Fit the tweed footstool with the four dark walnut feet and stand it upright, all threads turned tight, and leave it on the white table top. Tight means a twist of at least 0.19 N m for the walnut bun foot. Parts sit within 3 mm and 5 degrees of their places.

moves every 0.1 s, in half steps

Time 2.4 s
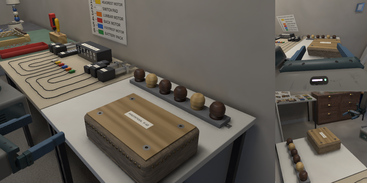C528 R446575352560506579580498440110e397487327

hold
R496500518496488499500
R489498548491468499497
R481498572487450498500
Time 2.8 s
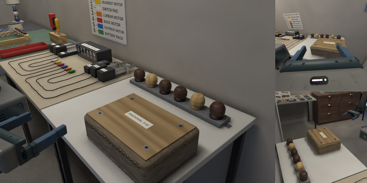C528 R445574358549509587587495452107e399486328

R471498582482438498500
R462500579482432496500
R456500570481430494497
R454502556482430491500
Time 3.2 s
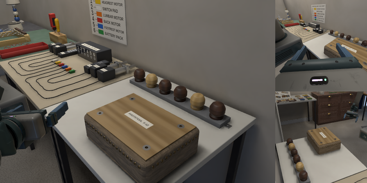C528 R437574373505521598599488498104e409481337

R451502542482430491500e537478545
R451504530483428489500e534482543
R455504518485428488497e535482545
R462506507487428486500e535484547
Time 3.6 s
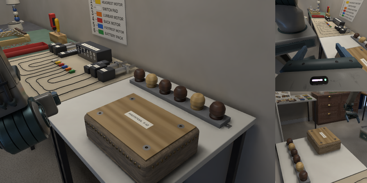C528 R427575379460533586586483547101e416477346

R467506497487426486500e531484548
R475508488488426485500e531486546
R487510479490424484497e531488546
R499512473492424482500e529490547
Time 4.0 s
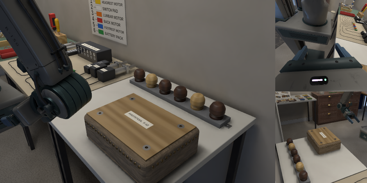C528 R423577376430544557554480582098e423475355

R510514469492424482500e527492548
R522514467494424483500e529494547
R537514466494422483496e528496545
R553516471496420482500
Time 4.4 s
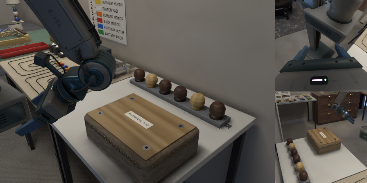C528 R428580369418557506494481598094e428473364

R566518475499420484500
R580518485499418484500
R593520493499418484497
R604520508501416485500e527508548
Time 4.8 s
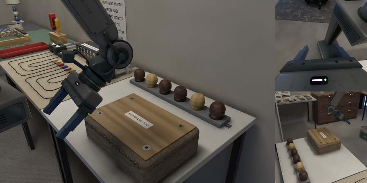C528 R445584366435565461439485578091e434474375

R613522520502416487500e526512546
R621522539502416487500e526512552
R626520558502414487496e526512557
R624520578502414487500e527512559
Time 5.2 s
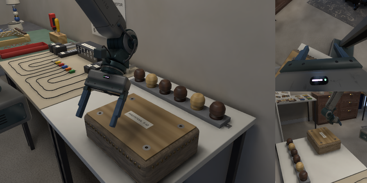C528 R470588375474570434405491529087e440476385

R619522592502418489500e525514559
R611522606503420490500e522516558
R602520617503422490497e520518557
R590518626501426491500e518518557
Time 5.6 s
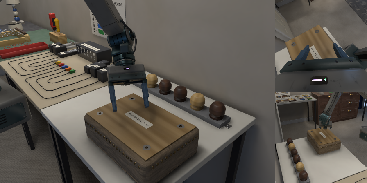C528 R493592397517572432404498473084e445480397

R578516634501430491500e516520558
R565518640501432491500e513520557
R552516645499434492500e511520556
R541516649500434494500e511522556
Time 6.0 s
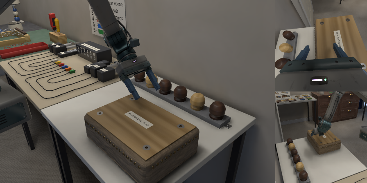C528 R506596426550570449427502432084e448484409

R531514652500436494496e508520554
R519512652500438494500e506522555
R507514654499440492500e504524554
R494514654499440492500e500524555
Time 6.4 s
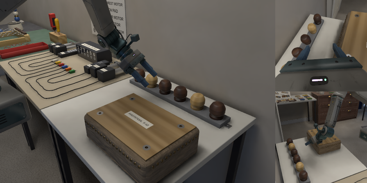C528 R509598457570566475463504407080e449489421

R485512653497442492500e498524556
R474510651497444492500e497524554
R465512650497444492497e497524552
R455512647497444492500e495526553
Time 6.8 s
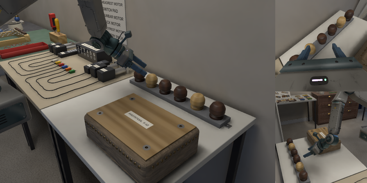C528 R503600489578562504503503400077e449494432

R446510644499444490500e492524551
R445510623499452492500e490522546
R452508593498464494500e491516535
R466506562499474496500
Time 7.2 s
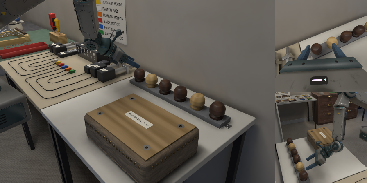C528 R493602512577558527533500406077e447498442

R478502539501484497500
R488502519501492497500
R496500506
hold
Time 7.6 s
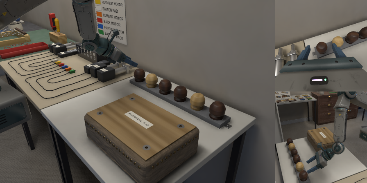C528 R491602516576557532538500408077e446499444

hold
hold
hold
R508514504
R515528507
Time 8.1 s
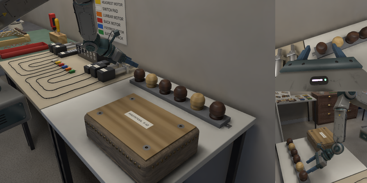C528 R492604516576557531538500408077e446500444

R525546510
R530554513
R532560514e518558511
R532556514e518558509
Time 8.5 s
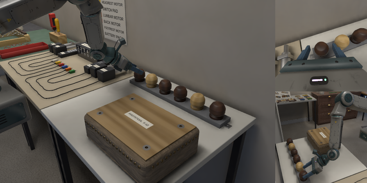C528 R498615519576557531538500408077e450510447

R529548511
R522540509500498500500
R515530507
R510518503
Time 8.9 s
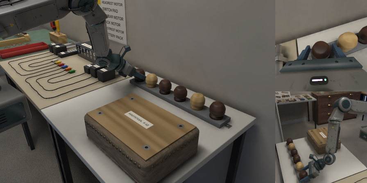C528 R503623521576557532539500408077e451519449

R507508502
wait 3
R500500500500500500460
R500500500500500500460
R500500500500500500460
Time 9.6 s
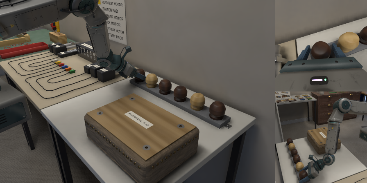C528 R503623521576557532539500408077e452520449

hold
hold
R499500498500500500460
R500500500500500500490
R500500500500500500490
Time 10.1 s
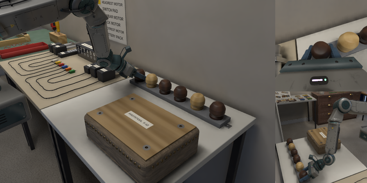C528 R503623521576557532539500408057e452520449

R500500500500500500490
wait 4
R500480500
R501458496500502500500
R499438479500508500500
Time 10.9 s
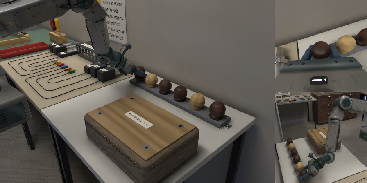C528 R503618520576557531538500408057e451517449

R499434454500516500500e495440472
R500432420500528500500
R500434394500536500500
R497434380500542500500
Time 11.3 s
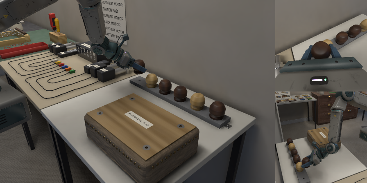C528 R503604503580557516519500402057e449503442

R496436377500544500500e483432457
R496442372498546501500e484438455
R496452366498546501500e485446457
R495462364500548500500e488454458
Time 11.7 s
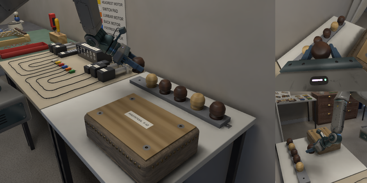C528 R502593477581557490488500401057e446490433

R493470363500550500500e490462459
R492476361500550500500e492470458
R490484362498548501500e495476460
R491492376498542501500e498484463
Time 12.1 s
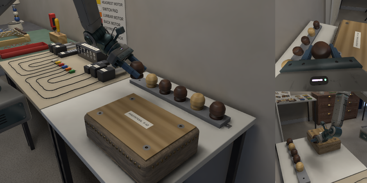C528 R500589449573557464456500410057e444483424

R493494401500536500500
R496498438500524500500
R498498469500512500500
R499500490
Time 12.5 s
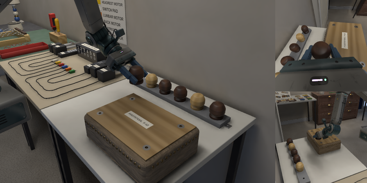C528 R499589438568558454444500417057e444481420

hold
hold
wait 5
R491510486
R482520472
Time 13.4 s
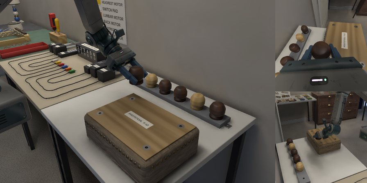C528 R499589437568558454444500417057e444481419

R479528469
R483528476
R488528485
R493528492
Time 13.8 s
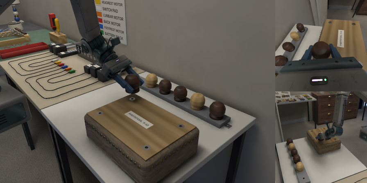C528 R495595432568558454444500417057e446484419

R497526497
R500524500e516524503
R500522500e515522501
R500520500e513520502
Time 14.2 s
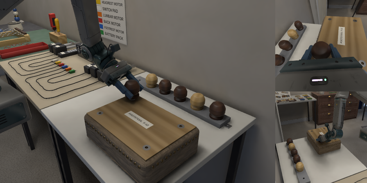C528 R495600431568557454444500417057e449488420

R500514500
R500506500
R500504500500500500500
hold
hold
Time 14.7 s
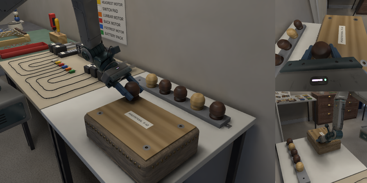C528 R495602432568557454444500417057e450489420

R498508501512502515507
R494510502521506529500
R492510503528512537507
R491510503527518535500
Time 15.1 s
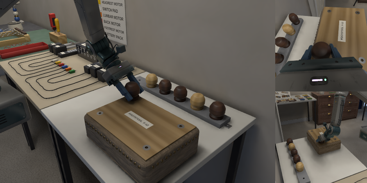C528 R494603432558569458441500419058e448485413

R489508504529524534500e499492441
R489508506531530534500e504502439
R487506506534540531500e506508439
R488504508536550526500e509514440
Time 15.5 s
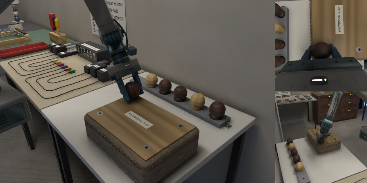C528 R492604432531589466427499432058e449485401

R489504510539560522500
R491502511543570519500
R494500513543582513500
R496500514541592507500e496506446
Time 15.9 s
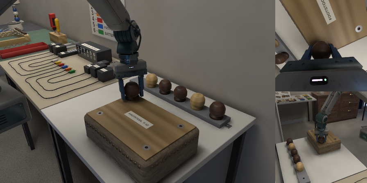C528 R490605434505599485404500471058e450488388

R499498511527606499500e492492477
R502498506512620498500
R503498503502626499500
R503498503500626500500
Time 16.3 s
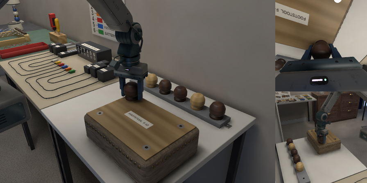C528 R490605435500600500417500556058e448485389

R505498502500626500500e488478546
R504498501500626500500
R504498501500626500500
R504498501499626498500e487482547
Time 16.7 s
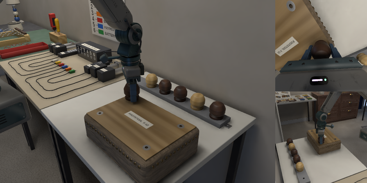C528 R490605435499600500480500598058e445480398

R504498499499626498500
R504498499499626498500
R503498497500628500500
R502498495500628500500
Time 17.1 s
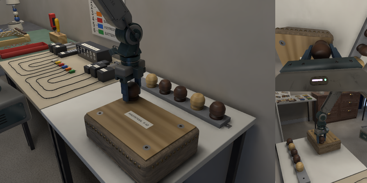C528 R490605435499600501572500569058e443477408

R502498495499626498500e486492545
R501498496497626499500
R501498496497626499500
R498498494500626500500
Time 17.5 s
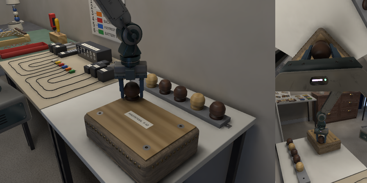C528 R490605435500600500599500487058e440476418

R499498496500626500500e487498543
R497498497500622500500
R497498497498608501500
R495496498498588501500e483504555
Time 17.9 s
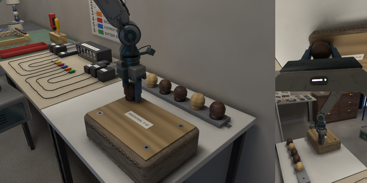C528 R490605435500600501555500417058e437476427

R497496497498554501500
R497496497500522500510
R497496497500504500507
R497498497498498501500
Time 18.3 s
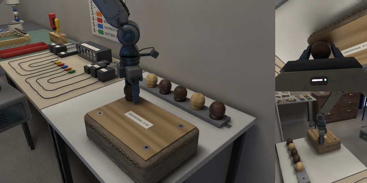C528 R490605435500600501533501406068e436477431

R498500501
R500500500500490500500
R500498500500450500500
R502498499500404500500
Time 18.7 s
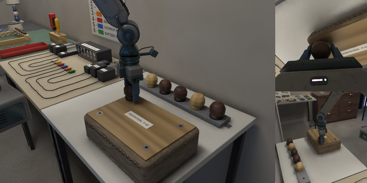C528 R489605435500600500546500411065e436476430

R502498499498380501500
R502498499498376501500
R500498500500374500500
R500500500500374500500
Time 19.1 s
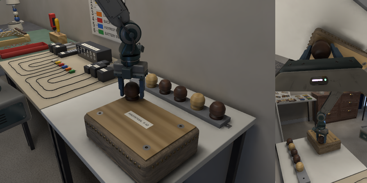C528 R490605435500600500598500478065e438476422

R499500498500374500500e514502449
R500500500499376503500
R500500500499376503500
R500500500500374500500e515508451
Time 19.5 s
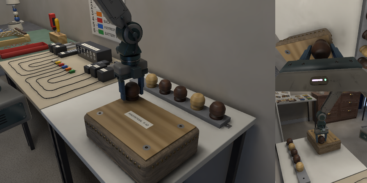C528 R490604435500600499578500562065e441476413

R498500501500374500500
R499500498500376500500
R501500502501376502500
R501500502501376502500e515516446
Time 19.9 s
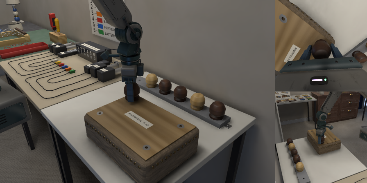C528 R490605435500600500511500599065e444478403

R500500500500374500500
R499500498500374500500
R500500500498376501500e511522452
R500500500500376500500
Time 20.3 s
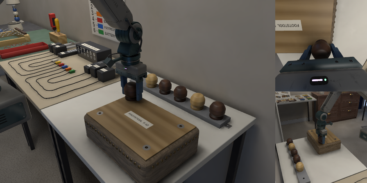C528 R490604435500600500430500571065e447482393

R500500500500374500500
R500500500500374500500
R500500500500376500500e512530456
R500500500500376500500
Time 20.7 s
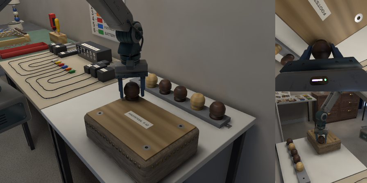C528 R490604435500600500402500479065e449488384

R499500498500374500500
R498500501500382500500e510532463
R501500502500424500500
R500500500500470500500
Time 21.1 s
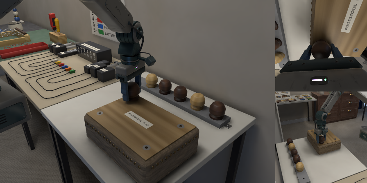C528 R490604435500600500444500417065e451493376

hold
hold
R500500500500502500497
hold
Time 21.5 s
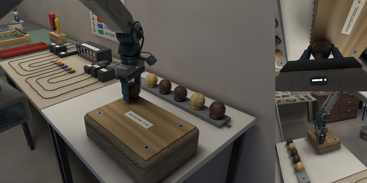C528 R490604435500600500446500416065e451493376

R500500500500500500497
hold
R500500500500500500497
hold
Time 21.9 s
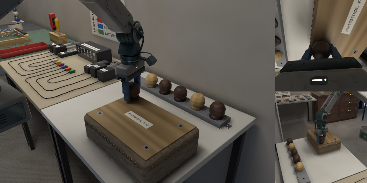C528 R490604435500600500446500416058e451493376

R500500500500508500500
R500500500500550500500
R500500500500596500500
R500500500500620500500e491472535
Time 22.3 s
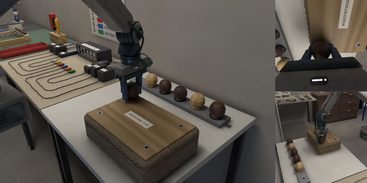C528 R490604435500600500421500438058e450491379

R500500500500624500500
R500500500500626500500
R501500502500626500500e490472544
R501500502500626500500
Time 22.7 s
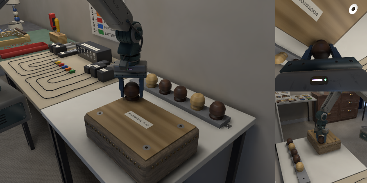C528 R490604435500600500403500522058e448485388

R501500502500626500500
R501500502500626500500e488478546
R502500499500626500500
R502500499500626500500
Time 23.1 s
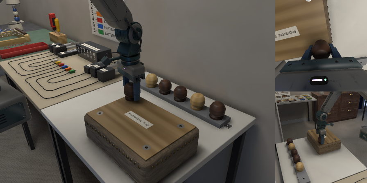C528 R490604435500600500457499590058e445480397

R502500499500624500500e488486546
R502500499500624500500
R502500499500626500500
R502500499500626500500e488490546
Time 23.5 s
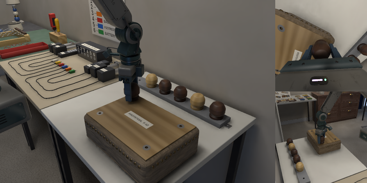C528 R490604435500600500543500590058e443477407

R502500499500626500500
R502500499500626500500
R502500499500626500500e486496545
R502500499500624500500
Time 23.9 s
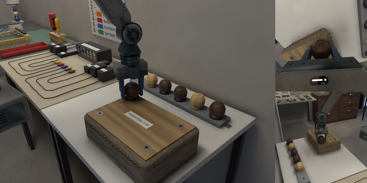C528 R490605435500600500597500523058e440476417

R501500497500624500500
R501500497500626500500e487500547
R499500498500626500500
R499500498500624500500e486504545
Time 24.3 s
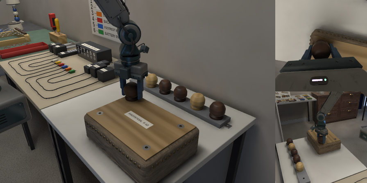C528 R490605435500600501579500438058e437476426

R499500498498616501500
R499498498498576501500e488508544
R500498500500530500507
hold
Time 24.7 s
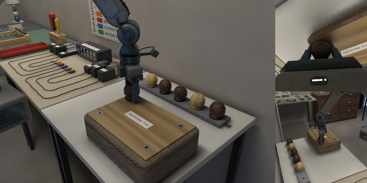C528 R490605435500600500534500406065e435477434

R499500498500492500500
R498502501498450501500
R498502501498404501500
R500502500500380500500
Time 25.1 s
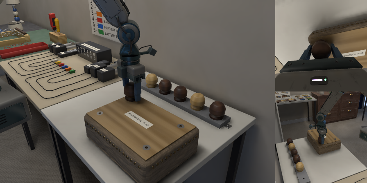C528 R490605435500600500554500416065e436477431

R500502500500374500500
R500500500500374500500e514496449
R500498500500374500500
R499498498500376500500
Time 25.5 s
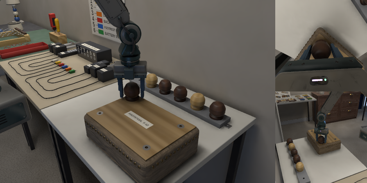C528 R490605435500600500600500501065e439476421

R500500500498376501500
R500500500498374501500e515506452
R500500500499374503500
R500500500501376502500
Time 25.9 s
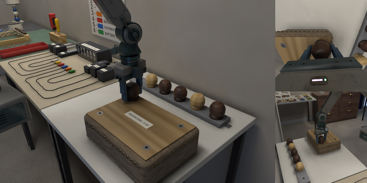C528 R490605435500600500570500571065e441476412

R501500502500376500500
R500500500500376500500e514512449
R499500498500374500500
R499500498500374500500
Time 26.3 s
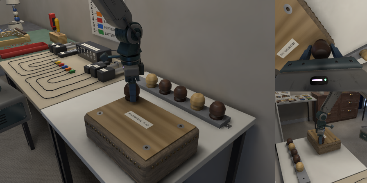C528 R490605435500600500489500599065e444479402

R498500501498374501500
R501500502498376501500e515522451
R500500500500376500500
R501500497500376500500
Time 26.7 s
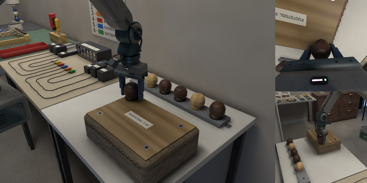C528 R490605435500600500410500544065e447483392

R500500500500374500500
R501500502500374500500
R500502500498376501500e512532456
R500500500498376501500
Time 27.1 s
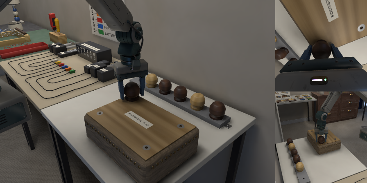C528 R490604435500600500409500458065e449488383

R500500500500382500497
R500500500500424500500
R497500499500470500497
R499500503
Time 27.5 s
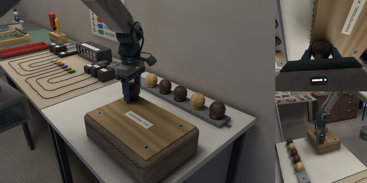C528 R490604435500600500445500416059e450492378

R500500500500500500497
hold
R500500500500508500500
R500500500500550500500e498490511
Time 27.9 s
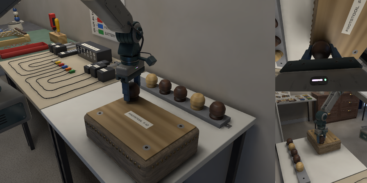C528 R490604435500600500445500417058e450492378

R500500500500596500500
R500500500500622500500
R500500500500626500500e490472539
R500500500500626500500
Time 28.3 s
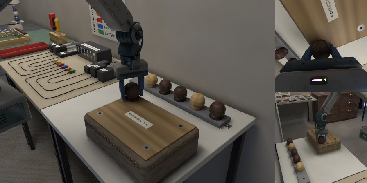C528 R490605435500600500402500478058e449487385

R500500500500626500500
R500500500500626500500
R500500500500626500500e488478544
R500500500500624500500
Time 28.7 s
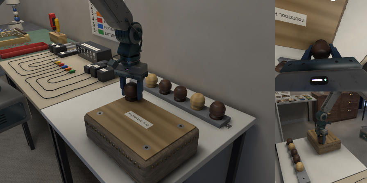C528 R490605435500600500415500553058e446482394

R500500500500624500500
R502500499500626500500
R502500499500626500500e488486546
R502500499500626500500
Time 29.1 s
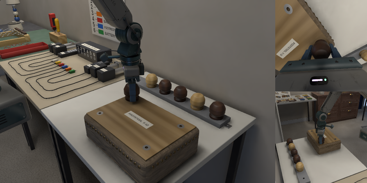C528 R490605435500600500500500600058e444478404

R500500500500626500500
R500500500499626498500e488492544
R500500500499624498500
R500500500500624500500
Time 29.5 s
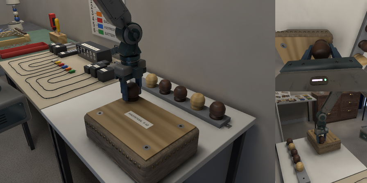C528 R490605435500600500578500563058e441476413

R500500500500626500500
R500500500500626500500
R500500500500624500500
R500500500499624498500e487502541
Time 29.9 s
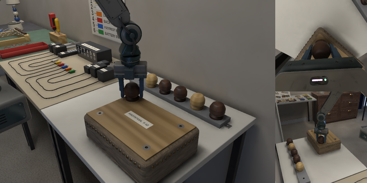C528 R490605435499600500598501479058e438476424

R502500499499626498500
R500498500501626497500
R500498500499616498500
R500498500500574500500
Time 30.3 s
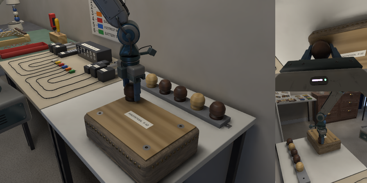C528 R490605435500600500546500411058e436477432

R500498500500530500500
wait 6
R500496500
hold
hold
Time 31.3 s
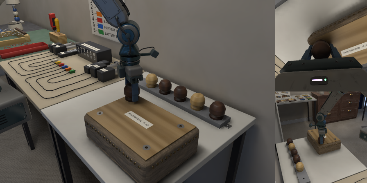C528 R490605435500600500534500406058e435477434

R500496500500500500507
hold
hold
R500502500
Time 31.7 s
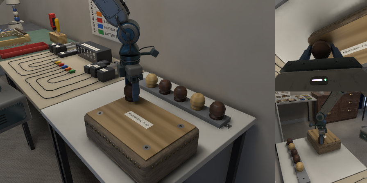C528 R490604435500600500534500406065e435477434

R500502500500474500500
R500502500500426500500
R499502498500388500500
R499502498498376501500
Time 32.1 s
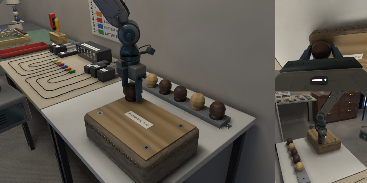C528 R490605435500600500571500430065e436477429

R500500500498376501500
R501500502500374500500
R500500500500374500500
R499500498500374500500
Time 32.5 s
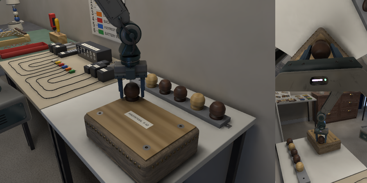C528 R490605435500600500599500512065e439476421

R500498500501376502500e516502448
R500500500499376503500
R499500498498376501500
R498500501500374500500e514508449
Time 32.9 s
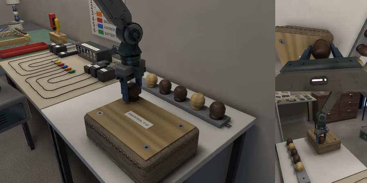C528 R490605435500600500562500578065e442477412

R500500500500374500500
R501500497500376500500
R500500500500376500500
R499500503500376500500
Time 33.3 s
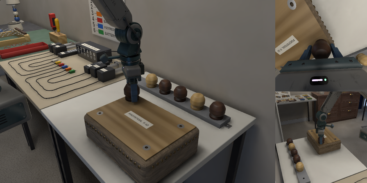C528 R490605435500600500467500595065e444479402

R500500500498374501500e516522448
R500500500498374501500
R500500500500376500500
R500500500500376500500
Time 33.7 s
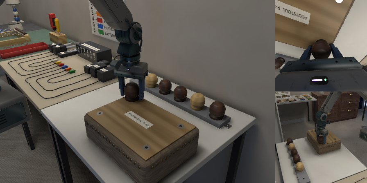C528 R490605435500600500410500544065e447483392

R500500500498374501500
R500500500498374501500e513530453
R500500500500376500500
R500500500501376502500
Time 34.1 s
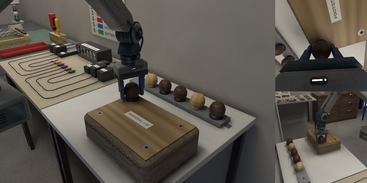C528 R490604435500600500415500448065e449488382

R500500500500400500497
R500500500500448500500
hold
hold
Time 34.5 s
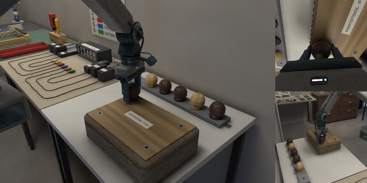C528 R490604435500600500446500416065e450491379

hold
R500500500500500500497
hold
R500500500500500500497
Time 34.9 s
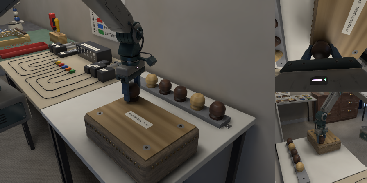C528 R490605435500600500446500416059e450491379

hold
hold
R498500501500526500500
R498500501500574500500e494484519
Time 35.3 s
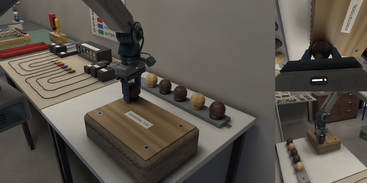C528 R490605435500600500436500423058e450491379

R499500503500612500500
R499500503500624500500
R501500502500626500500e489472542
R501500502500626500500
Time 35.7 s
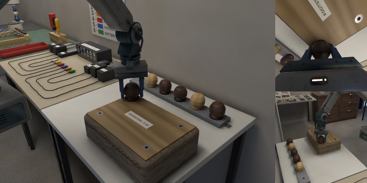C528 R490605435500600500400500500058e448486387

R501500502500626500500
R501500502500626500500
R501500502499626498500e488478544
R503500501499626498500
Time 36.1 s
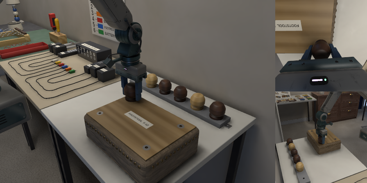C528 R490605435500600500438500578058e446481396

R503500501500626500500
R503500501500626500500
R503500501500624500500
R503500501499624498500
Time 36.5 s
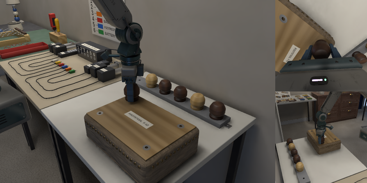C528 R490605435499600500521500598058e443478406

R502500499499626498500e488490544
R502500499499626498500
R502500499502626499500
R502500499502626499500
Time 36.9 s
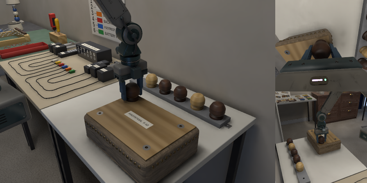C528 R490605435500600500590500544058e441476416

R502498499500626500500
R502498499499624498500
R502498499499624498500e485500543
R500498500499626498500
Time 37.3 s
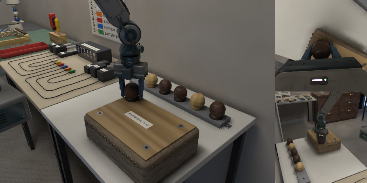C528 R490605435500600500591500458058e438476425

R499500498500626500500
R499500498500626500500
R499498498499598498500
R500498500499550498500
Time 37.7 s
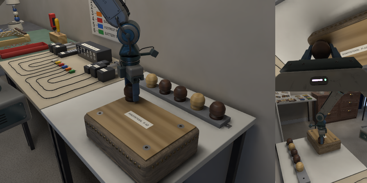C528 R490605435500600500536500407058e435478435

R500498500500514500507
hold
hold
hold
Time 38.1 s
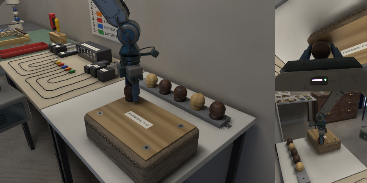C528 R490605435500600500534500406065e435478435

R498502501500474500500e505496484
R500502500500432500500
R501502497500400500500
R500500500500388500500
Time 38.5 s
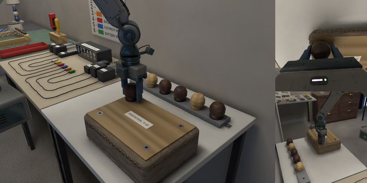C528 R490605435500600500575500434065e437477430

R498500501500386500500
R500500500500386500500e513496453
R499500498498386501500
R500500500498386501500
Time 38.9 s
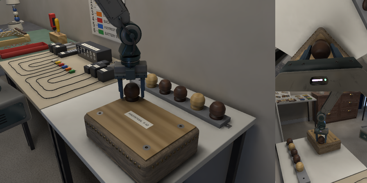C528 R490605435500600499600500510065e439476422

R498500501500386500500
R500500500501386502500
R501500497501386502500e515506451
R500500500500386500500
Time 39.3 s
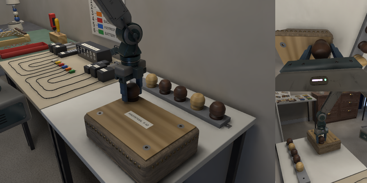C528 R490605435500600500569500573065e441476413

R500500500500386500500
R498500501498386501500e512510456
R500500500498386501500
R500500500500386500500
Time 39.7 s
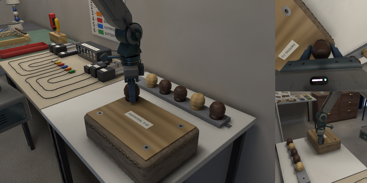C528 R490605435500600500484500599065e444478404

R500500500500386500500
R500500500500386500500
R500500500500386500500e513520453
R500500500500386500500
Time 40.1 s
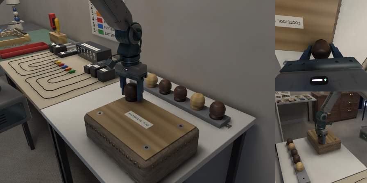C528 R490605435500600500417500556065e446481395

R500500500500386500500
R500500500498386501500
R500500500498412501500
R500500500500454500500e505514479
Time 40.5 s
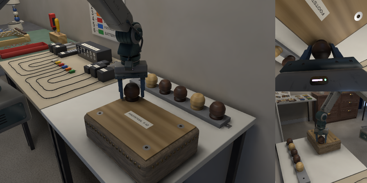C528 R490605435500600500401500490065e448485388

hold
hold
hold
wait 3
R500502500
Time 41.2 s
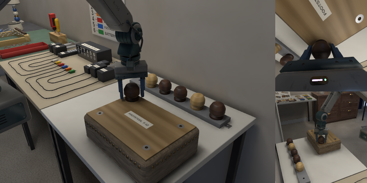C528 R490605435500600500401500488065e448486386

hold
hold
hold
R500500500500500500495
hold
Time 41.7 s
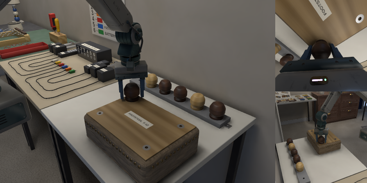C528 R490605435500600500401500488062e448486386

R500500500500500500495
R500500500500500500495
R500500500500500500495
hold
R500500500500524500500
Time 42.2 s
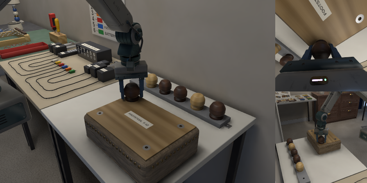C528 R490605435500600500401500488057e448486386

R500500500500570500500
R500500500500606500500
R500500500500618500500
R500500500500620500500e489480542
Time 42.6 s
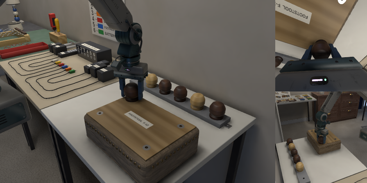C528 R490605435500600500413500549057e447482394

R500500500500620500500
R500500500500620500500
R500500500500620500500
R500500500502620499500
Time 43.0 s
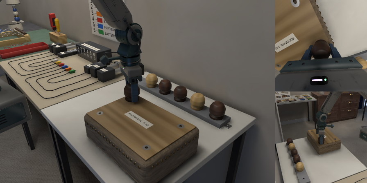C528 R490605435500600500480500598057e444479403

R500498500502618499500e488490540
R500498500500618500500
R500498500502620499500
R500498500501620497500e488494540
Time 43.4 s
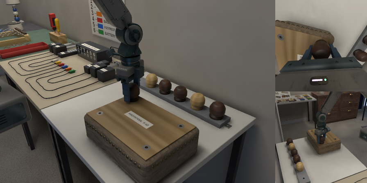C528 R490605435499600500560500580057e442477412

R502498499499618498500
R502498499501618497500
R500498500501620497500
R500498500501620497500
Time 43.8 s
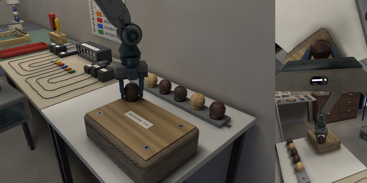C528 R490606435499600500600501507057e439476421

R500498500499620498500e488500540
R500498500499618498500
R500498500499620498500
R499498498500608500500
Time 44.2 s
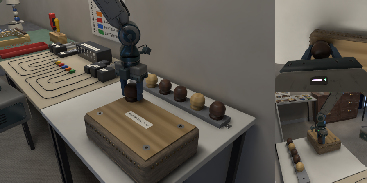C528 R490606435500600500579500439058e437477430

R497498499501582502500
R497500499500554500500
R498500501500534500500
R500500500500520500500
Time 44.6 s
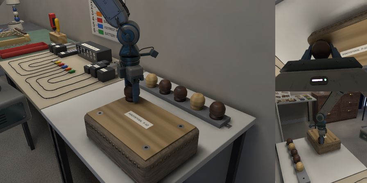C528 R490605435500600500540500408058e435478434

hold
hold
R500500500500504500519
hold
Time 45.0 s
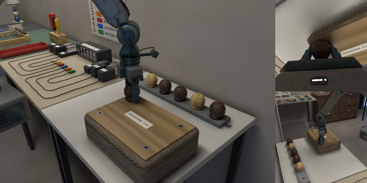C528 R490605435500600500536500407063e435478434

hold
hold
R500498500500496500500
R500482500500476500500
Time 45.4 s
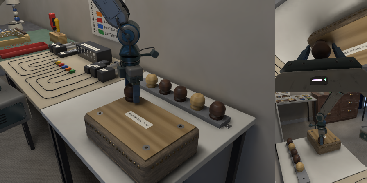C528 R490605435500600500535500406076e435478435

R500462500500452500500
R499448498500430500500
R500444500498416501500
R504444505497406497500e477466464
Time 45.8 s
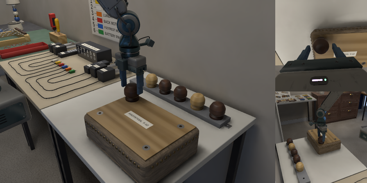C528 R490596435500600500572500431076e432472429

R508446512494400494500e476470468
R512460517488392489500e481478481
R517476526485386486500e485486494
R517494530481384488500e494494500
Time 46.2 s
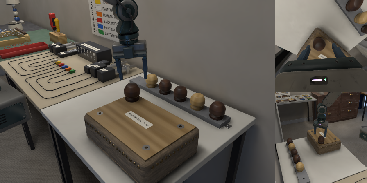C528 R492588437507600496599493490076e428467425

R519502530478386486500
R518508528476386487500
R519510530476386487500
R519512530474388486500
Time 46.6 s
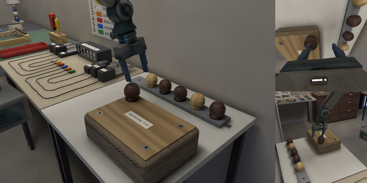C528 R496589444523597493566490575076e428467426

R518512528469388485500
R516512528468390486500
R516510528465392485500e501508515
R516510528464394483500e498508524
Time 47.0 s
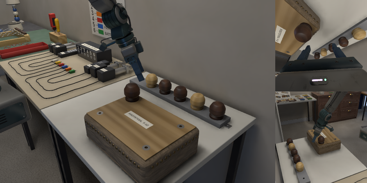C528 R499591449536593496502504600076e428468429

R516512528463396483500
R514510527464406483500
R514510523467418484500
R512508521467424484500e452532614
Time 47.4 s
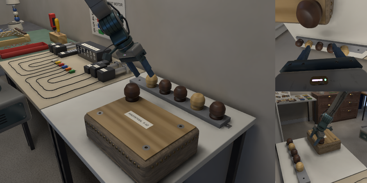C528 R503594455549587504435533568076e425471440

R514506523466424482500e443548630
R515504526465424478500e441562628
R517504526462418475500e446578620
R520508527456412471500
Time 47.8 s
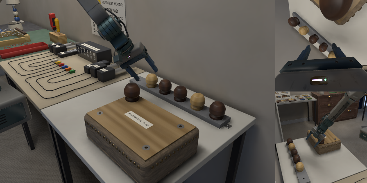C528 R505595459555583511418552523076e414483464

R521508529451408468500
R519510530450410466500
R520510527452412464500e472612573
R521512529451412462500e477620563
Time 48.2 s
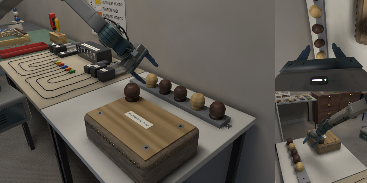C528 R509597465562576522439564453076e407504482

R521512531450414458500e482624551
R521512531449418456500e489620536
R522512528450420454500e494624525
R525514529450422454500e499626515
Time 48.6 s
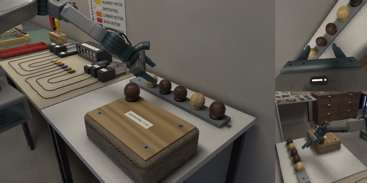C528 R514599472565566537507543410076e404528490

R528516531454428452500
R528516531459434455500
R522512522471450464500
R515506514481468475500
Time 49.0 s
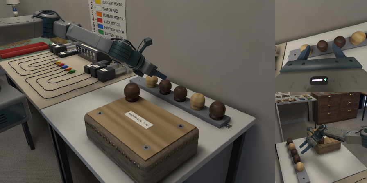C528 R519602478565560548553510416076e406550490

R508502506489484487500
hold
hold
hold
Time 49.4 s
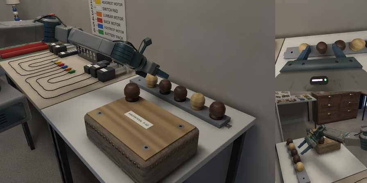C528 R521603479564558550562500421076e406553489

R506512504
R514528510
R523544517
R528552520
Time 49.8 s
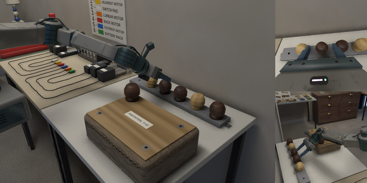C528 R524609481564558550562500421076e408556488

R529558522
R529556522e518540483
R525548519e514536485
R520540514e513526487
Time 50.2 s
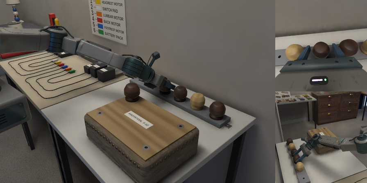C528 R529619485564558550562500421076e412563485

R512528511e510512492
R509518507
hold
R503504501
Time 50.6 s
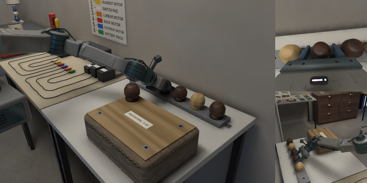C528 R532623487565558550561500421076e413565484

hold
R500500500500500500460
R500500500500500500460
R500500500500500500460
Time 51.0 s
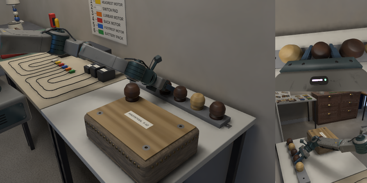C528 R532623487565558550561500421057e413565484

R500500500500500500490
R500500500500500500490
R500500500500500500490
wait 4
R500482500
R497462499
R490444491500506500500
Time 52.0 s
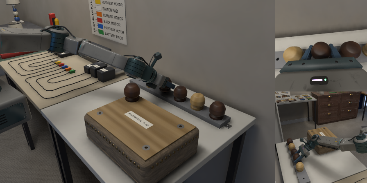C528 R531619487565558550561500421057e413563485

R480436477500514500500
R462432456500528500500
R444432437500538500500
R433432428500544500500e413448536
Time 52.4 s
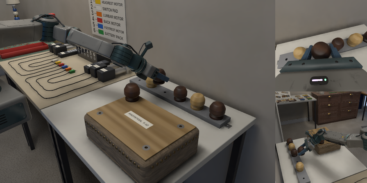C528 R522605477574558536544500410057e403553491

R430432425500548500500e413440530
R429432423500548500500
R426432420500548500500
R425438418500550500500
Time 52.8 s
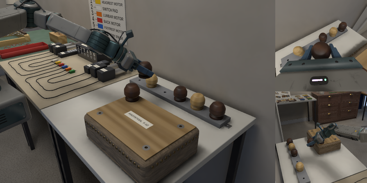C528 R509593463581557514516501401057e386539496

R423442417498552501500
R418450414498554501500
R414458411500554500500
R412476410500556500500
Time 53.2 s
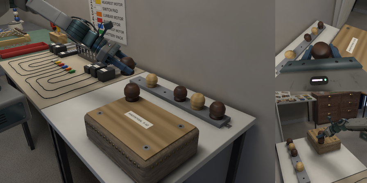C528 R490582444579558480475501403057e372518494

R409492409498556501500
R409510409498556501500
R411522412500554500500
R425530429500546500500
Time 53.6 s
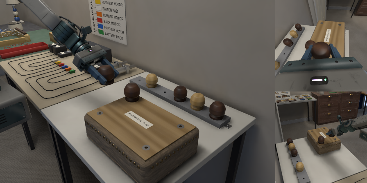C528 R473584428568557455445501417057e368502489

R444530447498534501500
R468522469498520501500
R484512484500510500500
hold
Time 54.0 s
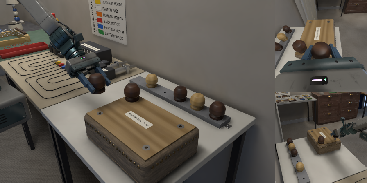C528 R465588420560557444432500427057e370501488

hold
hold
hold
R500500500
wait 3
R502506482
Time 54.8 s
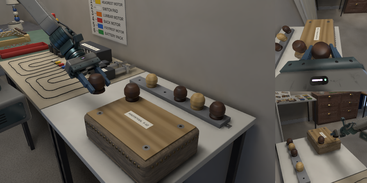C528 R465589420560557444432500427057e370501488

R505514465
R508522451
R510524448
R507524458
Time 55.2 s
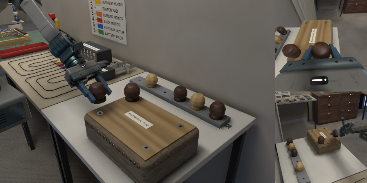C528 R467593410560557444431500427057e374512493

R503522472
R502524487
R501526496
R500524500
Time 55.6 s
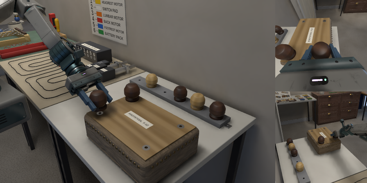C528 R467598408560557444431500427057e377522495

R500520500
R500520500
R500518500
R500510500
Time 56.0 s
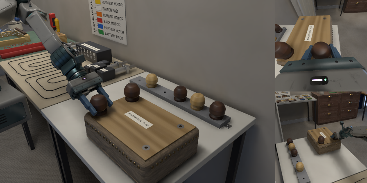C528 R467602408560557444432500427057e377527496

R498504501
hold
R498506501501500502500
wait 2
R496508501513504514507
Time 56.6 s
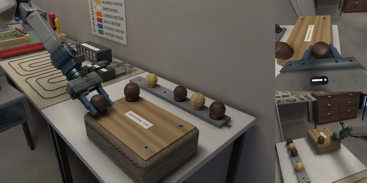C528 R467602408559557444431500427057e377527496

R495512504526506527500
R493512504533512533507
R491512505534516531500
R491510505533520527500
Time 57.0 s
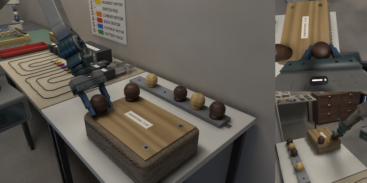C528 R466604409540580454425500434058e399495481

R491508505529524524500
R493506504528528520500
R493504504529532517500e580420333
R494502506531536515500e559448353
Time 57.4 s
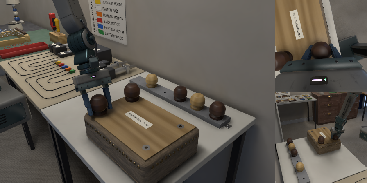C528 R464605410521590463414499448058e419471447

R494500506534546514500e547466367
R494500508540558512500e542476369
R495500510545574508500e533482370
R498500511545586501500e524488373
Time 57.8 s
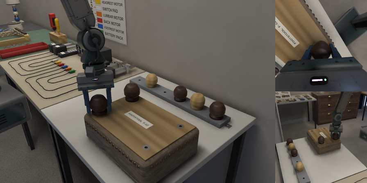C528 R463605412501599488400500494058e428466420

R499498509535600496500e512494411
R501498504518614496500e502498474
R501498502506624498500
R500498500502626499500
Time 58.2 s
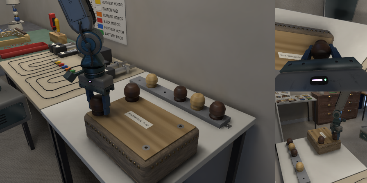C528 R463605413500600500420500560057e429465411

R500498500502626499500
R500498500500626500500
R500498500500626500500
R500498500500626500500
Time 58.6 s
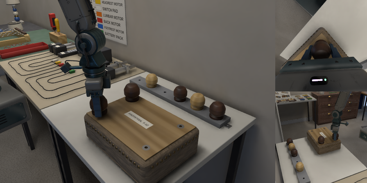C528 R463605413500600500497500600057e428466419

R500498500500624500500
R500498500500624500500
R500498500499624498500
R498498501499626498500
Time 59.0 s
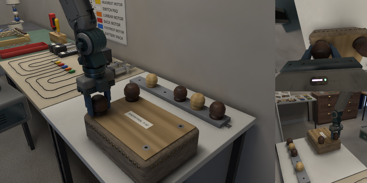C528 R463605413499600500576501565057e427468429

R499498503499626498500
R499498503501624497500
R499498503501624497500
R499498503502626499500
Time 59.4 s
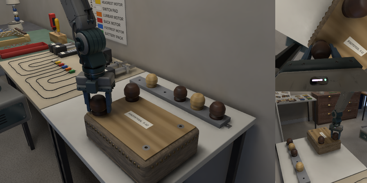C528 R463605413500600500596500471057e425471438

R498500501500626500500e489532565
R500498500500624500500
R500498500499624498500
R501500502499626498500
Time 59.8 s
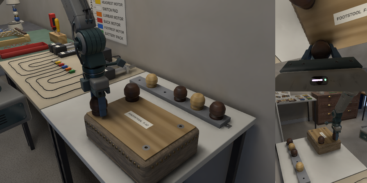C528 R463605413500600501538501407057e424477450

R500500500500626500500
R500500500500624500500e491534548
R500500500500614500500
R500500500498598501500
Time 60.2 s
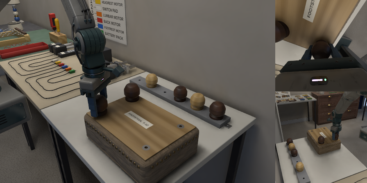C528 R463605413500600501456501410057e422483459

R500500500498568501500
R501500502498532501500
R501500502498508501510
R501500502500500500507
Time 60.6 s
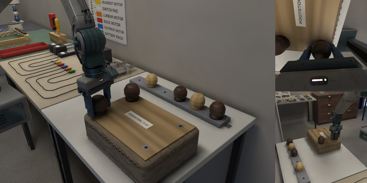C528 R463605413500600500437500422067e422486461

hold
hold
R497500499498472501500
R497498499498426501500
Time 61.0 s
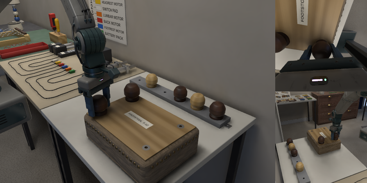C528 R463605413500600500448500415064e422485461

R499498498499390503500
R499498498501376502500e508472463
R500500500501374502500
R500500500500374500500
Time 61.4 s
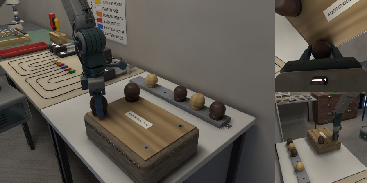C528 R463605413500600500532500405064e423479454

R500500500500374500500
R499498498500374500500
R500498500498374501500
R500500500498374501500
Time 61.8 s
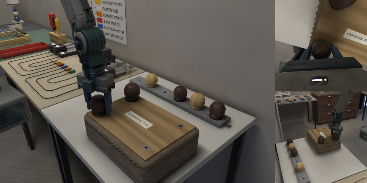C528 R463605413500600499594500466064e424473444

R500500500501374502500
R500500500501376502500
R502498499500376500500
R500498500500374500500
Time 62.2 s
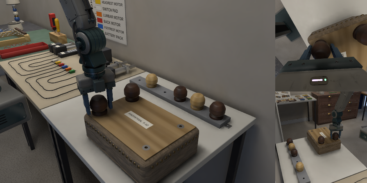C528 R463605413500600500591500541064e426469433

R500500500500374500500
R500500500499376503500
R500500500499376503500e507492464
R500500500500374500500
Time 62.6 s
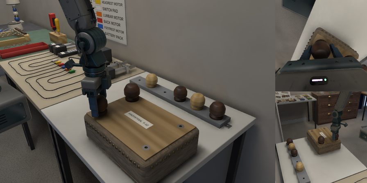C528 R463605413500600500513500599064e427466424

R500500500500374500500
R499500498500376500500
R500500500500376500500
R500500500500376500500
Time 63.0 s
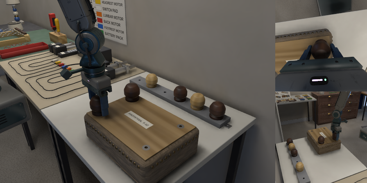C528 R463605413500600500431500572064e428465415

R500498500498376501500
R500498500498376501500
R500500500500402500500
R500500500500450500500
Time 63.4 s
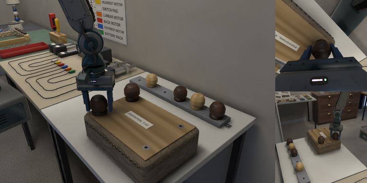C528 R463604413500600500400500505064e429465407

R498500501500486500500
R499500503
hold
R500500500500502500497
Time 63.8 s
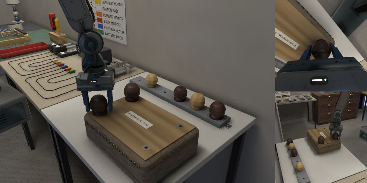C528 R463604413500600500400500503064e429465407

R500500500
R500500500500500500500
hold
hold
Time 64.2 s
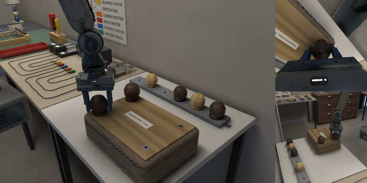C528 R463605413500600500400500503061e429465407

R500500500500500500497
hold
R500500500500500500497
hold
hold
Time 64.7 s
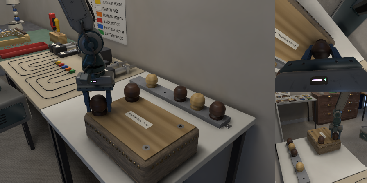C528 R463605413500600500400500503057e429465407

R500500500500526500500
R500500500500574500500
R500500500500612500500e495500542
R500500500500624500500
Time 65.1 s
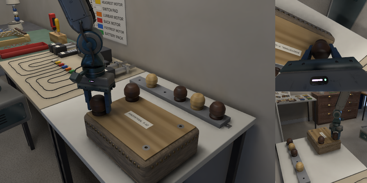C528 R463605413500600500411500546057e429465411

R500500500500626500500
R500500500502626499500
R500500500502624499500
R498500501500624500500
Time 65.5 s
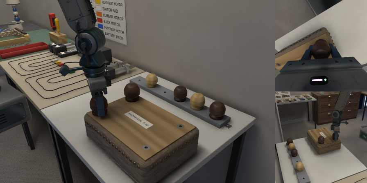C528 R463605413500600500469500595057e428466419

R498500501500624500500
R498500501500626500500
R498500501500626500500
R498500501500624500500
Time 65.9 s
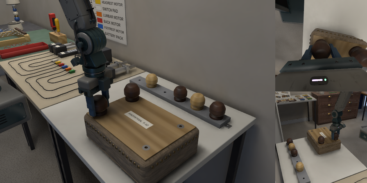C528 R463605413500600500555500584057e427467429

R499500503500624500500e492518556
R499500503499624498500
R501500502499626498500
R501500502501626497500
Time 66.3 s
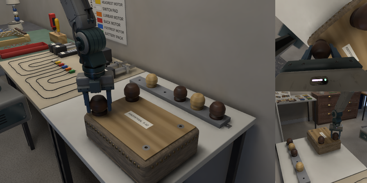C528 R463605413500600500600500499057e425471440

R501500502501624497500
R501500502502624499500
R501500502500626500500
R501500502499626498500
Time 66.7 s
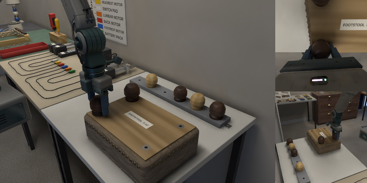C528 R463605413500600500562501421057e424476449

R500500500499624498500
R500500500499624498500e492534545
R500500500500626500500
R500500500500626500500
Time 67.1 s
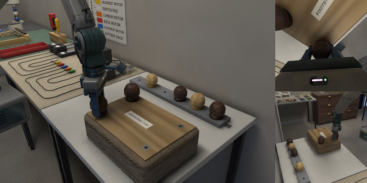C528 R463605413500600500489500401057e422483458

R500500500500600500500
R500500500499552498500
R500500500500514500507
R500500500500500500500
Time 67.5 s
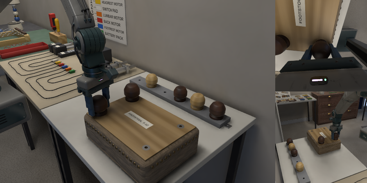C528 R463605413500600500437500422057e422485461

hold
hold
R500500500500474500500
R500502500500426500500
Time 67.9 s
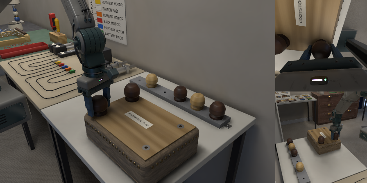C528 R463605413500600500442500418064e422485461

R500502500498390501500e505478473
R499500498498376501500
R500500500500374500500
R500500500501374502500e508472461
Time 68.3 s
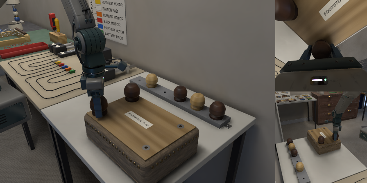C528 R463605413500600500521500402064e423479454

R500500500499374503500
R500500500498374501500
R500498500500374500500
R499498498501374502500
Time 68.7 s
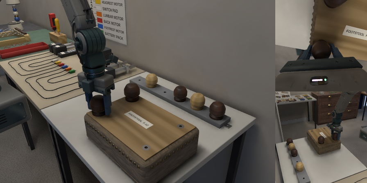C528 R463605413500600500589500455064e424474445

R500500500501374502500
R500500500500376500500
R500500500500376500500
R500500500500374500500
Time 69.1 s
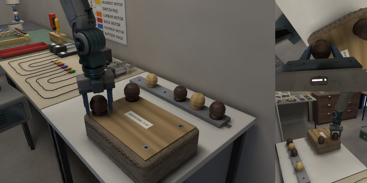C528 R463605413500600500591500541064e426469434

R501500502498374501500
R500498500499376503500e504490463
R500498500499376503500
R500500500501374502500
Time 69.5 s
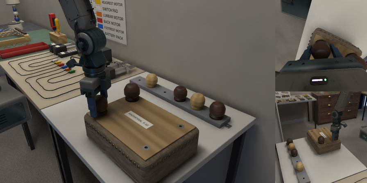C528 R463605413500600500535500594064e427467425

R500500500500374500500
R500500500500376500500
R500500500500376500500
R500500500500376500500
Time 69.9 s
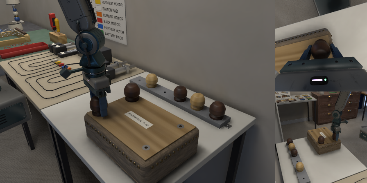C528 R463605413500600500440500580064e429465416

R500500500500376500500
R500500500498376501500
R500498500498402501497
R500498500500448500500
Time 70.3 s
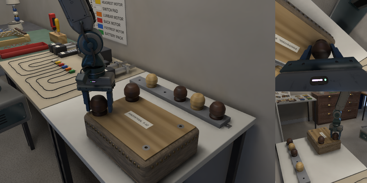C528 R463605413500600500401500515064e429465408

R500500500500486500497
hold
R500500500500502500497
hold
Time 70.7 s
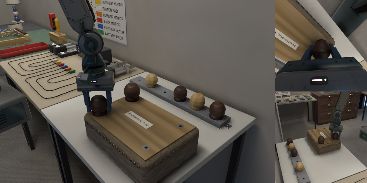C528 R463605413500600500400500503057e429465408

hold
hold
R500500500500526500500e498500513
R500500500500574500500
R500500500500612500500
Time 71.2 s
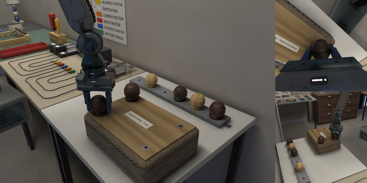C528 R463605413500600500401500515057e429465410

R500500500502624499500
R500500500502626499500
R500500500500626500500
R498500501500624500500
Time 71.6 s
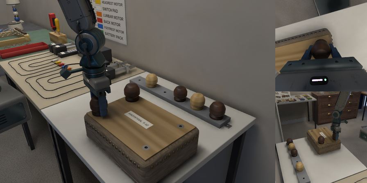C528 R463605413500600500459500591057e428466418

R498500501500624500500
R498500501500624500500e493510553
R498500501500626500500
R498500501500626500500
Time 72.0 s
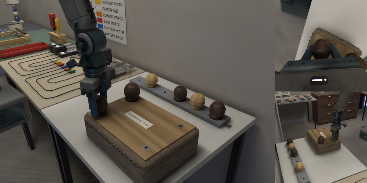C528 R463605413500600500545500589057e427467428

R498500501500624500500
R499500503499624498500
R499500503499624498500
R499500503502626499500
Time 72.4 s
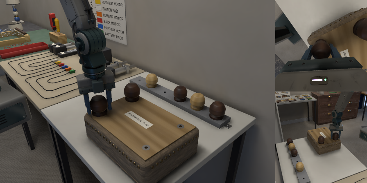C528 R463605413500600499598500521057e425471438

R501500502502626499500
R501500502499624498500
R501500502499624498500
R501500502499626498500
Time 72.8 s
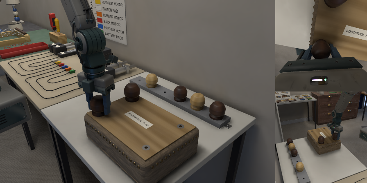C528 R463605413500600500578500437057e424476448

R500500500502626499500
R500500500499624498500
R500500500499624498500e492534545
R500500500500626500500
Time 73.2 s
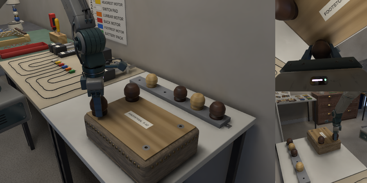C528 R463605413500600500500500400057e423481456

R500500500500626500500
R500500500500600500500
R500500500499552498500
hold
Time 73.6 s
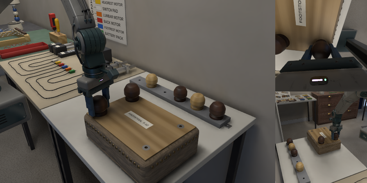C528 R463605413500600500439500421057e422486462

hold
R500500500500500500507
hold
hold
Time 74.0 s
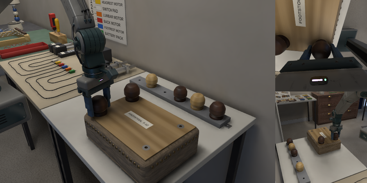C528 R463605413500600500437500422064e422486462

hold
R500500500500490500500
R500502500500450500500
R500502500499404503500e505482479
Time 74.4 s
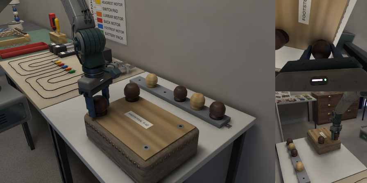C528 R463605413500600500456500410064e422485461

R500500500499380503500
R500500500500374500500
R500500500500374500500e506472462
R499500498500374500500
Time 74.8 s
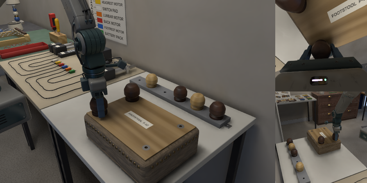C528 R463605413500600500532500405064e423480454

R500500500498374501500
R500498500500376500500
R500498500501376502500
R500498500501374502500
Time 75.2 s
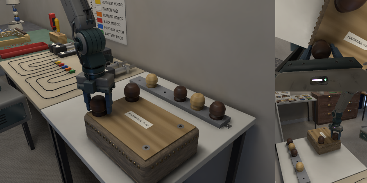C528 R463605413500600500597500476064e425474444

R500500500498374501500
R500500500498374501500e507482458
R500500500500374500500
R500500500501376502500
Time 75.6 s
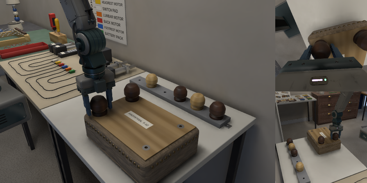C528 R463605413500600500585500552064e426469434

R499500498501376502500
R500500500498374501500
R500498500500374500500
R500500500500376500500
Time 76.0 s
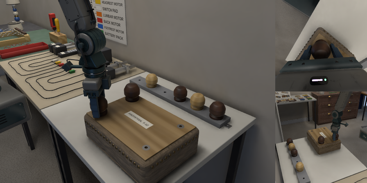C528 R463605413500600500502500600064e428467424

R500500500500376500500
R500500500498376501500
R500500500498376501500
R500500500500376500500
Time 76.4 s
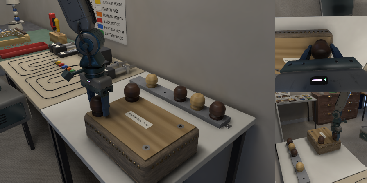C528 R463605413500600500424500565064e429465415

R500500500501374502500e503498467
R500498500498382501497
R501498502500424500500
R500500500500472500497
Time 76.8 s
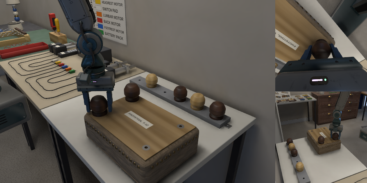C528 R463605413500600500400500503058e429465409

hold
R501500502500500500497
hold
R501500502500508500500
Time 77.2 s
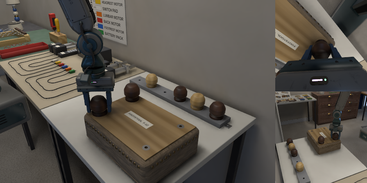C528 R463605413500600500400500503057e430465409

R500500500500550500500
R500500500500596500500
R500500500500622500500
R500500500499626498500
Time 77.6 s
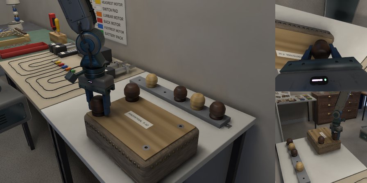C528 R463605413500600500423500564057e429466414

R500500500499626498500
R500500500500626500500
R500500500502626499500
R500500500500624500500
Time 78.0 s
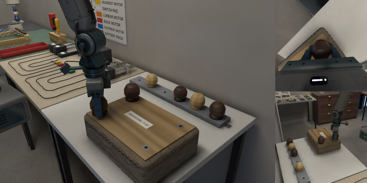C528 R463605413500600500502500600057e428466422

R500500500500624500500
R500500500500624500500
R500500500499626498500
R500500500499626498500
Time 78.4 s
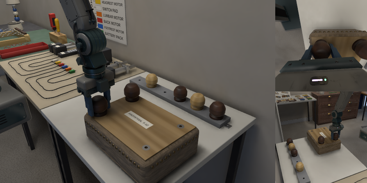C528 R463605413500600500579500561057e427469432

R500500500499626498500
R500500500501624497500
R500500500501624497500e491524554
R500500500500626500500
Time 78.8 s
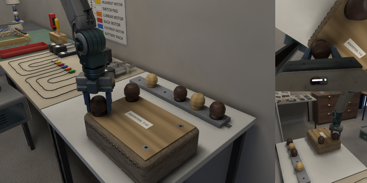C528 R463605413500600500597500477057e425473442

R500500500500626500500
R500500500499626498500
R500500500499624498500
R500500500499624498500
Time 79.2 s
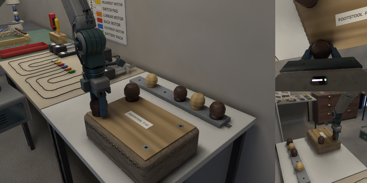C528 R463605413500600500543500410057e423479452

R500500500499626498500
R500500500499626498500
R500500500500626500500
R500500500500618500500
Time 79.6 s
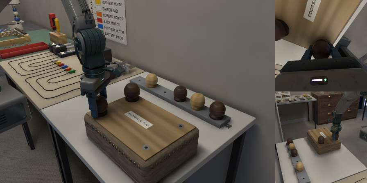C528 R463605413500600500457500410057e422484460

R500500500499576498500
R500500500499530498507
hold
hold
hold
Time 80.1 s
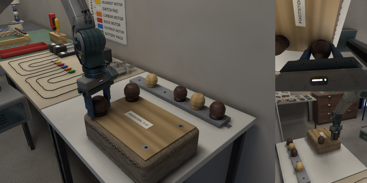C528 R463605413500600500437500422064e422486462

R500500500500492500500
R500500500500456500500e502496495
R500502500499416503500
R500502500499392503500
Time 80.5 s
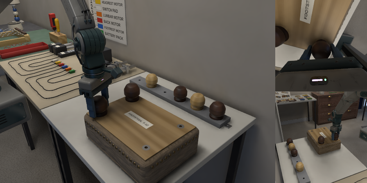C528 R463606413500600500463500407064e422485461

R500500500500386500500
R499498498500386500500
R499500498500388500500
R500500500500388500500e506478468
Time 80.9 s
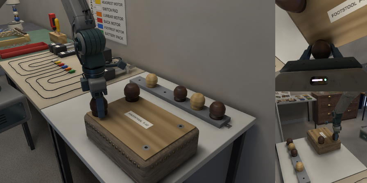C528 R463606413500600500541500409064e424479453

R500500500500388500500
R500500500498388501500
R500498500499386503500
R500498500499386503500
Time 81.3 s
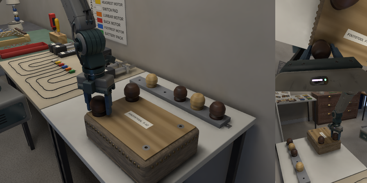C528 R463606413500600499590499457064e425475446

R500500500500388500500
R500500500500388500500
R500500500501388502500
R500500500501388502500
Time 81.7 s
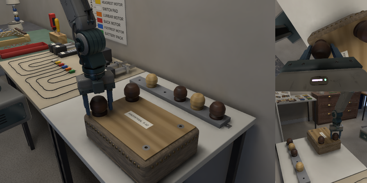C528 R463606413500600500590500544064e426470436

R500500500500388500500
R500498500500388500500
R500498500498394501500
R500500500498432501500
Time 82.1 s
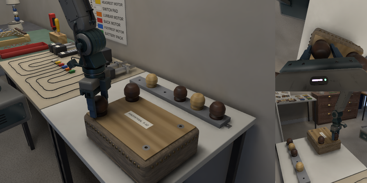C528 R463605413500600500540500592064e427467427

R500500500500474500500
hold
hold
R500500500500500500495
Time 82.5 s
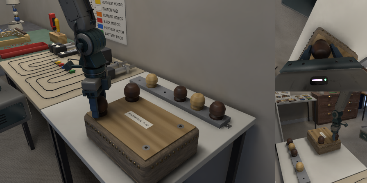C528 R463605413500600500520500598064e428467426

hold
R500500500500500500495
hold
R500500500500508500500
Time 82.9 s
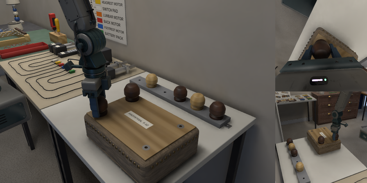C528 R463605413500600500520500598058e428467426

R500500500500548500500
R500500500500590500495
R500500500500614500500e492516551
R500500500502618499500
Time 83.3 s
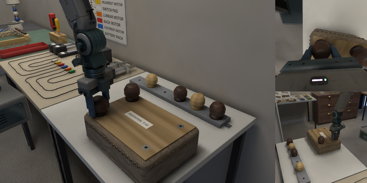C528 R463605413500600500567500575057e427469432

R500500500502620499500
R500500500501620497500
R500500500499618498500
R501500502499618498500
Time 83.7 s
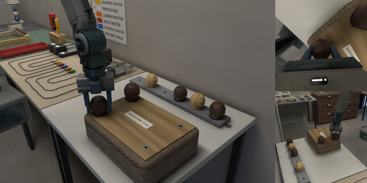C528 R463605413499600500600501499057e425473442

R501500502499618498500
R501500502499620498500
R500500500499620498500
R500500500499618496500e490528546
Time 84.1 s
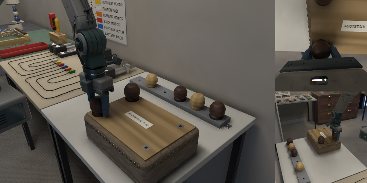C528 R463606413499600500573501432057e424478451

R500500500499618496500
R500500500499618498500
R500500500497620499500
R500500500497616499500
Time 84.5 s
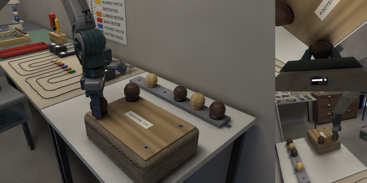C528 R463606413500600501488501401057e423483458

R500500500498594501500
R500500500500568500500e496520520
R498500501500544500500
R500500500500524500500
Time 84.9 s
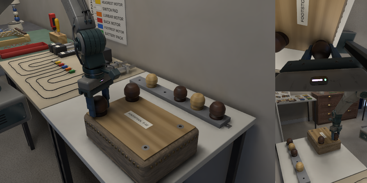C528 R463606413500600500442500419057e422487463

R500500500500514500500
hold
hold
R500500500500504500519
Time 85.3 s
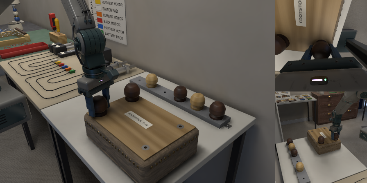C528 R463606413500600500439500421057e422487463

hold
hold
hold
R499498498500496500500
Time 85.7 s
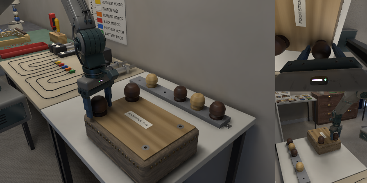C528 R463606413500600500438500422076e422487463

R499482498500472500500
R500464500500444500500
R498448501500418500500
R499442503498404501500
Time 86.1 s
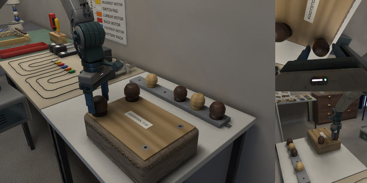C528 R463599413500600500468500405076e418481459

R506442504496396501500
R512446511496392499500e462452471
R524458521490390497500
R534470531487386494500
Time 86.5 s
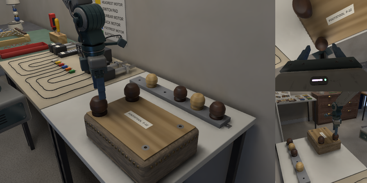C528 R465588415502600497542497410076e410470453

R540488537483384493500
R543502540480382492500
R544510542477382493500
R544510542475384496500
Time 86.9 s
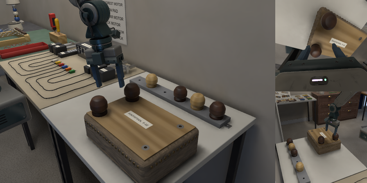C528 R474588423513599490595485473076e408467450

R545510539472384497500
R546512541470384498500
R544512542468386498500
R545512544464388500500
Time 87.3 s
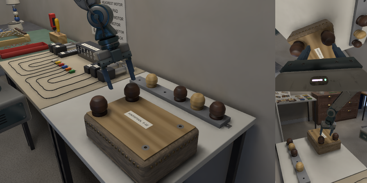C528 R483590431525596485583486554076e411468450

R544510542460388499500
R544510542458390500500
R542510543456392500500
R544512542454392501500
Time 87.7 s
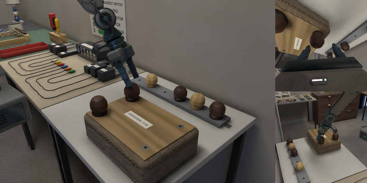C528 R491592439537591483528507596076e413472453

R545512544449392501500
R545510544447396499500
R543510544444398498500
R545510544440398497500
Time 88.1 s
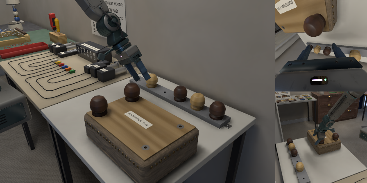C528 R502595449551585484449545574076e415478459

R546510541437400496500
R546510541435404495500
R545512539433406496500
R549512538430406494500
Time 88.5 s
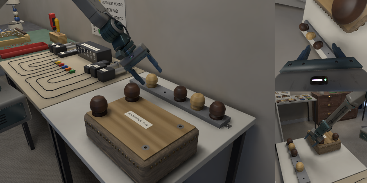C528 R511597457563576487423564499076e413489470

R552514533427410491500
R553514530427412489500
R554514528424414488500
R557514523423418486500
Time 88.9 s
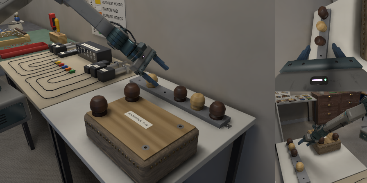C528 R522600463574567494451546426076e409510484

R556516516426424483500
R553514511435434484500
R538510506451452487500
R522504503468472492500
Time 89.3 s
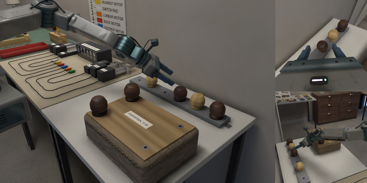C528 R532603466581559501496507400076e405540491

R509500501485486494500
R502498499495496498500
hold
hold
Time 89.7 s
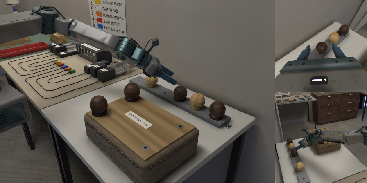C528 R533603466582558501502499400076e405544491

hold
hold
R501500497
hold
hold
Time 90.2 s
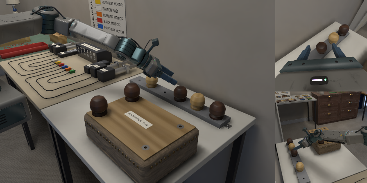C528 R533603466582557501502500400076e405545491

R502500499
hold
hold
R508512499
R517528500
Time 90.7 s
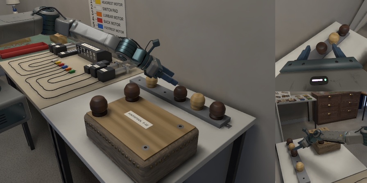C528 R534604466582557501502500400076e406545490

R527544499
R532552502
R534556501
R534554501
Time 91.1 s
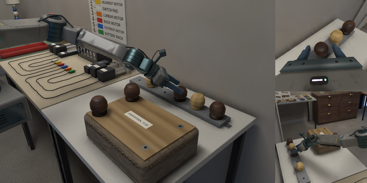C528 R541615466582558501501500400076e412552487

R530548500
R525538500
R518526502
R511516501
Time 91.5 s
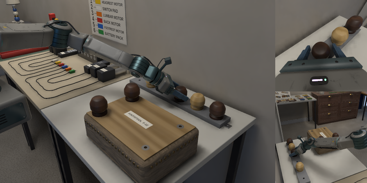C528 R546623466582557501501500400076e417557483

R506508500
R502504499
hold
R500500500
hold
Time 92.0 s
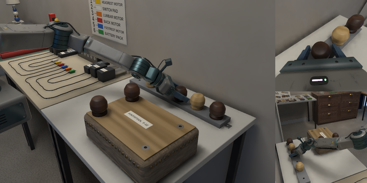C528 R547623466582557501502500400076e418558483

R500500500500500500460
R500500500500500500460
R500498500500500500460
R500498500500500500490
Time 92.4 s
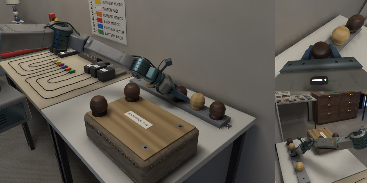C528 R547623466582557501501500400057e418558483

R500500500500500500490
R500500500500500500490
hold
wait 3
R500480500
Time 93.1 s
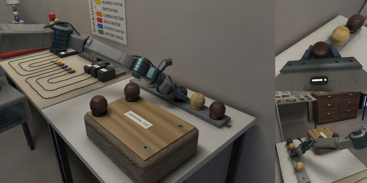C528 R547623466582557501501500400057e418558483

R499460498
R493442486500506500500e491456511
R487434469500516500500
R477426440500530500500
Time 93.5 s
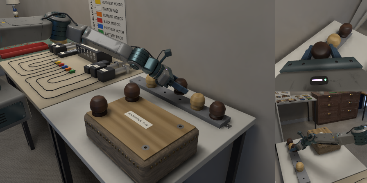C528 R545611462582557495494500400057e417550485

R468424418500540500500
R460426402500548500500
R455430395500552500500
R454438391500554500500
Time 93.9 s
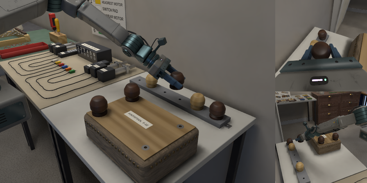C528 R537597442576557469462500408057e419521482

R451448388500556500500
R448462387500558500500
R444474388501556502500
R451486401501550502500
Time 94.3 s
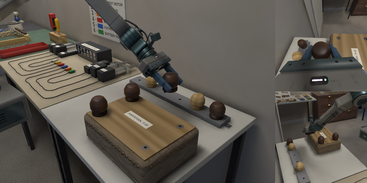C528 R526590420559557443430500429057e428497466

R461494418501542502500e521484468
R476498449500526500500e513498483
R488500477500514500500
R495498491
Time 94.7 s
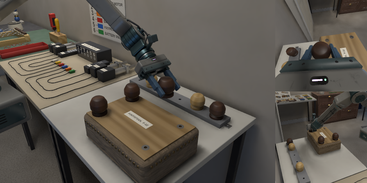C528 R521589411549557434419500441057e430495461

hold
hold
hold
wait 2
R501500502
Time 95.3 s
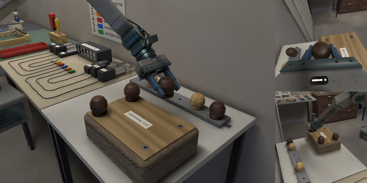C528 R521589410548558434419500441057e431495461

hold
hold
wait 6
R504502482
R510506463
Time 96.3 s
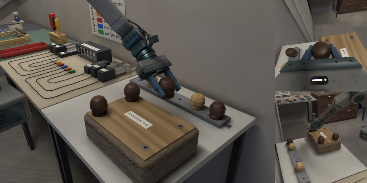C528 R522589410548557434419500441057e431495460

R517510445
R522510440
R522510435
R522512435
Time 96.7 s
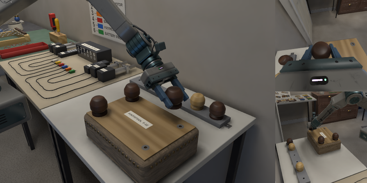C528 R526592396548558434419500442057e437498457

R520512440
R518512447
R512516462
R507518478
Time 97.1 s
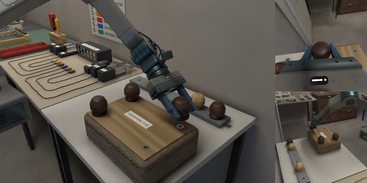C528 R529595387548558434419500442057e442502453

R503522490
R501522497
R499522498
R498520501
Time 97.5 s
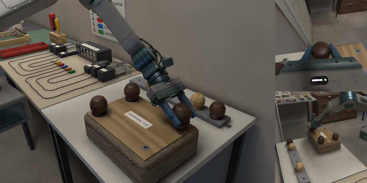C528 R530599385548558434419500442057e443507454

R498518501
R500516500
R500510500
R500504500500500500500
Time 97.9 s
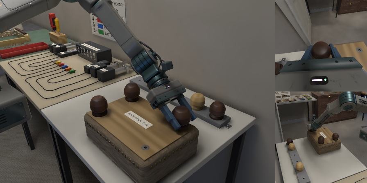C528 R530602386548557434419500442057e444509455

hold
R500506500
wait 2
R498510501514502510507
R495512504529506522500
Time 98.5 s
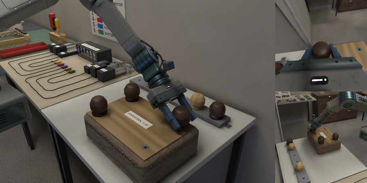C528 R530602386545563436418500442058e445507452

R493514504539512527500
R494512506540516524507
R494510506541524520500
R492508507541532520500
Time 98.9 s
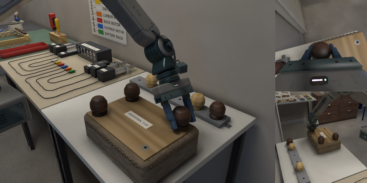C528 R528604387524584452411500454058e451493423

R493506509544542517500
R493504509545550514500
R493504511545560508500
R496502512546570503500
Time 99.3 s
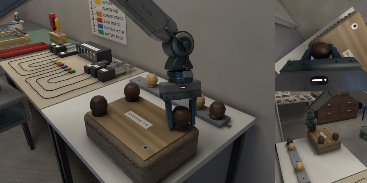C528 R527605389502597475400500490058e455494404

R498502513547582496500
R501500515544594491500
R503500509528608490500
R504498505511618494500
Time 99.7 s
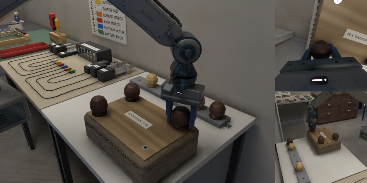C528 R526605390500600499412500548057e455495394

R503498503501624497500
R505498502499626498500
R505498502501628497500
R504498501501628497500
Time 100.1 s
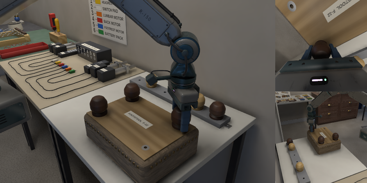C528 R526605391500600500492500600057e456496402

R504498501499628498500
R504498499500626500500
R504498499499626498500
R504498499499626498500
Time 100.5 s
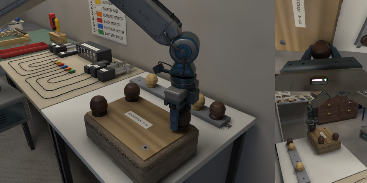C528 R526605391500600500572500569057e456497410

R503498497499628498500
R502498495499628498500
R502498495499628498500
R501498496499626498500
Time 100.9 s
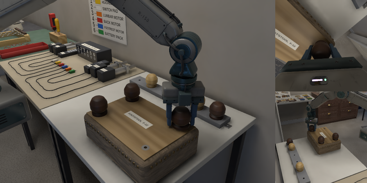C528 R527605391499600500599501486057e457500417

R501498496499626498500
R499498496499628498500
R499498496499628498500
R497498497497628499500
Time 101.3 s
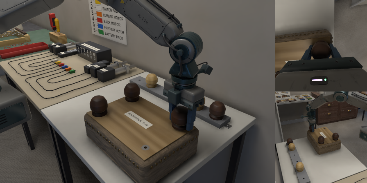C528 R527605391500600501552501414057e457504423

R497498497497626499500
R497498497497618499500
R497498499500578500500e498518524
R496498499500532500510
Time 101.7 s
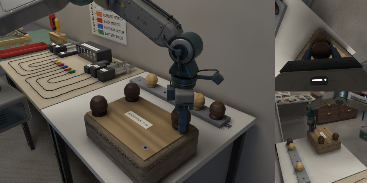C528 R527605391500600500487500401060e457509429

R496498499498506501507
R499498498498492501500
R502500499500450500500
R500498500500406500500
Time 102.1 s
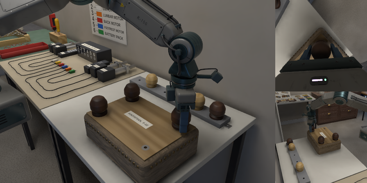C528 R527605390500600500509500400064e457508429

R499496498500380500500
R500498500499374503500
R502500499501374502500
R501500502501376502500
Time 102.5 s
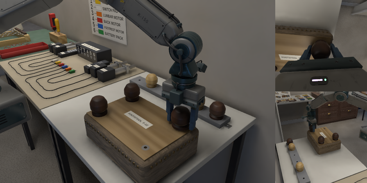C528 R527605390500600500583500444064e457504423

R500498500500376500500
R498498501500374500500
R500500500500374500500
R500500500500374500500
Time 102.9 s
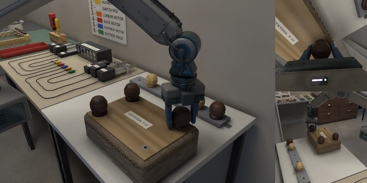C528 R527605391500600500596500529064e456499415

R500500500498374501500
R498498501499374503500
R498500501499376503500
R500500500501376502500
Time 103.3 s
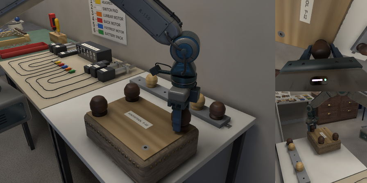C528 R527605391500600500537500593064e456497408

R500500500500374500500
R500500500500374500500
R500500500500374500500
R500500500499376503500
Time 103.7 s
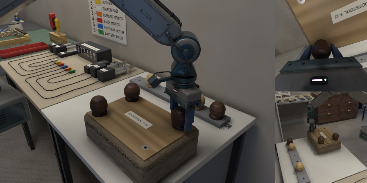C528 R527605391500600500451500587064e455495400

R500498500498376501500
R500498500500374500500
R500498500501374502500
R500500500501376502500
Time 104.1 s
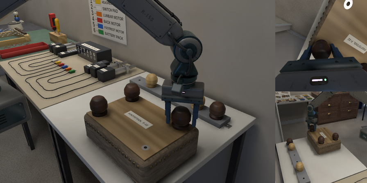C528 R527604391500600500404500527064e455495391

R501502502500376500500
R500500500500382500500
R500500500500424500500
R500500500500470500500
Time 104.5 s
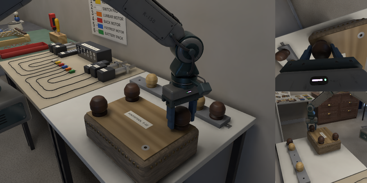C528 R527604391500600500412500453064e454497384

hold
hold
R500500500500502500497
hold
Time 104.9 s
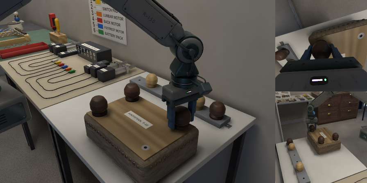C528 R527604391500600500413500451061e454497384

R500500500500500500497
hold
R500500500500500500497
hold
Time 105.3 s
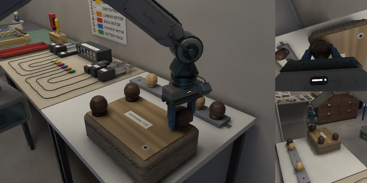C528 R527604391500600500413500451057e454497384

R500500500500508500500
R500500500500550500500
R500500500499594498500
R500500500499620498500
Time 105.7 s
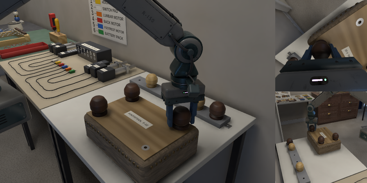C528 R527605391500600500400500493057e455496387

R501500502500626500500
R501500502502626499500
R501500502499626498500
R500500500499626498500
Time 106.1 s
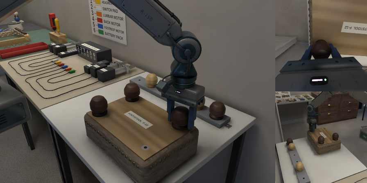C528 R526605391500600500432500574057e455495395

R502500499500626500500
R502500499500626500500
R502500499499624498500
R502500499499624498500
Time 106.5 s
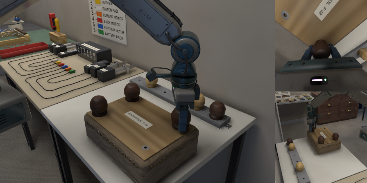C528 R526605391500600500515500599057e456496404

R502500499499626498500e503510546
R502500499500626500500
R502500499499626498500
R502500499499626498500
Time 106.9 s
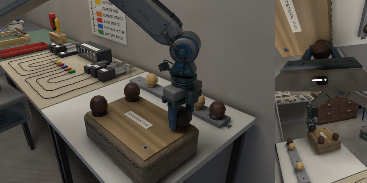C528 R527605391500600500586500550057e456498412

R502500499499626498500
R500500500502624499500
R500500500501624497500
R500500500499626498500
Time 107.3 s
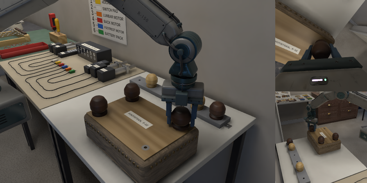C528 R527605391500600501597500475057e457501419

R499500498499626498500
R499500498499626498500
R499500498500626500500
R499500498500626500500
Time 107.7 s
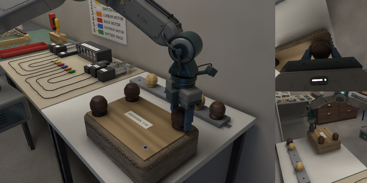C528 R527605391500600500531501405057e457505425

R500500500499618498500
R500498500499576498500
R500498500500530500507
hold
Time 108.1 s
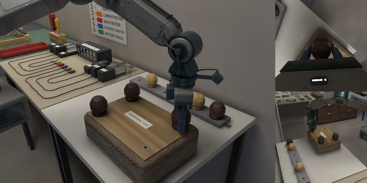C528 R527605391500600501486500401064e457508429

R499500498
hold
R500500500498492501500
R500500500498450501500e497496499
R501502502500404500500
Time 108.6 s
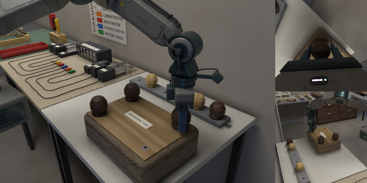C528 R527605391500600500499500400064e457508428

R500502500500380500500
R499500498500376500500
R500500500501374502500
R498500501499374503500
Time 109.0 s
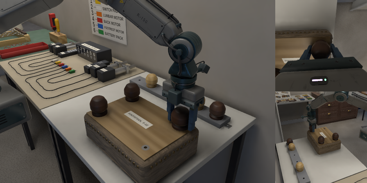C528 R527605391500600500576500435064e457504423

R500498500498374501500
R498498501500374500500
R500500500501374502500
R500500500501376502500
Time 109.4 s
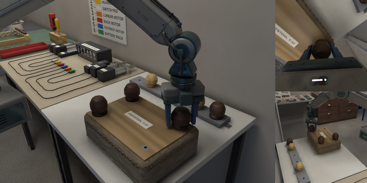C528 R527605391500600500600500508064e456499416

R500500500501376502500
R500498500500374500500
R500500500500374500500
R500500500498374501500
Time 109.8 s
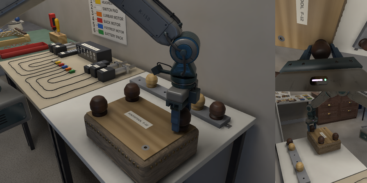C528 R527605391500600500547500588064e456497408

R500500500498376501500
R500500500501376502500
R500500500501374502500
R500498500500374500500
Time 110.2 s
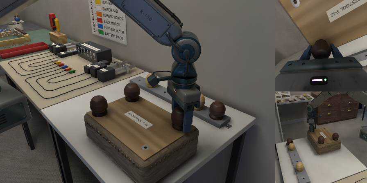C528 R527605391500600500472500596064e456496400

R498498501500374500500
R498500501498376501500
R500500500498376501500
R501500502500374500500e498502469
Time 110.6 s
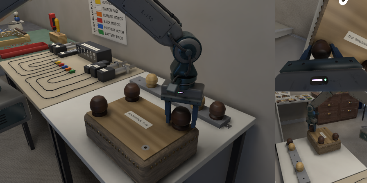C528 R527605391500600500404500527064e455495392

R500500500501374502500
R500500500501382502497
R500500500500424500500
R500500500499470498497
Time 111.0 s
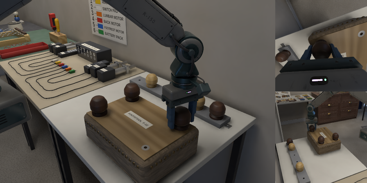C528 R527605391500600500412500453061e455496386

hold
R500500500500502500497
R500500500
R500500500500508500500
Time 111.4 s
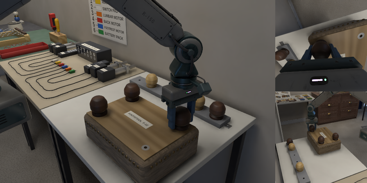C528 R527605391500600500413500451057e454496386

R500500500500550500500
R500500500500596500500
R500500500500620500500
R500500500500624500500
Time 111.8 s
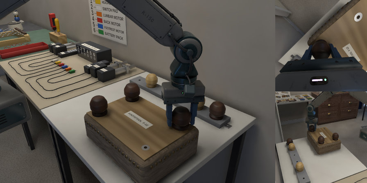C528 R527605391500600500400500504057e455496391

R500500500499626498500
R500500500499626498500
R500500500499626498500
R500500500502626499500
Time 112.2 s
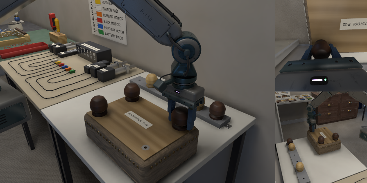C528 R527605391500600500441500581057e455495399

R500500500502626499500
R500500500500626500500
R500500500500626500500
R500500500499624498500
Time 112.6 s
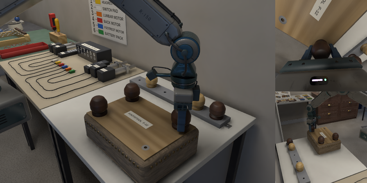C528 R527605391500600500526500597057e456496406

R500500500499624498500
R500500500500626500500
R500500500500626500500
R500500500500626500500
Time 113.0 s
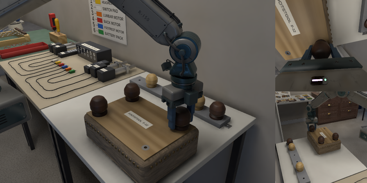C528 R527605391500600500591500540057e456499414

R500500500499626498500
R500500500499626498500
R500500500499626498500
R500500500500624500500
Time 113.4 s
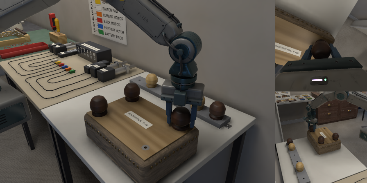C528 R527605391500600500589500454057e457503421

R500500500499624498500
R500500500499626498500
R500500500499626498500
R500500500499618498500
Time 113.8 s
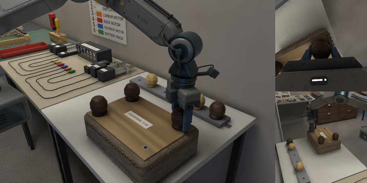C528 R527605391500600500520500402057e457507427

R500500500499576498500
R500500500500530500500
hold
R500500500500500500500
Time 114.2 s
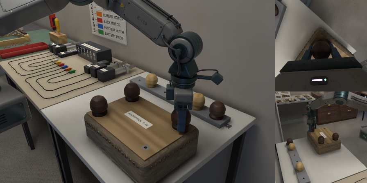C528 R527605391500600500486500401057e457509429

R500500500500500500507
hold
hold
hold
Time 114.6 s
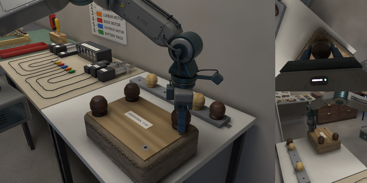C528 R527605391500600500486500401064e457509429

R499500498500492500500
R499500498500450500500
R500500500500404500500
R500500500500380500500e499482479
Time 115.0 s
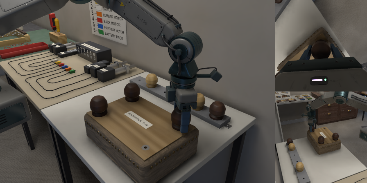C528 R527605391500600500519500402064e457507427

R500502500500376500500
R500500500500374500500
R500498500498374501500
R500500500498374501500
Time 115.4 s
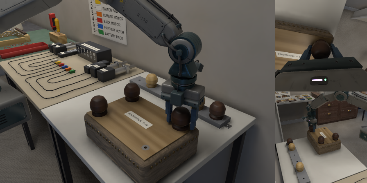C528 R527605390500600500588500453064e457503422

R500500500499374503500
R500500500501374502500
R500498500501376502500
R498500501501376502500
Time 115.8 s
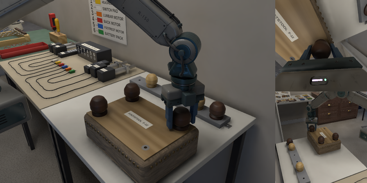C528 R527605391500600500592500540064e456499414

R500498500500374500500
R500500500500374500500
R500500500500374500500
R501500502498374501500
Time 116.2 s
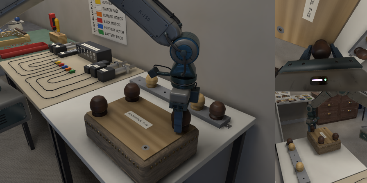C528 R527605391500600500537500593064e456496406

R500500500498376501500
R498500501499376503500
R500500500501376502500
R500498500501374502500
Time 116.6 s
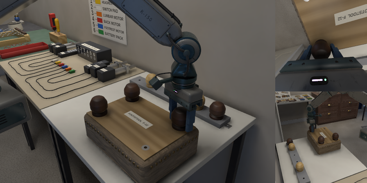C528 R527605391500600500442500581064e456496398

R500498500500374500500
R500500500500374500500
R500500500500376500500
R500500500500376500500
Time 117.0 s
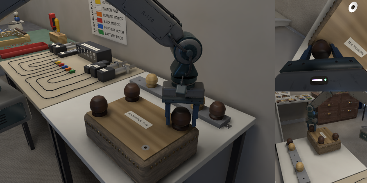C528 R527605391500600500400500505064e455496390

R500500500500382500497
R499500498500424500500
R500500500500470500500
R501500502500496500497
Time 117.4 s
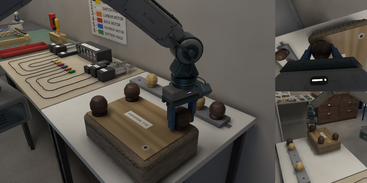C528 R527605391500600500413500451061e454497385

hold
R500500500500502500497
hold
hold
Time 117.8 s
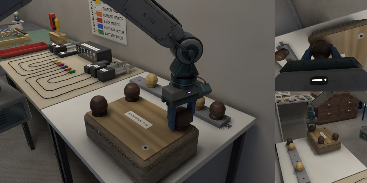C528 R527605391500600500413500451057e455497385

R500500500500508500500
R500500500500548500500
R500500500499594498500
R500500500499620498500
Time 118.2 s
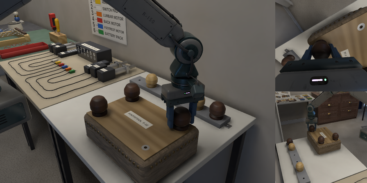C528 R527605391500600500404500471057e455496388

R500500500500626500500
R500500500502626499500
R500500500500626500500
R500500500500626500500
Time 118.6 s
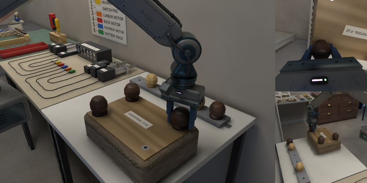C528 R526605391500600500424500565057e455495396

R500500500499626498500
R502500499499626498500
R502500499500626500500
R502500499500626500500
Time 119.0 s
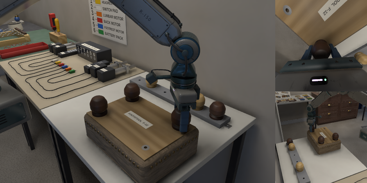C528 R526605391500600500493500600057e456496404

R502500499499626498500
R502500499499624498500e503512546
R502500499499624498500
R502500499500626500500
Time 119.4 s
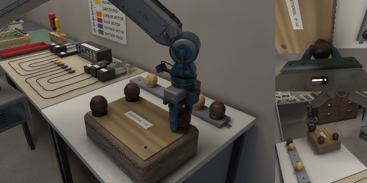C528 R527605391500600500573500568057e456498413

R502500499500626500500
R499500498499626498500
R501500497499626498500
R499500498499626498500
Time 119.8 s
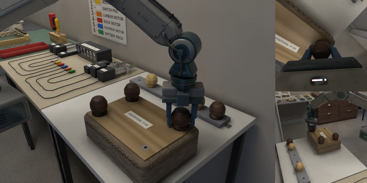C528 R527605391500600500599500486057e457502420

R499500498499624498500
R499500498500624500500
R499500498500626500500
R499500498499626498500
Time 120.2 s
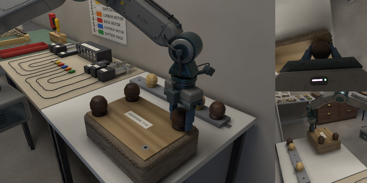C528 R527605391500600500541500409057e457506426

R500500500499618498500
R500500500499576498500
R500500500500530500507
hold
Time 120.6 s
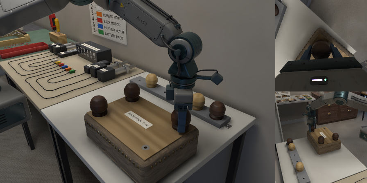C528 R527605391500600500487500401062e457509429

R499500498500492500500
R500502500498452501500
R500502500498408501500e500490487
R500500500500382500500
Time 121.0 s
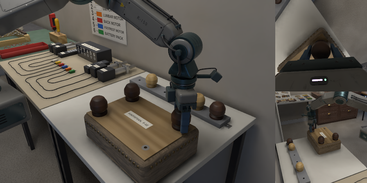C528 R527606390500600500518500402064e457508428

R498500501501378502500
R499498498501378502500
R500500500500378500500
R500500500500378500500
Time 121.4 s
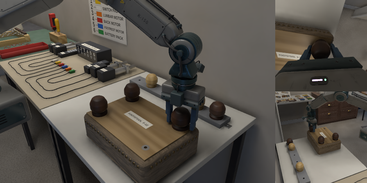C528 R527606390500600500587500450064e457503421

R498500501498378501500
R501500502498378501500
R500498500501378502500
R500498500501378502500
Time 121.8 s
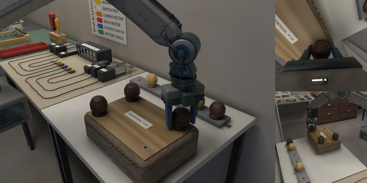C528 R527606391500600500594500534064e457499415

R500500500501380502500
R500500500500380500500
R500500500500378500500
R500498500500378500500
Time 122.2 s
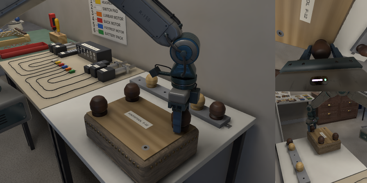C528 R527606391500600500535500594064e456497407

R500500500498378501500
R500500500498378501500
R498500501499378503500
R500500500501380502500
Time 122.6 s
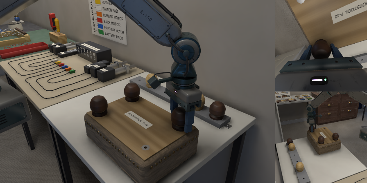C528 R527605391500600500451500587064e456496399

R500500500500388500500
R500500500500426500500
R498498501500470500500
R500500500
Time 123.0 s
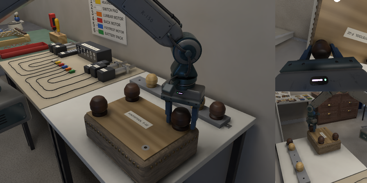C528 R527605391500600500413500549064e455496394

hold
R500500500500500500495
hold
R500500500500500500495
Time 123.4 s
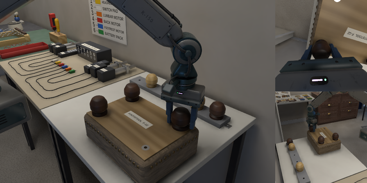C528 R527605391500600500413500549059e455496394

R500500500
R500500500500508500500
R500500500500546500500
R500500500500588500495
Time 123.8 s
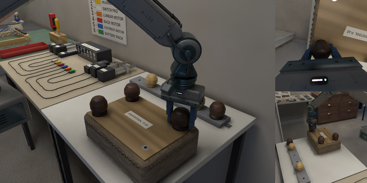C528 R527605391500600500415500553057e455496395

R500500500500612500500e502502544
R500500500499616498500
R500500500499616498500
R500500500499614498500
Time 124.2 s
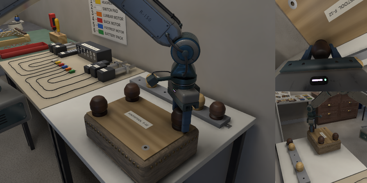C528 R527605391500600500487500599057e456496404

R500500500500614500500
R500500500500616500500
R500500500499616498500
R500500500499616498500
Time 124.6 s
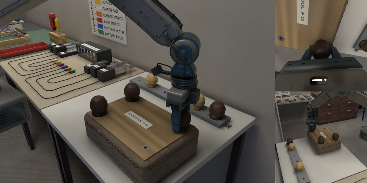C528 R527606391500600500564500577057e456498411

R500500500499614498500
R500500500501614497500
R500500500501616497500
R502500499501616497500
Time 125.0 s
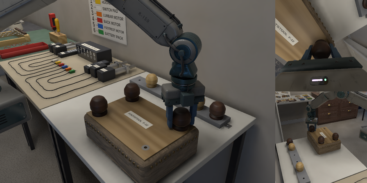C528 R527606391499600500600501506057e457501418

R502500499499616498500
R502500499499616498500
R501500497499616498500
R499500498499614498500
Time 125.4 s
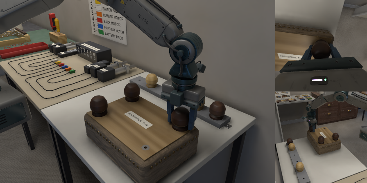C528 R527606391499600501579501439057e457505423

R499500498497614499500
R499500498497612499500
R500500500497592499500
R500498500500568500500
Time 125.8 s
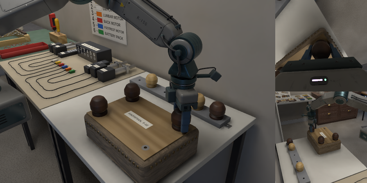C528 R527606391500600500508500400058e457508428

R500500500500544500500
R500500500499528498500
hold
R498500501500506500500
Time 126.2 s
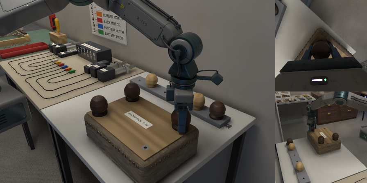C528 R527606390500600500487500401057e457509429

hold
hold
R500500500500502500519
hold
hold
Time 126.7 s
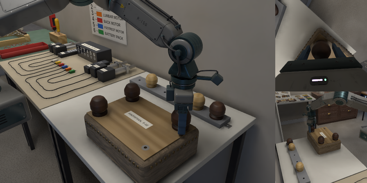C528 R527606391500600500487500401076e457509429

hold
R500490500500488500500
R500474500500464500500e494484500
R500456500500438500500
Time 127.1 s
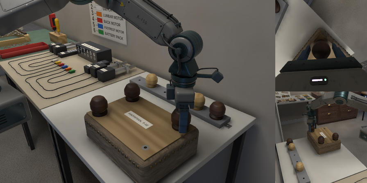C528 R527603390500600500497500400076e457508429

R498448501500420500500
R500446500498410501500
R501448504496404499500
R508452512491396499500
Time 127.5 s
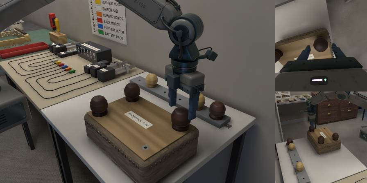C528 R527593391501600499556499417076e454499426

R513462521486388496500
R520478527483382493500
R521492529479380495500
R521502529477382495500
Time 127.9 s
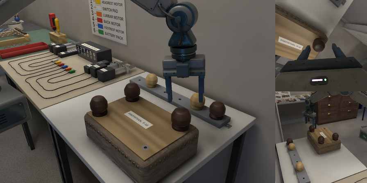C528 R530588395508599492596491474076e450492427

R521508529475382496500
R521510529473382496500
R521510529472384497500
R521512529470386498500
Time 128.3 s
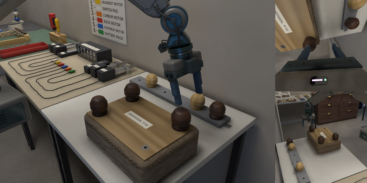C528 R534589401520597486582491556076e448488426

R521512529467386497500
R520510527463386496500
R521510529461388497500
R521510529459392497500
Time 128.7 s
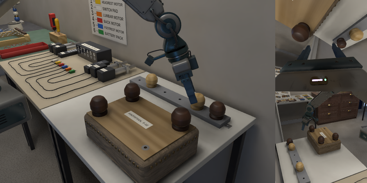C528 R538592407535593486515510598076e447486422

R520510527459394497500
R520510527456394496500
R520510527453396493500
R521512529452398491500
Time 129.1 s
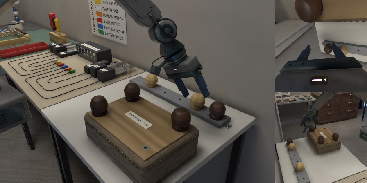C528 R543594413549587490439542568076e448486418

R522510528451400492500
R522510526448400490500
R524510526447402487500
R524512526446404485500
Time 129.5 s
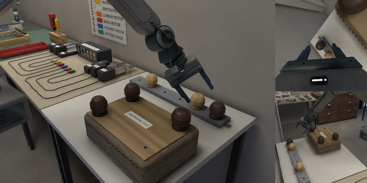C528 R548596419559581499419559494076e450488415

R524512526444408484500
R526512525443410482500
R526510527442410480500
R529512524441412476500
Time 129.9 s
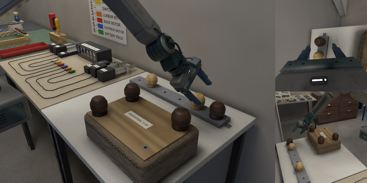C528 R553599424567574509454550427076e452493419

R531514523440414474500e510548564
R534514524442420473500e510556560
R536514519446428472500e514560546
R531514517455440475500
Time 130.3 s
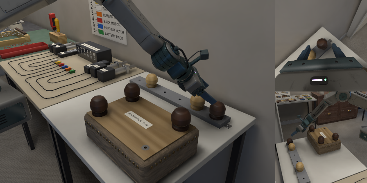C528 R560602428571567520512517402076e454503431

R521508512469460483500
R510502505483478489500
hold
hold
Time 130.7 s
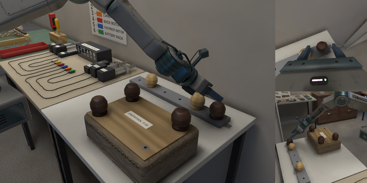C528 R563603430573564525532500405076e455509434

hold
hold
R507514502
R514530504
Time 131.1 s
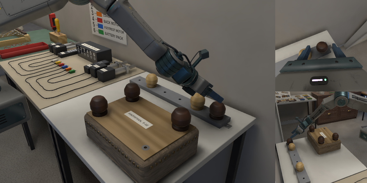C528 R564605430573564525532500405076e456510434

R523546507
R529552509
R531558510
R529558511
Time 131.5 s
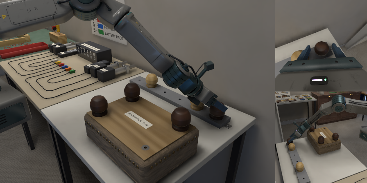C528 R570616432573564525532500405076e460521432

R526548508
R522538507
R515526506
R510518503
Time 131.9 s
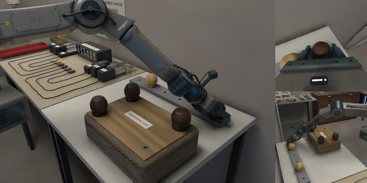C528 R573623433573564525532500405076e462531430

R505508502
hold
hold
R500500500498500501460
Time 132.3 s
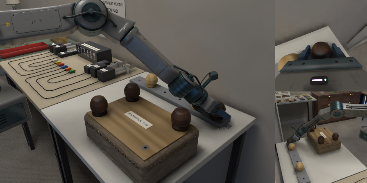C528 R574624433573564525532500405076e462533429

R500500500498500501460
R501500502500500500460
R500500500500500500490
R500500500500500500490
R500500500500500500490
hold
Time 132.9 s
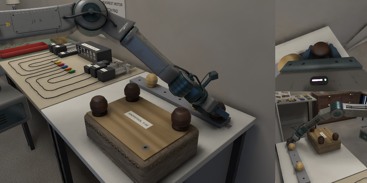C528 R574624433573564524532500405057e462533429

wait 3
R500482500
R497462499
R490440495500502500500
R479430488500506500500
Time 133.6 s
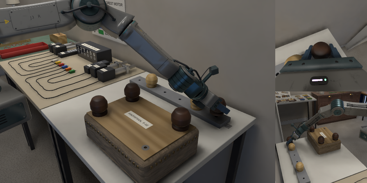C528 R574619433573564524532500405057e461527430

R460420476500512500500
R441414465500518500500
R428414457500522500500
R422420453500524500500
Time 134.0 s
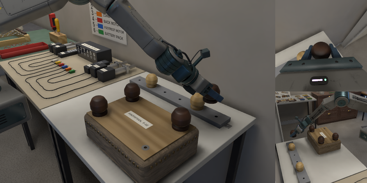C528 R563601427575564516521500402057e454507437

R414434447500526500500
R406448442500528500500
R398464438498530501500
R395476435499532503500
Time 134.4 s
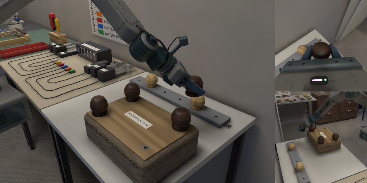C528 R544589415577564502502500400057e441492445

R394486433501534502500
R392494433500534500500
R392502433498532501500
R391504434498532501500
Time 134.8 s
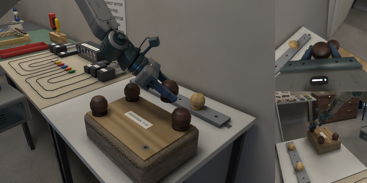C528 R521588402575564484479500402057e432488454

R392506432500534500500
R390506432500534500500e472502529
R391508434500534500500e477504525
R393506435498532501500e482506521
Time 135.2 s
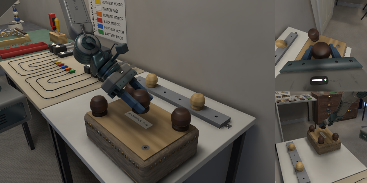C528 R499589389569564468457501410057e426488460

R409506445498526501500
R428504457498520501500
R457502475500514500500
R479500488
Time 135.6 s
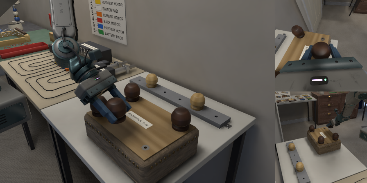C528 R484589380564564457444500417057e424489463

hold
R499500498
hold
hold
R500500500
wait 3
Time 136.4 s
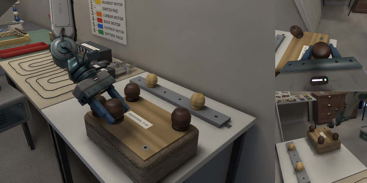C528 R483590379563564457444500417057e424489463

hold
R517504488
R536508475
R553512463
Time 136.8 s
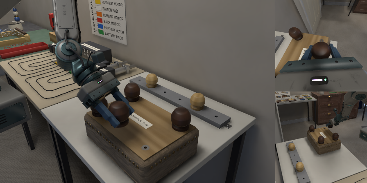C528 R488591376563564457444500417057e427490460

R558512459
R562510458
R560512460
R548514467
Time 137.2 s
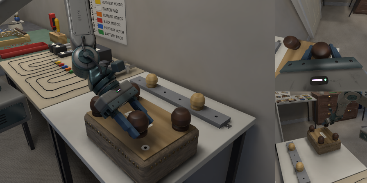C528 R499593369563564457444500417057e438494452

R532516476e529516473
R517520488e521518487
R509524495e518524496
R504524499e514526504
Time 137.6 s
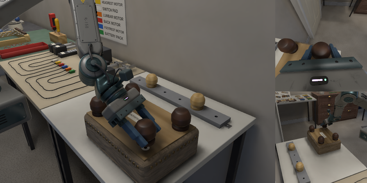C528 R504598365563564457444500417057e443498449

R500524500e512524504
R500522500
R500518500
R500512500
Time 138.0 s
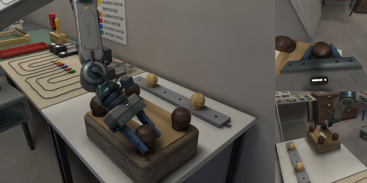C528 R504602365563564457444500417057e445503450

R498506501
hold
hold
R496508501509504514507
R495512504520508527500
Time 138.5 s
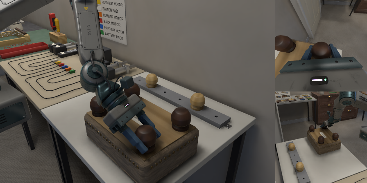C528 R504602365561567457443500418058e445501448

R493512504526512533507
R491510505526516533500
R491508503528524531500
R491506503529532530500
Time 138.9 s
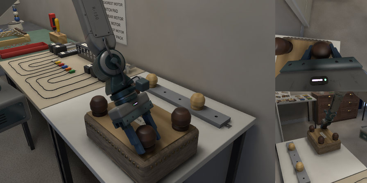C528 R502604366538585465433499425058e444482421

R492504503531540528500
R493500504533550522500e492486365
R494500506536560519500e497504399
R494500508539570516500
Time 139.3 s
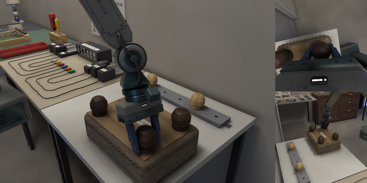C528 R500605367512597477412500452058e443477393

R495500510540582512500
R497498510538594506500
R501498508525608500500
R501498504509620497500
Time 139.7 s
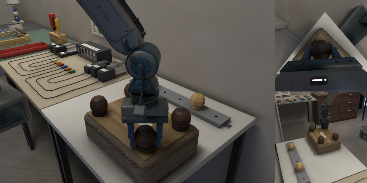C528 R499605368500600500401500515057e443480383

R503498501501624497500
R503498501499626498500
R503498501499626498500
R503498501500626500500
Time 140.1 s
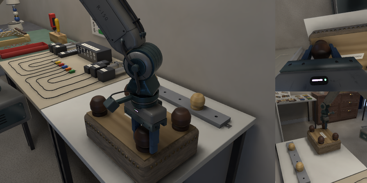C528 R499605369500600500449500586057e445481391

R503498501500626500500
R503498501499626498500
R502498499499628498500
R502498499497628499500
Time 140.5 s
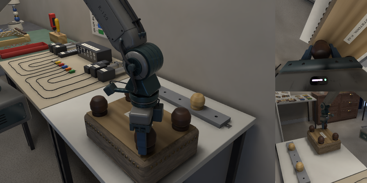C528 R499605369500600501536499593057e447483401

R502498499498626501500
R502498499500626500500
R502498499499626498500e513524555
R502498499497626499500
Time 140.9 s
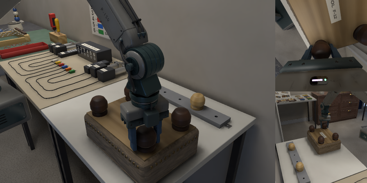C528 R499605369500600501595500530057e450487410

R502498499497624499500
R500498500499624498500
R500498500499626498500
R500498500499626498500
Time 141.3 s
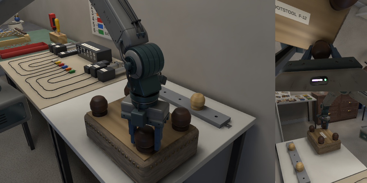C528 R500605369500600500584500445057e452493420

R500498500499626498500
R500498500499626498500
R500498500499626498500
R500498500499626498500e506536536
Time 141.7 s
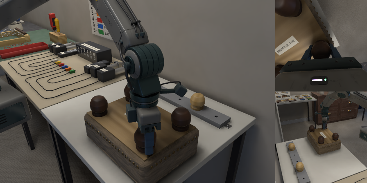C528 R500605369500600500509500400057e454498426

R500498500500626500500
R500498500498616501500
R500498500498576501500
R500498500500530500510
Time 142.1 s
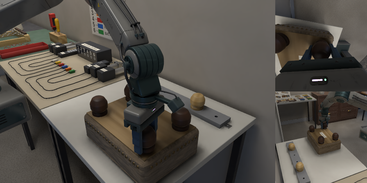C528 R500605368500600500441500419057e455505431

R500498500500506500507
hold
R498502501
R498502501498490501500
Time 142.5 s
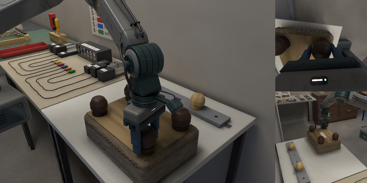C528 R500605369500600500436500423064e455504431

R498500501498450501500
R500498500500404500500
R499498498501380502500e495472474
R499500498501374502500
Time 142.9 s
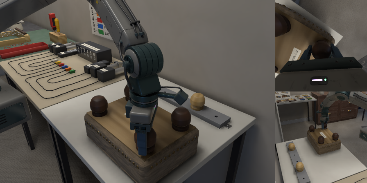C528 R500605368500600500486500401064e454500428

R500500500501374502500
R500498500500374500500
R500500500500374500500
R500500500500374500500e493474468
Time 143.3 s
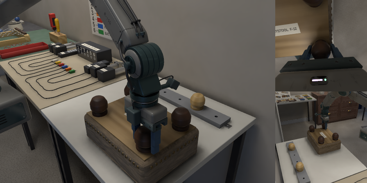C528 R500605369500600500569500427064e452494421

R500500500500376500500
R498500501499376503500
R500498500498374501500
R500498500500374500500
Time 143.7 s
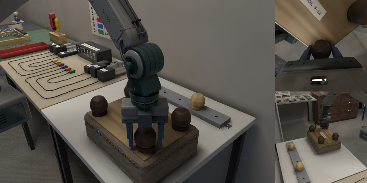C528 R500605369500600499600500508064e451489414

R500500500501374502500
R500500500501376502500
R500500500501376502500
R500498500500376500500
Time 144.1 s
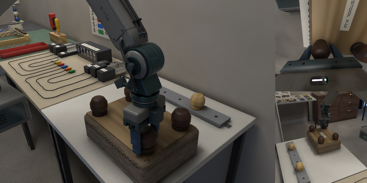C528 R500605369500600500557500583064e448484404

R500498500500374500500
R500500500498374501500
R500500500498374501500
R500500500501376502500
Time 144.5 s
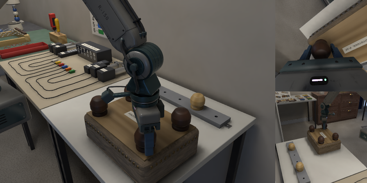C528 R500605369500600500471500596064e446481395

R498498501501376502500
R498500501500374500500
R500500500500374500500e489496462
R500500500500376500500
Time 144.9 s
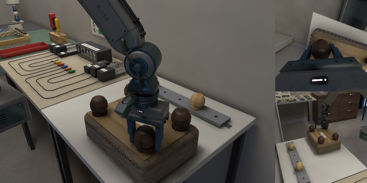C528 R500605369500600500407500537064e444480385

R501500502500376500500
R500500500500384500500
R499500498498424501500
R500500500500470500500
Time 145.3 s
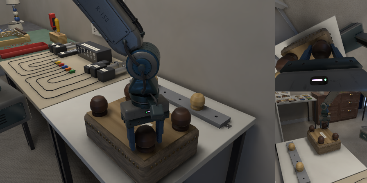C528 R500605368500600500407500463064e442480377

hold
hold
R500500500500500500497
hold
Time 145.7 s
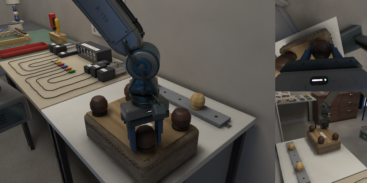C528 R500605369500600500408500461061e442480377

R500500500500500500497
hold
R500500500500500500497
hold
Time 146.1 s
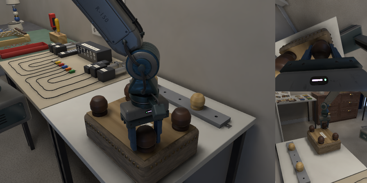C528 R500605369500600500408500461058e441480377

R501500502500508500500
R500500500500550500500
R500500500500596500500
R500500500500620500500
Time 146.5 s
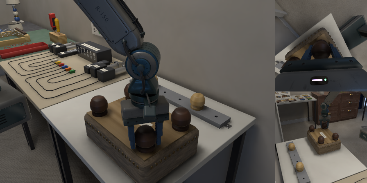C528 R500605369500600500402500482058e442480380

R500500500500626500500
R500500500500626500500
R500500500500626500500
R500500500500624500500
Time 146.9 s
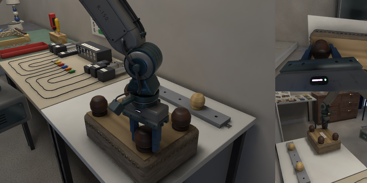C528 R499605369500600500432500573058e445481390

R500500500499624498500
R500500500499626498500
R500500500500626500500
R500500500500626500500
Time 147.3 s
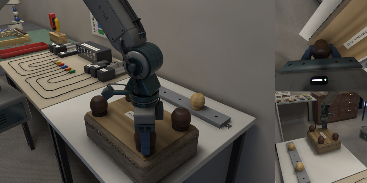C528 R500605369500600500503500600058e447482399

R500500500500624500500e513518555
R500500500500624500500
R500500500500626500500
R500500500499626498500
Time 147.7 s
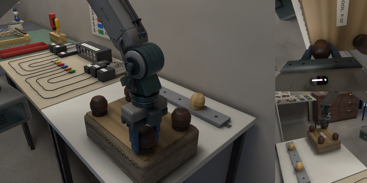C528 R499605369500600500580500560058e450486409

R500500500499626498500
R500500500499626498500
R500500500499624498500
R500500500499624498500
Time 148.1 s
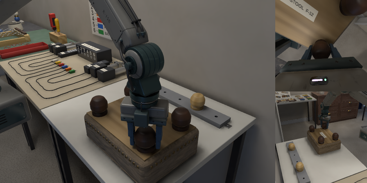C528 R499605369500600500594500465058e452491418

R500500500499626498500
R500500500499626498500
R500500500499626498500
R500500500499626498500e507534538
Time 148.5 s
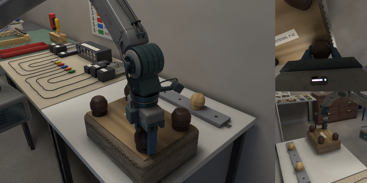C528 R499605369500600500542500409058e453497425

R500500500499626498500
R500500500499626498500
R500498500499618498500
R500498500500576500500
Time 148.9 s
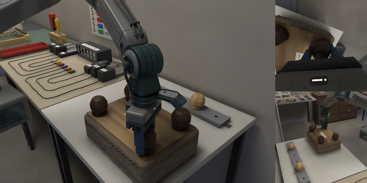C528 R500605369500600500447500415058e454504431

R500498500500530500507
hold
hold
hold
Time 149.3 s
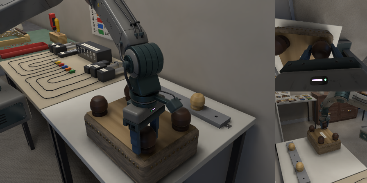C528 R500605369500600500436500423065e455504431

R500502500498492501500
R500502500498450501500e499496496
R500502500500404500500
R499500498501380502500
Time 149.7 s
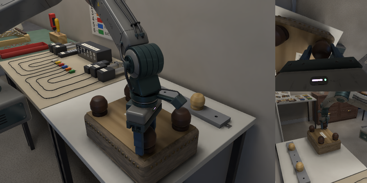C528 R500605369500600500455500411065e454503430

R499500498501376502500
R501500502500374500500e495472472
R500500500500374500500
R498500501500374500500
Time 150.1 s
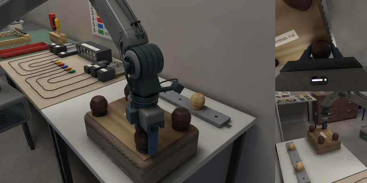C528 R500605369500600500551500414065e453497424

R500498500501374502500
R500498500499374503500
R500500500498374501500
R500500500500376500500
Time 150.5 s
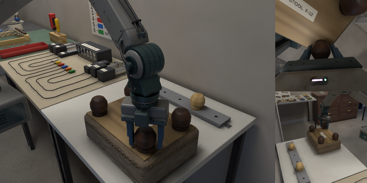C528 R500605369500600499599500486065e451490416

R500500500501376502500
R500500500501374502500
R500500500501374502500e491480461
R500498500500374500500
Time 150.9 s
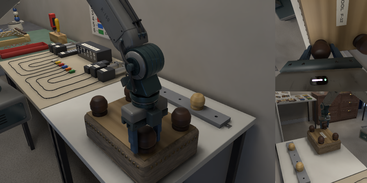C528 R500605369500600500573500568065e449486407

R500498500500376500500
R500500500500376500500
R500500500499374503500
R500500500499374503500
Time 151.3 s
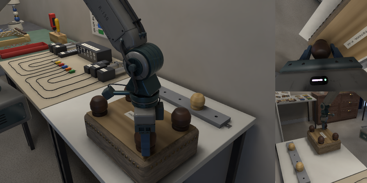C528 R500605369500600500493500600065e447482398

R500500500500376500500
R500498500500376500500
R498500501500374500500
R499500503501374502500
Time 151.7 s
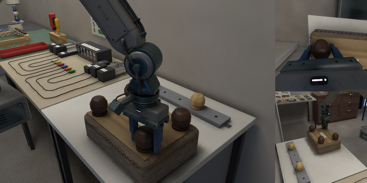C528 R500605369500600500425500566065e444481388

R500500500501376502500
R502498499500376500500e491500461
R500500500500384500500
R498500501500424500500
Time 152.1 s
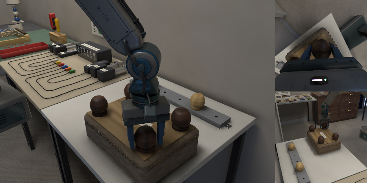C528 R500605369500600500404500473065e442480379

R499500498500470500500
R500500500
hold
hold
R500500500500500500500
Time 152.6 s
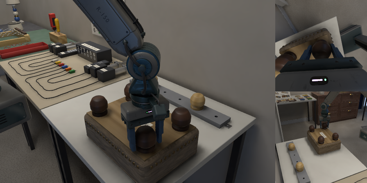C528 R500605369500600500408500461065e442481378

R500500500500500500497
hold
R498500501500500500497
hold
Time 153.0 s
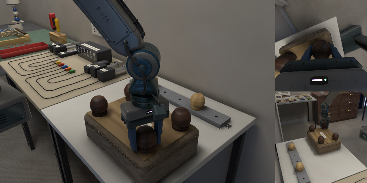C528 R500605369500600500408500461059e442481378

R500500500500500500497
hold
hold
hold
R502500499500526500500
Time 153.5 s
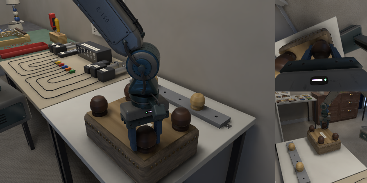C528 R499605369500600500408500461057e442481378

R502500499500574500500
R502500499499612498497
R502500499499626498500
R500500500500626500500
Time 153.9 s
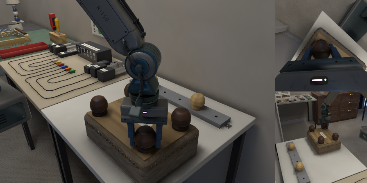C528 R500605369500600500403500526057e444480385

R500500500500626500500
R500500500499626498500
R500500500499626498500
R500500500500626500500
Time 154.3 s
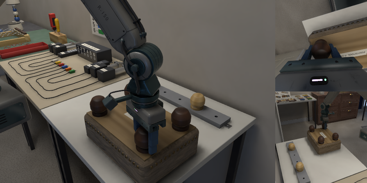C528 R500605369500600500450500587057e446481394

R500500500500626500500
R500500500499624498500
R500500500499624498500e512516553
R500500500500626500500
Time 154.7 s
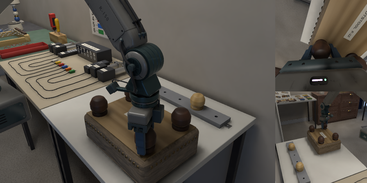C528 R500605369500600500546500589057e448484403

R500500500500626500500
R500500500499624498500
R500500500499624498500
R500500500499626498500
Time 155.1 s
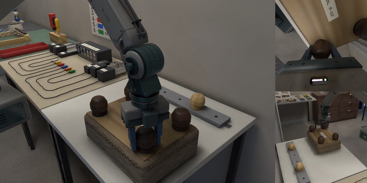C528 R500605369500600500598500520057e451488413

R501500502501626497500
R501500502499626498500
R500500500499626498500
R500500500499626498500e508534542
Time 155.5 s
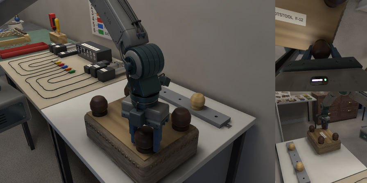C528 R499605369499600500577500436057e453494421

R502500499499624498500
R502500499499624498500
R502500499499626498500
R502500499499626498500
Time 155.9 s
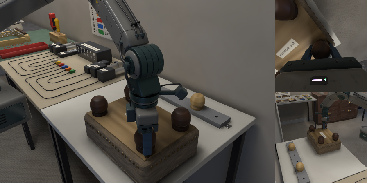C528 R499605369500600500498500400057e454501428

R502498499499626498500
R502498499499600498500e504528524
R502498499500552500500
R502498499498514501507
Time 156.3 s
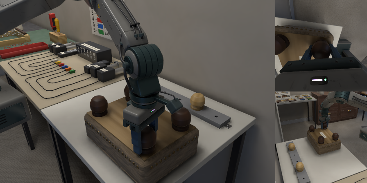C528 R499605369500600501436500423057e455506432

hold
hold
hold
R497502499500474500500
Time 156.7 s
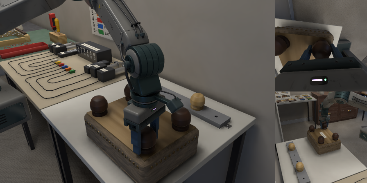C528 R500605369500600500436500423064e455506433

R498502501500426500500
R500502500500390500500
R500500500501376502500
R499500498501374502500e495472472
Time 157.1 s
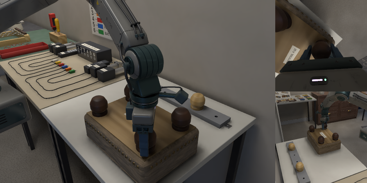C528 R500606369500600500497500400064e454501428

R500500500500374500500
R500500500500374500500
R500498500501374502500
R500498500499374503500
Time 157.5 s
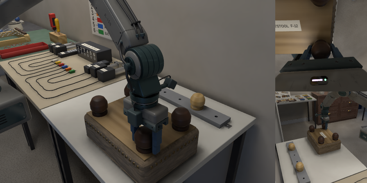C528 R500606369500600500576500435064e453495421

R500500500500374500500
R499500503500374500500
R499498498501376502500e491476463
R500500500501376502500
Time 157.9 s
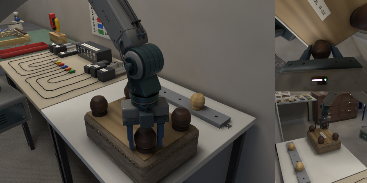C528 R500605369500600500598500519064e451489413

R500500500500374500500
R500500500500374500500
R500498500498374501500
R500500500499376503500
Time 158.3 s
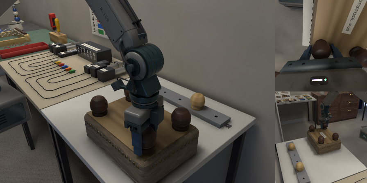C528 R500605369500600500547500589064e449484404

R498500501501376502500
R500500500500374500500
R500498500500374500500
R500498500500376500500
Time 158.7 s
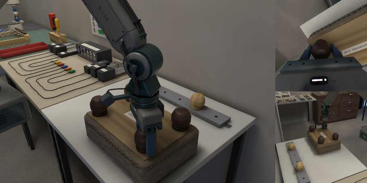C528 R500605369500600500460500592064e446482394

R500500500501376502500e491494461
R498500501499374503500
R501500502498374501500
R500500500500376500500
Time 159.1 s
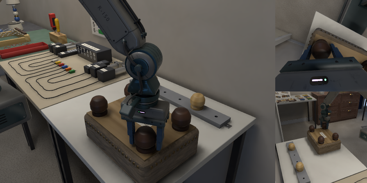C528 R500605369500600499403500526064e444481386

R499500498500376500500
R500500500500402500500
R501500502500448500500
hold
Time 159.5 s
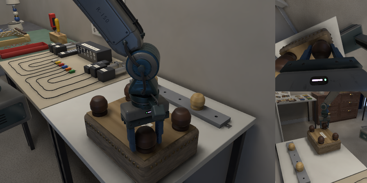C528 R500605369500600500408500461064e442481378

R500500500
hold
R500500500500502500495
R500500500
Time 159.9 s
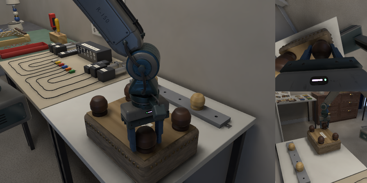C528 R500605369500600500408500461059e442481378

R500500500500500500495
hold
hold
hold
R501500502500526500495
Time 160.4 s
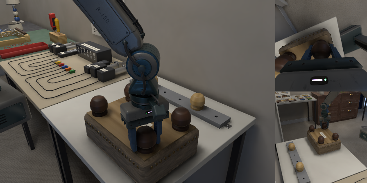C528 R500605369500600500408500461058e442481378

R501500502500574500500
R501500502502610499500
R501500502501624497500
R500500500499626498500
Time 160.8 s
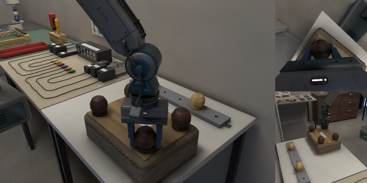C528 R500605369500600500401500515057e444481385

R500500500499626498500
R500500500499626498500
R500500500499626498500e513508555
R500500500499624498500
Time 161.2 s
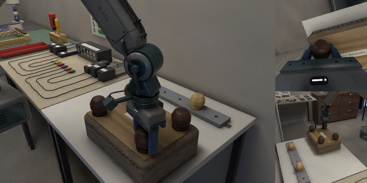C528 R500605369500600501450499587057e446482394

R500500500499624498500
R500500500497626499500
R500500500498626501500
R500500500500626500500
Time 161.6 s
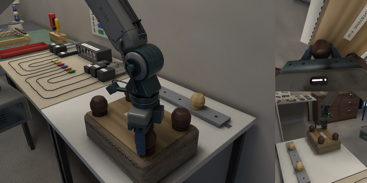C528 R500605369500600500546500589057e449484404

R500500500500624500500
R500500500500624500500
R500500500499626498500
R500500500499626498500
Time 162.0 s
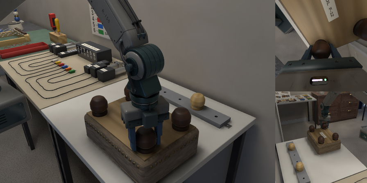C528 R500606369500600500595500531057e451489413

R500498500499626498500
R500498500499626498500e509532545
R500498500499626498500
R500498500499624498500
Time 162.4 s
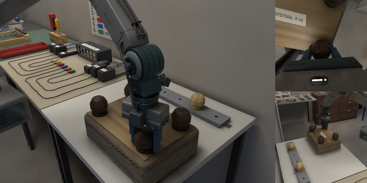C528 R500606369499600500583501445057e453495422

R500498500499624498500
R500498500499626498500
R500498500497626499500
R500498500497626499500e505534534
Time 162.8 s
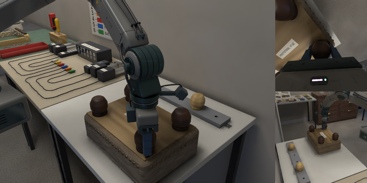C528 R500606369500600501498501400057e454501428

R500498500497626499500
R500498500497600499500
R500498500498552501500
R500498500498514501510
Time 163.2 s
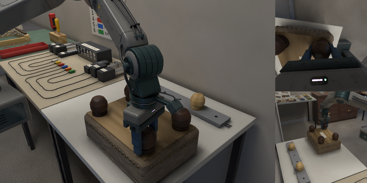C528 R500606369500600500436500423057e455506432

R500498500498500501507
hold
hold
R499502498500474500500
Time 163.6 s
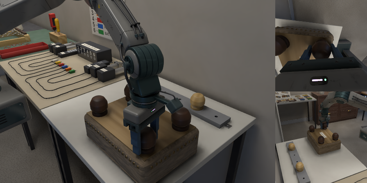C528 R500605369500600500436500423064e455506432

R500502500500430500500e500488487
R500502500501396502500
R500500500501384502500
R500500500500382500500
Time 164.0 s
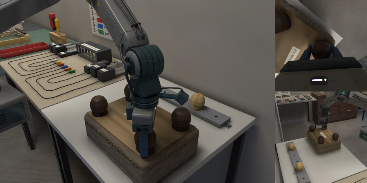C528 R500606369500600500483500401064e454502429

R500498500500382500500e493472475
R498500501500382500500
R500500500499382503500
R499498498499382503500
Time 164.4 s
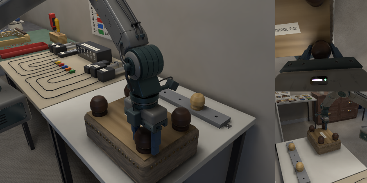C528 R500606369500600500570500429064e453496423

R500498500500382500500
R500500500500382500500
R498500501501382502500
R500500500501382502500e492478465
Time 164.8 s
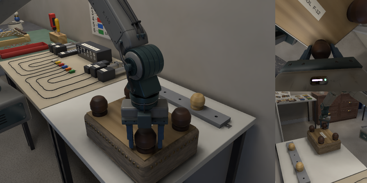C528 R500606369500600500600500494064e451490415

R500498500501382502500
R500500500500382500500
R500500500500382500500
R500500500500382500500
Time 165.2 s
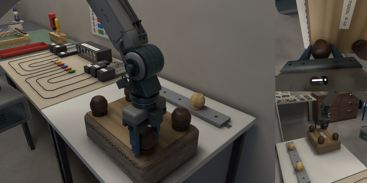C528 R500606369500600500571500571064e449486406

R500498500498382501500
R498498501499382503500
R500500500501382502500
R500500500501382502500
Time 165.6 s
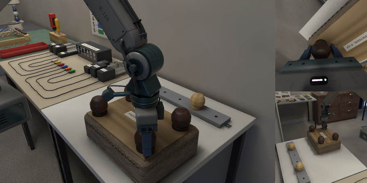C528 R500605369500600500494500600064e447483397

R500500500500382500500
R500498500500382500500
R500500500500382500500e490494463
R500500500500408500495
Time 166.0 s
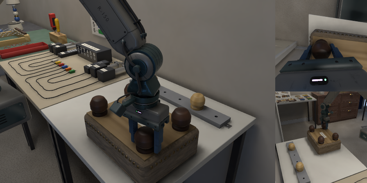C528 R500605369500600500422500562064e445481388

R499500503500452500500
R500500500500488500495
R500500500500500500500
hold
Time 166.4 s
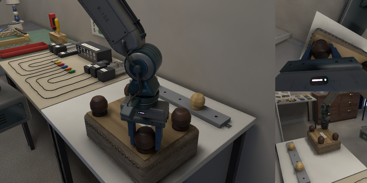C528 R500605369500600500406500534058e444481387

hold
R500500500500522500495
R500500500500562500500
R500500500500594500500
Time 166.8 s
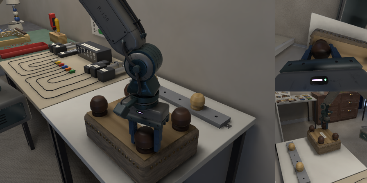C528 R500605369500600500419500559057e445481389

R500500500500604500500
R500500500500606500500
R500500500500606500500
R500500500499606498500
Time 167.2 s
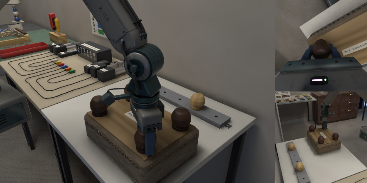C528 R500605369500600500473500596057e447482396

R500500500499604498500
R500500500499604498500
R500500500500606500500
R500500500500596500500
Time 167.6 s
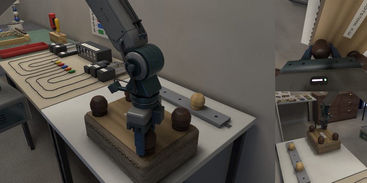C528 R500605369500600500551500586058e449485404

R500500500500576500500
R500500500497552499500
R500500500500534500500
R499500503502520499500
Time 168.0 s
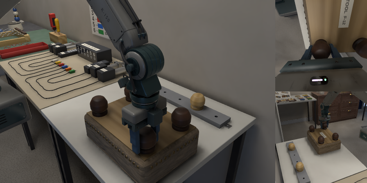C528 R500605369500600500574500567058e450486408

hold
hold
R500500500500504500490
hold
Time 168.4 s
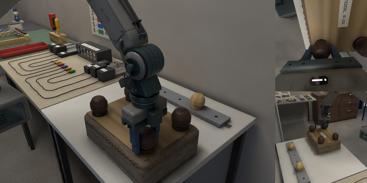C528 R500605369500600500576500565057e450486408

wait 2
R501498502
R498488505494504496500
R493472511490504491500
R486450520485504488500
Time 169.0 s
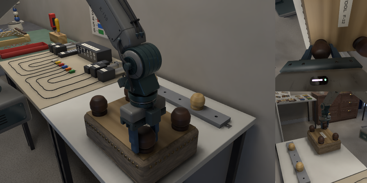C528 R499605369501600498577500564057e448484410

R482434527481502483500e447446561
R478424535478502480500
R474418541475500477500
R466414550473500476500
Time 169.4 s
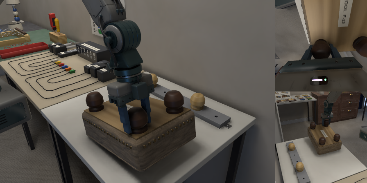C528 R494592374515597481577501564057e435473424

R461416554473500476500
R458420557473500476500
R457426559473500476500e386480599
R456434562474500475500e381494598
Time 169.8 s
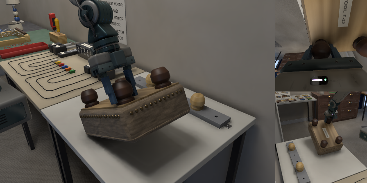C528 R485577385530587461578502563057e414467445

R454440562474498475500e378516606
R451446568474498475500e370542619
R448448571474498475500
R445452574477498476500
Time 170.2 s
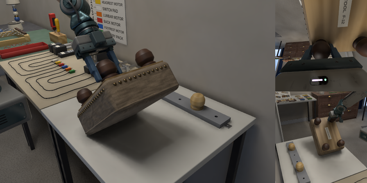C528 R475567397542572445578502562057e389476470

R445458574480496479500
R442466577486496484500
R441474580489496487500
R440484582493496492500
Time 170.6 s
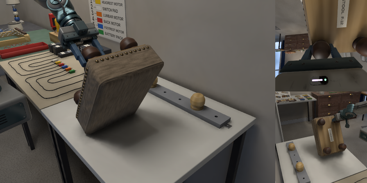C528 R463562412550559436578501562057e360494484

R438492583
R437502581
R438510578
R439514576
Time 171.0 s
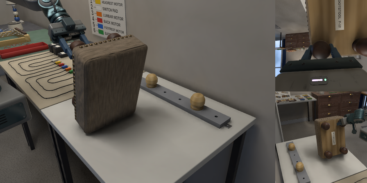C528 R450562428551557435578501562057e337506484

R445520568
R455520554
R467518539
R479512524
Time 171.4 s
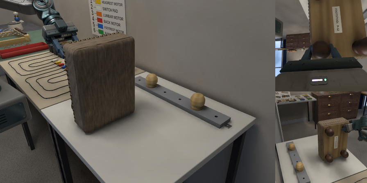C528 R441566440551557436578501563057e325512480

R487506513
R494504506
R497502503
hold
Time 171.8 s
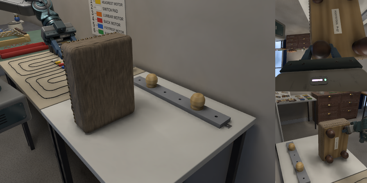C528 R439567442551557436578501563057e324513480

hold
R498504501502498499527
hold
hold
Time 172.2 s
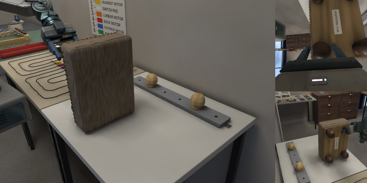C528 R439567442551557436578501563084e323514479

R500498500
R498490501
R496472506
R491448511501500502500
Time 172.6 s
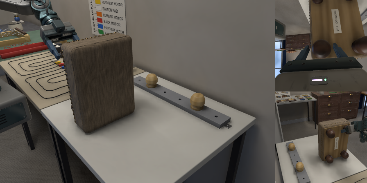C528 R439565443552557437577500563084e322512478

R489422517500496506500
R486406520499486522500
R488402519499470545500
R502416512499454564526e546340419
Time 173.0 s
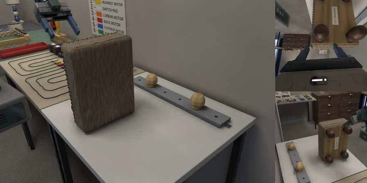C528 R436547447548566442569512571084e321495469

R526444502500440574500e575362436
R547472494505430576500e599394462
R562490489510424573500e617412472
R570500482514420565500e631422470
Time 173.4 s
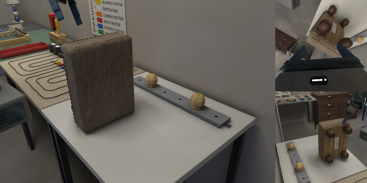C528 R444540447529589464516532593110e340470459

R572506482520416557500e641422449
R568508483523418549500e648418415
R562508483524428540500e638430397
R552504486523440530500e615454410
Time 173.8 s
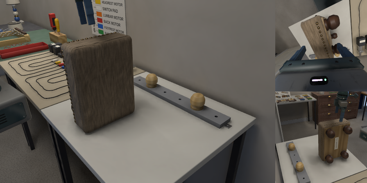C528 R457541443507599490454512588110e370455444

R533500493519458517500e570478446
R516500499511478507500e535492478
hold
R502500499500498500500
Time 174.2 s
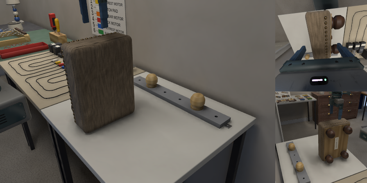C528 R462541442500600500437500578110e380452436

hold
hold
R501520497
R501540497500502500500
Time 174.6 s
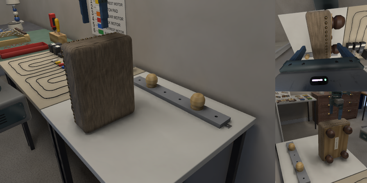C528 R462541442500600500437500577110e380452437

R501554497
R502558499
R501564497
R500570500e526522533
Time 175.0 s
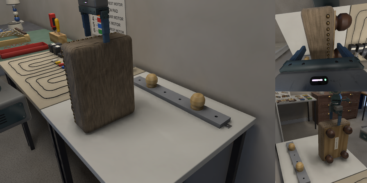C528 R462554442500600500437500578110e385455442

R500572500e527524535
R500568500e528522533
R500556500
R500542500
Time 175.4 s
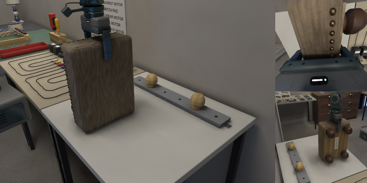C528 R462567442500600500438500578110e390459448

R498524501
R500510500
R500502500
hold
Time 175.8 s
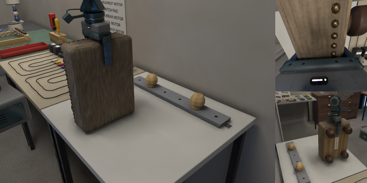C528 R462572442500600500438500578110e392460449

R500500500500500500460
R500500500500500500460
R500500500500500500460
R498500501500500500490
R498500501500500500490
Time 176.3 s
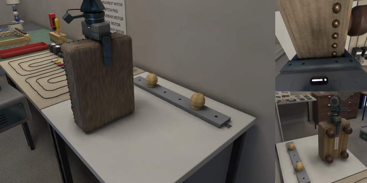C528 R463572442500600500438500578101e392460449

R498500501500500500490
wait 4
R498488501
R500474500
R503460497
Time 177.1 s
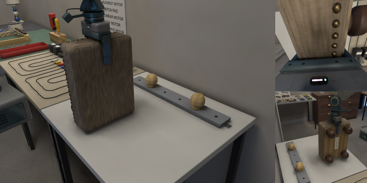C528 R462571442500600499438501578101e391460449

R510452492
R528446482
R545460472
R564474459e551518506
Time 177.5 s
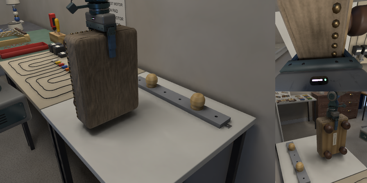C528 R469564438499600500437500578101e393459447

R574486451499502496500e561528513
R581482447492502494500e559530511
R580480445485500488500
R575486447481500483500
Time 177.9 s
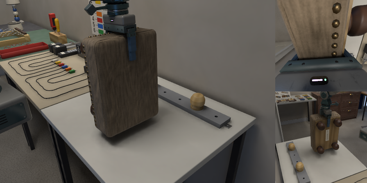C528 R484564428503600495438506578101e405466450

R566492452478500480500
R545506465474500479500
R525516481473500478500
R500516500474500479500
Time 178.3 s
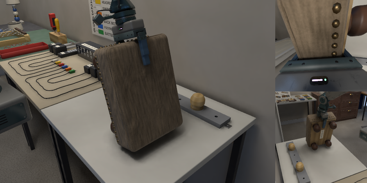C528 R495570420520595475442532574101e408472457

R484506516477500483500e463538564
R474496528478500484500
R467492539479498482500
R461496547475498481500
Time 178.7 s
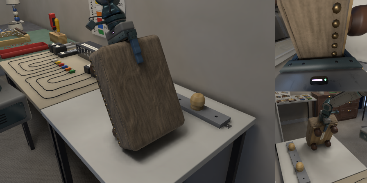C528 R490572426529588462446548569101e399479470

R456504551473498478500
R451510555471498476500
R452518557470496474500
R453522554470496474500e391634569
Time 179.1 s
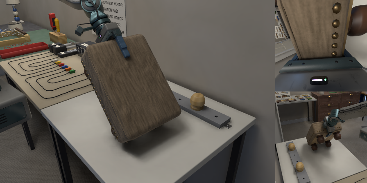C528 R482574436540575447454566559101e379497486

R454526552471496476500e392642554
R456532549471496476500e397648538
R457536547471496476500e403646521
R458540544471496476500e411644505
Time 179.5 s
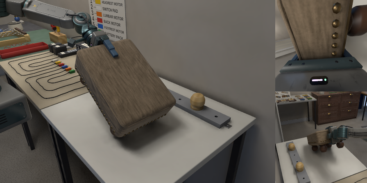C528 R473580448551555434466584543101e358527495

R461544541471496476500
R464548538473496476500
R466552535473498476500
R470554529473498476500
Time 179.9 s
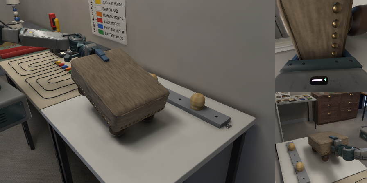C528 R464592459559527424483596521101e345556492

R472556524473498478500e477598470
R479550518478496480500e488564479
R483540512481498483500e497542486
R491528505490498489500e504524492
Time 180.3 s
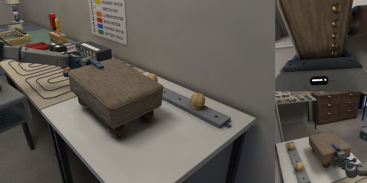C528 R460601464561508421495600505101e342572487

R494518502493498492500e502514495
R499510496496498495500e504502501
R501506496499498496500e503494503
R502502495e504492505
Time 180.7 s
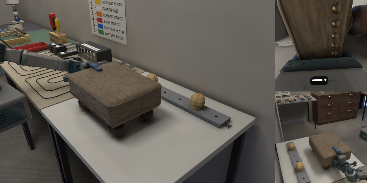C528 R459605465562500421499600500101e343574486

R502502495499498498500e504490505
hold
R502498493502498499500
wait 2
R502502493502498499510
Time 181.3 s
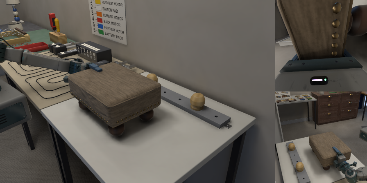C528 R458605465562499421500600499101e344573487

hold
hold
hold
R492502507
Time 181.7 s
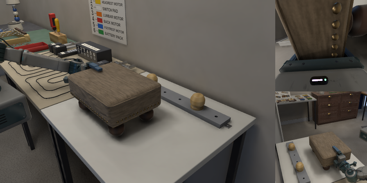C528 R459605465562500422500600500110e344573487

R480500522e496476508
R466500541e493466511
R453498559e490470508
R445498568e485482501
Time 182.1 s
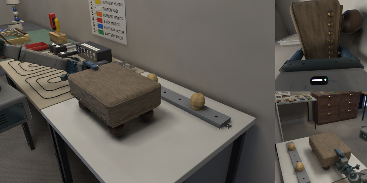C528 R452605473563500422500600500110e342568488

R444494570503502503500e485478501
R454482558511502509500
R471462538524500519500
R485446518534500526500
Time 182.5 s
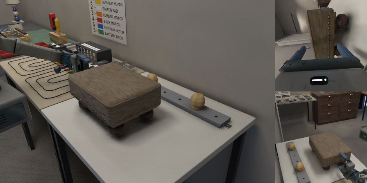C528 R443602485562510422493599508110e338559489

R494442506538500529500
R497444503535500528500
R499446503533500527500e503382497
R499458503526500521500
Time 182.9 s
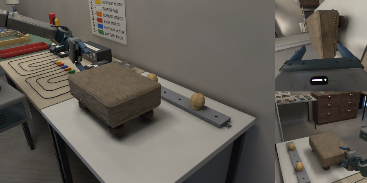C528 R442590486557541429474591532110e337532490

R499474503515500512500
R499488503506500506500
hold
hold
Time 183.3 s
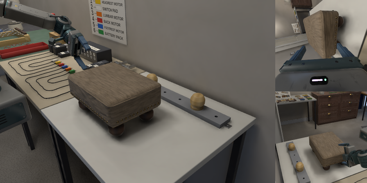C528 R442587486554550432468586539110e337524489

hold
hold
hold
hold
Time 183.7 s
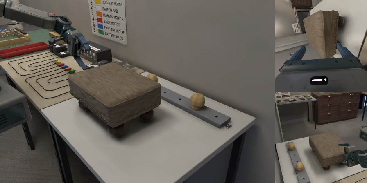C528 R442587486554550432469587539110e337524489

hold
hold
hold
hold
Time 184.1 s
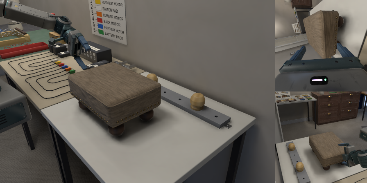C528 R442587486554550432469587539110e337524489

done
